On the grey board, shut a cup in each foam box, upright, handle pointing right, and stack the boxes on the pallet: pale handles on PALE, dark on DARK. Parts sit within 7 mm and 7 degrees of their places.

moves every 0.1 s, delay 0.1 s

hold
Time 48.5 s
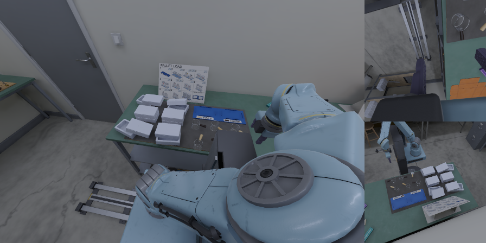C548 R571604313499600500515500599072e523536250

Re497498503
Re493494507
hold
hold
hold
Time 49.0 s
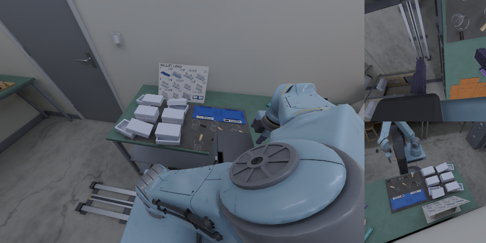C548 R571604313499600500515500599072e521534252

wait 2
B498500500
B491500500
B478500500
B464501500
B452501500
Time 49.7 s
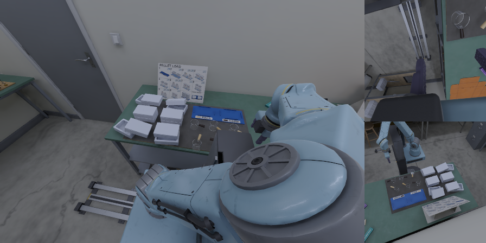C548 R571604313500600500515500599072e522534252

B445501500
B441502500
B443501500
B446500500
B455501501
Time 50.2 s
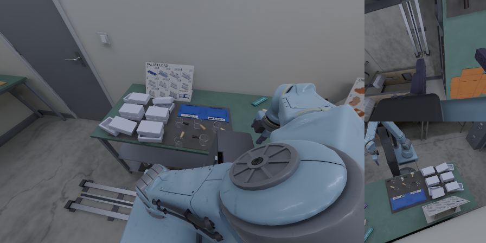C548 R571604313499600500515500599072e521534252

B465501501
B479501500
B492500500
hold
hold
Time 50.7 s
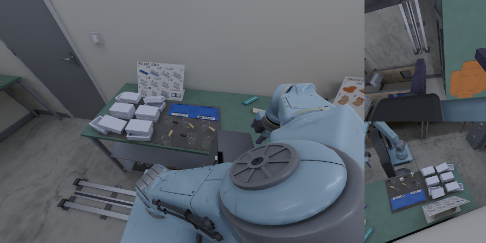C548 R571604313499600500515500599072e521534252

hold
hold
hold
hold
R497491501499498500500
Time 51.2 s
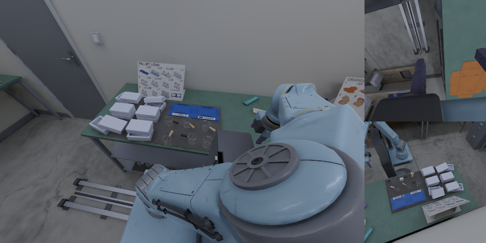C548 R571604313499600500515500599072e521534252

R491482504499496500490
R477479511499493499500
R462482516498492499500
R450491520498491500500
R443499522498490500500
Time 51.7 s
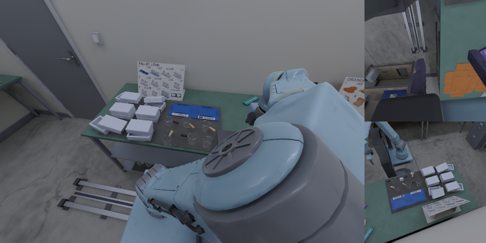C548 R561596317501600498506502600062e513529255

R441505522498490501500
R439509522499491501500
R440512521500492502500
R440513520500492502500
R440514520501493502500
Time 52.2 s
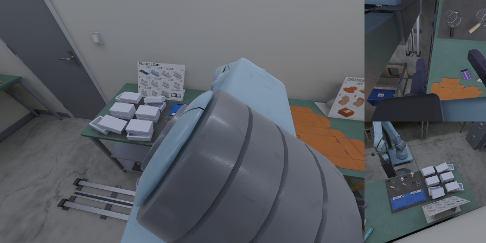C548 R527600330500600496487504599062e504525259

R439515519501494503500
R439516518502495503500
R440517518503496503500
R439518518504497504500e484493523
R441518518505497505500e480493525
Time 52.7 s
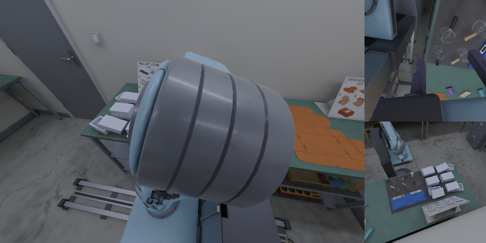C548 R494608340497600498477501597062e498522269

R439519517505498505500
R440519516506500505500
R440519517507501505500
R439519516508502505500
R439520516510503506500
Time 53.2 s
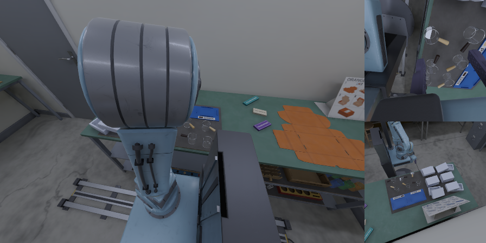C548 R462619349489599508476490596062e481519283

R439521516511504506500
R443519516511505506500
R444519515511506506500
R450518513512506506500
R454516512512507505500
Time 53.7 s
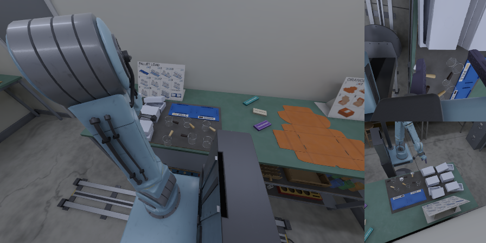C548 R431630357481594527486470594062e457521293

R456515512512508505500
R456515511512508505500
R457516512514509506500
R453517512516510506500
R449519512518513506500e448525513
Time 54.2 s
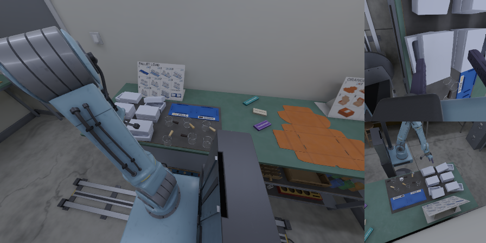C548 R410638363479585548501451587062e443526301

R448520511519514506500
R455520510519514505500
R462518508518513504500
R469516506516512504500
R476515504513510503500
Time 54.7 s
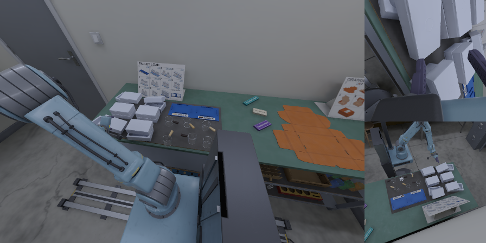C548 R385648368488563577525427563062e413543302

R483512503511508502500
R489510501508506501500
R495505501504503501500
hold
R500500500
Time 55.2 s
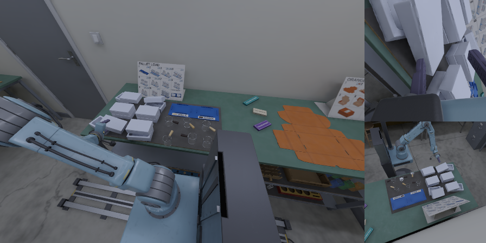C548 R377655370498548587536419546062e397556296

hold
R499501500501500500500
R497506500504502499500
R495512499509503498500e480523493
R493518499513505498500e472537489
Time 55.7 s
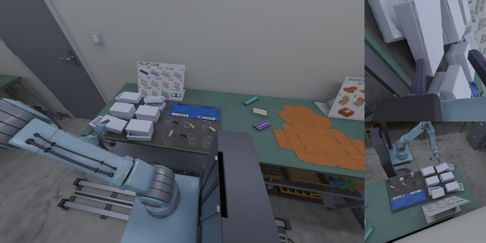C548 R376656370499545590536417542062e393561295

R493522500516506498500e467548482
R492522500516506497500
R494518502514505497500
R497513507509503498500
R499508512504501499500
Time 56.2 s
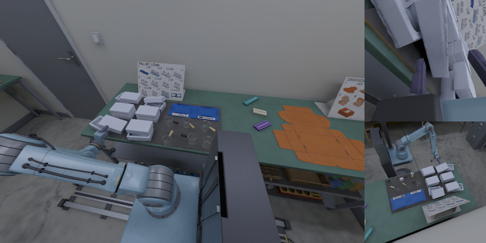C548 R373667370510519598534407515062e379585287

R502504516
R502502517
R502502516
R502501515500500500493
R503496509
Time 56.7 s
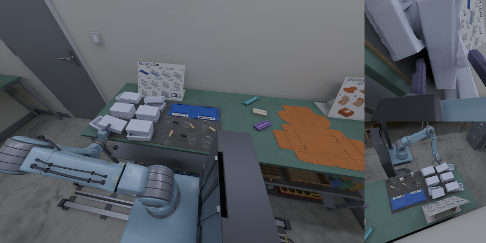C548 R373669379511518598534407513062e379588293

R504492503
R503490501
R503492501
hold
hold
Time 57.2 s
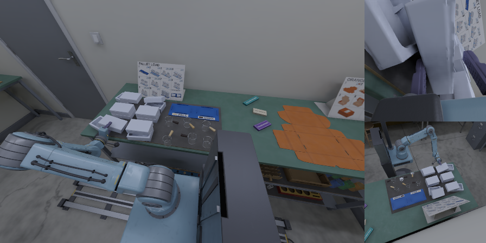C548 R375665381511518598534407513055e380584294

R500500500
R500500500500500500481
hold
hold
hold
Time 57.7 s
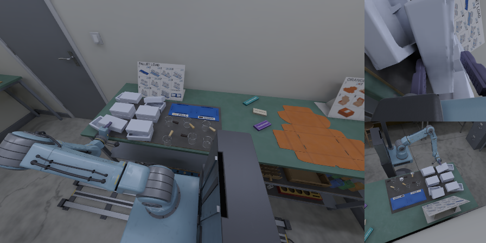C548 R375665381511518598534407513040e380584294

R500500500500500500496
hold
hold
hold
R500492501
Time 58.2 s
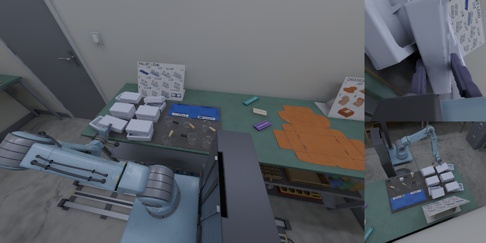C548 R375665381511517598534407513034e380584294

R500484503
R502478504
R505475505
R513466509500501501500e517468506
R524459513e524461510
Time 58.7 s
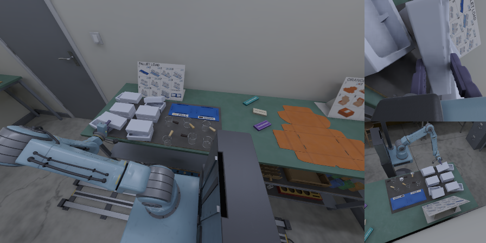C548 R376656382511518598534407513034e384576294

R538460516499501501500
R548465517499502501500
R554473517498503502500
R558478516498503502500
R561483515497504503500e533473522
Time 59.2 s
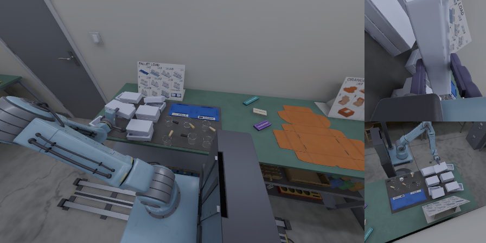C548 R397637390513520597537408514034e398556300

R562487514496504503500e535475524
R563489514496505504500e535478523
R563491513496506504500e536480523
R562493512496506504500
R564494512495506505500
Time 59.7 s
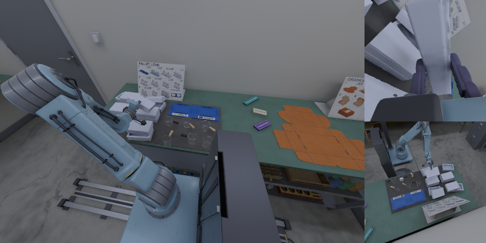C548 R434629399521528594545412517034e421542315

R564496511494507506500
R565497511494508506500
R563498510494508506500
R564498510493509507500
R564499509492509508500
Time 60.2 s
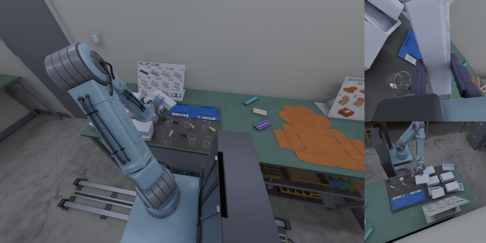C548 R466628404529539587555419519034e438536323

R565500509492509508500e544492511
R563501508492510508500e542495511
R561502508492510509500e539497510
R558503507491510509500e537499509
R555503506491510509500e537501508
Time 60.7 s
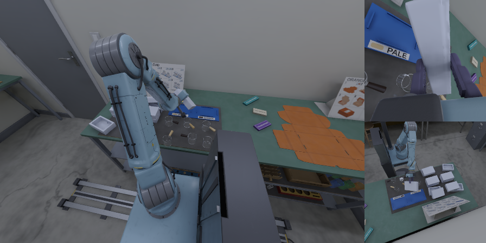C548 R504628409536558573572433518034e464533330

R553503505492509509500e537502508
R550504505492509509500e537504508
R547504504492509509500
R548504504491510509500
R550506504490510510500
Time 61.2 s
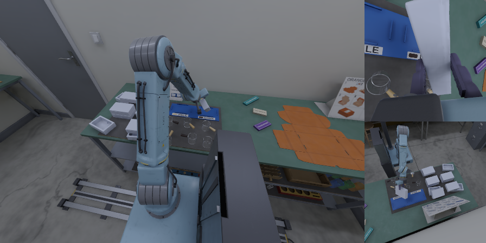C548 R531630412536575556585449514034e484536335

R552508505490511511500
R555508504489511512500
R550509503489511512500
R546510502490511511500
R543511502490510511500
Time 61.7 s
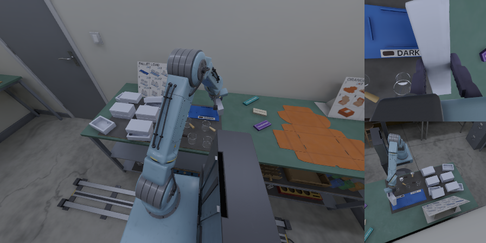C548 R557634414528589535595468505034e502544341

R538511502490509510500
R535512502490508509500
R530514502492507509500
R528516500492507509500
R523518500492507508500
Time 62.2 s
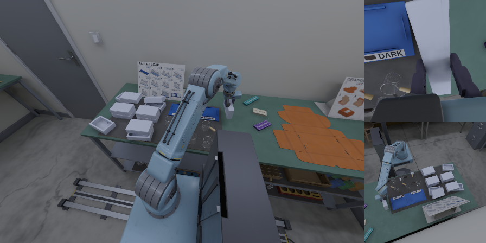C548 R579641415513598512599488492034e522567352

R518520500492507507500
R512519500493506506500
R507517499495504505500
R502510500497502503500
hold
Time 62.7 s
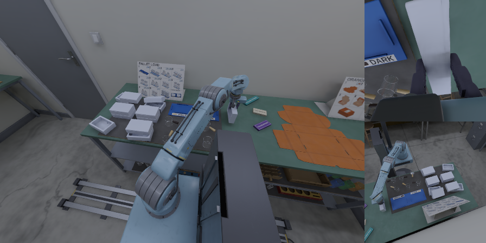C548 R586651415502600499598498482034e530586357

hold
hold
R499506501502500500500
R498511501503499500500
R498512500
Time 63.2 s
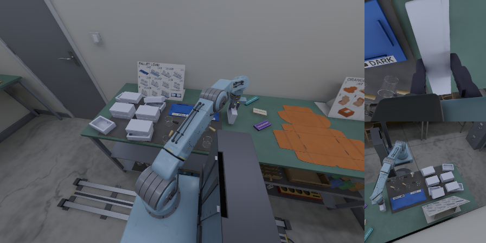C548 R586652415502600500598498482034e530585357

R499509500
R500508501
R500507500500499500522
hold
hold
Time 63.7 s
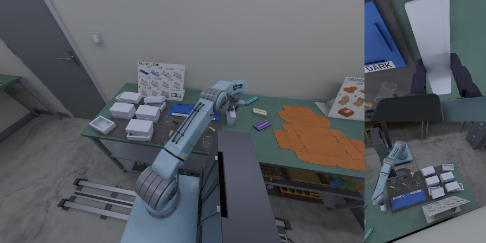C548 R585657415502600501599499484040e531586357

hold
hold
hold
R497496501
R494490501
R494483501
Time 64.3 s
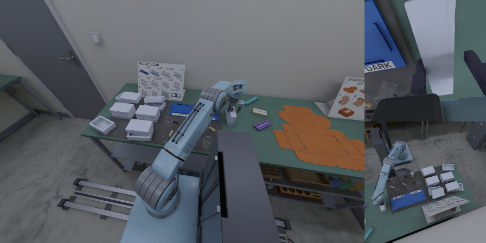C548 R584656415502600501599499484056e529584357

R495479501
R488483500499499500500
R478487500499498501500
R464490500498496501500
R453489499497494501471
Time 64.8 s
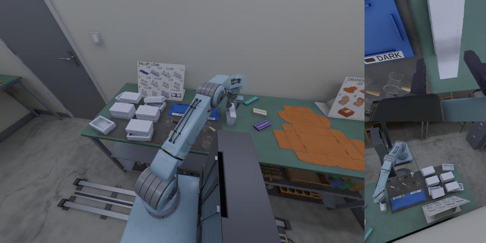C548 R577647415501600500599499486056e523574356

R442489499497493502500
R439490498497493502500
R438491496498492502500
R437492496498492502500
R437494495498491502500
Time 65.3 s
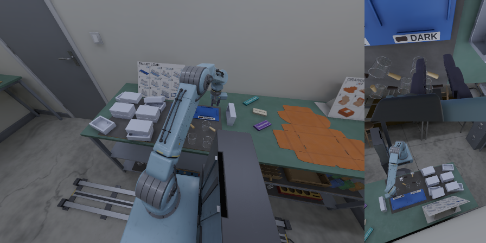C548 R545642414498600496600502500027e504557353

R436495495498491502500
R437495494499491501500
R437496494499490501500
R436498494499490502500
R437499493500490502500
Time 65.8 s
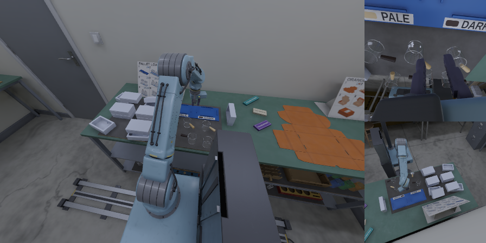C548 R510640411497600493598504517027e486547348

R437499492500490501500
R437499492500490501500
R436501492500490501500
R436502491500490501500
R436503491501489501500
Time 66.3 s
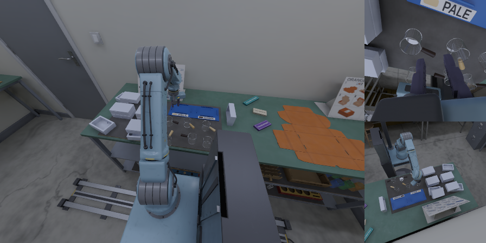C548 R479640407496600493594506533027e474542345

R436503490501489501500
R438503490501490500500
R437505490501489500500
R437506489501489501500e476503499
R439506489501490501500e476505499
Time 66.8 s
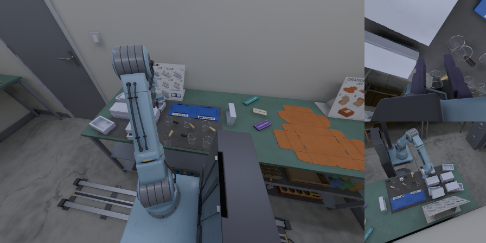C548 R441642401497600494584506554027e456542342

R440506488501490500500e473507499
R438508487501490500500
R439509488502490500500
R438509487502490500500
R439510486501491500500
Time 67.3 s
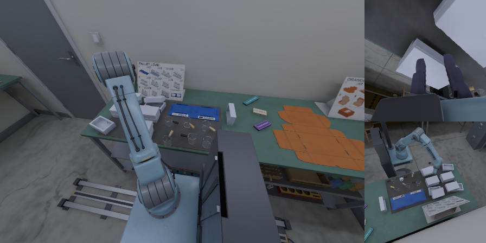C548 R407646395498600496572504569027e440547341

R439511486501491500500
R440512486502490500500
R439512485502490500500
R441513484501491500500
R442515484501492500500
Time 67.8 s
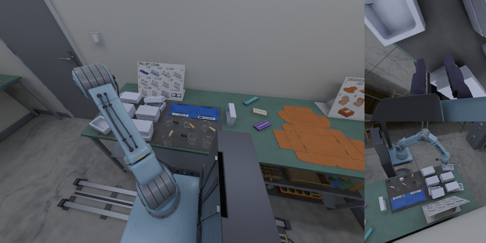C548 R374652387499600498558502581027e420558339

R446515485501493500500
R455513487502494500500
R468511490501495500500
R479508493501496500500
R490504498
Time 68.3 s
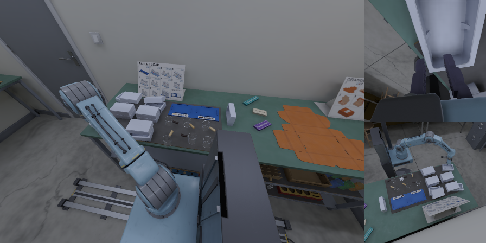C548 R350659380500600500548500587027e407570337

hold
hold
hold
R502507499
R504514499
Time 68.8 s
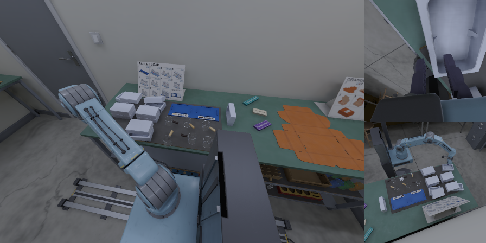C548 R349660380500600500548500588027e406571336

R505516499
R504514499
R502512500
R502510501
R501506501
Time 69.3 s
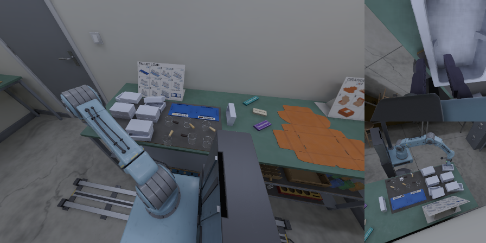C548 R351668379500600500548500588027e405574338

hold
hold
R500500500500500500480
hold
hold
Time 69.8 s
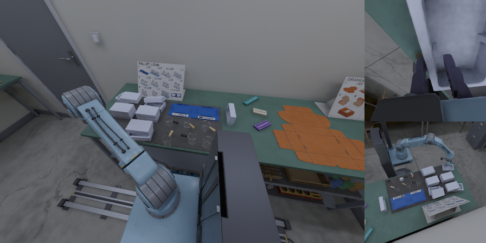C548 R351669380500600500548500588020e405574338

hold
hold
hold
hold
R500499500500500500496
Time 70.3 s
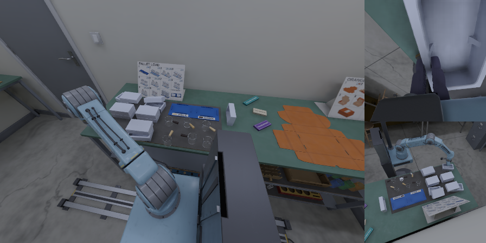C548 R351669380500600500548500588009e405574338

hold
R500500500500500500504
hold
hold
hold
hold
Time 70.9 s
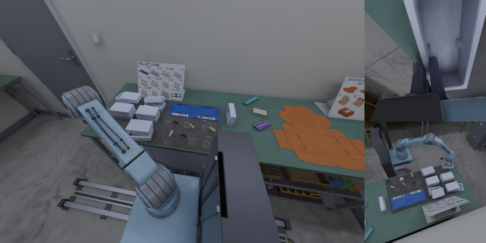C548 R351669380500600500548500588006e405574338

R500500500500500500507
hold
hold
R500489500
R502478500
R508465501500499500500
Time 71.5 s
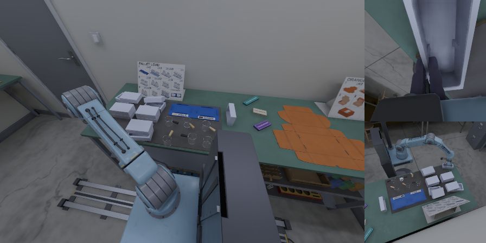C548 R351666380500600500548500588006e407571337

R517459503500497500500
R533457506501496500500
R547463508501496499500
R556470511500496499500
R560476511500496499500
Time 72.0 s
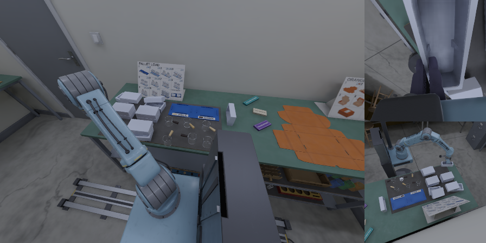C548 R364647382500600502543499590005e418556335

R563482512500496500500
R564486512500496500500
R564490512500497499500
R564493512501497499500
R565496512501497499500e538486501
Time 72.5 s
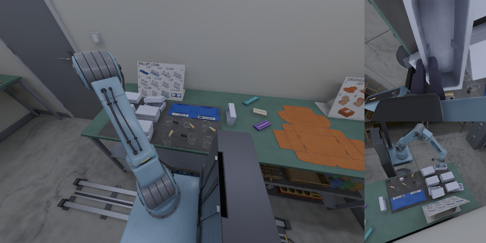C548 R402637389500600502536498593005e443540333

R566498513500497500500e538489502
R564499513500497500500
R563501512500497500500
R566503512500497500500
R566504513500497499500
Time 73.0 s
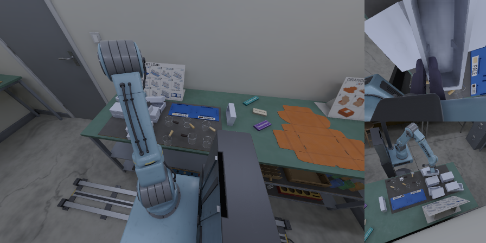C548 R434636395500600503531497595005e459536334

R564506512500497499500
R563507512500498500500
R565508513500498500500
R564509513500497500500
R563511512
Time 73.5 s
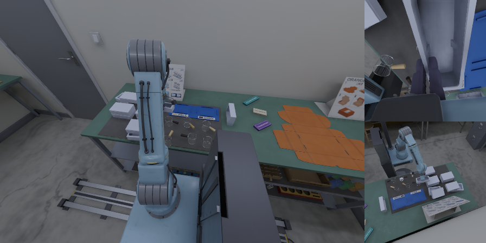C548 R469640401501600503526497596005e475537338

R564512512500498500500
R563513512500498500500
R563514513499498500500
R563515513499498500500
R562516512500498500500
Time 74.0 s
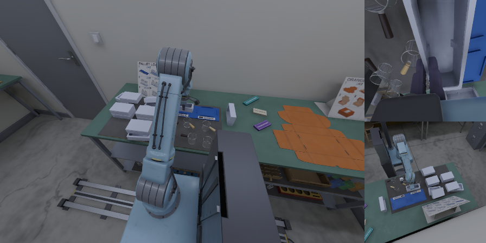C548 R504646408500600501522499598005e493545345

R562517512500498500500
R563518512500498500500
R557518511
R549516509500499499500
R536512507
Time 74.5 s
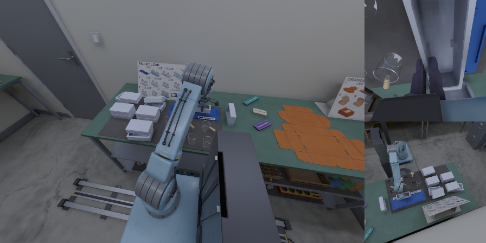C548 R539656415500600501519500598005e515562352

R523508505500499500500
R510504503
hold
hold
hold
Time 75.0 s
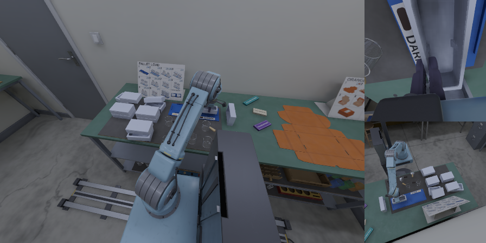C548 R548660417500600500517500598005e519567353

hold
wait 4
R501505500
R503510500
R504512499
R502510499
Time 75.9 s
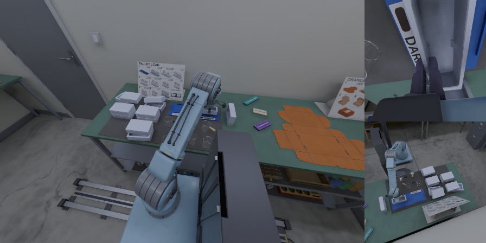C548 R549663416500600500517500598005e519569354

R501508500
R500507501499500500518
hold
hold
hold
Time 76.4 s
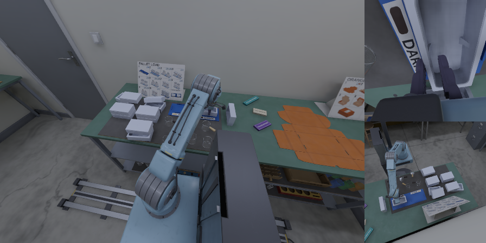C548 R549666417500600499517501598024e520571355

hold
R500496498
R500491497
R500485497
R499483499
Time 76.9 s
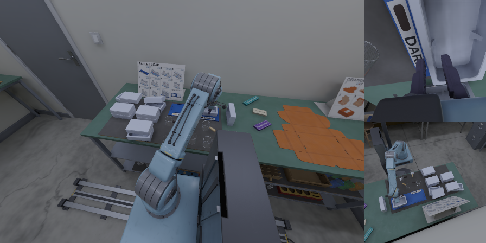C548 R549662416500600499518501598024e519568354

R499484500
R500488500
R500493500
hold
hold
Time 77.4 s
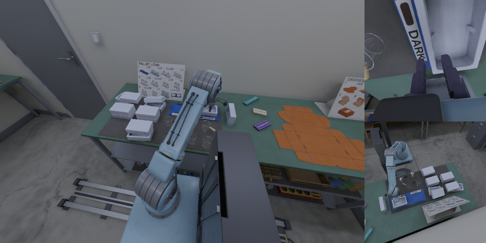C548 R549657416500600499517500598024e518565352

hold
R500490500
R500479500
R500476500
R500480500
R501488500
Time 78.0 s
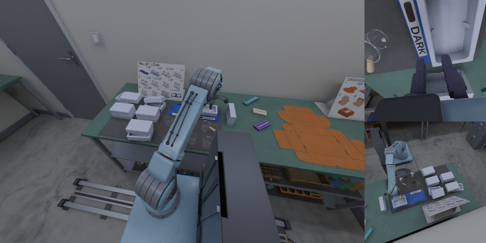C548 R549650416500600500517500598024e517562351

hold
hold
hold
hold
B495501500
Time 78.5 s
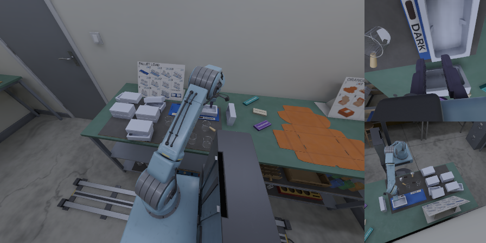C548 R549647415500600499517501598024e517561350

B486501500
B475500500
B464500500
B455501500
B448502499
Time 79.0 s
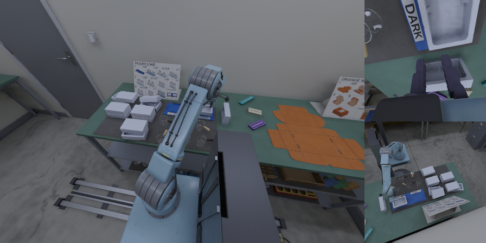C548 R549647415500600499517501598024e517561350

R500500500 B443501499
B439501500
B436502500
B434501500
B436501499
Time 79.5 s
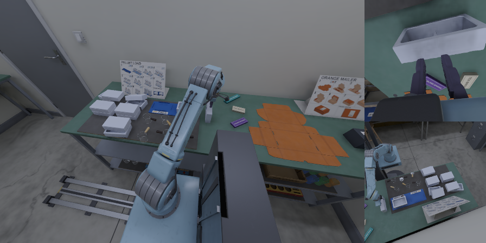C548 R549647416500600500518500598024e516561350

B439502499
B443501500
B449500500
B456501500
B465501500
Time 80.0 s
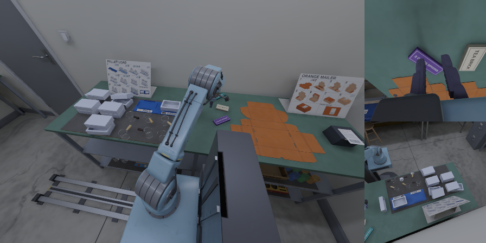C548 R549647416500600499517501598024e516561350

B474500500
B483500500
hold
hold
hold
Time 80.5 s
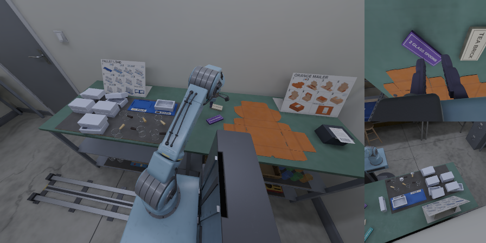C548 R549647416500600499517501598024e517561350

hold
hold
hold
R491497496500501500540
R480494492499503500540
R466491486499504500540
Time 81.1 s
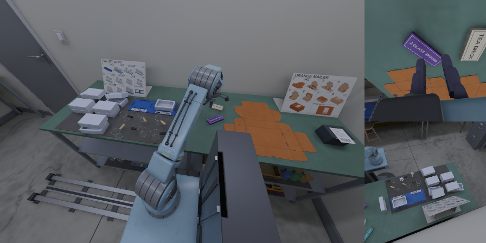C548 R547647415500600499518501598026e516560349

R456491480499505500536
R448492475499506500500
R444494473499506500500
R444497472500506500500
R442498470500506500500
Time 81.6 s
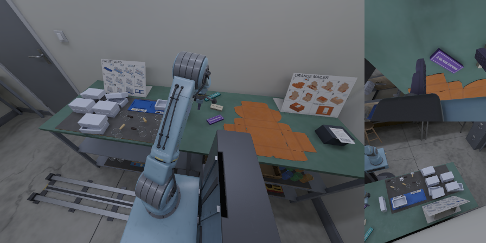C548 R520642402500600498529502596072e498542340

R443501470499506500500
R444503470500505500500
R443504468500505501500
R443505467500505501500
R444508468500504500500
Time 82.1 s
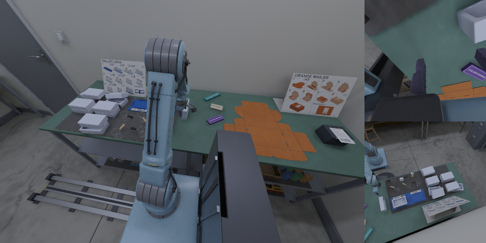C548 R492643387500600498538502593072e485534332

R444509467500504500500
R445511466500504500500
R448512467500503500500
R452513470500503500500
R459512474
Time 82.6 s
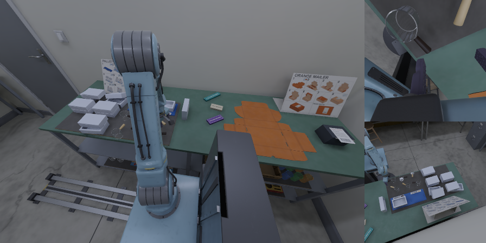C548 R462649369500600499545501590072e470530326

R470510481501501500500
R480507487501501500500
R491504494
hold
hold
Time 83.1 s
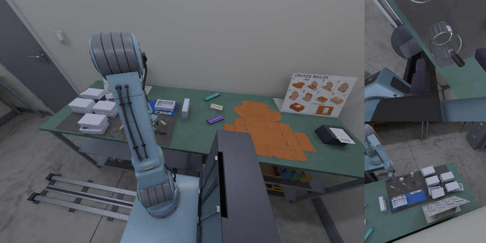C548 R448653360500600500547500588072e460530325

hold
R500508500
R500517500499501500500
R501521500
R501521501500501500500
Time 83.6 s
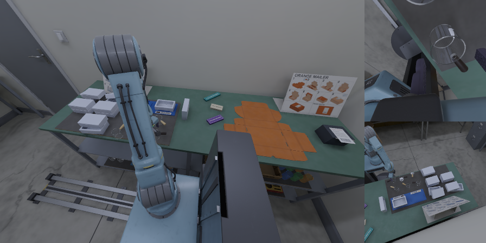C548 R448659360500600499548501588072e459534330

R502516503
R503511505
hold
R501502501
hold
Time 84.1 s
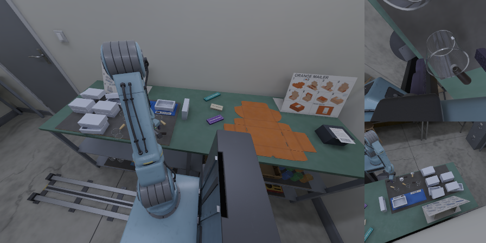C548 R449664361500600499548501588072e458537335

R500500500500500500475
hold
hold
hold
hold
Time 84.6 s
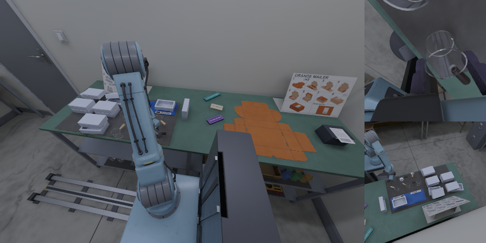C548 R449665361500600499548501588054e458537335

hold
hold
R500500500500500500490
hold
hold
hold
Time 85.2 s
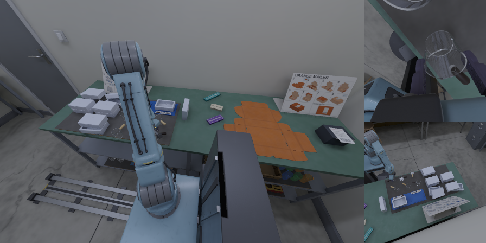C548 R449664361500600499548501588053e458537335

hold
R500491500
R501481502
R504476507500501500500
R507476515499503500500
R511470527499504500500
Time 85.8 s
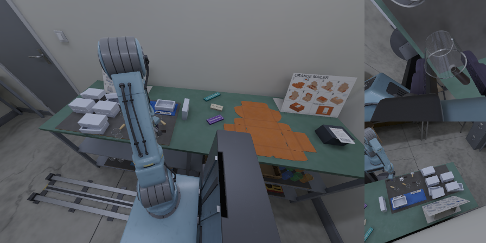C548 R450657364500600499549501587053e462532329

R513464538499505499500
R513465547499505499500
R512468555500505499500
R509477559500505500500
R505485561500504500500
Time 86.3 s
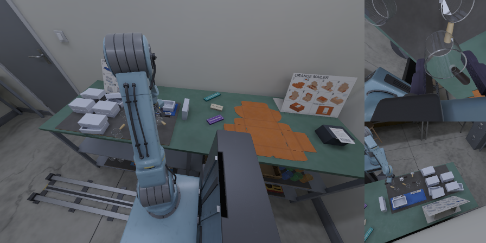C548 R456640384501600498556501583053e466532329

R501494563500504500500
R498502562501504500500
R495511559
R492517557501502501500
R491522552502502501500
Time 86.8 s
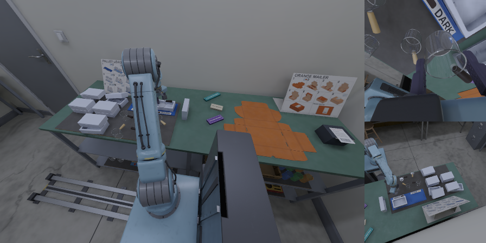C548 R456638417501600498562501579053e464546348

R491523545502502500500
R491520533501502500500
R493515521
R496507509
hold
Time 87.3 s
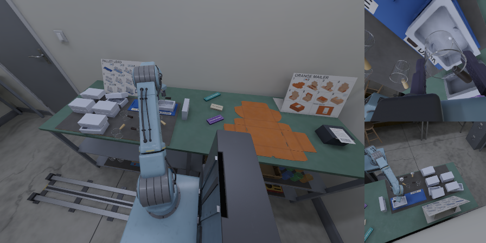C548 R452648439500600499564501577053e461567365

R500500500501500500500
hold
hold
R500507500499502501500
R500514501498504501500
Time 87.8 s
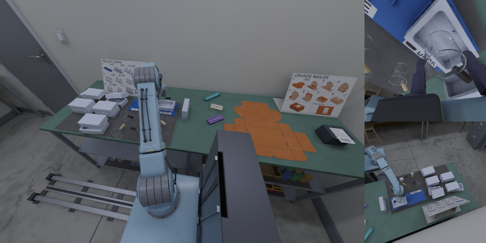C548 R452649439500600500564500577053e461567365

R500519501498503501500
R500520500499502500500
R501518500
R500515500e503507504
R500510500
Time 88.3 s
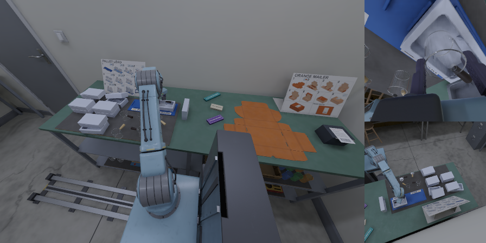C548 R452658439499600497568503574053e461572368

R500507500500500500515
R500504500
R500502500
hold
hold
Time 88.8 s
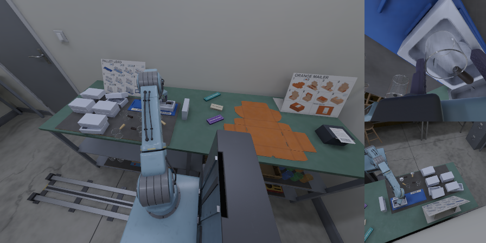C548 R452661439499600497568503574068e462573369

hold
R498494498
R497489497
R496485497
R495485499
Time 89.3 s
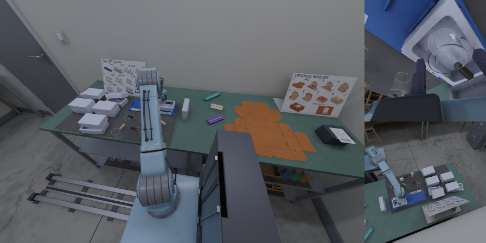C548 R451658438499600497568503574068e461572368

R486486499502500498500
R475489498503499497500
R461489496504497496500
R453487495506496495494
R445486493507494495500
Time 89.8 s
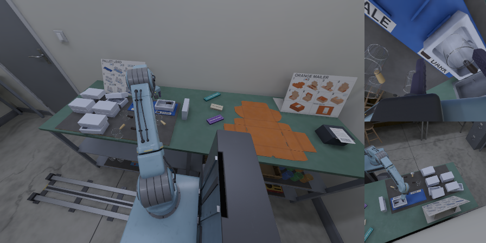C548 R438651437504600503565496576068e454567364

R443488491507493495500
R440489490508491495500
R440490488508490496500
R441492487508490496500
R442495487508489496500
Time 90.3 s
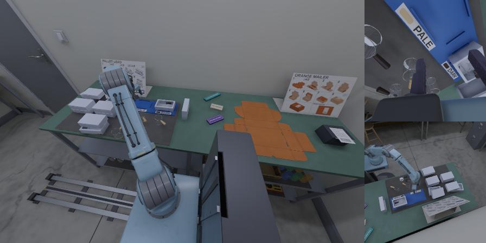C548 R403644431511597520550477583062e430565352

R441497485508489496500
R440497484508488497500
R440499483508488497500
R443502483508489497500
R442504481508489497500
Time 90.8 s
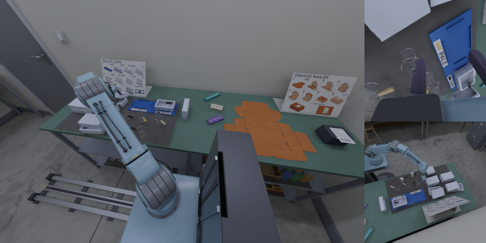C548 R371643422511592537529462588062e412570342

R444506480508490498500
R448507480507491499500
R458508483505492499500
R471508488503494499500
R481507492502497499500
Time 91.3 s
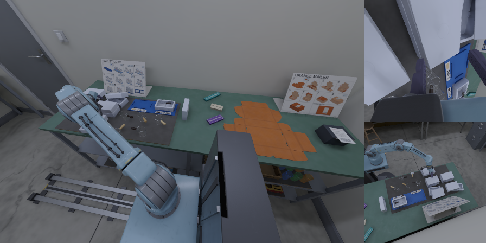C548 R347647413508588548515452586062e400578335

R491503496
R498501499501499500500
hold
hold
R500509499
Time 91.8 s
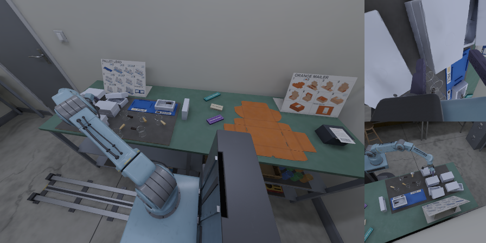C548 R344648412507587549512450586062e397581333

R501518498
R501522496
R500517493
R499509489
R498502485
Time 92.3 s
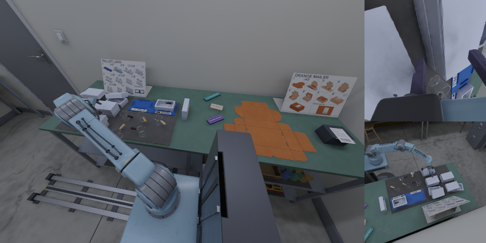C548 R344656409507587549512450586062e396583332

R498499484
R498499483
R498499484
R497498484
R497498484
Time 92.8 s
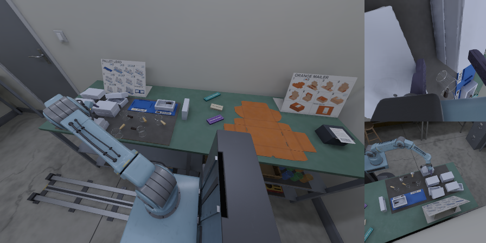C548 R343656401507587549513450586062e395578327

R499498487
R499491492
R500484497
R501484496501502499500
R501487491502504498500
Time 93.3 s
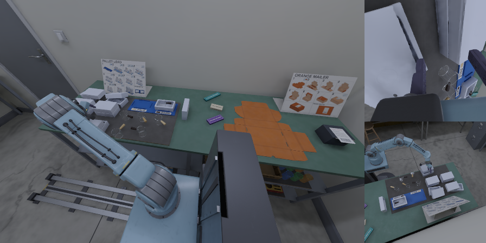C548 R342651396507587550513450586062e395574323

R502487480505507496500
R504486470508508494500
R504489460512507493500e488491457
R504494457515505493500
R504501460517501494500
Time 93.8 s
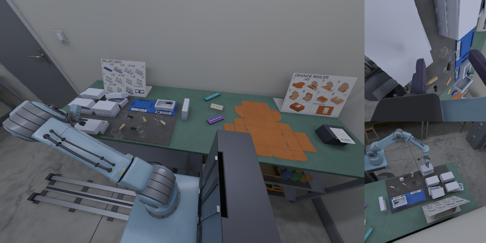C548 R344645379522575562517434573062e390569303

R502506468517498496500
R501510473517495497500
R500512478516494498500
R499511483514493499500
R498510489512493500500
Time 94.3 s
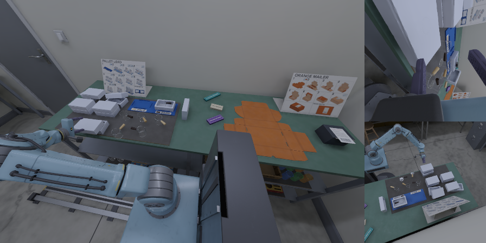C548 R345649365519552583509415551062e384574278

R499508493510495501500
R499506495507496501500
R499503497504497500500
hold
hold
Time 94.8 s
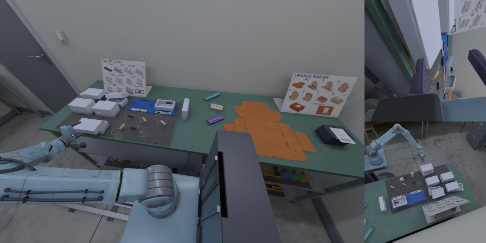C548 R344652363513542590506409542062e381580270

hold
R500507500504501499500
R499515499508501499500
R498522498511501498500
R500524499513501498500
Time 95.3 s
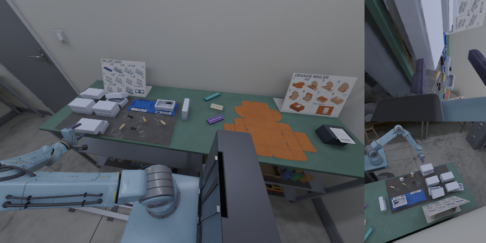C548 R344657362515533593505406532062e378590266

R500524500514501498500
R501520502513501498500
R501513508
R502506514502500499500
R503502517
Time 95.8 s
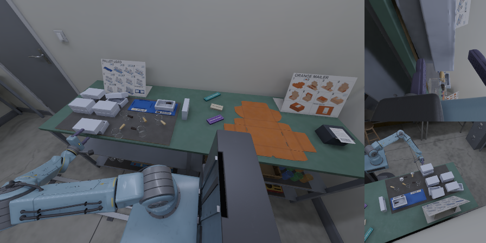C548 R344666365516517597503401516062e375607263

R503501516
R503500515
R502499513500500500493
R501495508
R501490504
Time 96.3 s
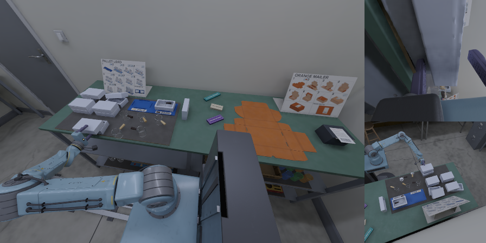C548 R345665373517516597502401516055e374608269

R500488501
R500488501
R500493501
hold
hold
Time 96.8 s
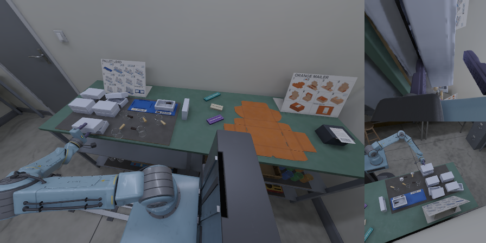C548 R345661373516516597502401516055e374605269

R500500500500500501481
hold
R500500500500500500500
hold
hold
R500500500500500500497
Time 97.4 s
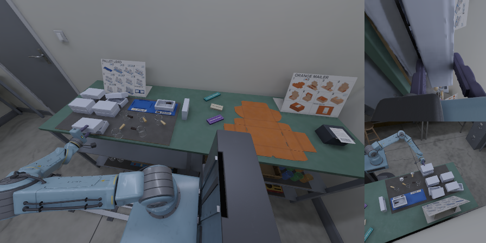C548 R345661373516516597503401516037e374605269

hold
hold
hold
hold
R501493501
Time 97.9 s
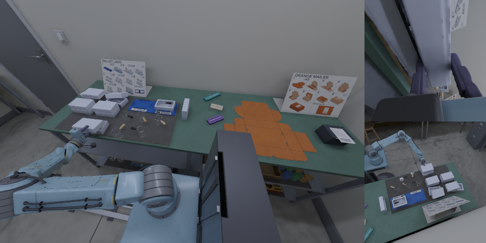C548 R345661373516516597503401516034e374605269

R501485503
R501478504498499500500
R503475504495498501500
R509466505491496502500
R515458506488494502500
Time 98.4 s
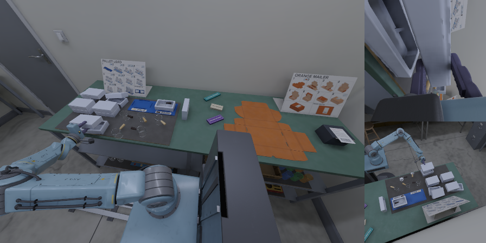C548 R347651375514521597503402521034e376596269

R523453507486493502500
R528454507486493502500
R533455507486494503500
R535458507486494503500
R538461507487494502500
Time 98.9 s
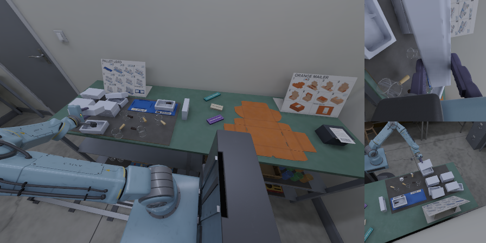C548 R363624379499548588503412548034e397554275

R539465508488495501500
R542467509488495501500
R546469510488495502500
R549471511489496502500
R548476512491496501500
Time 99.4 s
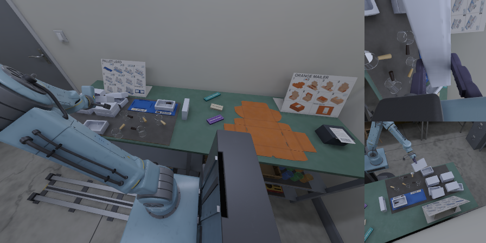C548 R387607384490566575500425566034e431529289

R547482513492497501500
R547486514493497501500
R544490514494498500500
R543494515495498500500
R542499516497499500500
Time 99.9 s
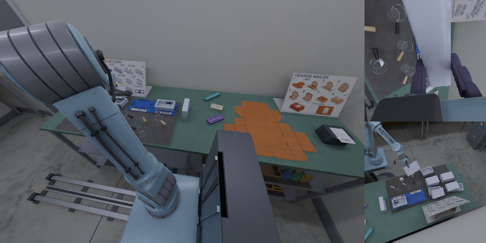C548 R410600390486574566498433574034e451522295

R542503517498500499500
R541507518
R541510519
R541515521500501499500
R542520523502502499500
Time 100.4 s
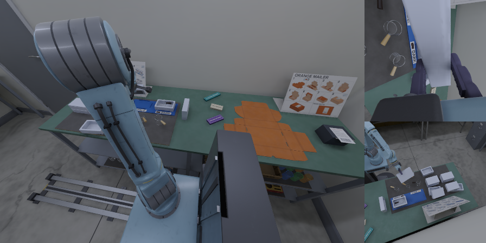C548 R435604401487575564497435576034e461522303

R541526526504503498500
R541532529506505498500
R538538531508506498500
R534541530511507497500
R529542530513508497500e464530547
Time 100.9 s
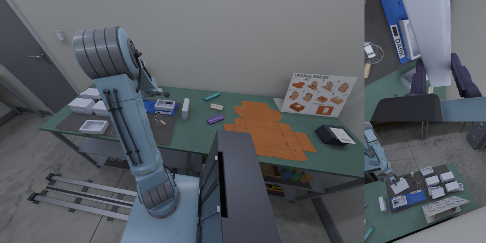C548 R456623417496567574502426567034e455530322

R523540529515509496500e463536547
R519537526515509496500e463541544
R514535523515509496500
R510529519514508497500
R507524516513508497500
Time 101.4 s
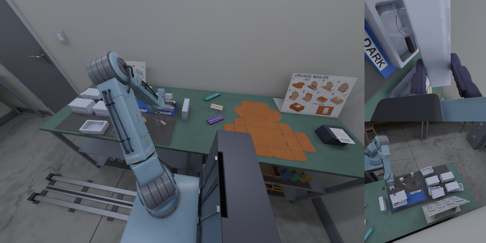C548 R466642430513546588506411545034e437552345

R504518513512506498500
R502514509509504498500
R501507505505503499500
hold
R500500500
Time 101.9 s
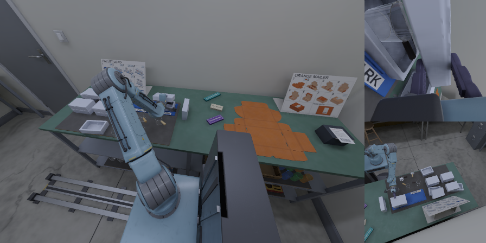C548 R467648435521533592506406533034e430564351

hold
R500501500
R501506500500499500500
R502511499499498500500
R502512499
R500510500
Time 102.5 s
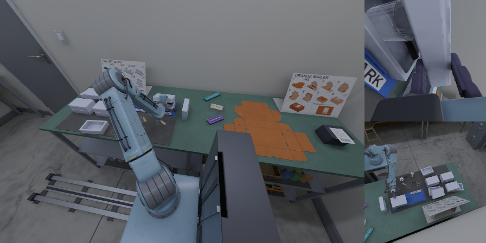C548 R468651434520534592506406533034e430566352

R499510500
R500508500500500500513
R500505500
hold
hold
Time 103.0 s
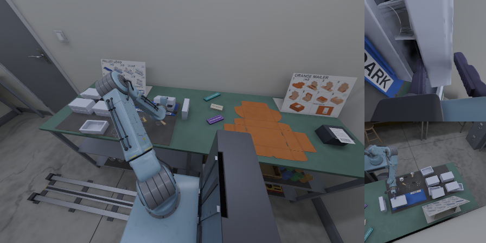C548 R468655434520534592505406533047e429569355

R500500500500500500515
R500501499496499501500
R500503497492499502500
R500505496489499503500
R499506496488499503500
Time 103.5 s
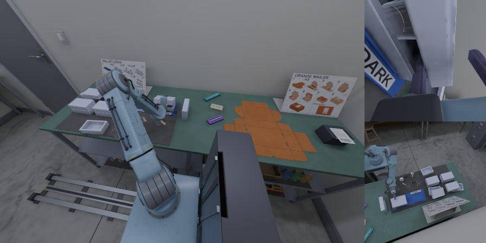C548 R468657434518541589507409541062e432566354

R499506495487499503500
R499506495488499503500
R499507493491499502500
R498508491493499502500
R498505489495500501500
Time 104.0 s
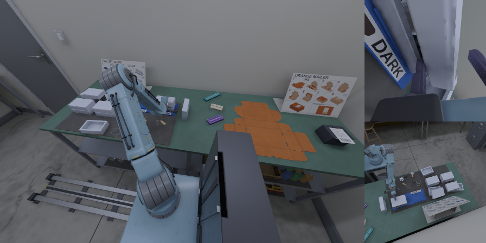C548 R467660431514558580510419557062e437561353

R499499490
R499494496
R501493503
R502496507
R501499507
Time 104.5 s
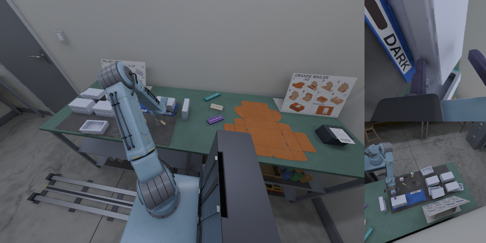C548 R467659429514562578511421561062e438558352

R500500505
R500499501
R500496494
R502492489
R508485488
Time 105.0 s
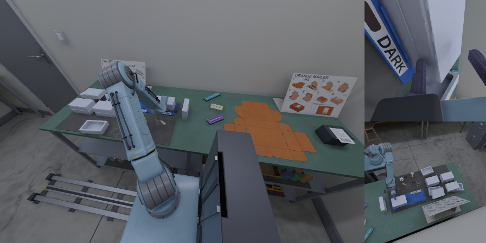C548 R467658429514562577511421561062e439558351

R515478489e519477487
R516478491e521478488
R512484493e514485490
R506491496e507492494
R503497499e503497498
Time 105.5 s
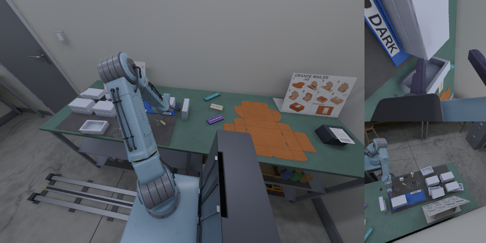C548 R473649424513562578511421561062e446548345

Re501500500
hold
R498499499499499500500
R491497496497498502500
R482494491494496503465
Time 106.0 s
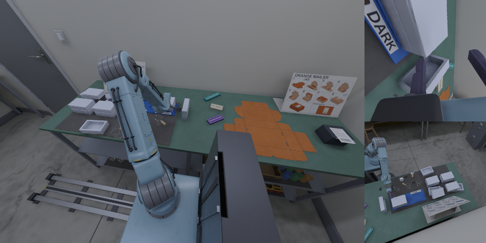C548 R473647423513563577510422562062e447546344

R469492484489493504500
R457491479486491505500
R448491476485491505500
R441492474484491505500
R439494473484492504500
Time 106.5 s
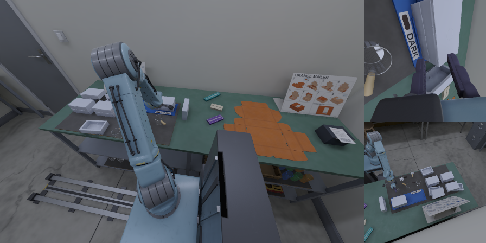C548 R455644414499577564507436577027e451538335

R441497474485493503500
R439499475486493502500
R440501475486495501500
R440504476487496500500
R440505477488497499500
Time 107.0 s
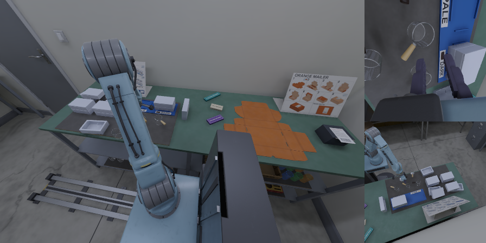C548 R419642399488592538498462592027e447536330

R441506478489498499500
R442508478490500499500
R440510478490501498500
R440511479490501498500
R442512480491502498500
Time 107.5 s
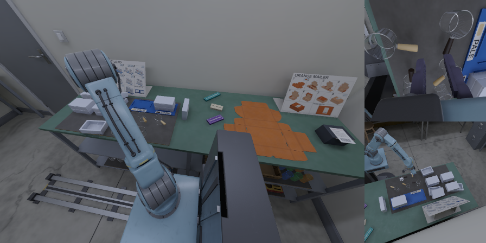C548 R387646387491598519496481598027e430545331

R442513481492503497500
R442515481493504497500
R444517483493505497500
R449517485494505497500
R456516487495504497500
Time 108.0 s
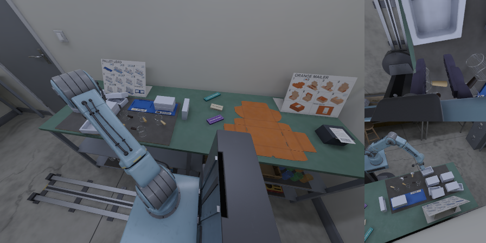C548 R359653378496600506502495600027e413558332

R468512490496504498500
R480508495498503499500
R491504498
R497502499
hold
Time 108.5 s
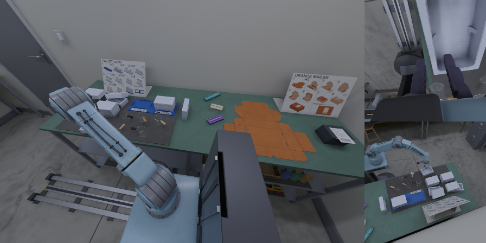C548 R343659374500600500508500600027e402571331

hold
R501507501
R502514501
R502517500
R501516500
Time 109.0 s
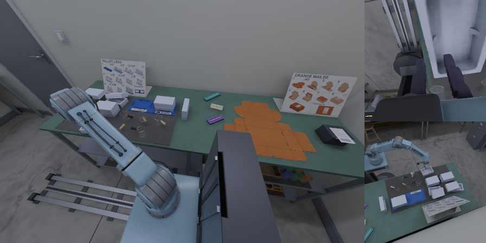C548 R344662374500600500508500600027e402572332

R501513501
R500510502
R500505501
hold
hold
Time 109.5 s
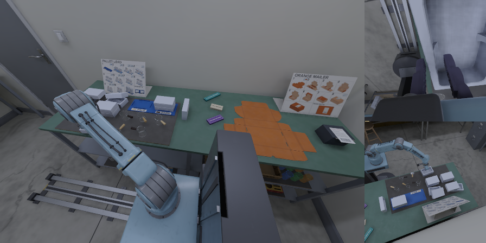C548 R344668374500600500508500600027e401576333

R500500500500500500480
hold
hold
hold
hold
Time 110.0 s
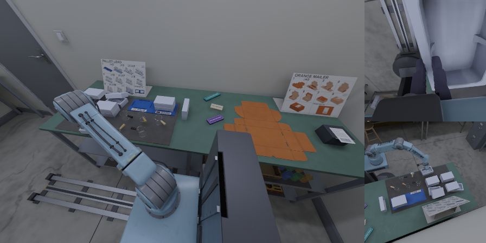C548 R344668374500600500508500600010e401576333

hold
hold
R500500500500500500496
hold
R500500500500500500504
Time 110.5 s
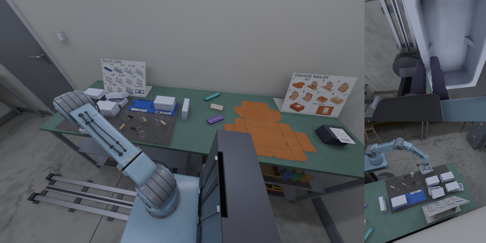C548 R344668374500600500508500600008e401576333

hold
hold
hold
hold
R500491500500500500507
R501481501
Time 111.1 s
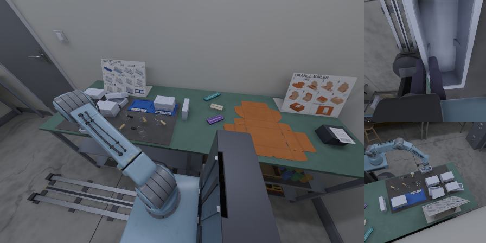C548 R344667374500600500508500600006e401575333

R506472504
R513468508499501500500
R526466515
R537468521499501500500
R544471525499501500500
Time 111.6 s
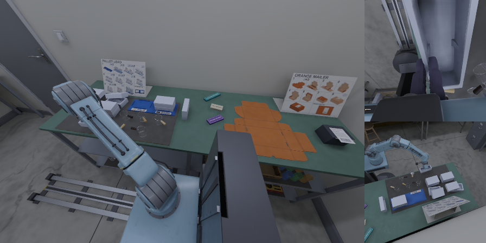C548 R355650380499600499509501600006e410563334

R548474526499501500500
R550478527499501500500
R553480528
R554483528499501500500
R553486526
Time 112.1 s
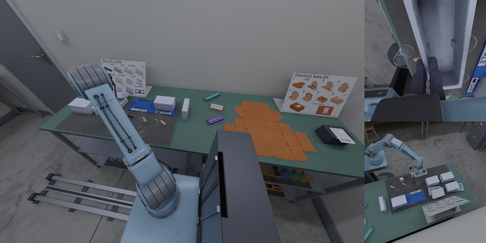C548 R379639394499600498510502599005e425553338

R554489527500501499500
R556491527
R556494527500502500500
R556496526
R555497525500501500500
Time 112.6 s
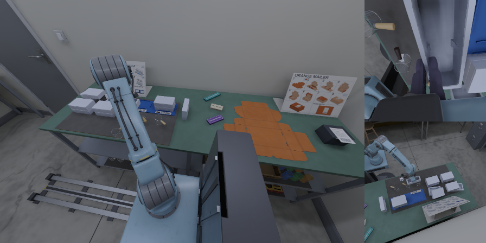C548 R412634409499600497513503599005e444548344

R557499526501501499500
R557502526501501499500
R556504524501502500500
R556506524
R556509524501501500500
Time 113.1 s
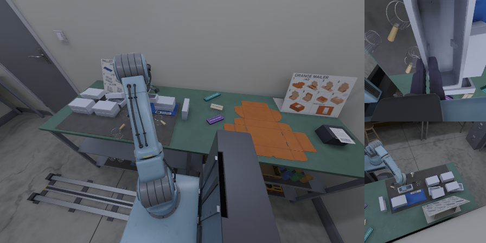C548 R443635423499600499515501599005e458550351

R550511521
R541510516501501500500
R531510512
R520508508500501500500
R508504503
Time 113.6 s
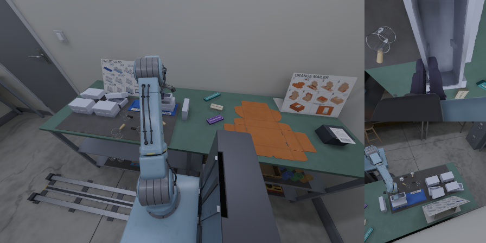C548 R463640430499600499517501599005e467555357

R503501501
hold
hold
R499505500501500499500
R498510499
R498511499500500499500
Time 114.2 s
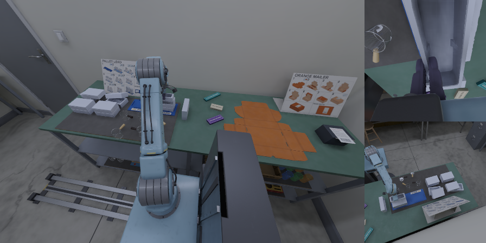C548 R464642431500600500517500599005e468556358

R499509500500500499500
R500508500
R500507500500500500518
R500504500
hold
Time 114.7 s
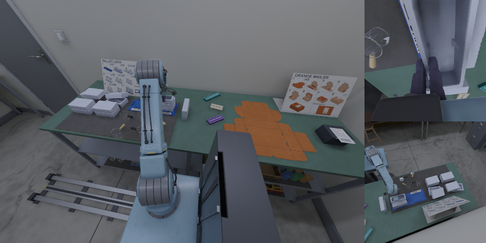C548 R463647431501600500517500599008e467558359

hold
R500499500
R500495499
R500491497
R500486497
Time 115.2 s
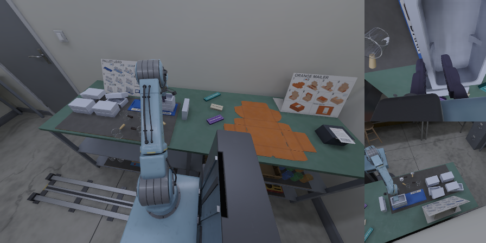C548 R463646431501600500517500599024e467557358

R499482499
R499483500
R500487500
hold
hold
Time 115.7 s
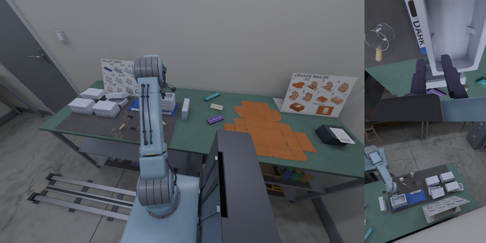C548 R463638430501600500517500599024e467554356

R500500500
hold
R499499500500500500540
R492495499501500500540
R482490497502500500540
R468487492502499500537
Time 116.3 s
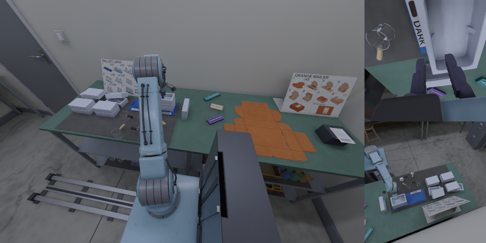C548 R462637430501600501517499599035e467553355

R457488489502499499500
R447492486502497499500
R441497483501495500500
R440505480500493500500
R442511480499493500500
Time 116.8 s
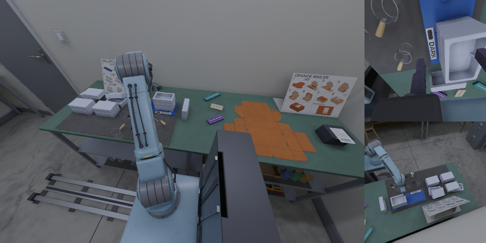C548 R438632423501600504512496599072e455549349

R442516478499492501500
R444520478498492501500
R447523478498492501500
R449526479498493500500
R454527480498494500500
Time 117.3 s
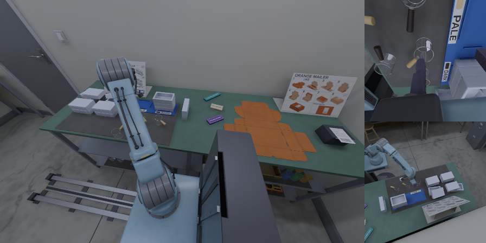C548 R404643411500600501496499600072e437554347

R462524484499495501500
R473519488499497501500
R484513492500498500500
R493507496
hold
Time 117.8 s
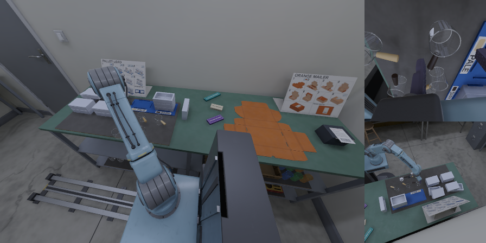C548 R389653404500600500489500599072e429560348

hold
hold
R500508501
R501516501
R501520502
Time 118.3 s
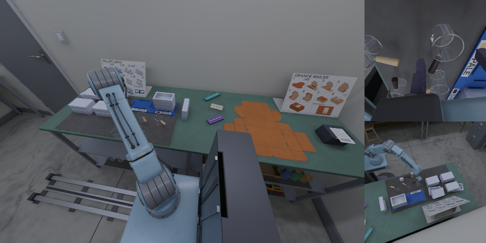C548 R389656404500600500490500599072e429561348

R501519502
R500516504
R500511505
R500505504
R500501502
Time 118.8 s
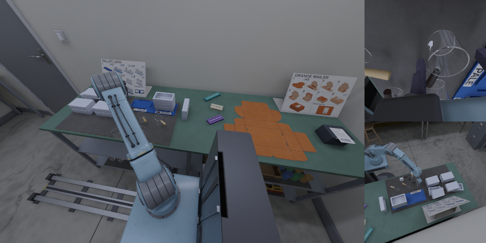C548 R389664406500600500490500599072e427566352

hold
R500500500500500500475
hold
hold
hold
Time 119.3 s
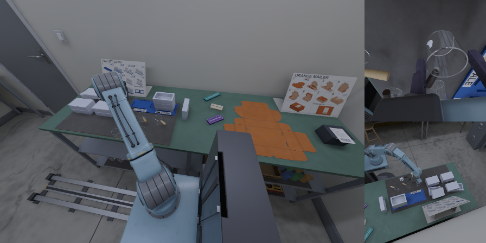C548 R389664406500600500490500599054e427566352

hold
hold
hold
R500500500500500500490
hold
hold
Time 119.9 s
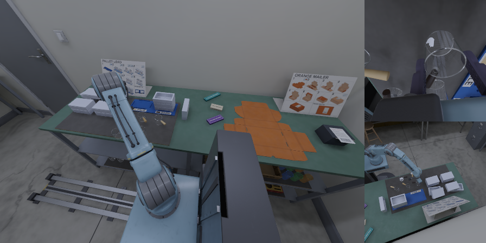C548 R389664406500600500490500599053e427566352

hold
hold
R500491500
R502480501499500500500
R508469505498499501500
R516464510497499502500
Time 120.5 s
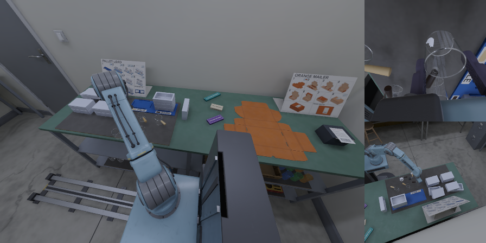C548 R389658406500600499489501599053e430563351

R527460515497498503500
R535459519497497503500
R541462522497497502500
R544467523497496502500
R547471524498496501500
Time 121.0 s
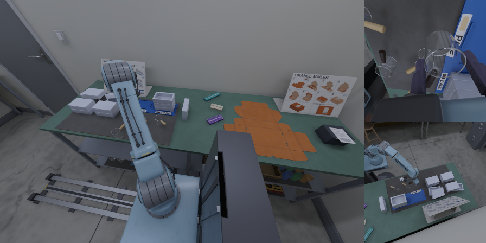C548 R407637416495600494484506599053e446556352

R550474524499496501500
R552479524501495500500
R554483524502495500500
R555490523502494499500
R556496523503494498500
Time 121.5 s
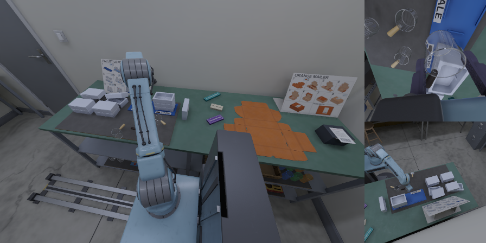C548 R435625429495600494475505597053e460556356

R551503520503494498500
R543508516503495498500
R530511511503496498500
R518510506503497498500
R508506502
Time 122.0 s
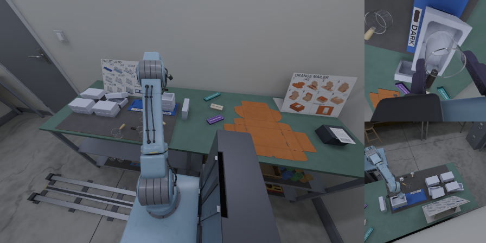C548 R456628437498600498467501594053e468558359

hold
hold
hold
R500506501500500501500
R501513501500501502500
R501519501500501502500
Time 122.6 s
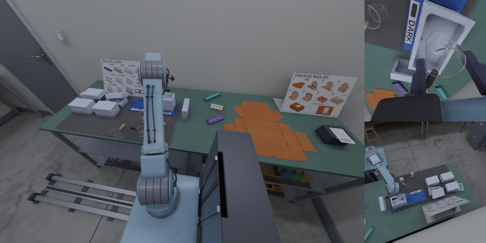C548 R459630438499600500466500594053e469559360

R500520500
R500518500
R500514500
R500511500
R500508500500500501514
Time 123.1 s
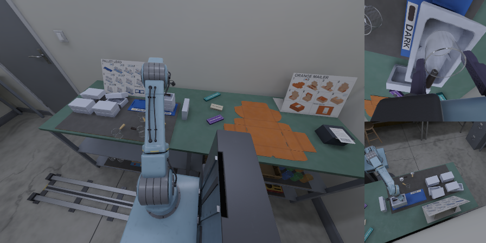C548 R459640438497600500466499594053e470562362

R500504500
R500501500500500500500
hold
hold
hold
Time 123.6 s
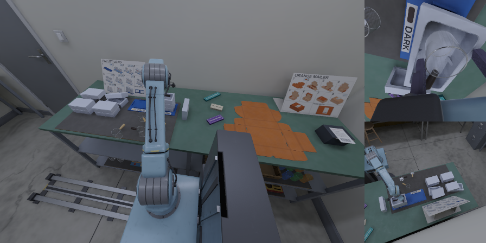C548 R459642438497600500466499594068e471562363

R501496498
R502492496
R502487496
R500484499
R500484500
R500487500
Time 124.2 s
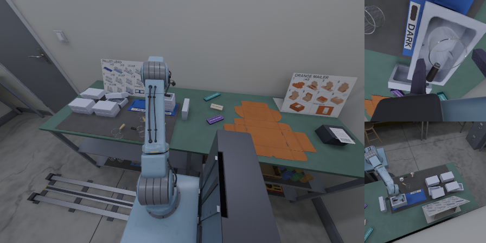C548 R459636437497600500466499594068e471559360

R500493500
hold
hold
B501500500
B506500500
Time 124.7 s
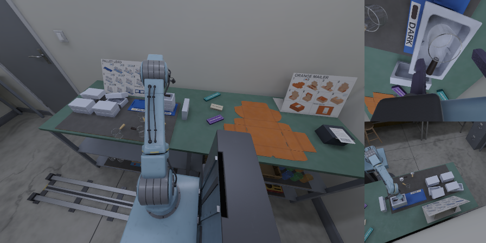C548 R459633437497600500466499594068e471558360

B515500500
B526500499
B537499499
B547499499
B553500499
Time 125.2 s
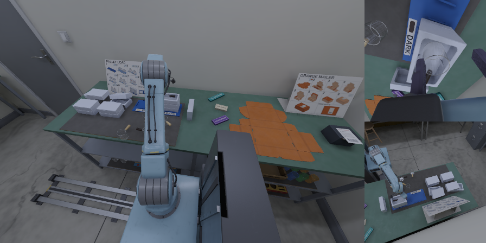C548 R459633437497600500466499594068e473558359

B559499499
B561498499
B564499499
B564500499
R500500500 B563499499
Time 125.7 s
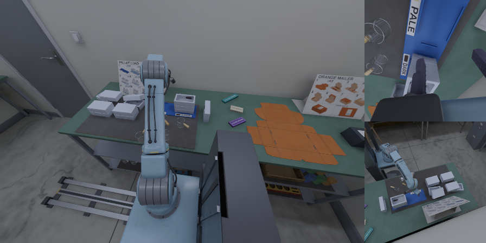C548 R459633437497600500466499594068e471558360

B559499499
B552500499
B544499499
B537499499
B528500499
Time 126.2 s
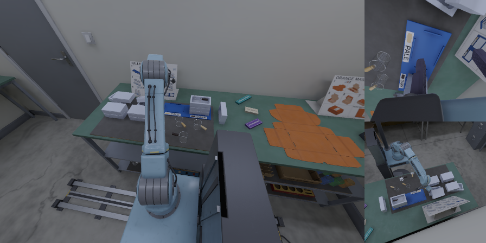C548 R459633437497600499466499594068e471558360

B517500500
hold
hold
hold
hold
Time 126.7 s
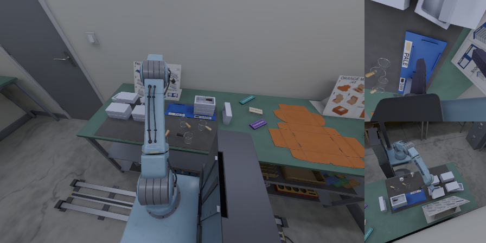C548 R459633437497600500466499594068e470558360

hold
hold
R499498501504499503500
R498496501508497505494
R498494501512496508500
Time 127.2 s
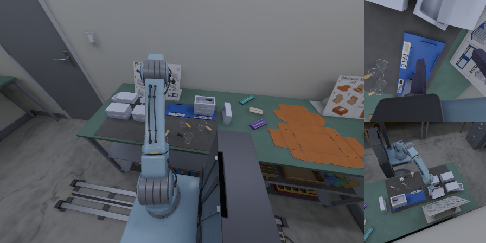C548 R459633437494600504465495594068e472558359

R496494502514495510500
R494492502517495512500
R491491502518495513500
R487493501519495515500
R484495500520496517500
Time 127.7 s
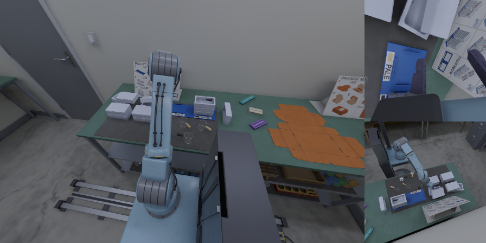C548 R455629438469589533462456582062e485548350

R483497499519498516500
R483499499517499515500
R481503499515502514500
R480506498513505513500
R477509497510509511500
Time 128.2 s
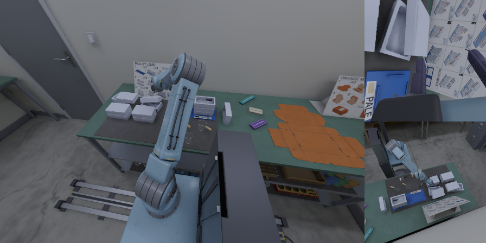C548 R445629437450564558478426564062e505553349

R476513497507513509500
R477516498502515505500
R480517498498517500500
R485516499496517496500e450487505
R487515498496516494500e445487501
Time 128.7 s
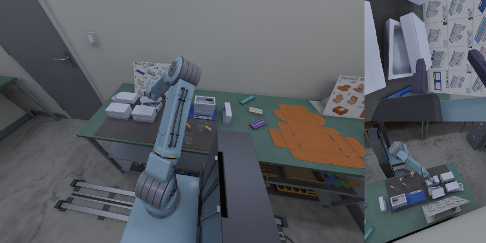C548 R434637436465560572501423564062e494554354

R491514499495515493500e442488498
R492511499494514492500e442489495
R494510499494514492500e443492494
R495510499495513492500e447497493
R496509498495511492500
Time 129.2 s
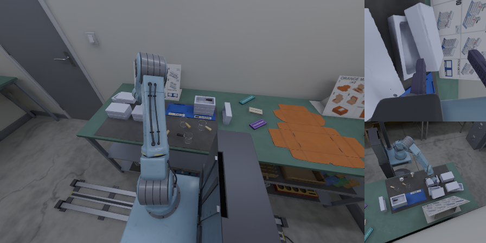C548 R430644435490569572508429570062e470550353

R496508499495510493500
R497507500496509493500
R499506499496507494500
R500503499498504497500
hold
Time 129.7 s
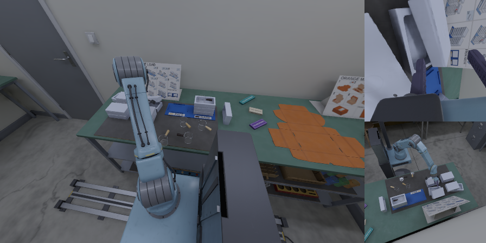C548 R429647435509575566512433574062e452552351

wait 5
R501500500
hold
hold
hold
R499507499
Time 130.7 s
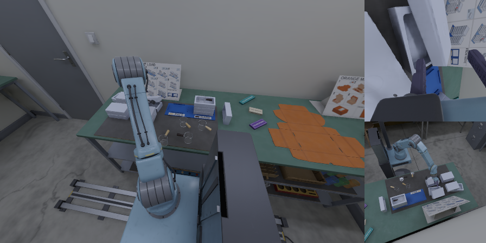C548 R429648435510574566512433573062e452552351

R499515498
R499520498
R500518497500499500500
R499512492
R498505488
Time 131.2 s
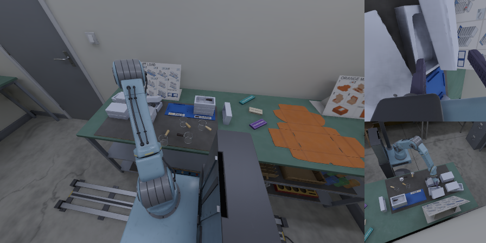C548 R429655434509575566512433574062e450555354

R498500486
R498501486
R498501487
R498500489
R499493493
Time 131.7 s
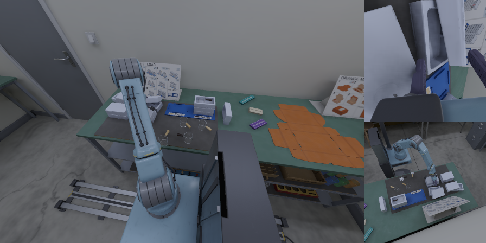C548 R427656426509574566512433574062e449553351

R500486498
R501485498502501499500
R501487495505502499500
R502488488508504499500
R503487481511504499500
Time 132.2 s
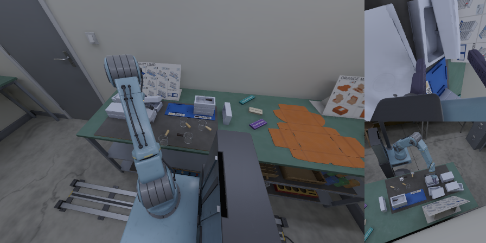C548 R428650424511572568512431571062e448549347

R503486473513504498500e496489486
R503488466514503498500
R503494457514500498500
R502503453512498497500
R501511457510497497500e479507498
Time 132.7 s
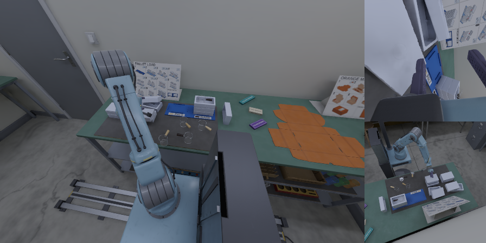C548 R429644408516554583513416552062e444544339

R500517465507497497500e479514505
R500518476504497498500e481515507
R499514486502498498500e485513507
R500508494501499499500
R500503498
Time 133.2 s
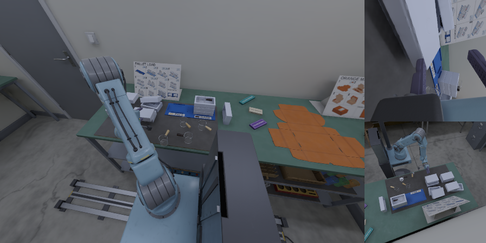C548 R429652391513543589507410542062e434550341

hold
hold
R500507500504500499500
R499515499508501498500
R498522499511501498500
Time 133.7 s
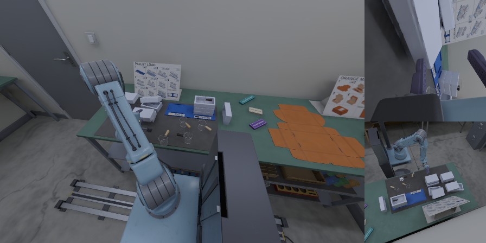C548 R429654391514539591506408538062e432552342

R499525498514501498500
R499524500514501498500e461549508
R499520502512501498500e469544505
R501513508507501498500e486527506
R502507513
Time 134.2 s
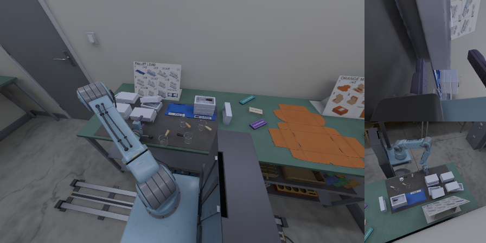C548 R429666391517517597503401517062e413575346

R504502516
R503500516
R502500515
R503499514500500500493
R501495509e509495504
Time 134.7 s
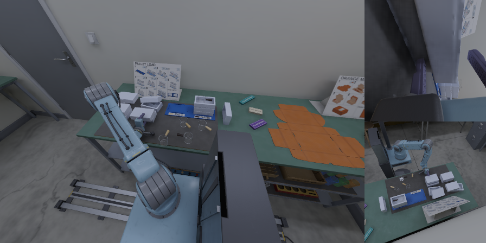C548 R430667399517516597503401516061e415577350

R500490503e508490500
R501487501e507488497
R500489501e505489497
R500493501
hold
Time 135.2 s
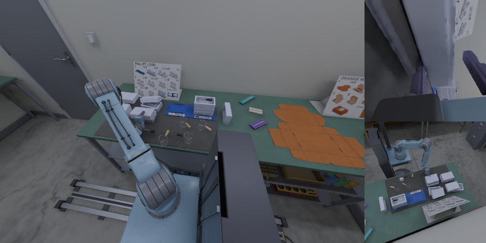C548 R430662401517516597503401516055e419573350

hold
R500500500500500500481
hold
hold
hold
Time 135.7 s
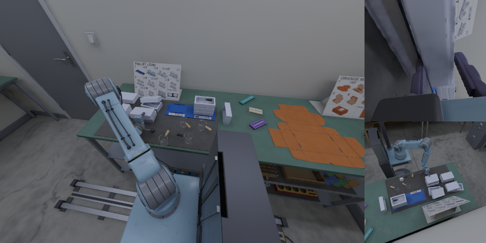C548 R430661401517516597502401516038e420572350

R500500500500500500497
hold
hold
R500493501
R501486503
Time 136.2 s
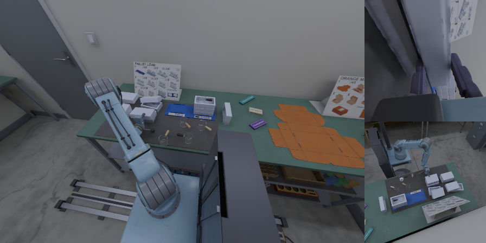C548 R430661401517516597502401516035e420572350

R505482504501501501500
R511482506501502501500
R522480508502503500500e520483500
R534477511502505500500e526482502
R545474513502506501500e532479502
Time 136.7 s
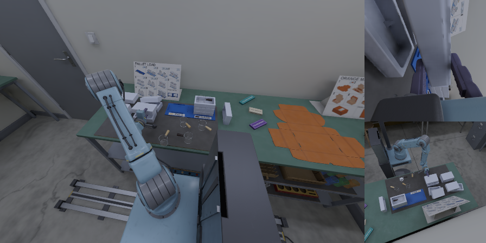C548 R438651404521514597504401514035e426563348

R552472514502506501500e537477501
R557472515501505501500e541477500
R557474514501504501500e542477498
R558476513500503501500e542479496
R559478513499502501500e542481493
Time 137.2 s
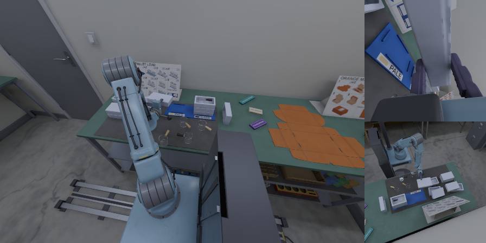C548 R467636412529513595507401511035e446551348

R560480512498501501500e542482492
R560482511497501500500e541485491
R560484510497500501500e539487491
R561487509496499501500e538490492
R562491508495498500500e537494493
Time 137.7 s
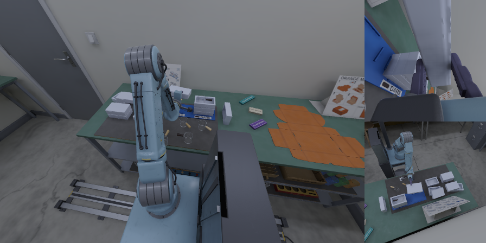C548 R503626419530518593508402517035e473542344

R562493507495497500500e537497494
R563497505494497501500e537501496
R563501504494496501500e538504499
R556506502494495500500e536508502
R547509501494496500500e531509503
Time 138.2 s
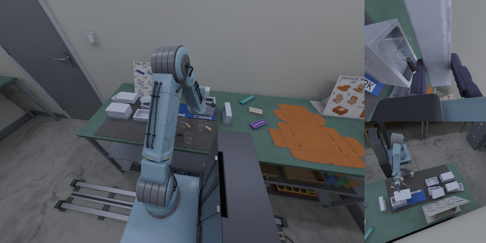C548 R536625421524528593507404527035e492543342

R534510501495497500500
R521509501497497500500
R510506500498498500500
hold
hold
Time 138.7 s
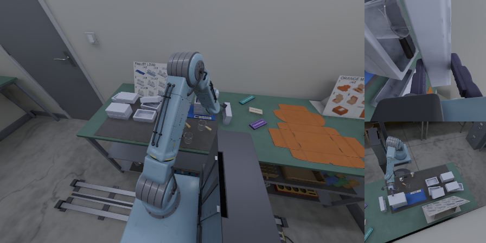C548 R547629422520534592506406533035e500546344

hold
hold
R498505500500499499500
R497511499500498499500
R497513499500498500500
R499511499
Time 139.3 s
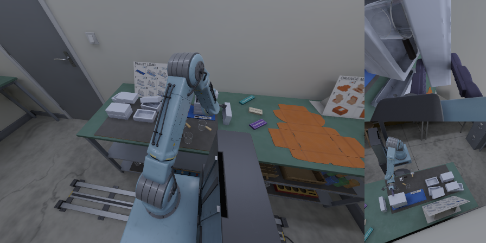C548 R546631421520534592505406533035e500547345

R500509500
R500508500500500500512
R500505500
hold
hold
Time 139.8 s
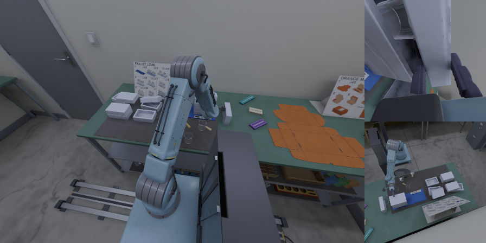C548 R546636421519534592505406533035e502550347

hold
hold
R500500500500500500515
R500502499496500501500
R499504498492499502500
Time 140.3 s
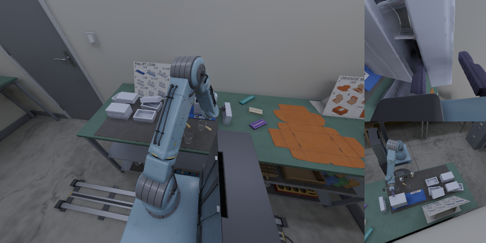C548 R546636421519534592505406534059e502550347

R499505497489498503500
R499506496487498503500
R500506495487499503500
R499505495488499503500
R499507493491499502500
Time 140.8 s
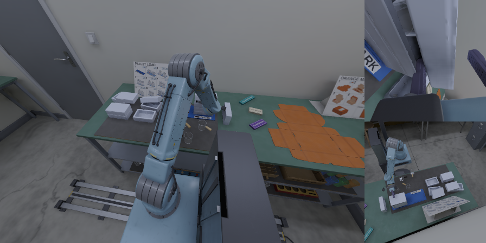C548 R546639419514554583509416553062e501547344

R499509491493500501500
R498505489496500501500
R498498490498500501500
R500494496
R501493504
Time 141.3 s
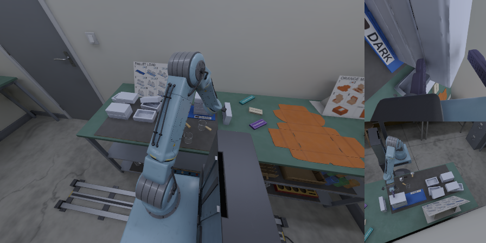C548 R545641415512562578510421561062e501545343

R501496507
R501499507
hold
R500500501
R500496494
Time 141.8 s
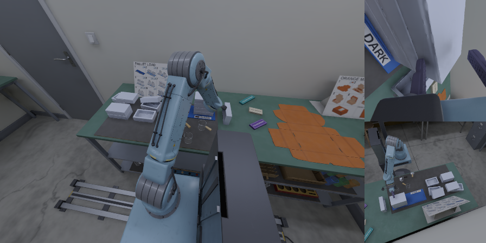C548 R545639417512562578510421561062e501545342

R501492489
R508484487
R515478489
R517478491
R513484493
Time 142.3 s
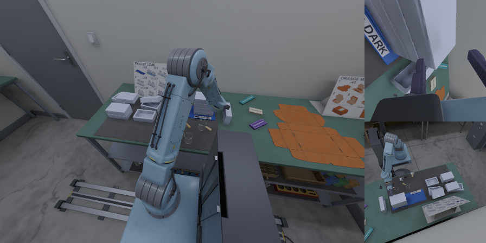C548 R549633412512562578510421561062e501541337

R506491497
hold
hold
R500501500
hold
hold
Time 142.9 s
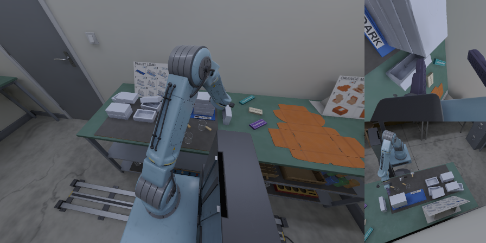C548 R552628410512562578510421561062e502539333

R490498500
R478496500501500500465
R463495499501501501500
R452497498
R442500498499500501500
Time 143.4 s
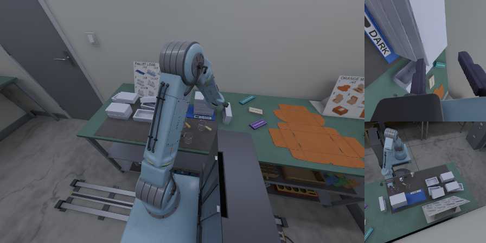C548 R537627410512561578512421560035e494535331

R437503498497500501500
R436506497494500502500
R436509497492500502500
R436511497491500502500
R435512496489500502500
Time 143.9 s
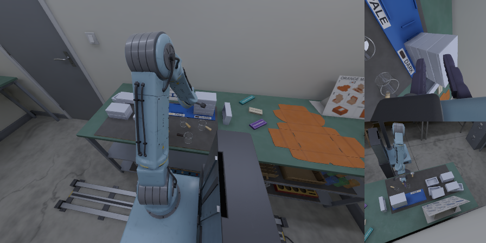C548 R506630409510569572514427567027e478531328

R436513496488499502500
R436515496486499502500
R438517496485500502500
R438519495484499502500
R439520495482499502500
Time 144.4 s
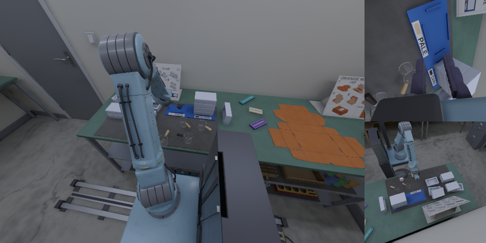C548 R468639406506586550516450585027e463532329

R439522495481499503500e494514521
R439524495480499503500
R440525494479499503500
R448525495480499503500
R455525495481499502500
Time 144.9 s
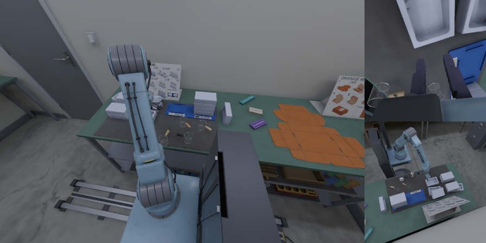C548 R438650404502598519516481597027e458540340

R471521497486499502500
R483516498491499502500
R493508499496500501500
R498503500
R500500500500500500500
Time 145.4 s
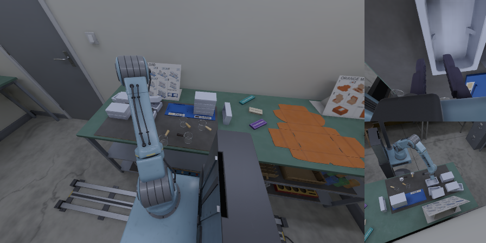C548 R427659402499600500515500599027e455551351

hold
R501501500
R502507500
R502514499
R502517499
R501516499
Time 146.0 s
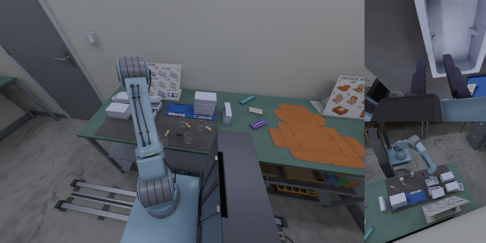C548 R427663402499600500515500599027e454554353

R501514500
R501511501
R500506501
hold
hold
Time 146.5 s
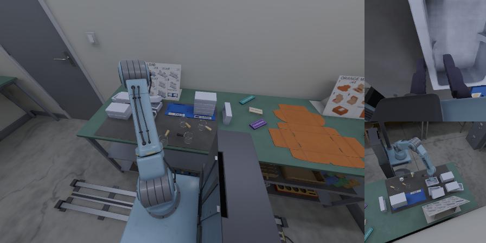C548 R428668402499600500515500599027e453556355

R500500500500501500481
hold
hold
hold
hold
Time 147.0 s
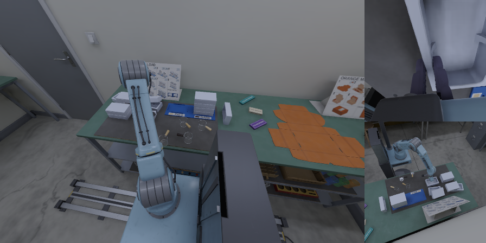C548 R428669402499600500516500599010e453556355

hold
hold
hold
R500500500500500500497
R500500500500500500497
hold
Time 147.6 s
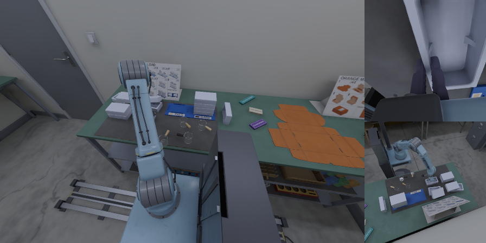C548 R428669402499600500516500599008e453556355

hold
hold
hold
R500490500
R501479500
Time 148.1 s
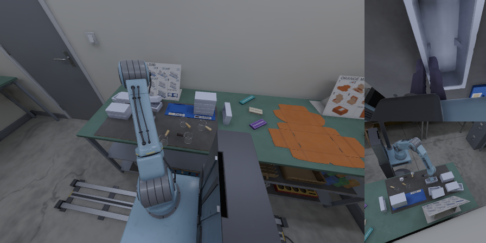C548 R428668402499600500516500599006e453555355

R504467501500503499500
R509460502500506498500
R519453505500507497500
R531452507500507497500
R542457509500506498500
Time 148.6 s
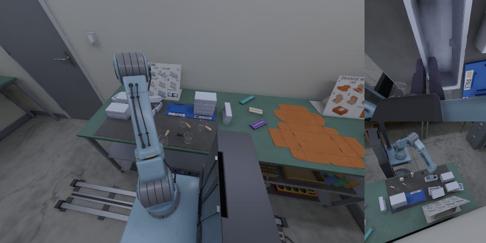C548 R432650403502600500523500597005e457546347

R549463510500504498500
R554471510500502499500
R557476510
R558480510
R559484510500499500500
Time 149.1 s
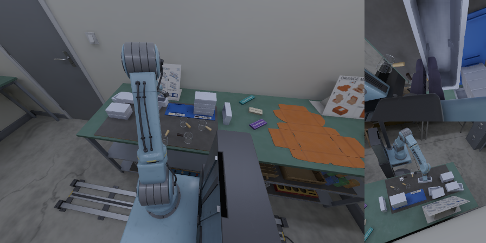C548 R459631408504600500529499596004e470538340

R560487510500498501500
R561488510500497501500
R561491509500496501500
R561493508500496501500
R562494508499497501500
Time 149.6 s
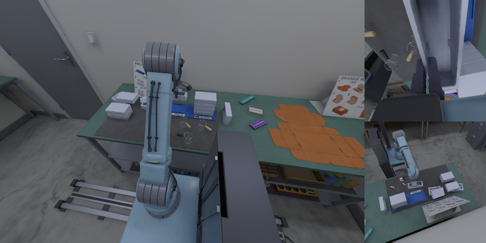C548 R492624413503600500525499597004e484539340

R563495508499497501500
R562497507500497501500
R560498506500497501500
R557499505500497501500
R549501504500498501500
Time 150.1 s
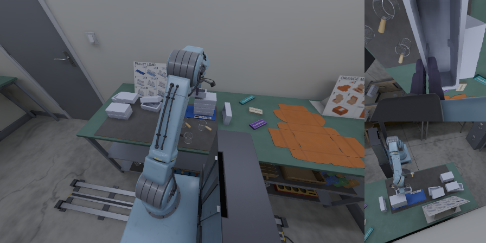C548 R525621417500600500519500598004e501546344

R534501502
R522501501500499500500
R511501501
hold
hold
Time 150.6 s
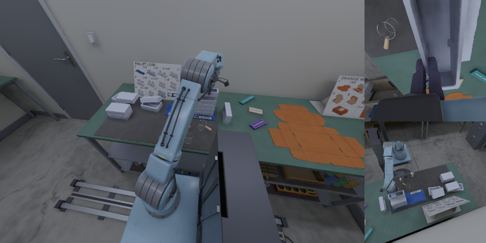C548 R542622418499600499516501599004e510553347

hold
R499505499
R499510499
R500510499e504501499
R500508499e504501499
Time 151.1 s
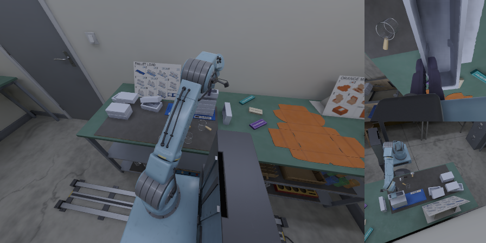C548 R542624418500600499516501599004e510553347

R500508499
R499507500500500500518
R500504500
hold
hold
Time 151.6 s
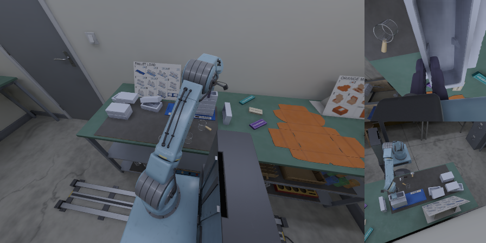C548 R542627418500600499516501599019e511554347

R500499500
R500496499
R500491498
R500485498
R500482498
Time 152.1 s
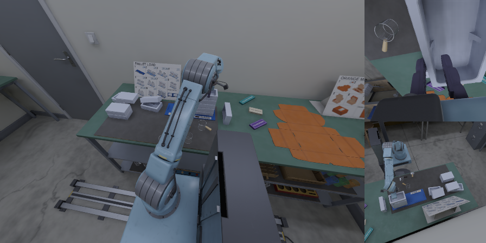C548 R542625417499600499516501599024e510552346

R500484499
R500488500
hold
R500498500
hold
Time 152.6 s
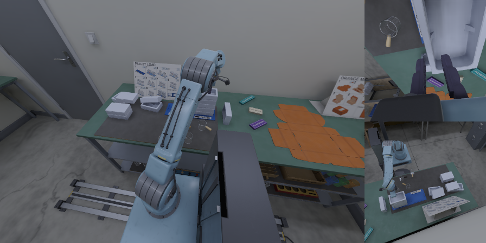C548 R542618417500600500516501599024e510551345

hold
R496497491501496499540
R492495481502492499540
R487496470503489499540
R485501463502487499539
R481506458502486500500
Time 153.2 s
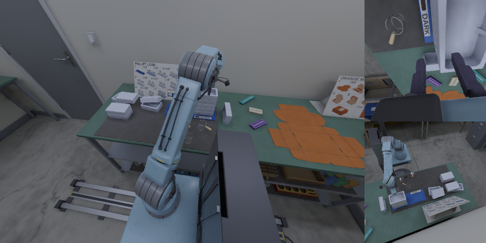C548 R538618407501600503503497600052e506540333

R481511457501486500500
R479518454500485500500
R477523452499485500500
R477528451499485500500
R476533451499485500500
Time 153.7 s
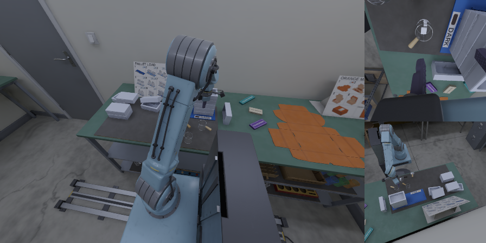C548 R527627383501600504476497597072e501530317

R476537452498487500500
R477539455498488500500
R480537460498490501500
R483534466498492501500
R487528476499495501500
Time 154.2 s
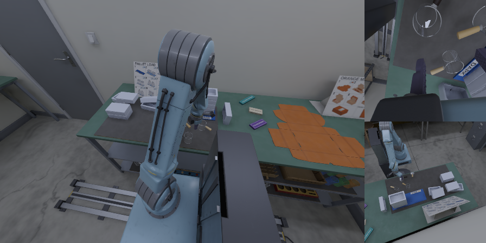C548 R515647359500600501454499589072e500529316

R492518485499497500500
R496509493
hold
hold
hold
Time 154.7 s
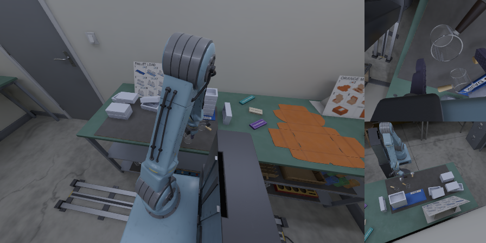C548 R511654353500600500450500587072e501530318

hold
R501508501
R501517501
R501521502
R500520503
R499515504
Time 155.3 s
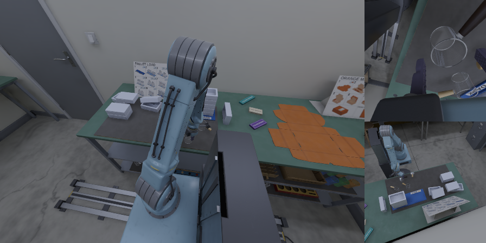C548 R512661354500600499451500587072e504535326

R497510505
R498505503
hold
hold
R500500500500500500475
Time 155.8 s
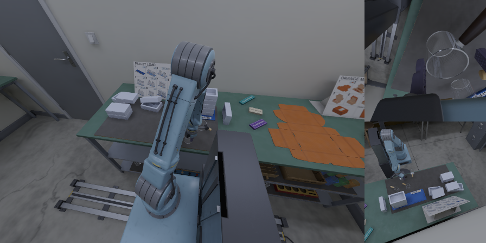C548 R511664355500600499450500587072e504537329

hold
hold
hold
hold
hold
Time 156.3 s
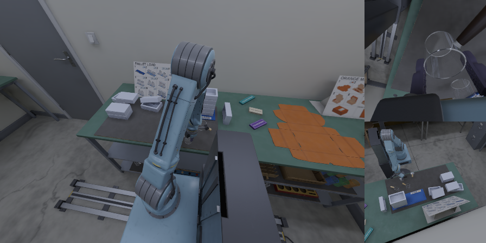C548 R511664355500600499450500587052e504537329

hold
R500500500500500500490
hold
hold
hold
hold
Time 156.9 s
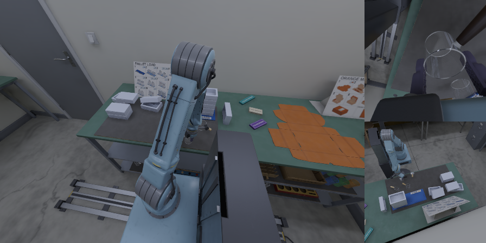C548 R511664355500600500451500587052e504537329

R500490500
R500479501500502500500
R500469501501510500500
R500464502501518501500
R500459504500523501500
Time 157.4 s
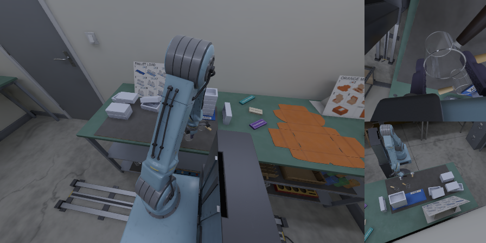C548 R511654356500600500459499591052e501532322

R500455506500527501500
R500453509500529501500
R501452512500530501500
R501454516500530501500
R502456518500529501500
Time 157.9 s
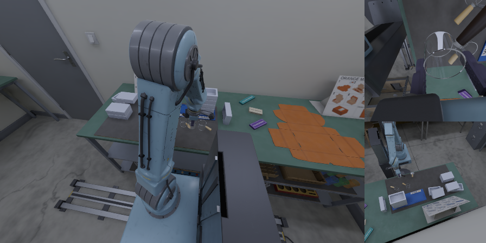C548 R511630360498600502511498599052e490523306

R503458522500530501500
R504461525499530501500
R505464529499530501500
R506468532499530501500e506504512
R507474534500530501500
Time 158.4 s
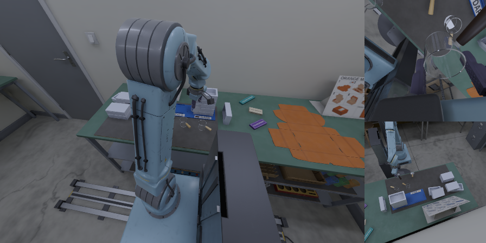C548 R514606375497600502567500574052e487523305

R508478537500530501500
R508483539499530501500
R509488540499530500500
R510494541499530500500
R510497541499530500500
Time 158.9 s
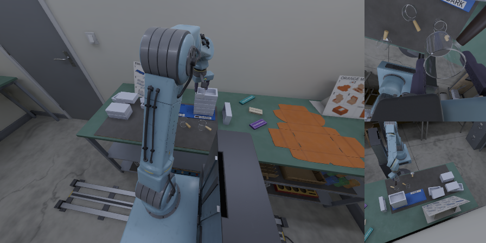C548 R518598396498600502597502526052e491529321

R511502540499530500500
R511505539499530500500
R511508539499530500500
R510510537500529500500
R510511535500529500500
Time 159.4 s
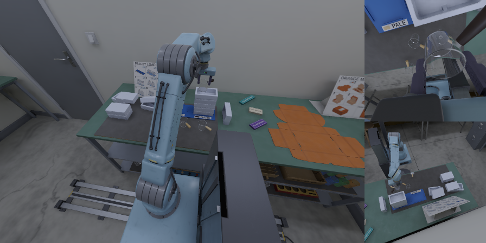C548 R524600416498600501597502475052e493540338

R510513533499529500500
R509514530499527500500
R508513525500524500500
R507512521500521500500
R505511517499517500500
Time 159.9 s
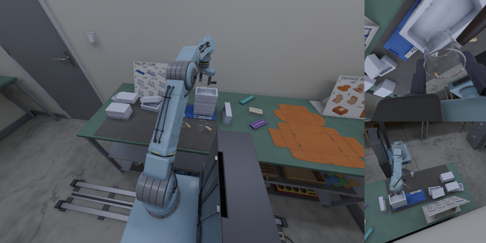C548 R529607433499600500570501428052e497560358

R503509512499513499500
R503506508500509499500
R501503504500505500500
hold
hold
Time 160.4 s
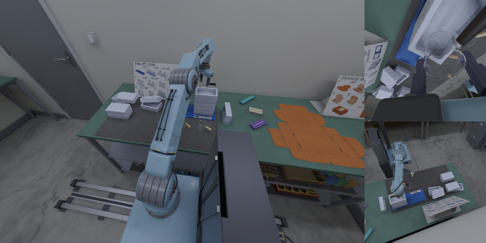C548 R530610437499600500558500419052e498567363

hold
R500506499500499500500
R500513497
R499518497501499499500
R499519498
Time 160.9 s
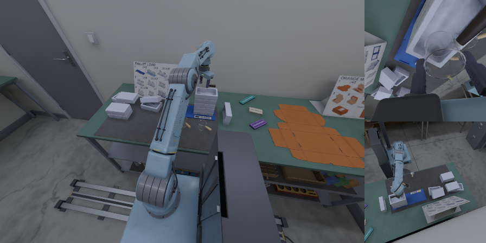C548 R530615436500600500559500419052e497565362

R499517499500500500500
R500515500
R501511500e503501500
R500507500500500500516e503500499
R500503500
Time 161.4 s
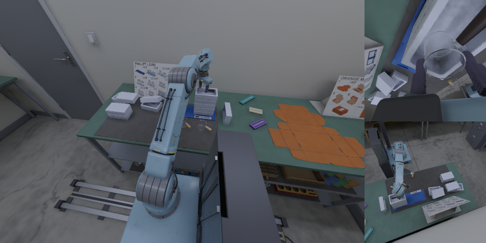C548 R530622436500600500559500419055e497565362

R500501500
hold
hold
hold
R498495502
R497489504
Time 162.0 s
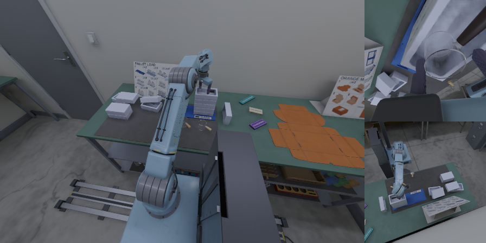C548 R530623436500600500559500419068e498565362

R497485503500502500500
R498485500501504500500
R496487497502509502500
R493489495503514503500
R489489493503520505500
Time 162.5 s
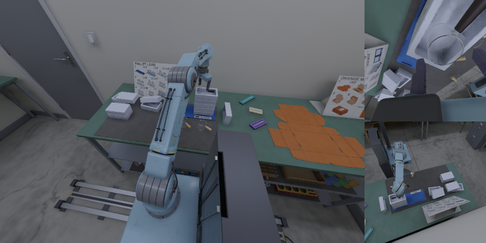C548 R528615436498600502551503414068e496562360

R485487490503524506494
R484486489502526507500
R481486489501528509500
R480487489499528510500
R479487488498528510500
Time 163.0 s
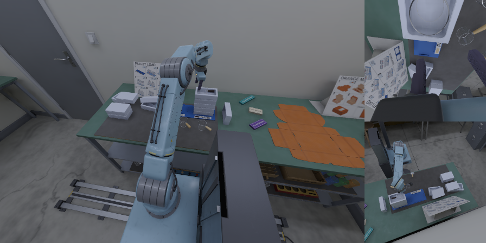C548 R520609431489599509510510401062e491553353

R478488489497528511500
R477489489496528511500
R477492489495527510500
R476493489493527511500
R477494490492526511500
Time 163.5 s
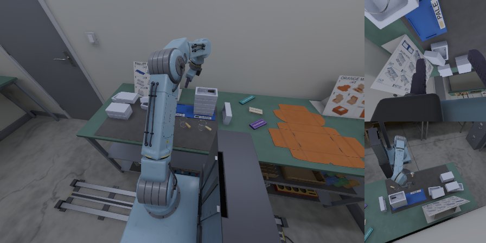C548 R508603425475596513456501410062e484545346

R477496492491526510500
R476497492490526509500
R477498492489526509500
R477500493488527508500e488495495
R477502494488526507500e488497496
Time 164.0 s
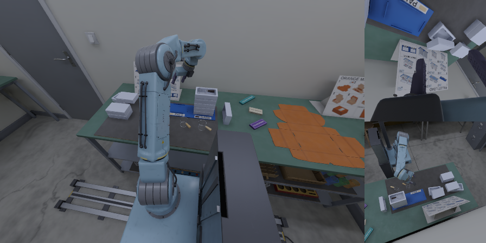C548 R495601420464592512421476444062e477541343

R477504495487526506500e486499499
R479506495486525505500
R483506497487522504500
R487506498488519503500
R491505499491514502500
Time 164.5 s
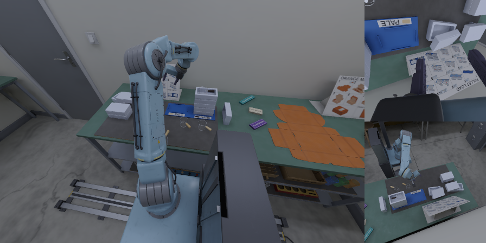C548 R483603418458591507409458498062e468541343

R495503499494509501500
R498502500
R500501500500501500500
R500500500
R500499500500500500500
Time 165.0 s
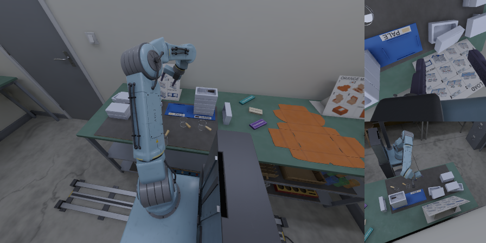C548 R481605418458590505410457512062e467542344

hold
R500500501
R498499506504500500500
R494499513508500500500
R489500519512500500500
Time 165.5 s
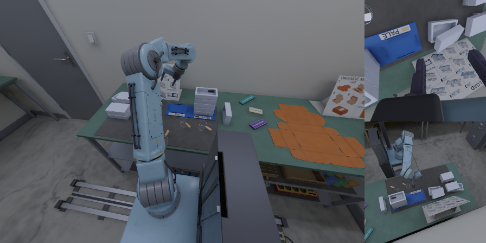C548 R481604419458590507410457511062e466542344

R484503525515501500500
R478507528518502502500
R473511530520503503500
R469514528520505505500
R467516525519507507500
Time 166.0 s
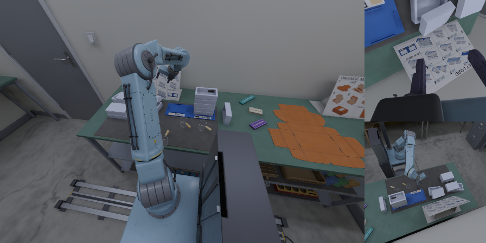C548 R469608434456582537412453499062e460543343

R468517522517509508500
R471518518514510509500
R473519514510512510500
R475519512507513510500
R477519509504515510500
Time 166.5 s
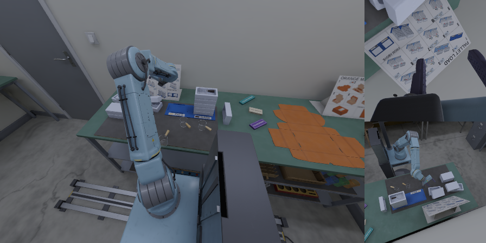C548 R453617444454562564421439502062e453546345

R479519507502516510500
R482518506500517510500
R483518505498518509500
R485518503497519509500
R485518502495521509500
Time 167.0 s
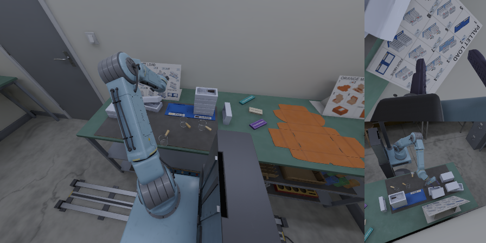C548 R444626448464554576435427522062e445550346

R486520501492524508500
R488520500491526508500
R490519498490526507500
R492518497489526506500
R495516495489524505500
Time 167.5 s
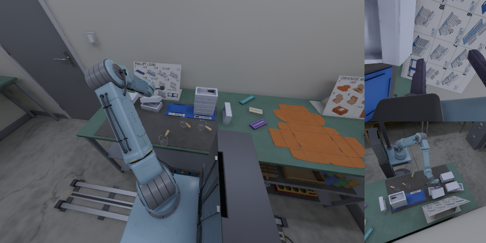C548 R437638448493564577468426559062e433555345

R497515494490521503500
R498512494490519502500
R499510495491518501500
R500508496492514501500
R500506496494510501500
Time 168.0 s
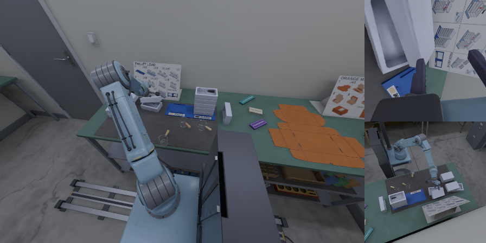C548 R435644445514576564496436577062e435556348

R501503498
hold
R500500500
hold
R500500500
R501504498504500499500
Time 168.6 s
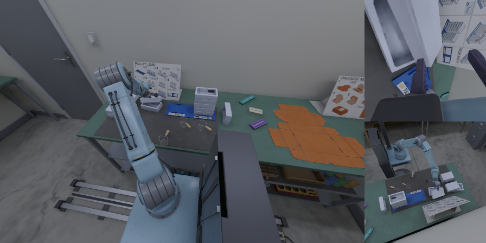C548 R435646444518579558504440580062e436557350

R501509496508499499500
R499512494511498499500
R501513493512498498500
R500513492513498498500
R500514492515498498500e435554475
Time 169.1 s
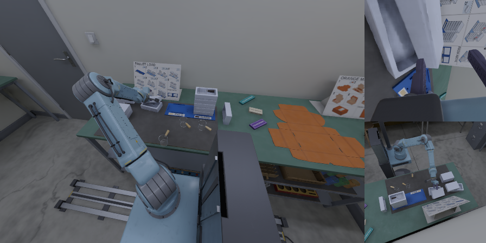C548 R436651441518568571500428569062e418564343

R501513493517497498500
R501510495516497498500
R501510499512498498500
R502511506e487535498
R504512511502500499500e498522507
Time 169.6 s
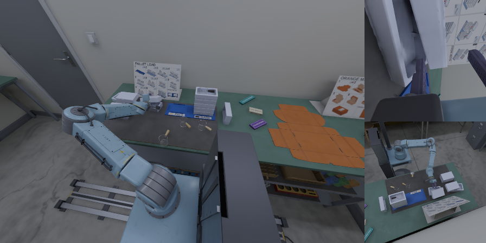C548 R436657439517547586495413549062e392594332

R504511513e504513511
R503510514e506510512
R503508513e506508511
R503505511500500500493e505505509
R501499507e504498505
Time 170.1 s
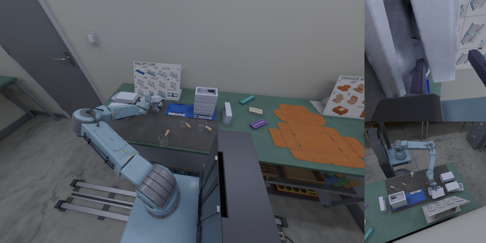C548 R438662446517547587495412548062e393602337

R500495504e503496503
Re501497500
hold
hold
R500500500500500500481
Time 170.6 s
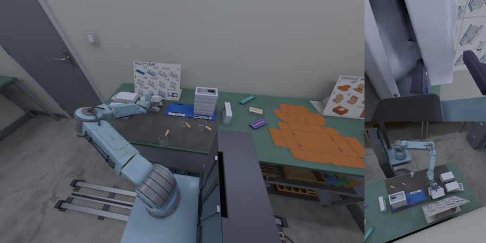C548 R438661448517546587495412548055e394601339

hold
hold
R500500500500500500495
hold
hold
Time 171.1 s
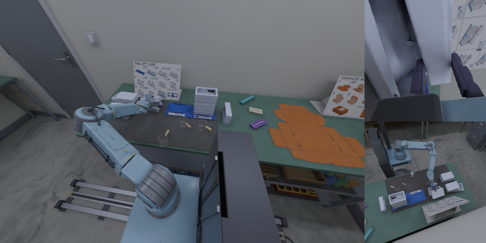C548 R438661448517546587495412548034e394601339

hold
hold
R500492502
R501484503
R502478504499500501500
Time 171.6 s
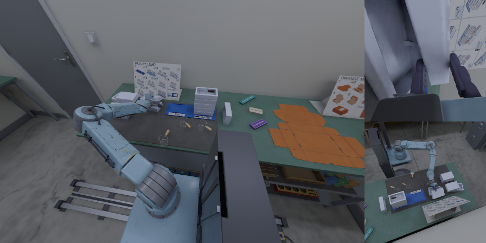C548 R438657449517546587495412548034e395598339

R503473505
R508462507498501501500
R514451508497502501500
R523446508497503502500
R529444507497503503500
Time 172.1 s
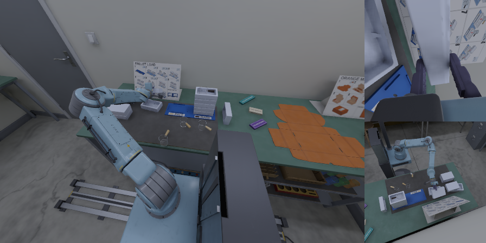C548 R443639452518550585497414551034e405579341

R537447504497503503500
R543451500497502502500
R547457497497502502500
R550463494497503502500
R553469491497503502500
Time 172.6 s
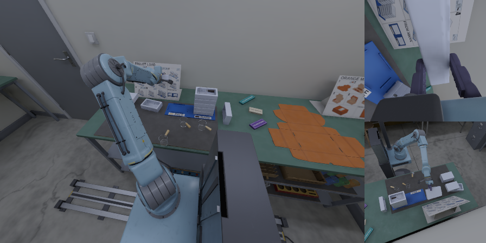C548 R465612452520555581504417555034e436549341

R555474487498502502500
R558480484500502502500
R561485481500502502500
R560491479501502501500
R561495477503501501500
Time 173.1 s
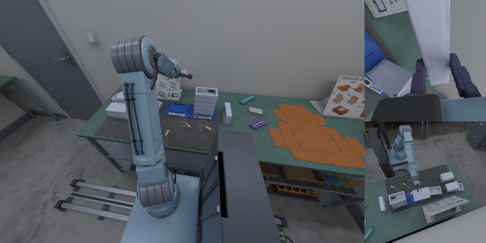C548 R496601444522557579509418557034e467535334

R559501475504500500500
R562504473506500500500
R557507473508500499500
R554510474509499498500e516504506
R550513476510498498500e521507510
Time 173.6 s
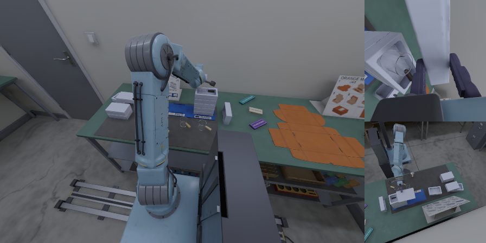C548 R531603428522546586507411546034e480533331

R545514479511498498500e522510513
R531512486509498498500
R520510491507499498500
R509505496
R503502499502500500500
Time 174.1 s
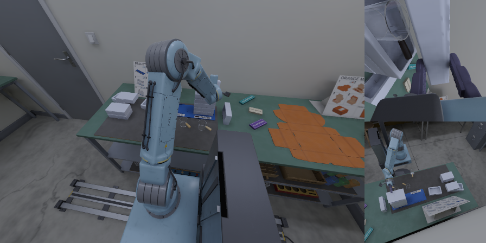C548 R546609421522532592503405532034e488537336

hold
R500500500500500500500
R499501500
R499506500501499500500
R499512499502499500500
R499515499
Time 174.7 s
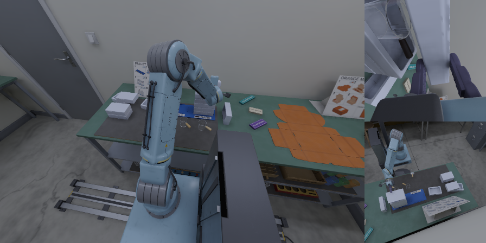C548 R546610421521531593503405531034e489539339

R499512499
R500510500
R500509500500500499513
R500506500
R500502500500500500500
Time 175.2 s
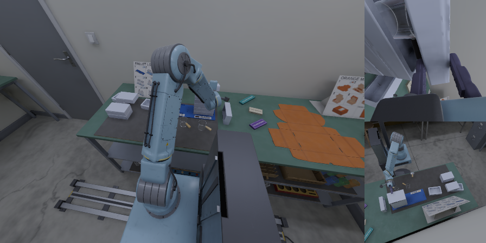C548 R546616420521530593502405530036e489541342

hold
R500500500500500500515
R500502499496500501500
R500504498492499503500
R499505498489498504500
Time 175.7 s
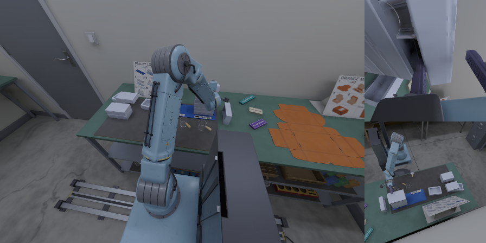C548 R546617420521532592503405532062e489541342

R499506497486498505500
R499506496485498505500
R500506496487498504500
R500507494490499503500
R499509492492500502500
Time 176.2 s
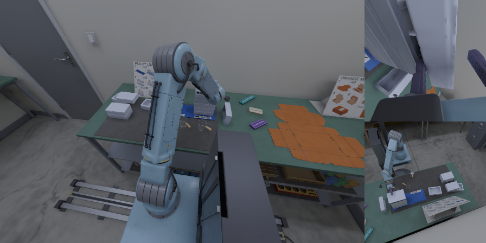C548 R546620419513556582509417555062e492538337

R499504489494500501500
R498499489
R499495495
R500494504
R501496508
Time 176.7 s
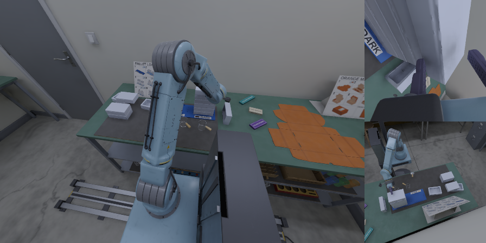C548 R545621415512562578510421561062e492537334

R501499508
R501500505
hold
R500496495
R500493489
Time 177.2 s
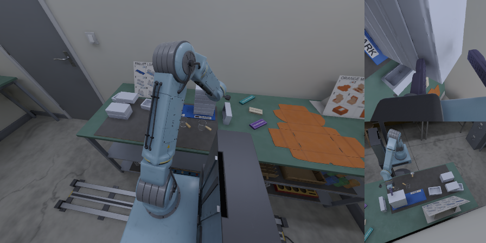C548 R545620417512562578510421561062e492537335

R506485486
R514479488
R515478491
R512483493
R507489496
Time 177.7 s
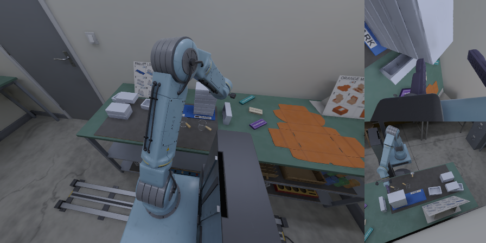C548 R550611411512562578510421561062e493533328

hold
hold
hold
R496497501499496500500
R491493501499491499465
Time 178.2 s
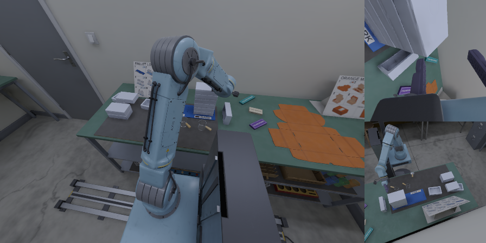C548 R551609410510562578509422561062e493533327

R485488502499487498500
R480485502499484498500
R476484502498481497500
R473485502497479496500
R467483504496475495500
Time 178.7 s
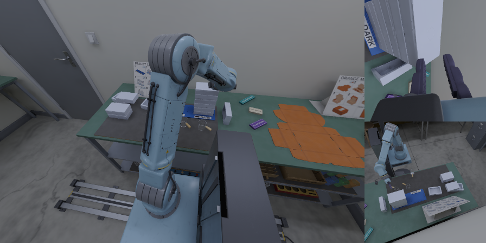C548 R540601412490565576485424563027e492530324

R462483504495473495500e499497496
R459485504494472494500
R458487504493471493500
R456489506492471493500
R456492506492472493500
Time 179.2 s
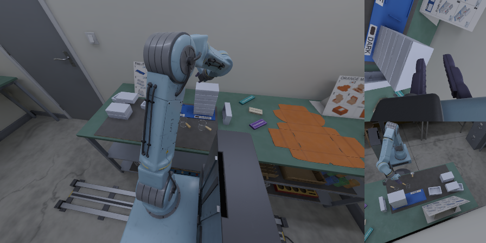C548 R520594413466574558448434554027e491530323

R457495506491473493500
R460497505491476493500
R464499505492478494500
R468500505493480495500
R473502505493483495500
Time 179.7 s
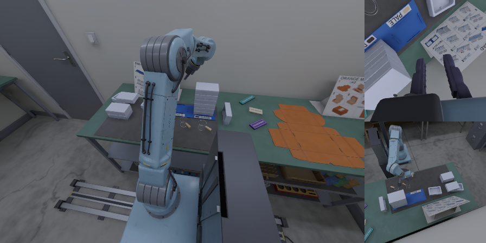C548 R498592416456586526420449532027e486533330

R478503503494486496500
R482503503495488497500e499508511
R488503502496491498500
R494502501
R497500500499499500500
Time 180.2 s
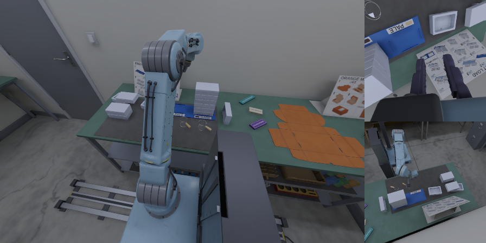C548 R489593418458590508411457517027e484537337

hold
hold
R497501500502496501500
R493502500505491501500
R488504500508487502500
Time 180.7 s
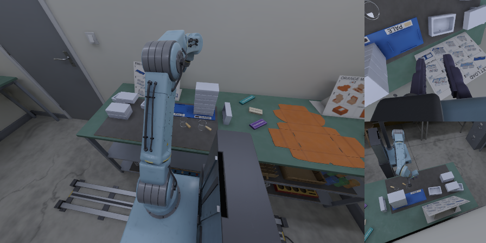C548 R487594418457590508411456510027e484537337

R483506501509484502500
R481509501510481502500
R479510501512478502500
R479511501512477502500
R479512502512476501500
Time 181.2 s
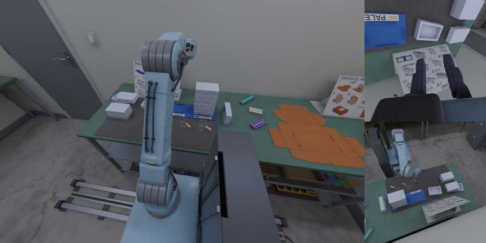C548 R478597418451587509415455474027e484537336

R478515502512474500500
R479515502513474500500
R480515502513473500500e504505507
R481516503512472499500e504507509
R482516503512472498500e502508511
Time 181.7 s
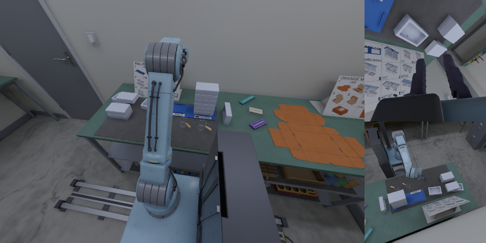C548 R467606419448585504440467427027e484539339

R482516503511472497500e499509511
R482517503511472496500e498510512
R483517503511472496500
R484517503510471497500
R485517503510471496500
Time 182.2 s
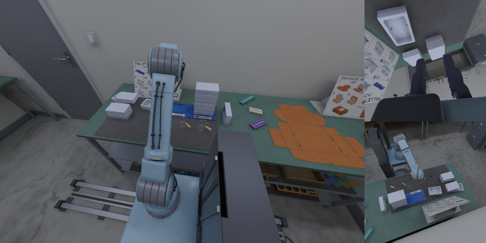C548 R457615421454588496486488402027e484544346

R486518504510472496500
R487516503509472495500
R488517503508472495500
R487517504509471495500
R489517504508471495500
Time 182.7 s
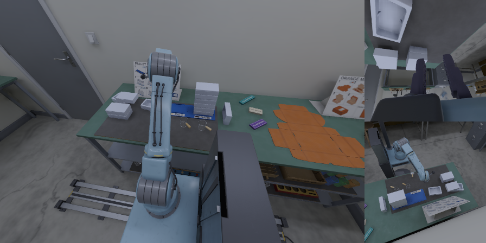C548 R450624423466593489540504408027e481550352

R489517504507471495500e494512511
R489517504507471495500
R490516504507471496500
R490516504506471496500
R491517505506471495500
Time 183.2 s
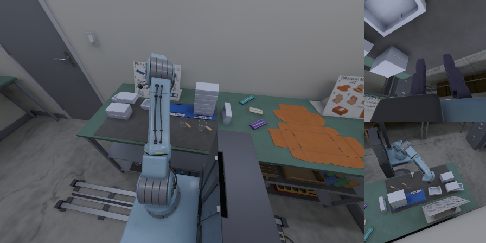C548 R444634425481597487583509445027e476556358

R491516505506471496500
R491516504506470496500
R492516505505470497500
R491515504504470497500e495511507
R492516505504470497500e497511507
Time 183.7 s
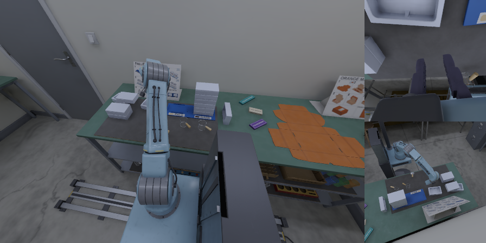C548 R439643428496599490600505505027e471563363

R492515505504471498500
R492515505504470499500
R493514505503471499500
R493515504503471499500
R493515504503470500500
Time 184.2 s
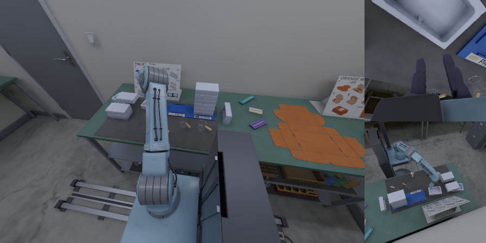C548 R435651431502600496585501553027e469568366

R494514504502471501500
R495513504501472501500
R495512503501474502500
R497510502501478502500e508510505
R498507502501484502500
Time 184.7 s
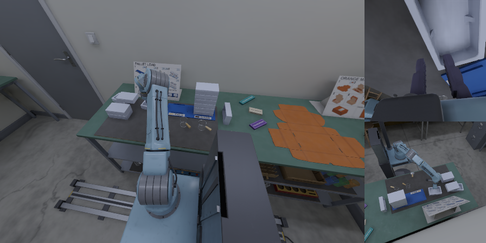C548 R432658433501600499547500588027e469573369

R499505501500489501500
R499503500500495501500
hold
hold
hold
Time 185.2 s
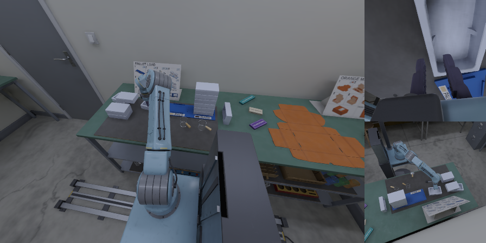C548 R431659433499600500534500594027e471575370

R501506499500500500500
R502513499500499500500
R503516499
R502515500500499500500
R501513500
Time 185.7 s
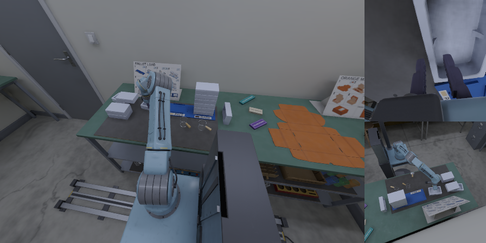C548 R432664433499600500533500594027e472577371

R501510501
R501505500
R500502500
hold
R500500500500500500481
hold
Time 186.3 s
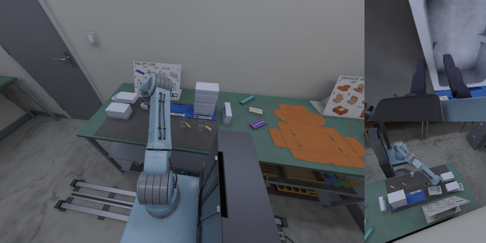C548 R433668433499600500533501594027e472579372

hold
hold
hold
hold
hold
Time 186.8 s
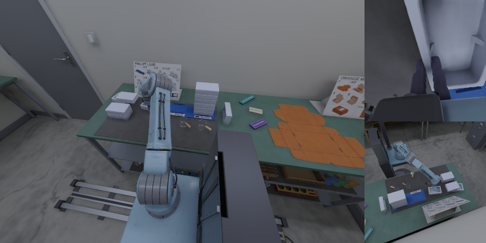C548 R433668433499600500533500594010e472579372

hold
R500500500500500500497
R500500500500500500497
hold
hold
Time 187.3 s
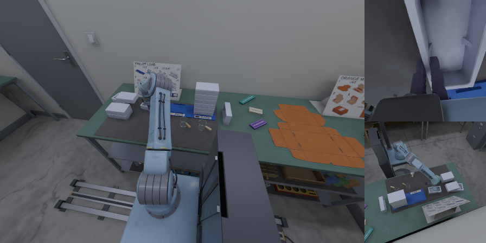C548 R433668433499600500533500594007e472579372

hold
hold
R500491500
R500483500
R503482500500500499500
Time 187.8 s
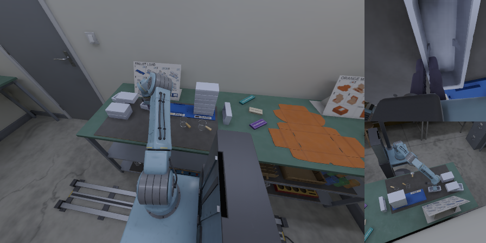C548 R433665433499600500533500594005e472577371

R508485500
R517486499501499498500
R528484497502498498500
R541485496501497498500e527482490
R551487495501496498500e533483489
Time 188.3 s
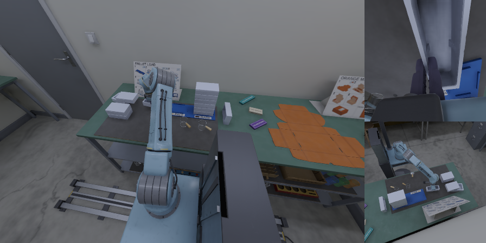C548 R445657432502600502530498595005e479570367

R558491495501496498500e536485487
R558496494500496499500
R559502494499495500500
R557506494499495501500
R549509494498495502500
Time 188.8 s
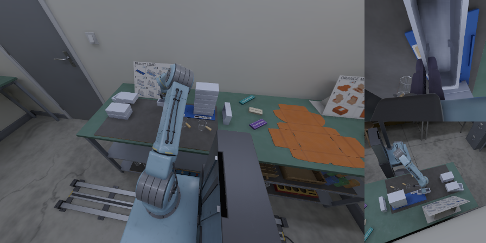C548 R476655428503600502522497598005e498564361

R542510495498495503500
R530509497499497503500
R520507498499498502500e518507498
R508504499
hold
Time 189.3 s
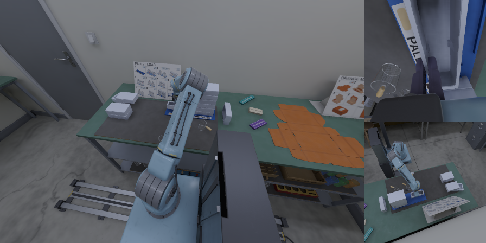C548 R491660427499600499516501599004e509568359

hold
R501506500
R501512500501500499500
R501513500
R500510500
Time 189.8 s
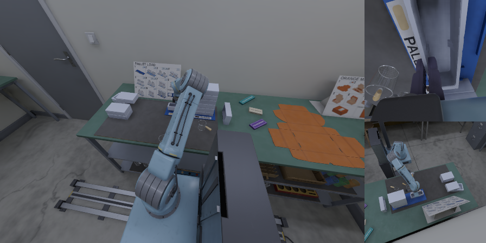C548 R491663427500600500516500599004e509569360

R501508500
R500507500500500500518
hold
hold
hold
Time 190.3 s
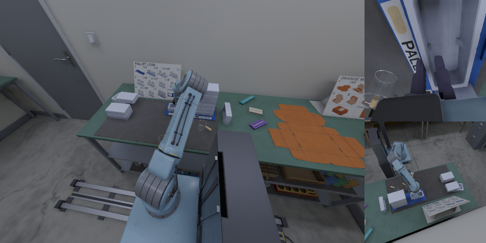C548 R491666427500600500516500599020e509571361

hold
R500496499
R499492497
R499486497
R500482499
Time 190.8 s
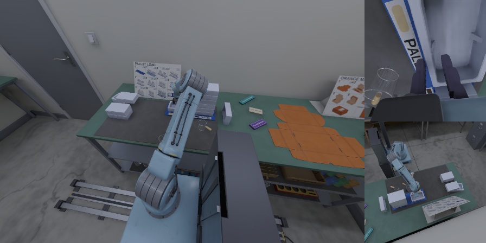C548 R491664426500600500516500599024e509570360

R501483500
R501488500
R500494500
hold
hold
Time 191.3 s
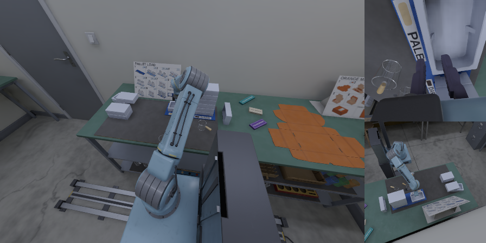C548 R491657426500600500516500599024e508565358

R502495493501502499540
R504489485502504498540
R506484473503507498540
R507484463502510499537e505469470
R508487452501511500500e507469466
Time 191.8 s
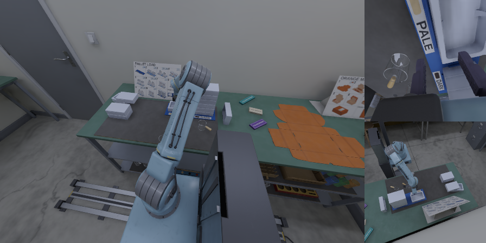C548 R493652415503600504526496596062e509554348

R508494447499510501500
R506502450498509502500
R505507457497508503500
R503509470497505502500
R502509482498503501500
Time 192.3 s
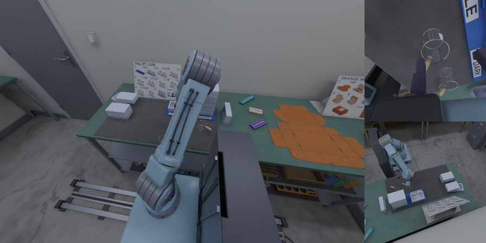C548 R496652391500600501541499591072e511544335

R500506491
hold
hold
hold
R500508500
R500516499
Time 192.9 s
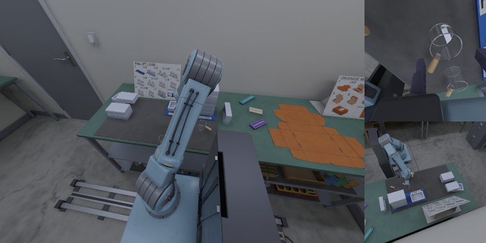C548 R496654389500600500542500591072e512544336

R501520499
R501519500500501500500
R501515503
R502510505500500500500
R502505504
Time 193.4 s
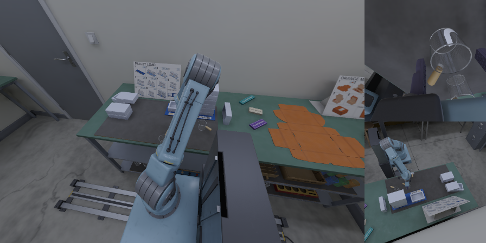C548 R497663389500600500543501590072e512549341

hold
hold
R500500500500500500475
hold
hold
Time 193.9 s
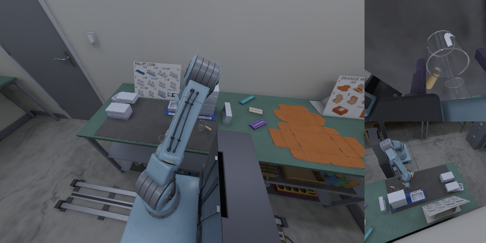C548 R497664390500600500543501590069e513550342

hold
hold
hold
hold
R500500500500500500490
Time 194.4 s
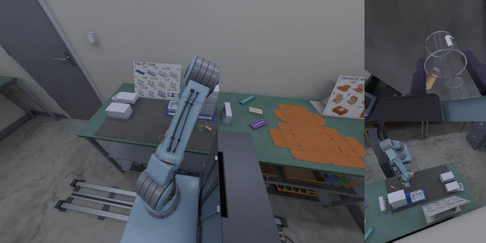C548 R497664390500600500543501590054e513550342

hold
hold
hold
hold
R500489500
R499477502500499500500e502490487
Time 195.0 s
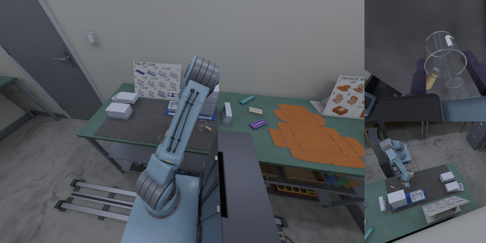C548 R497664390500600500543501591053e513550342

R494465512501497500500
R489461526502493499500
R484466542503487498500
R482477552504482498500
R484488552503480498500
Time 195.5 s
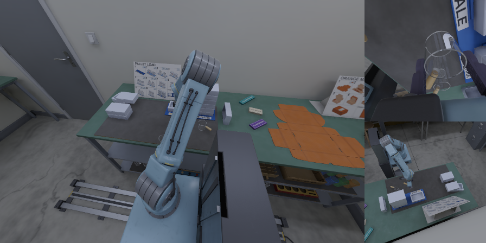C548 R493647401501600503532497595053e510546339

R488496546502480498500
R492502541501477499500e500527527
R494505538499475499500e501530527
R495507532497476500500
R496508525496479501500
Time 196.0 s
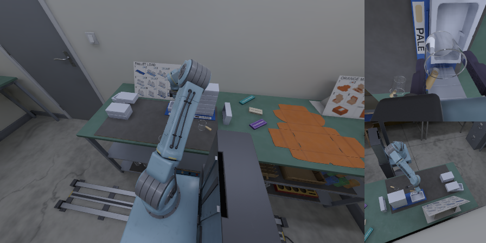C548 R486646427502600504486496599053e507562356

R499507516497484501500
R500505509498489501500
R499502504499494501500
hold
R500500500
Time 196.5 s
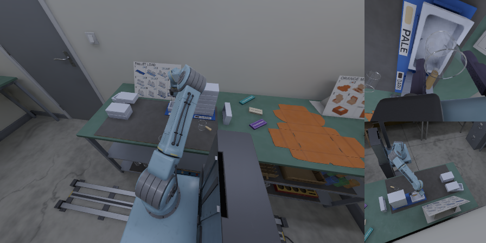C548 R486648433499600500464500593053e506568361

hold
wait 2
R500507500
R500514500500501500500
R500519500
R500520500
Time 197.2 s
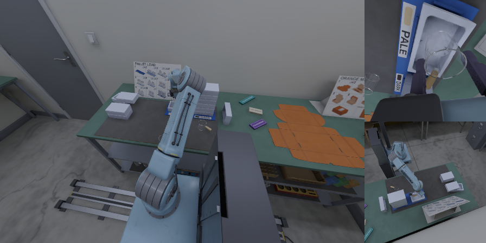C548 R486652433499600500465500594053e507571362

R500519500
R499516500
R499512500
R500509500500500500514
hold
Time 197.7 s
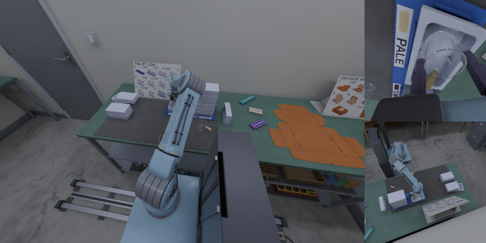C548 R486661433499600499465500594053e507575364

hold
hold
R500500500
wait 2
R501494498
R501489496
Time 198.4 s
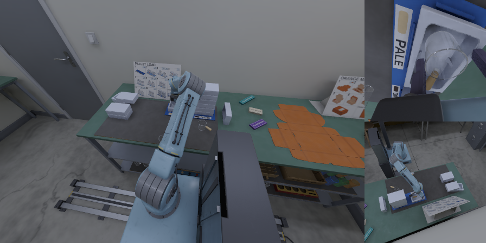C548 R486662433499600500465500594068e507575364

R499485497501501501500e504492494
R495484500501502502500
R486486502503504504500
R474489504506507507500
R461489507509510510500
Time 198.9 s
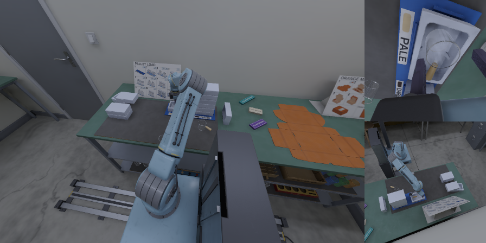C548 R483654433496600502468497595068e508570361

R449487509512513511494
R441486509512514510500e483488499
R439488509512513509500e475488501
R438489509512513506500e463487502
R438491507511512504500
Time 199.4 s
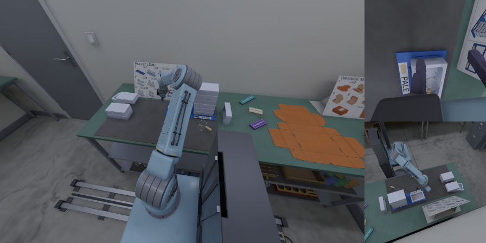C548 R452647438481594528495471596062e496563361

R439493506510511502500
R443495505509510500500
R445496505509509499500
R449497505508508497500
R448498504508507496500
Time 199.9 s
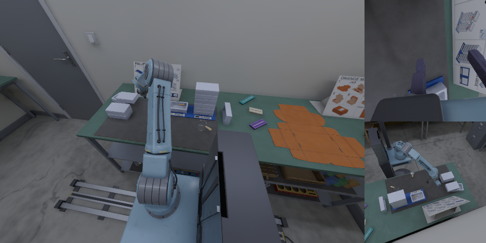C548 R424644441486588545513456589062e472559360

R448500503508506495500e443508495
R446502503508506493500e442515494
R444504503509505491500e439522493
R448506501509504491500e444525493
R455506501508503492500
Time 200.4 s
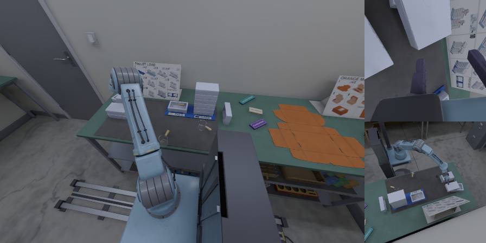C548 R395644443500581559517442580062e440565357

R467506501506502493500
R479506500503501495500
R491503500502501497500
hold
R500500500
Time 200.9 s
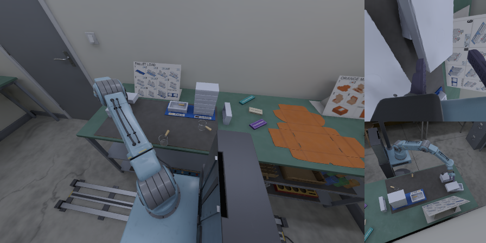C548 R379647443511574566513433573062e423575354

hold
R500502500
R500508499
R499515498
R498519497
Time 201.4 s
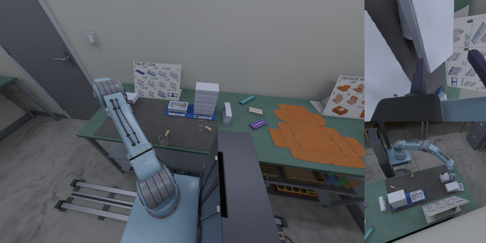C548 R379648443511574566513433573062e422576355

R499519496
R499513493
R498506489
R497500486
R498501485
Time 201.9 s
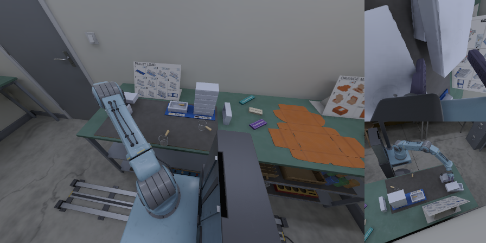C548 R378656439511574566513433573062e419577353

R498501487
R498500488
R498492493
R499484497
R500483496502502500500
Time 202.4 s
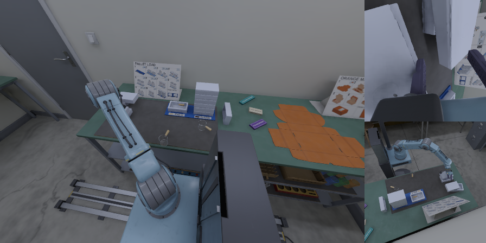C548 R377654433511574566513433573062e419572350

R501487489506503499500
R500489477510505498500e486485475
R500489466513506497500e479483466
R502491455516505496500e474482457
R503494448517503495500e473486454
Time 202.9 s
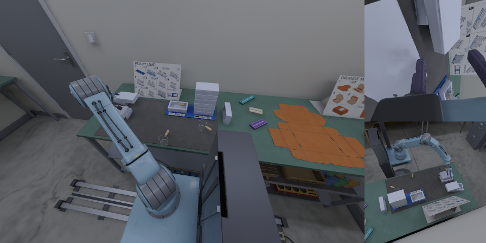C548 R377647424517564574516424563062e413565339

R504503450515499496500e477492460
R503511457512495497500
R502515472507494498500
R500514483503495499500
R500508493501497499500
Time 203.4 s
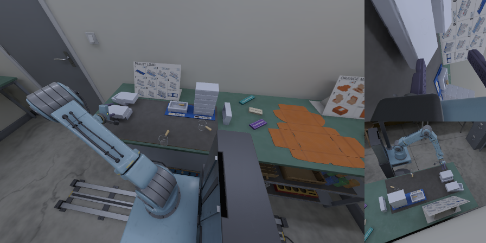C548 R379650400516543589509410542062e402562320

hold
R500501499500500500500
hold
hold
R500507500503500499500
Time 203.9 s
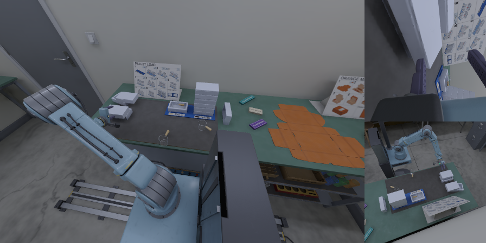C548 R378652399515543589508410542062e401562320

R500516499507500499500
R499523498510501498500
R499524498511501498500
R499523500510500498500
R500520502509500499500
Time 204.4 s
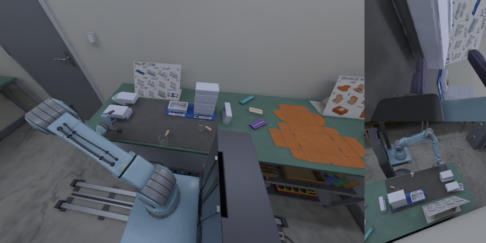C548 R378663398517527595505404527062e390577318

R502513508506501499500
R502506513
R504502516
R503501516
R503501515
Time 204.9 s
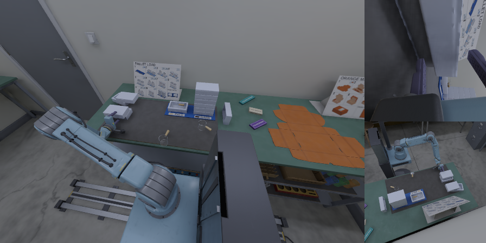C548 R379667404518522596504402521062e388584320

R503500513500500500493
R501496508
R500491504
R500489502
R501489501
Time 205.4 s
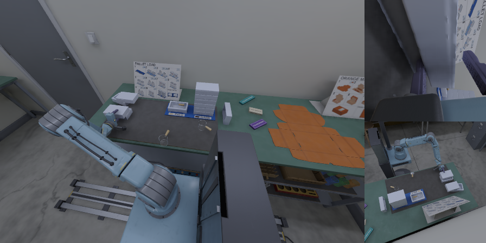C548 R380664409518522596504402521055e390584323

R501490501
R500491501
R500495501
hold
R500500500
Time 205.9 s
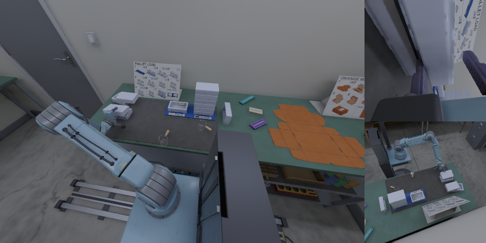C548 R380660409518522596504402521055e391580322

R500500500500500500481
hold
hold
hold
R500500500500500500496
hold
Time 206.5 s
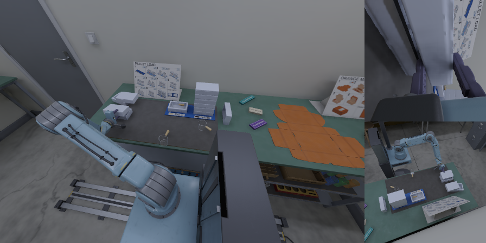C548 R380660409518522596504402521037e391580322

hold
hold
R500493501
R500485502
R501479503497498501500
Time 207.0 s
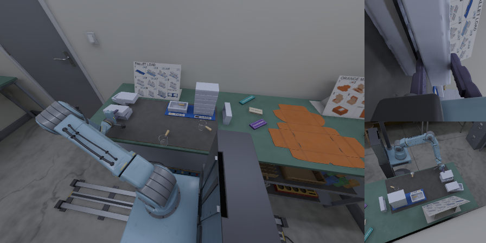C548 R380659409518522596504402521034e392579322

R502476503493496502500
R505467503488494503500
R508459501483492503500
R516453498481491504500
R523453493481491504500
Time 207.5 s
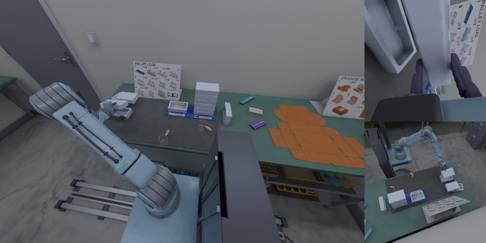C548 R383641411507542591505409542034e412552322

R531454488481491503500
R540456485482491503500
R544464484486493503500
R543473485489495502500
R544479486491496501500
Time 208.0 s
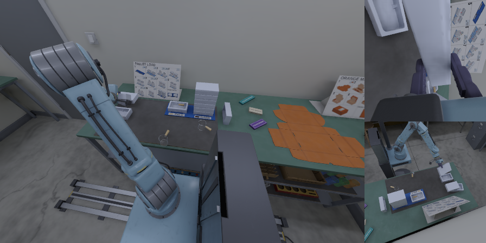C548 R403619403491567574502426567034e442530313

R545483488492497501500
R543488490494498501500
R542491492496498500500
R541493493497499500500
R541494495497500500500
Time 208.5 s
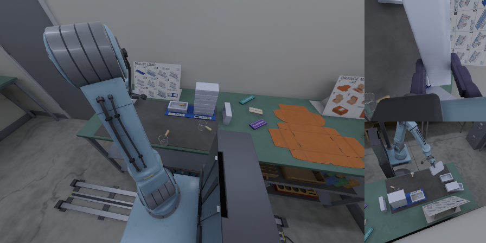C548 R424611398487574566499433575034e458523306

R540497497
R540499500
R538501502501500499500
R540503503501501499500
R541506505502502499500
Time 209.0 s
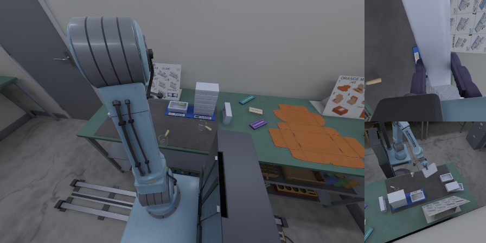C548 R446609397487575565499435576034e471521302

R544507509503503499500
R542510512504502498500
R538512514504503498500
R534514515505503498500e498506520
R534517517507504498500e498508525
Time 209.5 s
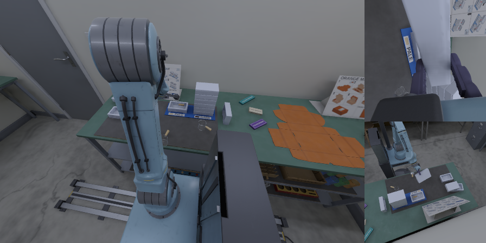C548 R469615402492571570501430571034e475523309

R536522522508505498500e495513535
R537530529511507497500e492520549
R534536533513508497500e490529559
R530540534515509496500e489537564
R523541533515509496500
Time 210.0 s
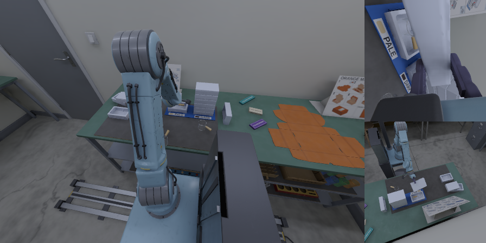C548 R487628415502559581504419559034e472531329

R517541530515509496500
R512534524514508497500
R507525517510506497500
R503514510506503498500
R500506504503501500500
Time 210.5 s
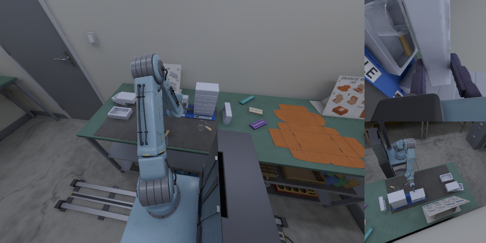C548 R496647429518537591505407537034e467553355

hold
hold
hold
R500506500
R500512500
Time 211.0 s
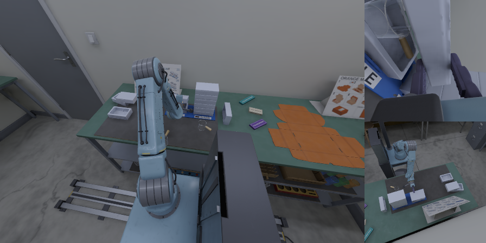C548 R496649430519535592505406534034e466556358

R500514500
R499512499
R499510500
R500508500500500500513
R500504500
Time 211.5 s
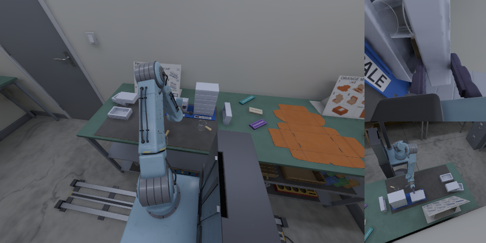C548 R496655430519535592505406534034e466561362

hold
hold
R500501500500500500515
R500502499496500501500
R500504497492499502500
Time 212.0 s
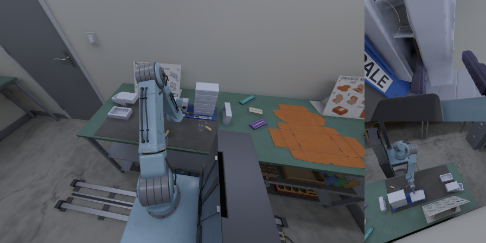C548 R496656430519537591506407536062e466561362

R499505496489498503500
R500506496488498503500
R499505496488498503500
R499506495489499503500
R499508493491499502500
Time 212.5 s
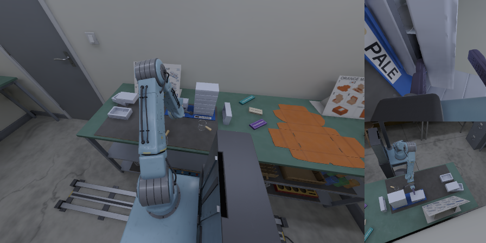C548 R495659428514554583509416553062e468557359

R499509490493499502500e507497497
R498504489495500501500e505495496
R499497490
R499493497
R501494503
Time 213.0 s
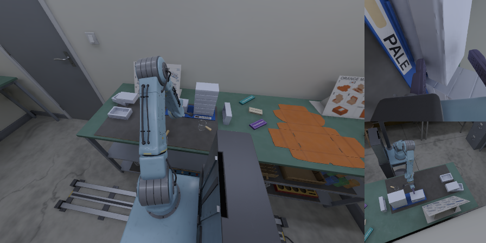C548 R495660423513562578510421561062e470554356

R501497507
R501499507
R501500505
R501500501
R500497494
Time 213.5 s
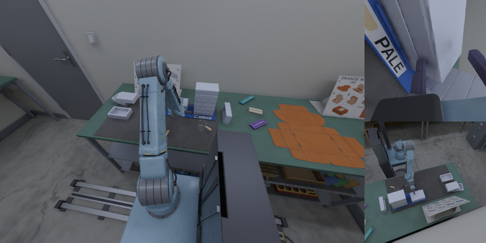C548 R495659426513562578510421561062e470554356

R500493488
R506485486
R513478489
R515478491
R511483493
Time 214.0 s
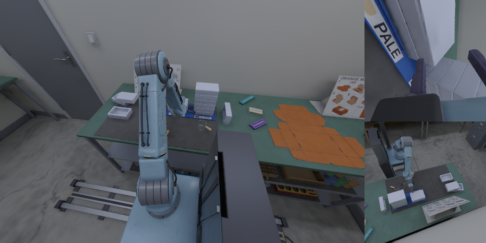C548 R499651420513562578510421561062e472548351

R506490497
hold
hold
hold
R491497499497499500500
R480494498494498501465
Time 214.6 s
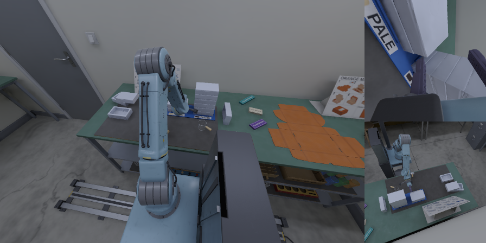C548 R501648419513562578510421561062e475544347

R465493497491496501500
R455494496489496501500
R445496495487496501500
R439498494486496501500
R437500495486496501500
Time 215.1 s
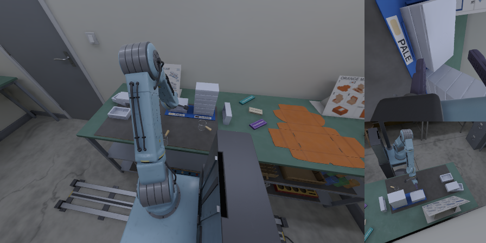C548 R481645417507575566508434574060e465539340

R437502495486497501500
R437503495485498501500
R438505495486498501500
R439506496487499501500
R438507496487500500500
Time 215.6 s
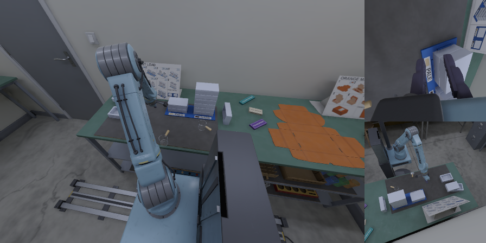C548 R443647414502591542504458591027e449541338

R438509495487500500500e469518507
R438510495488501501500
R439511496488502501500
R440511497488503501500
R438512496488504501500
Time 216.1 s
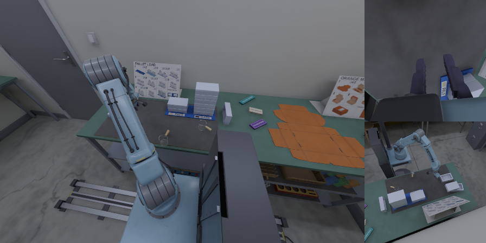C548 R413651412502597522506478597027e436550342

R441513496490505501500
R447513497491505502500
R455511498492505502500
R466508499494504502500
R478506498496503501500
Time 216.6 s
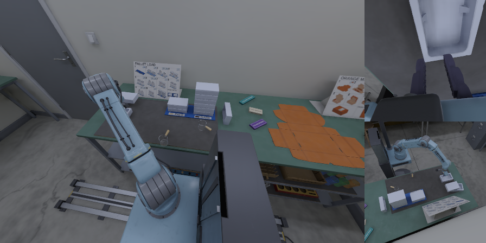C548 R381658411500600502515498599027e419571349

R490503499
hold
hold
hold
hold
R500508499
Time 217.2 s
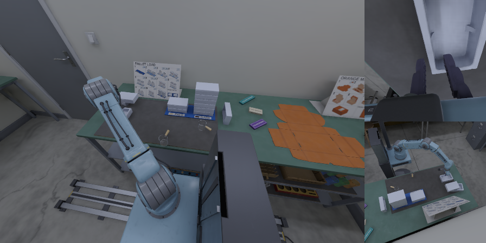C548 R377659410499600499517501598027e418573349

R500515499
R499518499
R499516499
R500514500
R500511501
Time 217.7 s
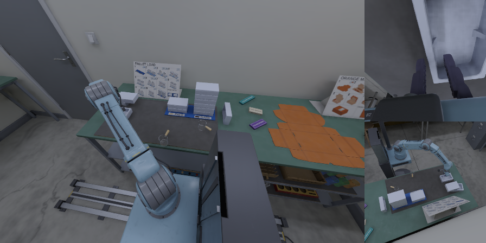C548 R376666410499600499517501598027e417577351

R500505501
hold
hold
R500500500500500500480
hold
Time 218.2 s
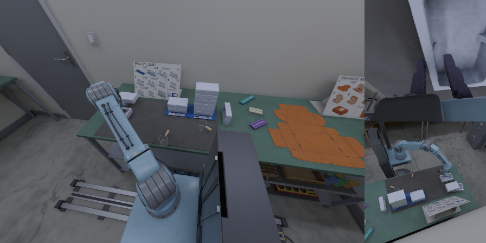C548 R376668410499600499517501598027e416578351

hold
hold
hold
hold
hold
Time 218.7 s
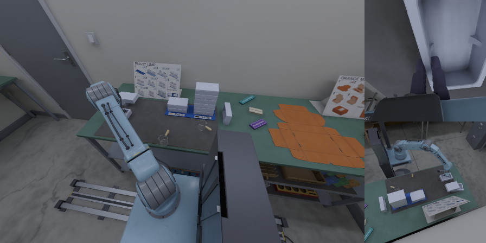C548 R376668410499600500517501598009e416578351

R500500500500500500497
R500500500500500500497
hold
hold
hold
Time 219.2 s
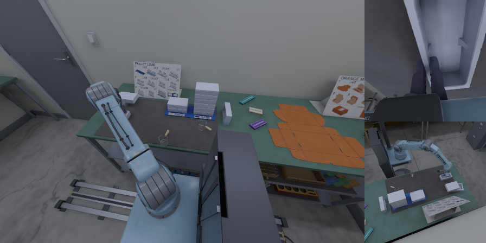C548 R376668410499600499517501598007e416578351

R501490500
R502480500
R509473501
R518473501
R535473502
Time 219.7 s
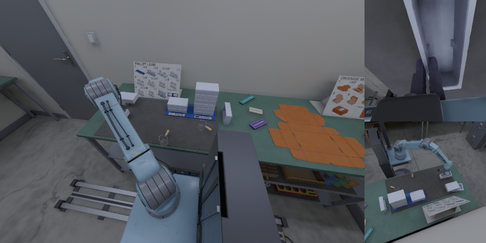C548 R381658410499600500517500598005e420570349

R548475503
R559478505
R561482505499499501500
R562484506
R563486507
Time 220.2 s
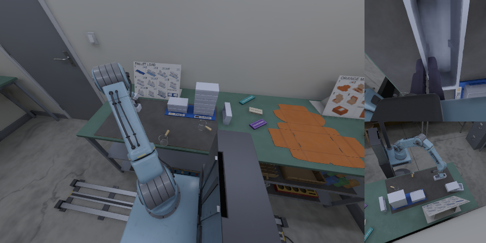C548 R411647413498600499517501599004e439555348

R563488508
R564490509
R563492509
R563492510
R565494511
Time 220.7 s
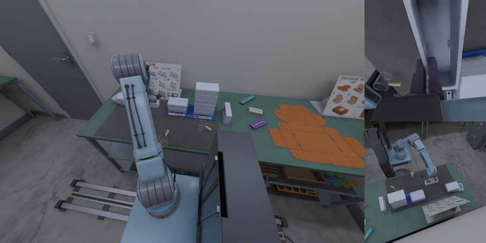C548 R446642417498600499517501599004e458548349

R564495512
R564496512
R563498513500500499500
R559500513
R549501512
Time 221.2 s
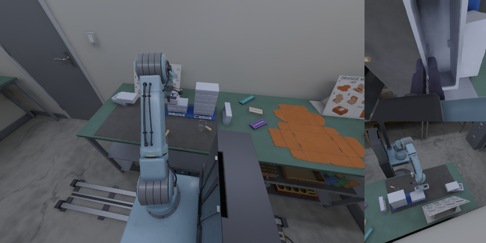C548 R477640423499600499516501599004e472549352

R536502509501500500500
R524503506
R511503503
R503501501500500499500
hold
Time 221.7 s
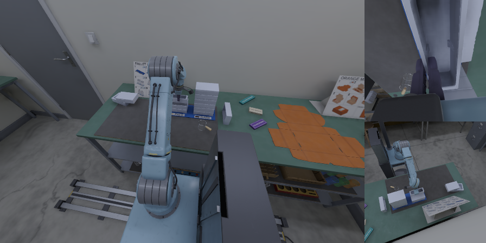C548 R491641427499600500516501599004e481553355

hold
R500505500
R499510500500500499500
R499510500
R499508499500500499500
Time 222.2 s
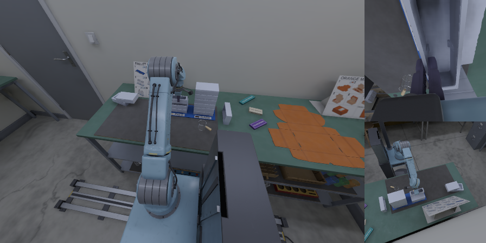C548 R491644427501600500516500599004e480554356

R500508499
R500507500500500500518
R500504500
hold
hold
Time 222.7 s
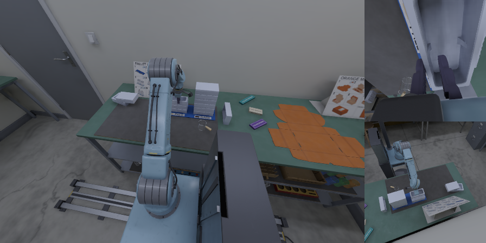C548 R491647426501600499516500599024e480555357

R500499500
R500496499
R500491498
R500485498
R500482499
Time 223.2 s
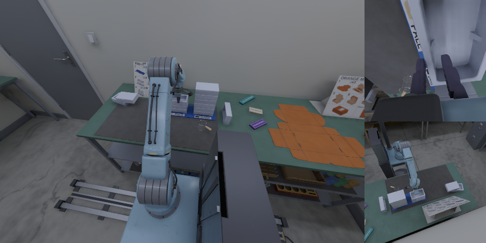C548 R491643426501600500516500599024e480553355

R499484500
R500488500
R500494499
hold
R500500500
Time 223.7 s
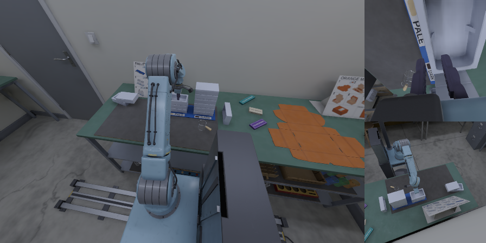C548 R491638426501600500516500599024e479551353

hold
R500499499500500500540
R499496492500504500540
R500491483501508500540
R504488470501514501534
R510488460501519502500
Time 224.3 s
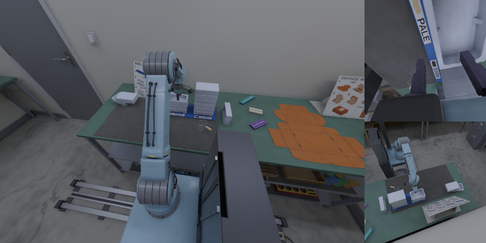C548 R491635418500600500528500596065e479545347

R518493457501522501500
R524498460500522501500
R527505466499521501500
R530509469499522501500
R533515472499524500500
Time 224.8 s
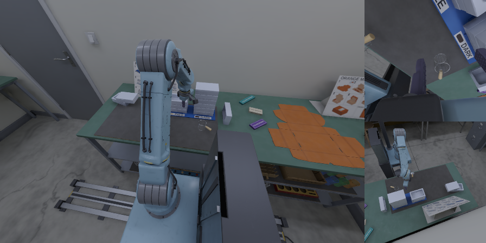C548 R502634399498600501561500579071e481536337

R536520475499525500500
R536525478499526500500
R533528482499526499500
R525527488499522499500
R516523493499517500500
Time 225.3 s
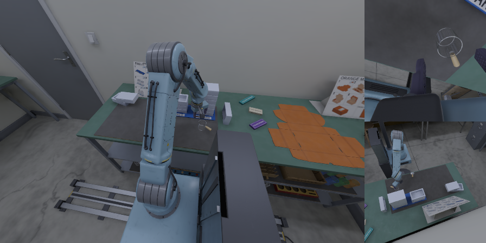C548 R521648387499600500592501539071e488540340

R509518496500512500500
R505514498500509499500
R502507499
hold
hold
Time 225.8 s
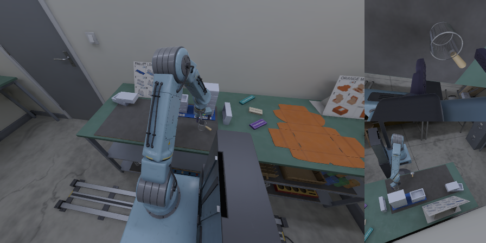C548 R524654386500600500597500526071e489543343

hold
R500508500
R500516500500501500500
R500520501
R502519501500501500500
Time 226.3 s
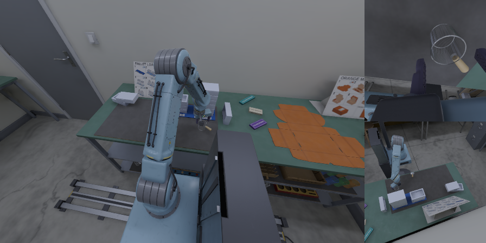C548 R524658386500600500597500525071e490544345

R504515501
R505510501
R503505500
R501501500
hold
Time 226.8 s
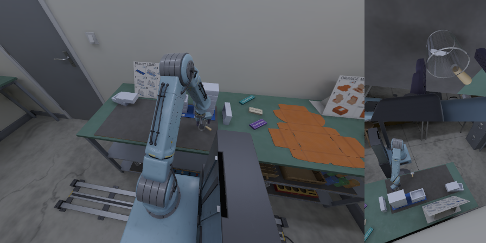C548 R526664386500600500597500525071e493549349

R500500500500500500475
hold
hold
hold
R500500500
hold
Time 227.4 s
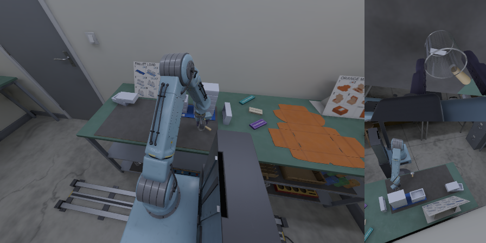C548 R526664386500600500597500525054e493549349

hold
R500500500500500500490
hold
hold
hold
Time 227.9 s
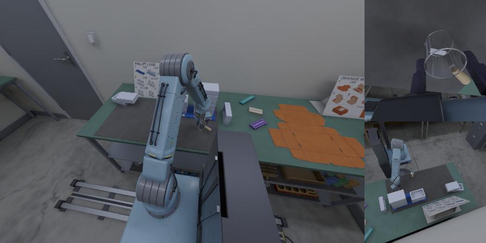C548 R526664386500600500597500525053e493549349

hold
R500489500e494495497
R499477501500499500500
R494462505500496499500
R489452510500493499500
R479447517501490498500
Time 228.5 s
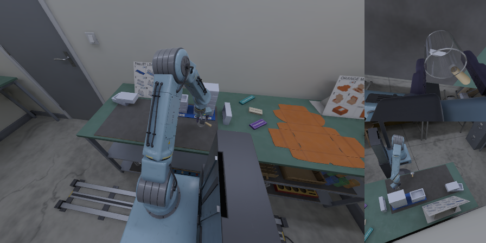C548 R523649388501600500595499530053e487542342

R470449524501489498500
R463456531500488498500
R460463535500487499500
R457471539500487499500
R456478543499486500500
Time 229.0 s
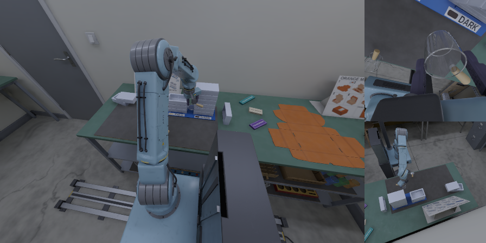C548 R504627405504600502586496551053e475537338

R454487548499485501500
R457496549499485501500
R463506545499485502500
R470512540500486503500
R479514530500489502500
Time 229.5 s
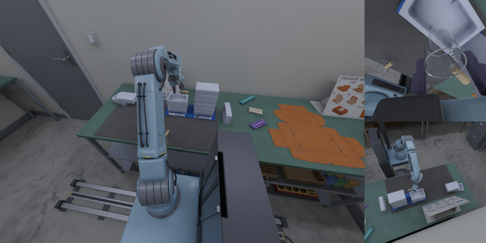C548 R484625428501600500570499571053e470547350

R489513517500493502500
R496508508
hold
hold
hold
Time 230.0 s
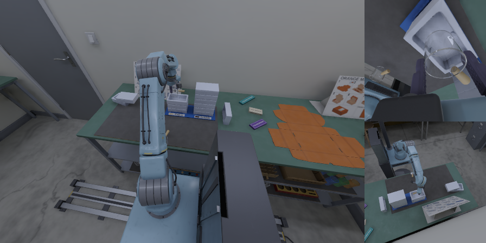C548 R479629435499600500563501577053e469555357

hold
hold
R500506499
R501513498499499500500
R500518498
R500519498
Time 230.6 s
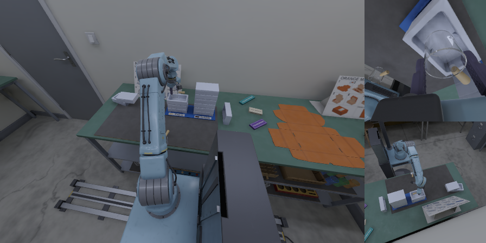C548 R479633434499600499563501578053e470556358

R500519498
R500515500
R500511500
R500507500500500500514
R500504500
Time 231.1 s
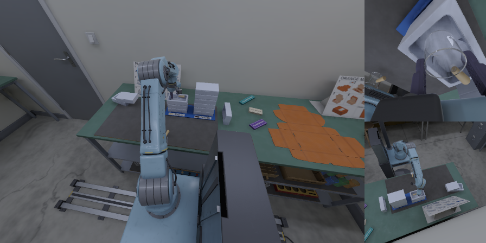C548 R479641434499600499563502578053e469558360

hold
hold
hold
hold
R498494498
R497488497
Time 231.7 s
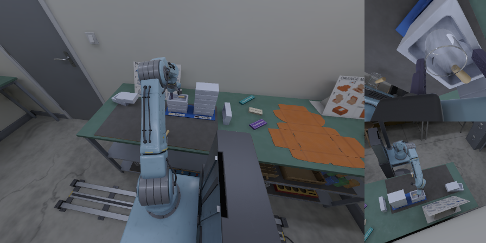C548 R479641434499600499563502578068e469559360

R496484498502499500500
R495486500504497501500
R489490501507494504500
R484494502511492506500
R478497503514490506500
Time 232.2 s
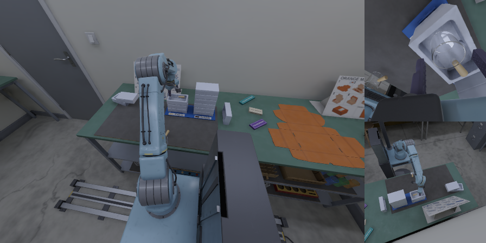C548 R475635433495600507558497582068e469553356

R471497504517488507494
R464497504520487509500
R460497504523488509500
R458497504523490508500
R458497504521492507500
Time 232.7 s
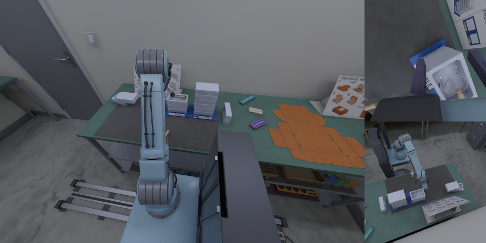C548 R457633435477589538541473587062e473545348

R458498504520494505500
R456499504520495504500
R452500504519497502500
R452501504518499501500
R448503504518501498500e478512513
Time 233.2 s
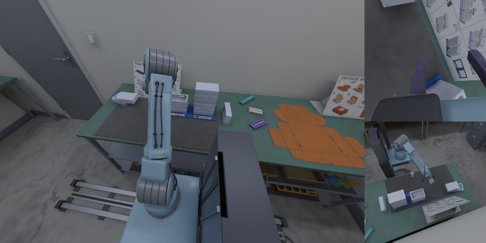C548 R433633438467568565535445576062e479546348

R449506504517503495500e461513511
R451507504514505493500e449512507
R455508504512506492500
R458510504510507490500
R460513504508507488500
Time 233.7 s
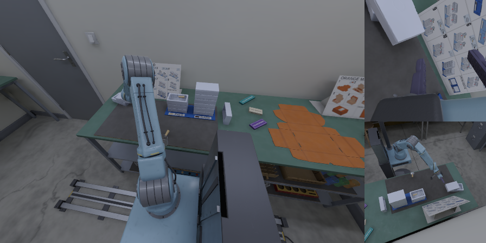C548 R405637440481551584531422554062e451554353

R461515504507508485500e439524496
R463518504506509483500e442531496
R468523502504509483500
R475525501503508484500
R487521501502506487500
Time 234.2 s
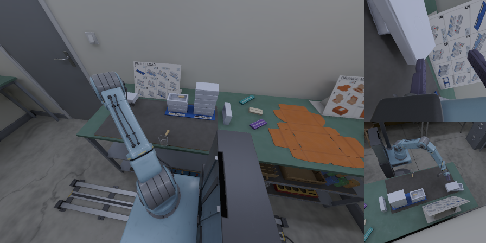C548 R388646442505545589516412544061e427566351

R494515500501504491500
R498507500501502495500
R500502500500501498500
hold
R500500500
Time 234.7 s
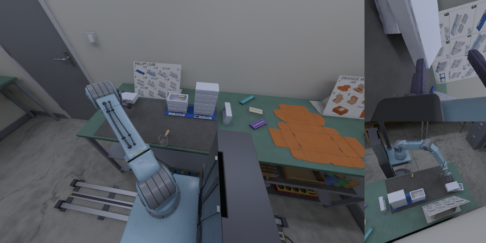C548 R385651442515543589508410542062e417575351

R500502500501500500500
R499508500504500500500
R499515499506500499500
R498522498509501498500
R499525499511501498500
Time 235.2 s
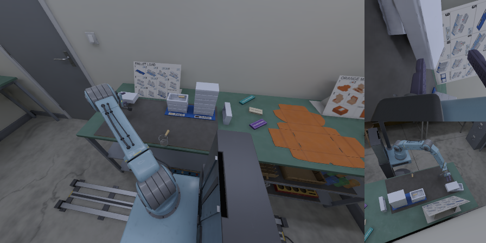C548 R385656441516537592507407536062e415579351

R498525500511500498500
R500520503510500498500e490528503
R502513508506501499500
R503507513
R504502516
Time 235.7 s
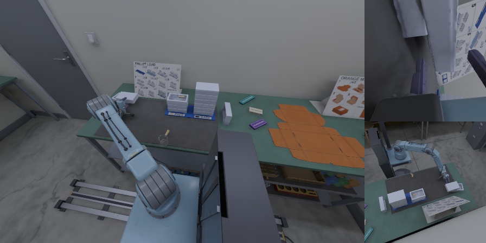C548 R385666445518521596505402521062e409595352

R503501516
R502500515
R502500512500500500493
R502496508
R501492504
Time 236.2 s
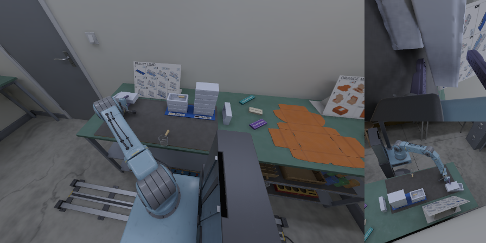C548 R386666451518522596505402521056e410598355

R500489501
R500489501
R500489501
R500491501
R500495501
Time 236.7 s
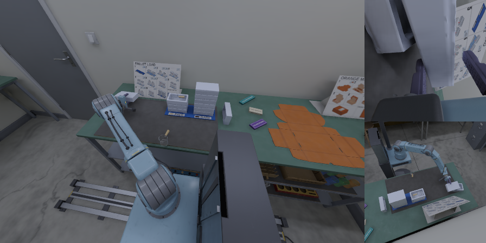C548 R386660452518521596505402521055e411594355

hold
R500500500
R500500500500500500481
hold
hold
hold
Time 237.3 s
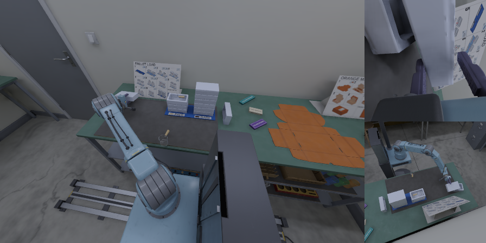C548 R386660452518521596505402521038e412594355

hold
hold
hold
hold
R500493501
R501486502
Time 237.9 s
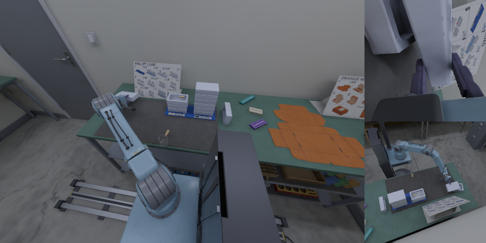C548 R386660452518522596505402521036e412593355

R505484502
R510485502500499500500
R520484500e513478501
R531481499501500500500e517473501
R542479498e522468500
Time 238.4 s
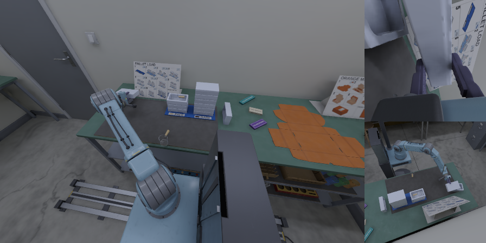C548 R391652453517521596504402521036e415586354

R550477496500499501500
R554477495499499501500
R556477494498500500500e533464496
R555479493497500500500e535466496
R558479492497500500500e536467494
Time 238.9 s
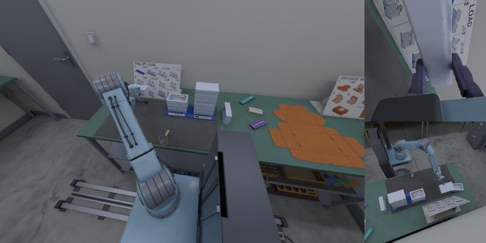C548 R421639450517523596505403522036e434563353

R557482491497500500500e536471493
R558484490497501500500e537473492
R558485489497501500500e537475491
R558486488496500500500e537477490
R559488487496500500500e537480490
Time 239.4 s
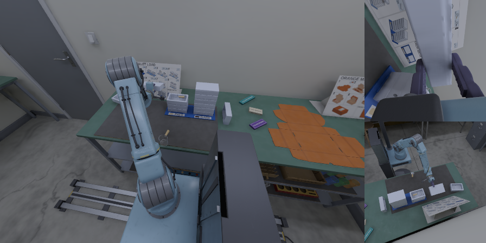C548 R449630445517527595505404527036e450551349

R559491486497500500500e537483490
R558495484498500500500e536486491
R557498482498501500500e535489491
R550501483498501501500
R543504484
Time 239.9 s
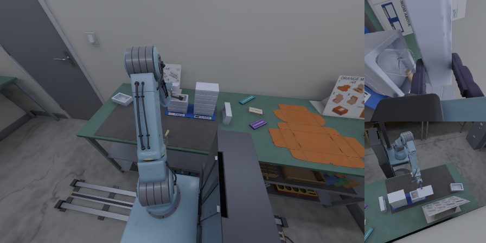C548 R481626437518532593505405532036e469542344

R530505487499500500500
R518506491
R508504496
R503502499
hold
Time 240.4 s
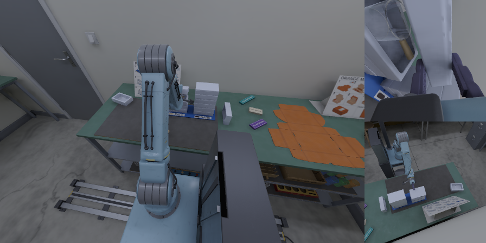C548 R495628430518534592506406533036e478541343

hold
R499506498
R499512497
R499514498
R500511499
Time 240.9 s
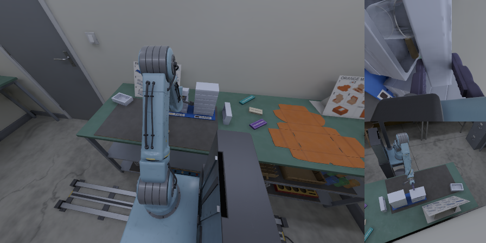C548 R495633430518534592506406533036e478543346

R500510499
R500508500500500500511
R500505500
R500502500
hold
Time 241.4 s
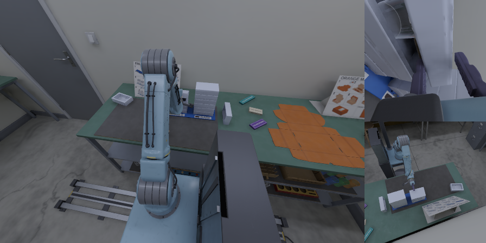C548 R495636429518534592506406533047e478545348

R500500500499500500515
R500502498496499500500
R500503497492499501500e504494494
R499505496489499503500
R499505496488499503500
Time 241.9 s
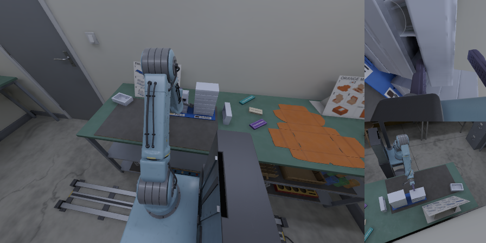C548 R495637429516542589506409541062e479544347

R499505495488499503500
R499506495488499503500
R499508493490500502500
R499508491493500501500
R498504489496500501500
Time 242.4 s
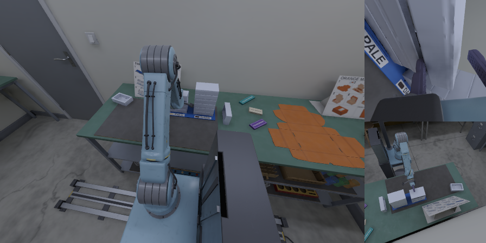C548 R494641425513560579510420559062e480542343

R499498490498500501500
R499495496
R501494503
R501496507
R501498507
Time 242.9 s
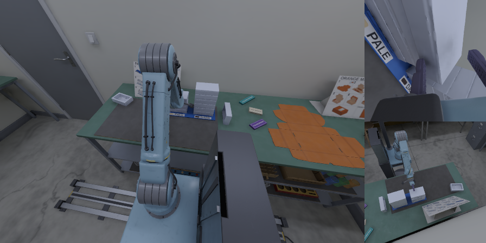C548 R494640424512562578511421561062e480540341

R501500505
R500499501
R500497494
R501493488
R508484487
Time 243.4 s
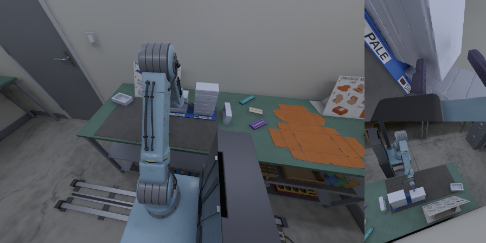C548 R494639423512562578511421561062e480539341

R514478489
R515478491
R512483493
R507491497
hold
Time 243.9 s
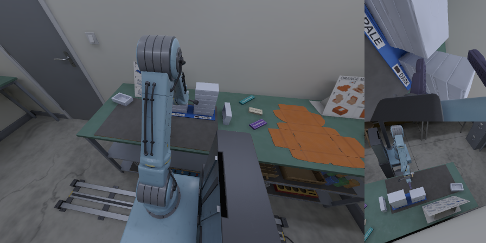C548 R501629418512562578511421561062e483533331

hold
hold
hold
B506500500
B516500500
B529500500
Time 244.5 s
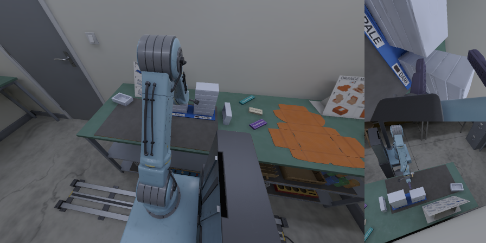C548 R501629418512562578511421561062e482533331

B540500500
B549499500
B556499500
R499500500 B560500500
B561500500
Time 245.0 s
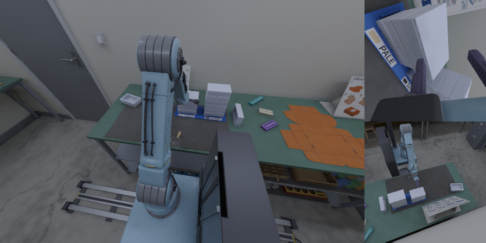C548 R501629418512562578511421561062e483533330

B563499500
B560499500
B554500500
B546500500
B537500500
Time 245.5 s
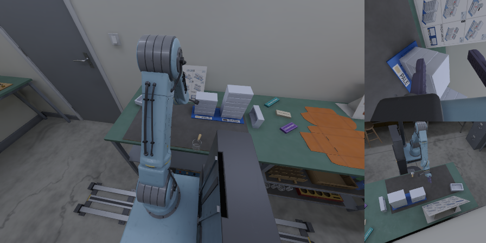C548 R501629418512562578511421561062e481533331

B526500500
B515499500
hold
hold
hold
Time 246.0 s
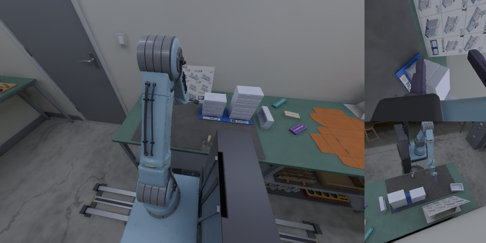C548 R501629418512562578511421561062e484533330

hold
hold
hold
R495496507499499502500
R489493514497498503465
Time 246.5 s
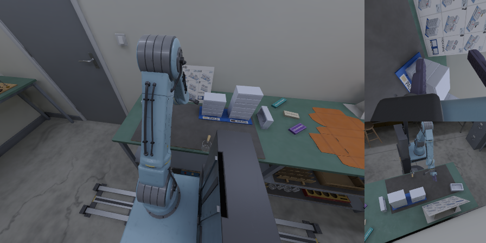C548 R501629418512562578511422561062e483533330

R478493521494498505500
R466495526491499506500
R457500527488500506500
R450506525485501505500
R448511521483503505500
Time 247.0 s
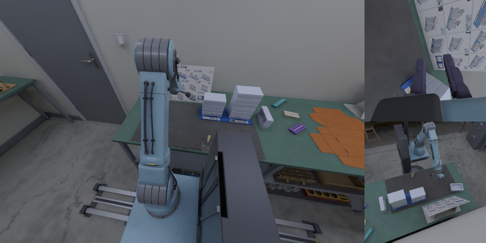C548 R484627431504574567517434573027e480535334

R447516518482504504500
R449519515481505504500
R449522513481505503500
R451524510482506503500
R453526508482506503500
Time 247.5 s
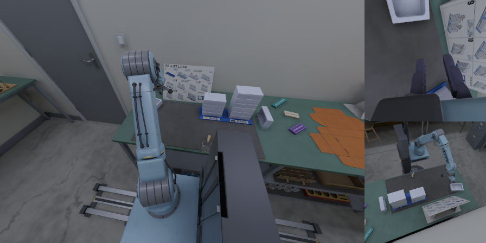C548 R456636440502593537528464589027e463547349

R456528507482507503500
R458531506483507502500
R464532504486506502500
R472531502488505502500
R483525501491504501500
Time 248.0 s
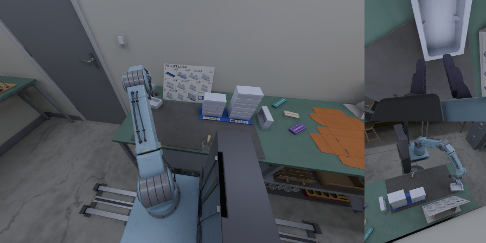C548 R434652443500600507540493591027e450570364

R490519501494502501500
R497510501
R500503500
hold
hold
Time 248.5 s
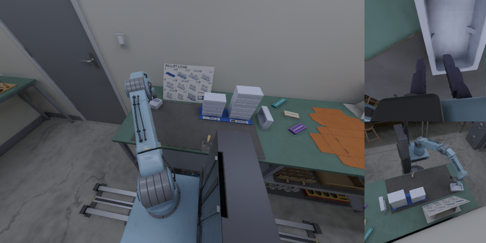C548 R430659444499600500542500591027e447581369

R500507499
R500514499
R500517499
R500516499
R500513499500501500500
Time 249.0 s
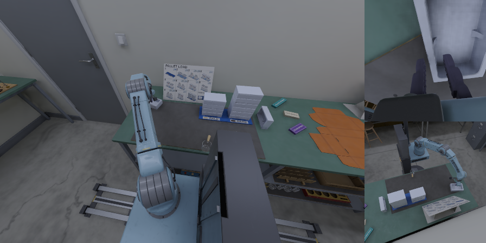C548 R430665443499600500542500591027e447582370

R500510501
R501506501
hold
hold
R500499500500500500481
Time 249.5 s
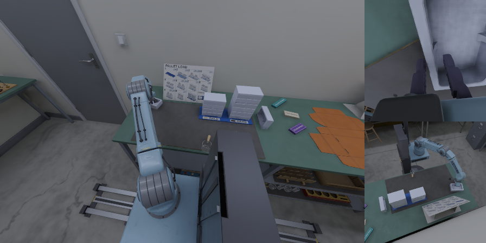C548 R430668443499600500543500590027e447585370

hold
R500500500
hold
hold
hold
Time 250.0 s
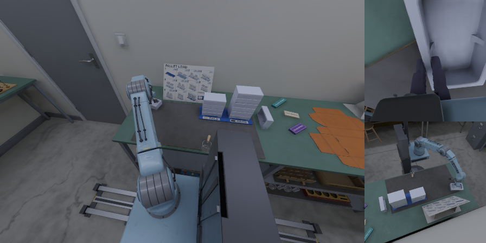C548 R430668443499600500543500590010e447585370

hold
R500500500499500500496
hold
hold
hold
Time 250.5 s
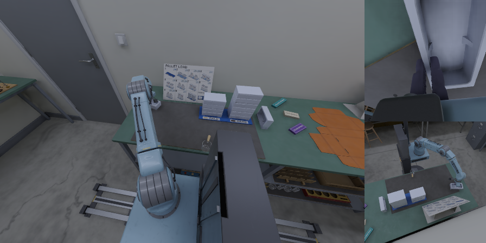C548 R430668443499600500543501590007e447585371

hold
hold
hold
R500491499
R501482499
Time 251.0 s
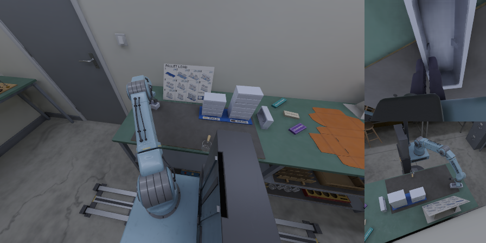C548 R430668443499600500543501590005e447585370

R505478500500499500500
R512480500
R523477498499498499500
R534473496498498499500
R546469495498497499500
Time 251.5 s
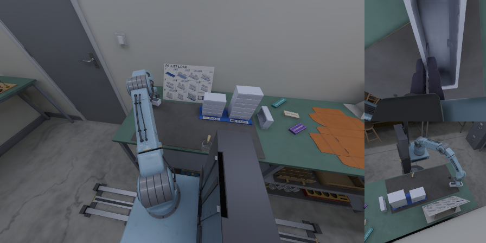C548 R437656442500600499541501591004e450578368

R553468493498497500500
R555469491498497500500
R557470491499496500500
R557473491499496500500
R558474490499496500500
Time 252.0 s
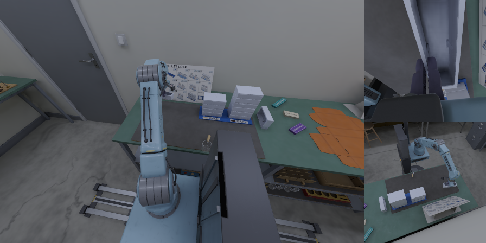C548 R470638438500600496535504594004e469562362

R558477489500496500500
R558478489500497500500
R559481488500497500500
R561482488500496500500
R562484486500496500500
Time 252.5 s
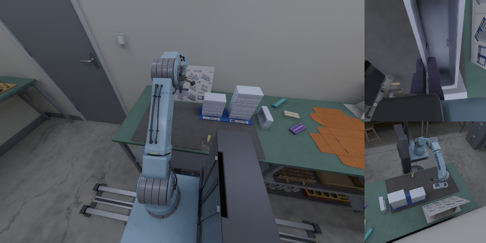C548 R498627432500600496529504596004e482556357

R560487486501496500500
R561490485501496500500
R561491484501496500500
R561494484501497500500
R560497483501497501500
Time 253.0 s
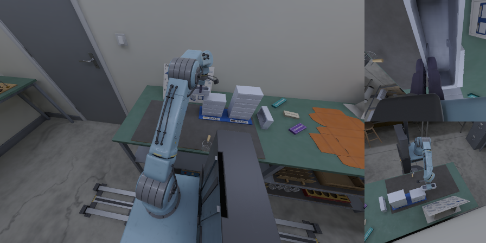C548 R535621423500600498521502598004e502554351

R555501484501497501500
R548504486501497500500
R534504490501498500500
R521504493
R510503497
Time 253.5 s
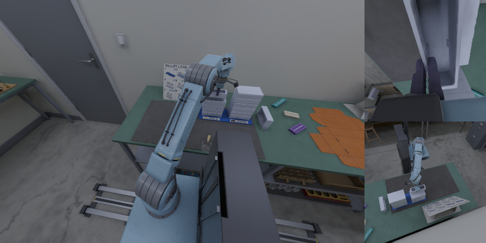C548 R557622416499600500517501599004e514558349

hold
hold
R500499500500499500500
R500500500
hold
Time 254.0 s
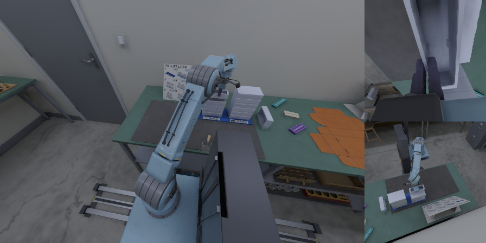C548 R558622416499600500516501599004e515558349

hold
R499505500501500499500
R499510500
R500511500
R500509500500500500518
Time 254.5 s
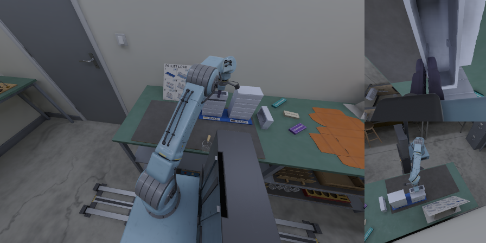C548 R558625416500600500516500599004e515558349

R500505500
hold
hold
hold
R500496499
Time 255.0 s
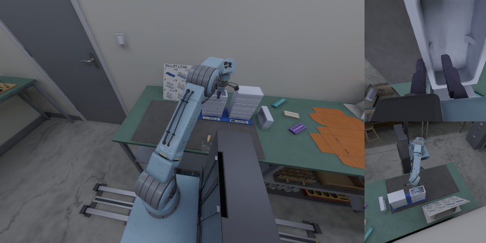C548 R558627416500600500516500599024e515558349

R500492497
R500486497
R500482499
R500483500
R500488500
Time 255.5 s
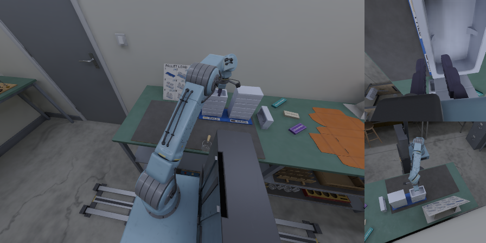C548 R558621415500600501516499599024e514556348

R500494500
hold
hold
R500489500
R500479500
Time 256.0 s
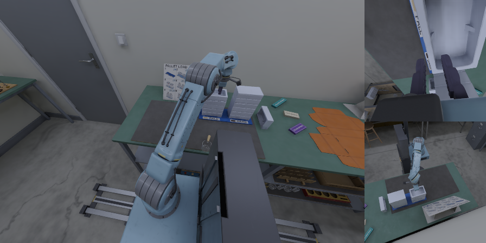C548 R558618415500600500516500599024e514556347

R500476500
R500480500
R501489500
R501496500
R500500500
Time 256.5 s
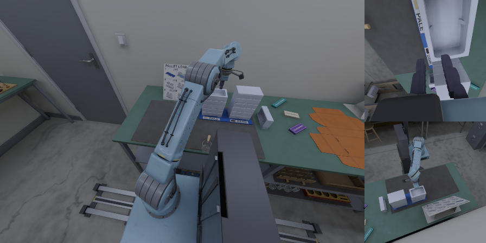C548 R558608415500600501516499599024e514555347

hold
B499500500
B495500500
B487501500
B478501500
B469500500
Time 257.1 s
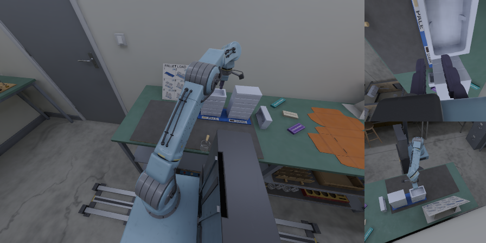C548 R558608415500600500516500599024e513555347

B461500500
B454500500
B449500499
B442501499
B439501500
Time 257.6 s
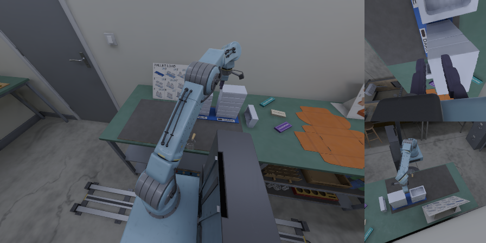C548 R558608415500600500516500599024e514555347

B435500500
B434500500
B433501500
B434501500
B435500499
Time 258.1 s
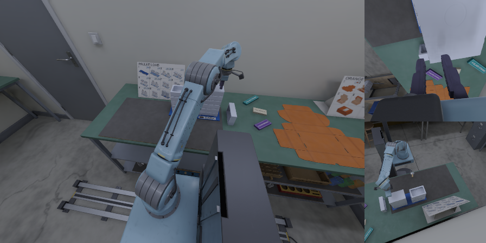C548 R558608415500600500516500599024e514555347

B439500499
B443501500
B447501500
B455500500
B463500500
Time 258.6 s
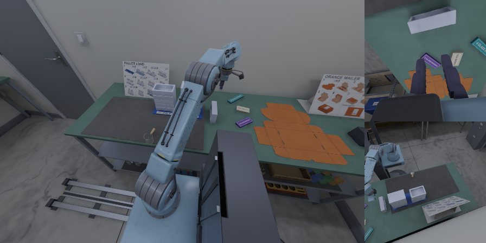C548 R558608415500600500516500599024e511555347

B470500500
B478500500
B487500500
hold
hold
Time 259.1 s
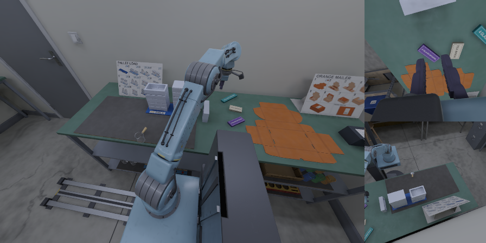C548 R558608415500600500516500599024e513555347

hold
hold
hold
hold
R492496497499497500540
R481493494498494499540
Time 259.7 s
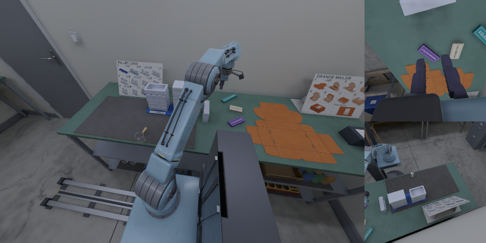C548 R558608415500600500516500599024e514555347

R468491490498491498540
R458491485497489499540
R450493480497487499500
R445497478497486499500
R442502476497487499500
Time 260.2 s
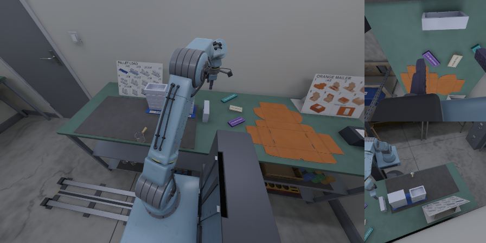C548 R533604406503600495492505600071e498539335

R444505475498488500500
R445508475498488501500
R444510474498489501500
R445513474499490501500
R447515474500490501500
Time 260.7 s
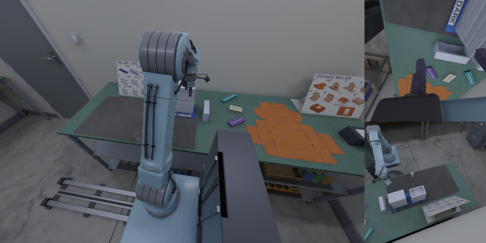C548 R506609393504600493473508596071e487530324

R447517473500490501500
R447520473500491501500
R448521473500492501500
R448522473500492502500
R450524474501492502500
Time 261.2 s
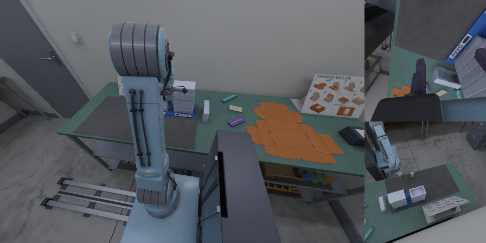C548 R477619379504600494457507590071e477525314

R450526473501493502500
R451528473501494502500
R453530475501494502500
R454533474502494502500
R456534475502494502500
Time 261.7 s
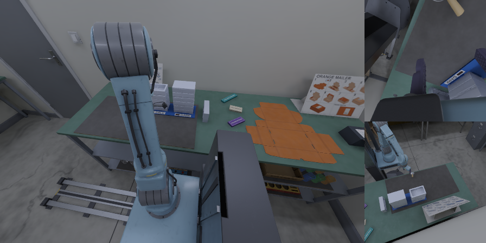C548 R450635364501600496445504584071e470524313

R463533479502495502500
R470531483502496502500
R481525489501497501500
R490518494501498501500
R496510498
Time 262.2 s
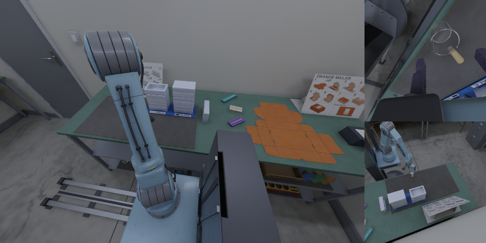C548 R434651355499600499439500579071e459529322

R499503499
hold
hold
R501509501
R502519502
R501523503
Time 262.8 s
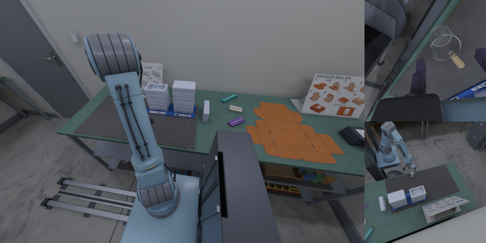C548 R434654355498600500438499579071e457531325

R501522503
R499517504
R497512505
R497506503
hold
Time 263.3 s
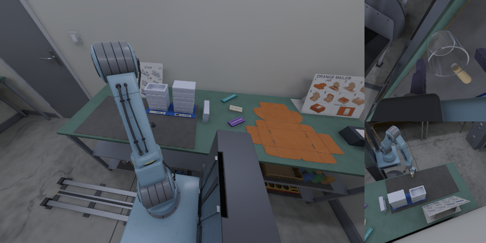C548 R433664357499600500438499579071e452537334

hold
R501499500500500500475
hold
R500500500
hold
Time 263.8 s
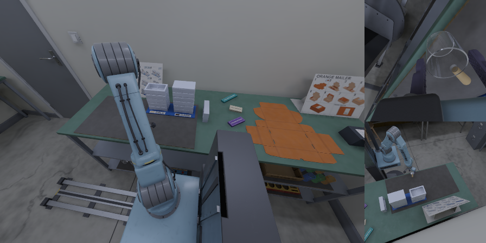C548 R433664357499600500438499579054e452538334

hold
hold
hold
R500500500500500500490
hold
hold
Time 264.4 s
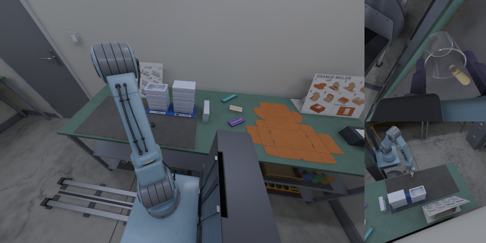C548 R433664357499600500438499579053e452537334

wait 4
R499500500
hold
hold
hold
R500490500
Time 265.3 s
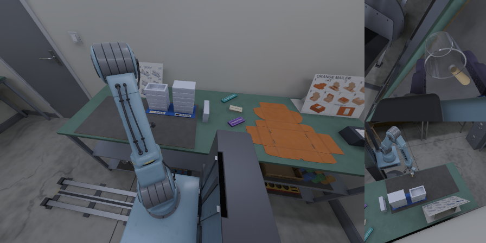C548 R433664357499600500438499579053e452538334

R500479501499502499500
R501465504498509498500
R501454509497516498500
R503447517496521497500
R503446526496523497500
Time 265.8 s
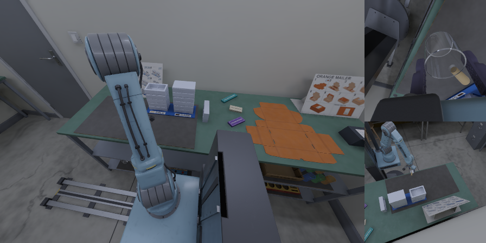C548 R433647360501600497452503588053e458531324

R503448534497523496500
R504451539498522496500e506499500
R504457544499522497500
R505460549499523498500
R504467551500521498500
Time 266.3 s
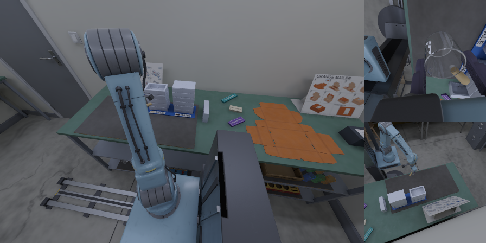C548 R436618382503600491498509600053e461529321

R504471553501520498500
R504479551502519498500
R505483552502518499500
R504489551502517500500
R504493550503516500500
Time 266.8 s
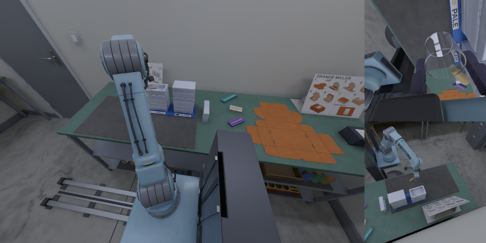C548 R438607408503600492530507595053e459536334

R504498548503515500500
R504502547503515501500
R504506544503514501500
R503509540504513501500
R502510531503511501500
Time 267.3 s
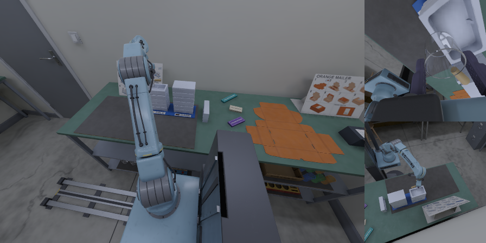C548 R440608435500600498557502582053e456557356

R501509520502508501500
R501505510
R501501504501501501500
hold
hold
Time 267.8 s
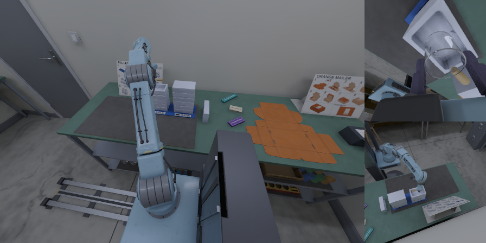C548 R441610441498600500563501578053e456563361

R499509499
R499518498500500501500
R500522498
R501521499
R499516500
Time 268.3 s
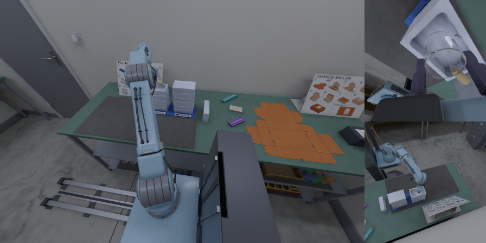C548 R441617440497600500563502578053e456562360

R499511500500500500514
hold
R500502500
hold
hold
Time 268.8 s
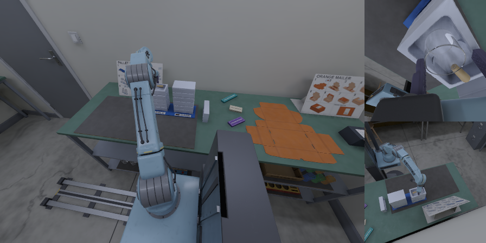C548 R440621440497600500563502578068e456562361

hold
R499494498
R498487496
R500483496500501500500
R506483495500502500500
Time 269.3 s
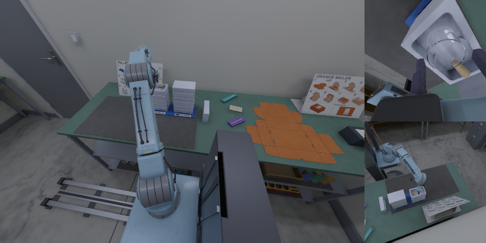C548 R440617439497600500564502577067e456560359

R517484490500505499500
R528483483500509499500
R540482478500512499500
R550481474500514499494
R557482473500515499500
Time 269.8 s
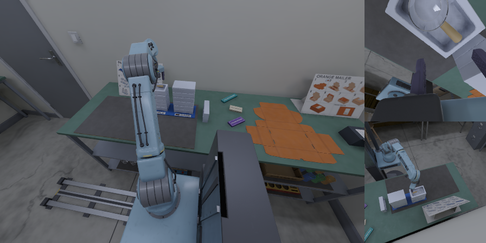C548 R454609431499600500574501567068e461550352

R559486474500516499500
R561492477500516498500
R562498479500515498500
R563504482500516499500
R563510485500516500500
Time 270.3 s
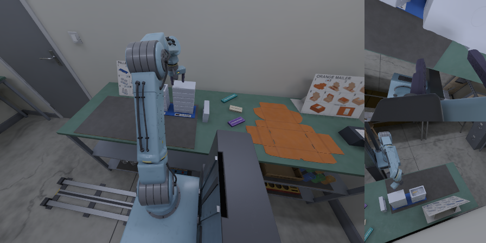C548 R487604418501600501591499542061e472538339

R562518489500516500500
R560525492500516499500
R556533497500516500500
R552539499500516500500e527518518
R547547502500515500500e527523522
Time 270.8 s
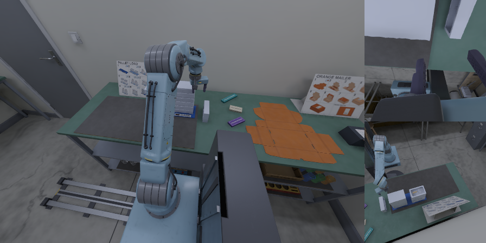C548 R519617413501600501599499513062e484541342

R539551504500515501500
R528552506500513501500
R519547505500511501500
R510537502500509501500
R504524501500506500500
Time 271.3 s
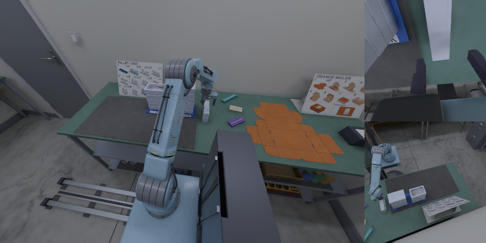C548 R536645415498600500599501487062e497556355

R501512500
hold
hold
hold
R498508501
R498516501500500500492
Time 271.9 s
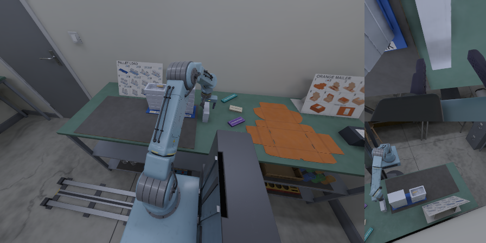C548 R536648416499600500599501485062e497558357

R498519501
R500518500
R504513500
R506508499
R505504499
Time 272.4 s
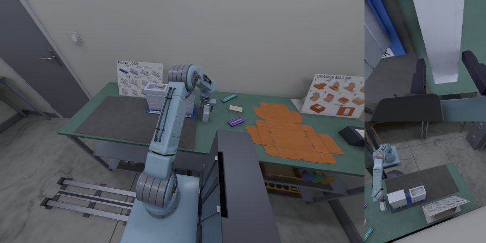C548 R537657416499600500599501485054e499562359

hold
hold
R500499500500500500482
hold
hold
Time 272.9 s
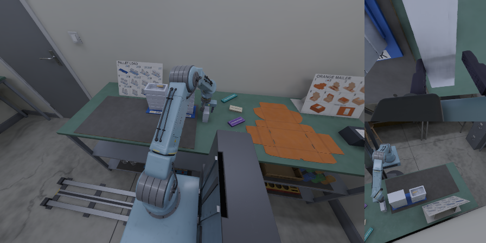C548 R538657416499600500599501485053e499563359

hold
R500500500500500500496
hold
hold
hold
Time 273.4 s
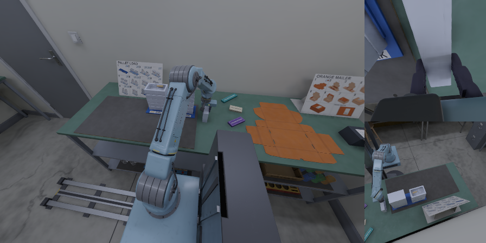C548 R538657416499600500599501485034e499563359

R500493500
R500484500
R500479501504498499500
R500478502509495497500
R500473504515492495500
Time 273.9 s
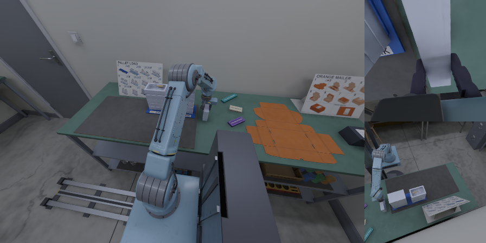C548 R538652416500600502599501486034e498559357

R500466506519489493500
R498461508522488491500
R496458509524488489500
R494457510524489489500
R493458510522490489500
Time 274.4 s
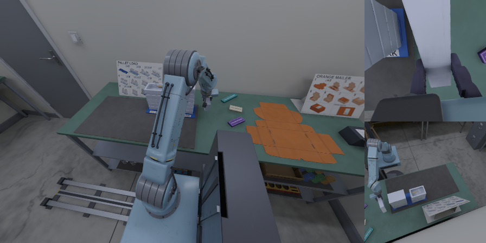C548 R537633419510592538599488504034e497542341

R491460510520491488500
R489461510518492488500
R487461509517493489500
R485463509516493489500
R482465509515494488500
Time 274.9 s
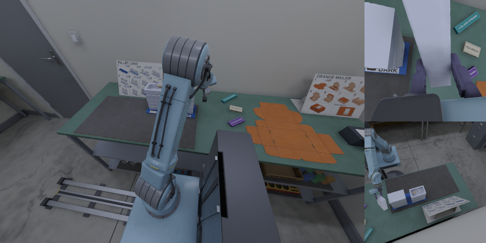C548 R531609425519566573592461511034e500531321

R478465510514494487500
R470464511514494485500
R461463511514494483500
R450467511513493480500e474493497
R444476509511493479500e474496501
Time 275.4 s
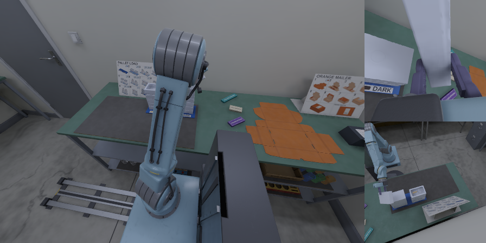C548 R517591430524541588578437508034e494528317

R441488507508494479500e474499506
R437498506504494479500e475502511
R438510504500494479500e476504515
R440519503497493479500e477507519
R442528502493492479500e478509521
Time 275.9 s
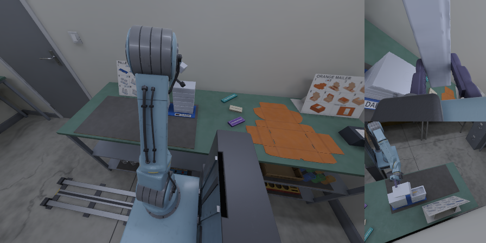C548 R482588434524521595542410509034e478528322

R448533502490492480500e479511521
R458536503488492483500e482511521
R470533505487493487500e487511518
R482526505489495491500
R492517504493496495500
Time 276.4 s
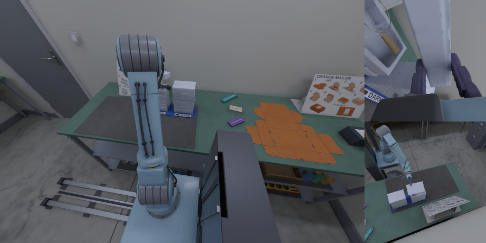C548 R460604435519531593512405529034e470533331

R497509502
hold
R500500500500500500500
hold
R500501500
R500507499501499500500
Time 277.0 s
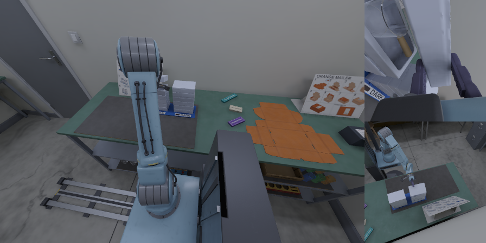C548 R457608436518536592506407536034e469534334

R500514498502498500500
R501515498502498500500
R500512499
R500510500
R500510500500500500513
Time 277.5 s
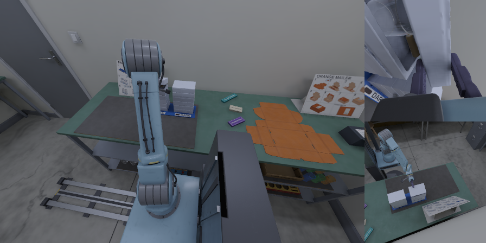C548 R457614436515534593505406534034e470537338

R500506500
R500502500
hold
R500500500499500500515
R500501498496500501500
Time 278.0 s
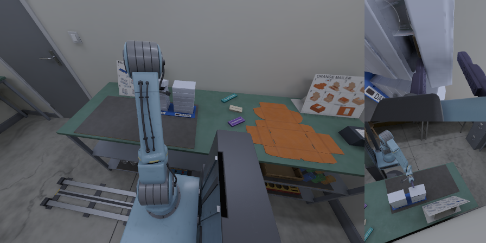C548 R458617436515534593505406534047e470538339

R500503497492500502500
R500505496489500502500e502495494
R499507495487499502500
R499506494487499503500
R498505494489500503500
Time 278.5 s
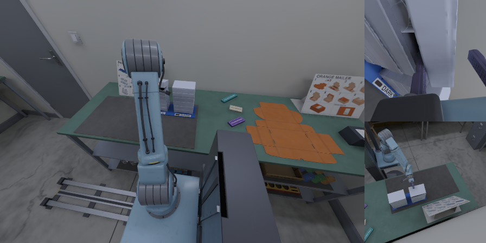C548 R458619434513551585508414550062e469536336

R498507492491500502500
R498509491493500501500
R499505489495500501500
R499498489
R500494496
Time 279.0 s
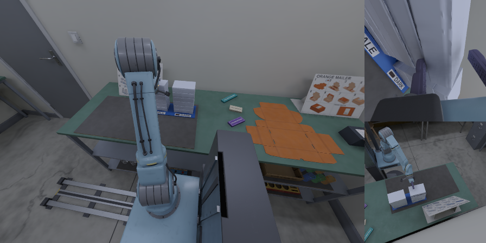C548 R457622430511562578511421561062e467535333

R500494504
R501496508
R502499507
R501500504
R500500500
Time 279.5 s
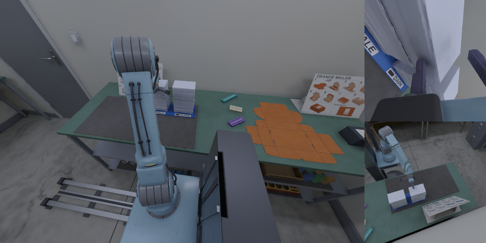C548 R457620431511562578511422561062e466534333

R499496494
R501492489
R506485487
R512478488e507488479
R514478491
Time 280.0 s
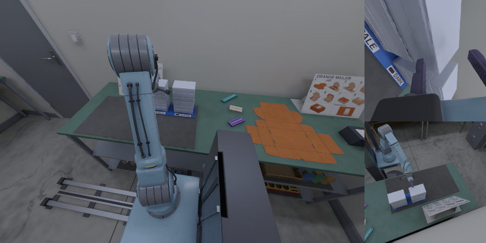C548 R458616427511562578511422561062e467531328

R512483493
R506491497
hold
hold
hold
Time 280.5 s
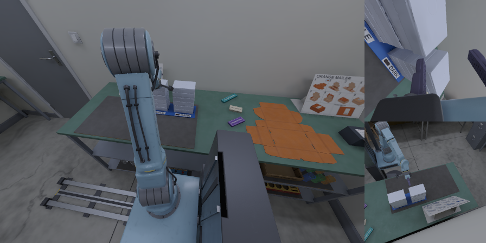C548 R463609424511562578511421561062e469528321

R499495494
R498489487
R497482479
R497478475
R496477473
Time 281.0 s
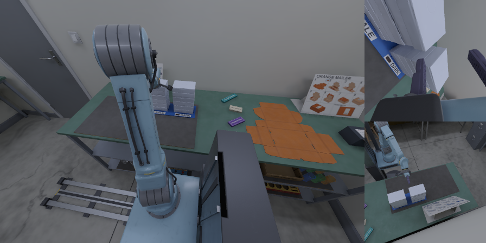C548 R462603417511562578511421561062e469524311

R496478474
R498483480
R499489488
R499496495
hold
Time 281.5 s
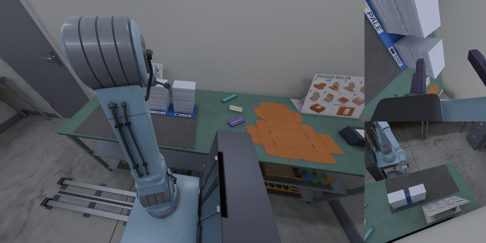C548 R460594407511562578511421561062e470521300

hold
hold
hold
hold
hold
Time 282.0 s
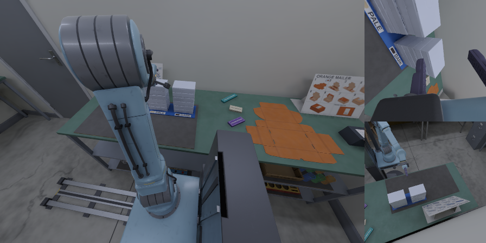C548 R460594407511562578511421561062e470521299

hold
hold
hold
hold
hold
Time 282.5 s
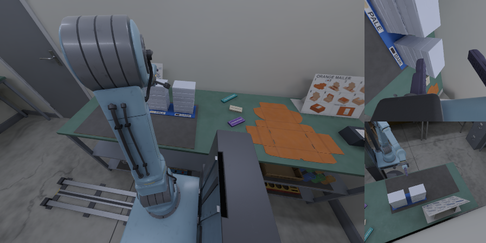C548 R460594407511562578511422561062e470521299

done
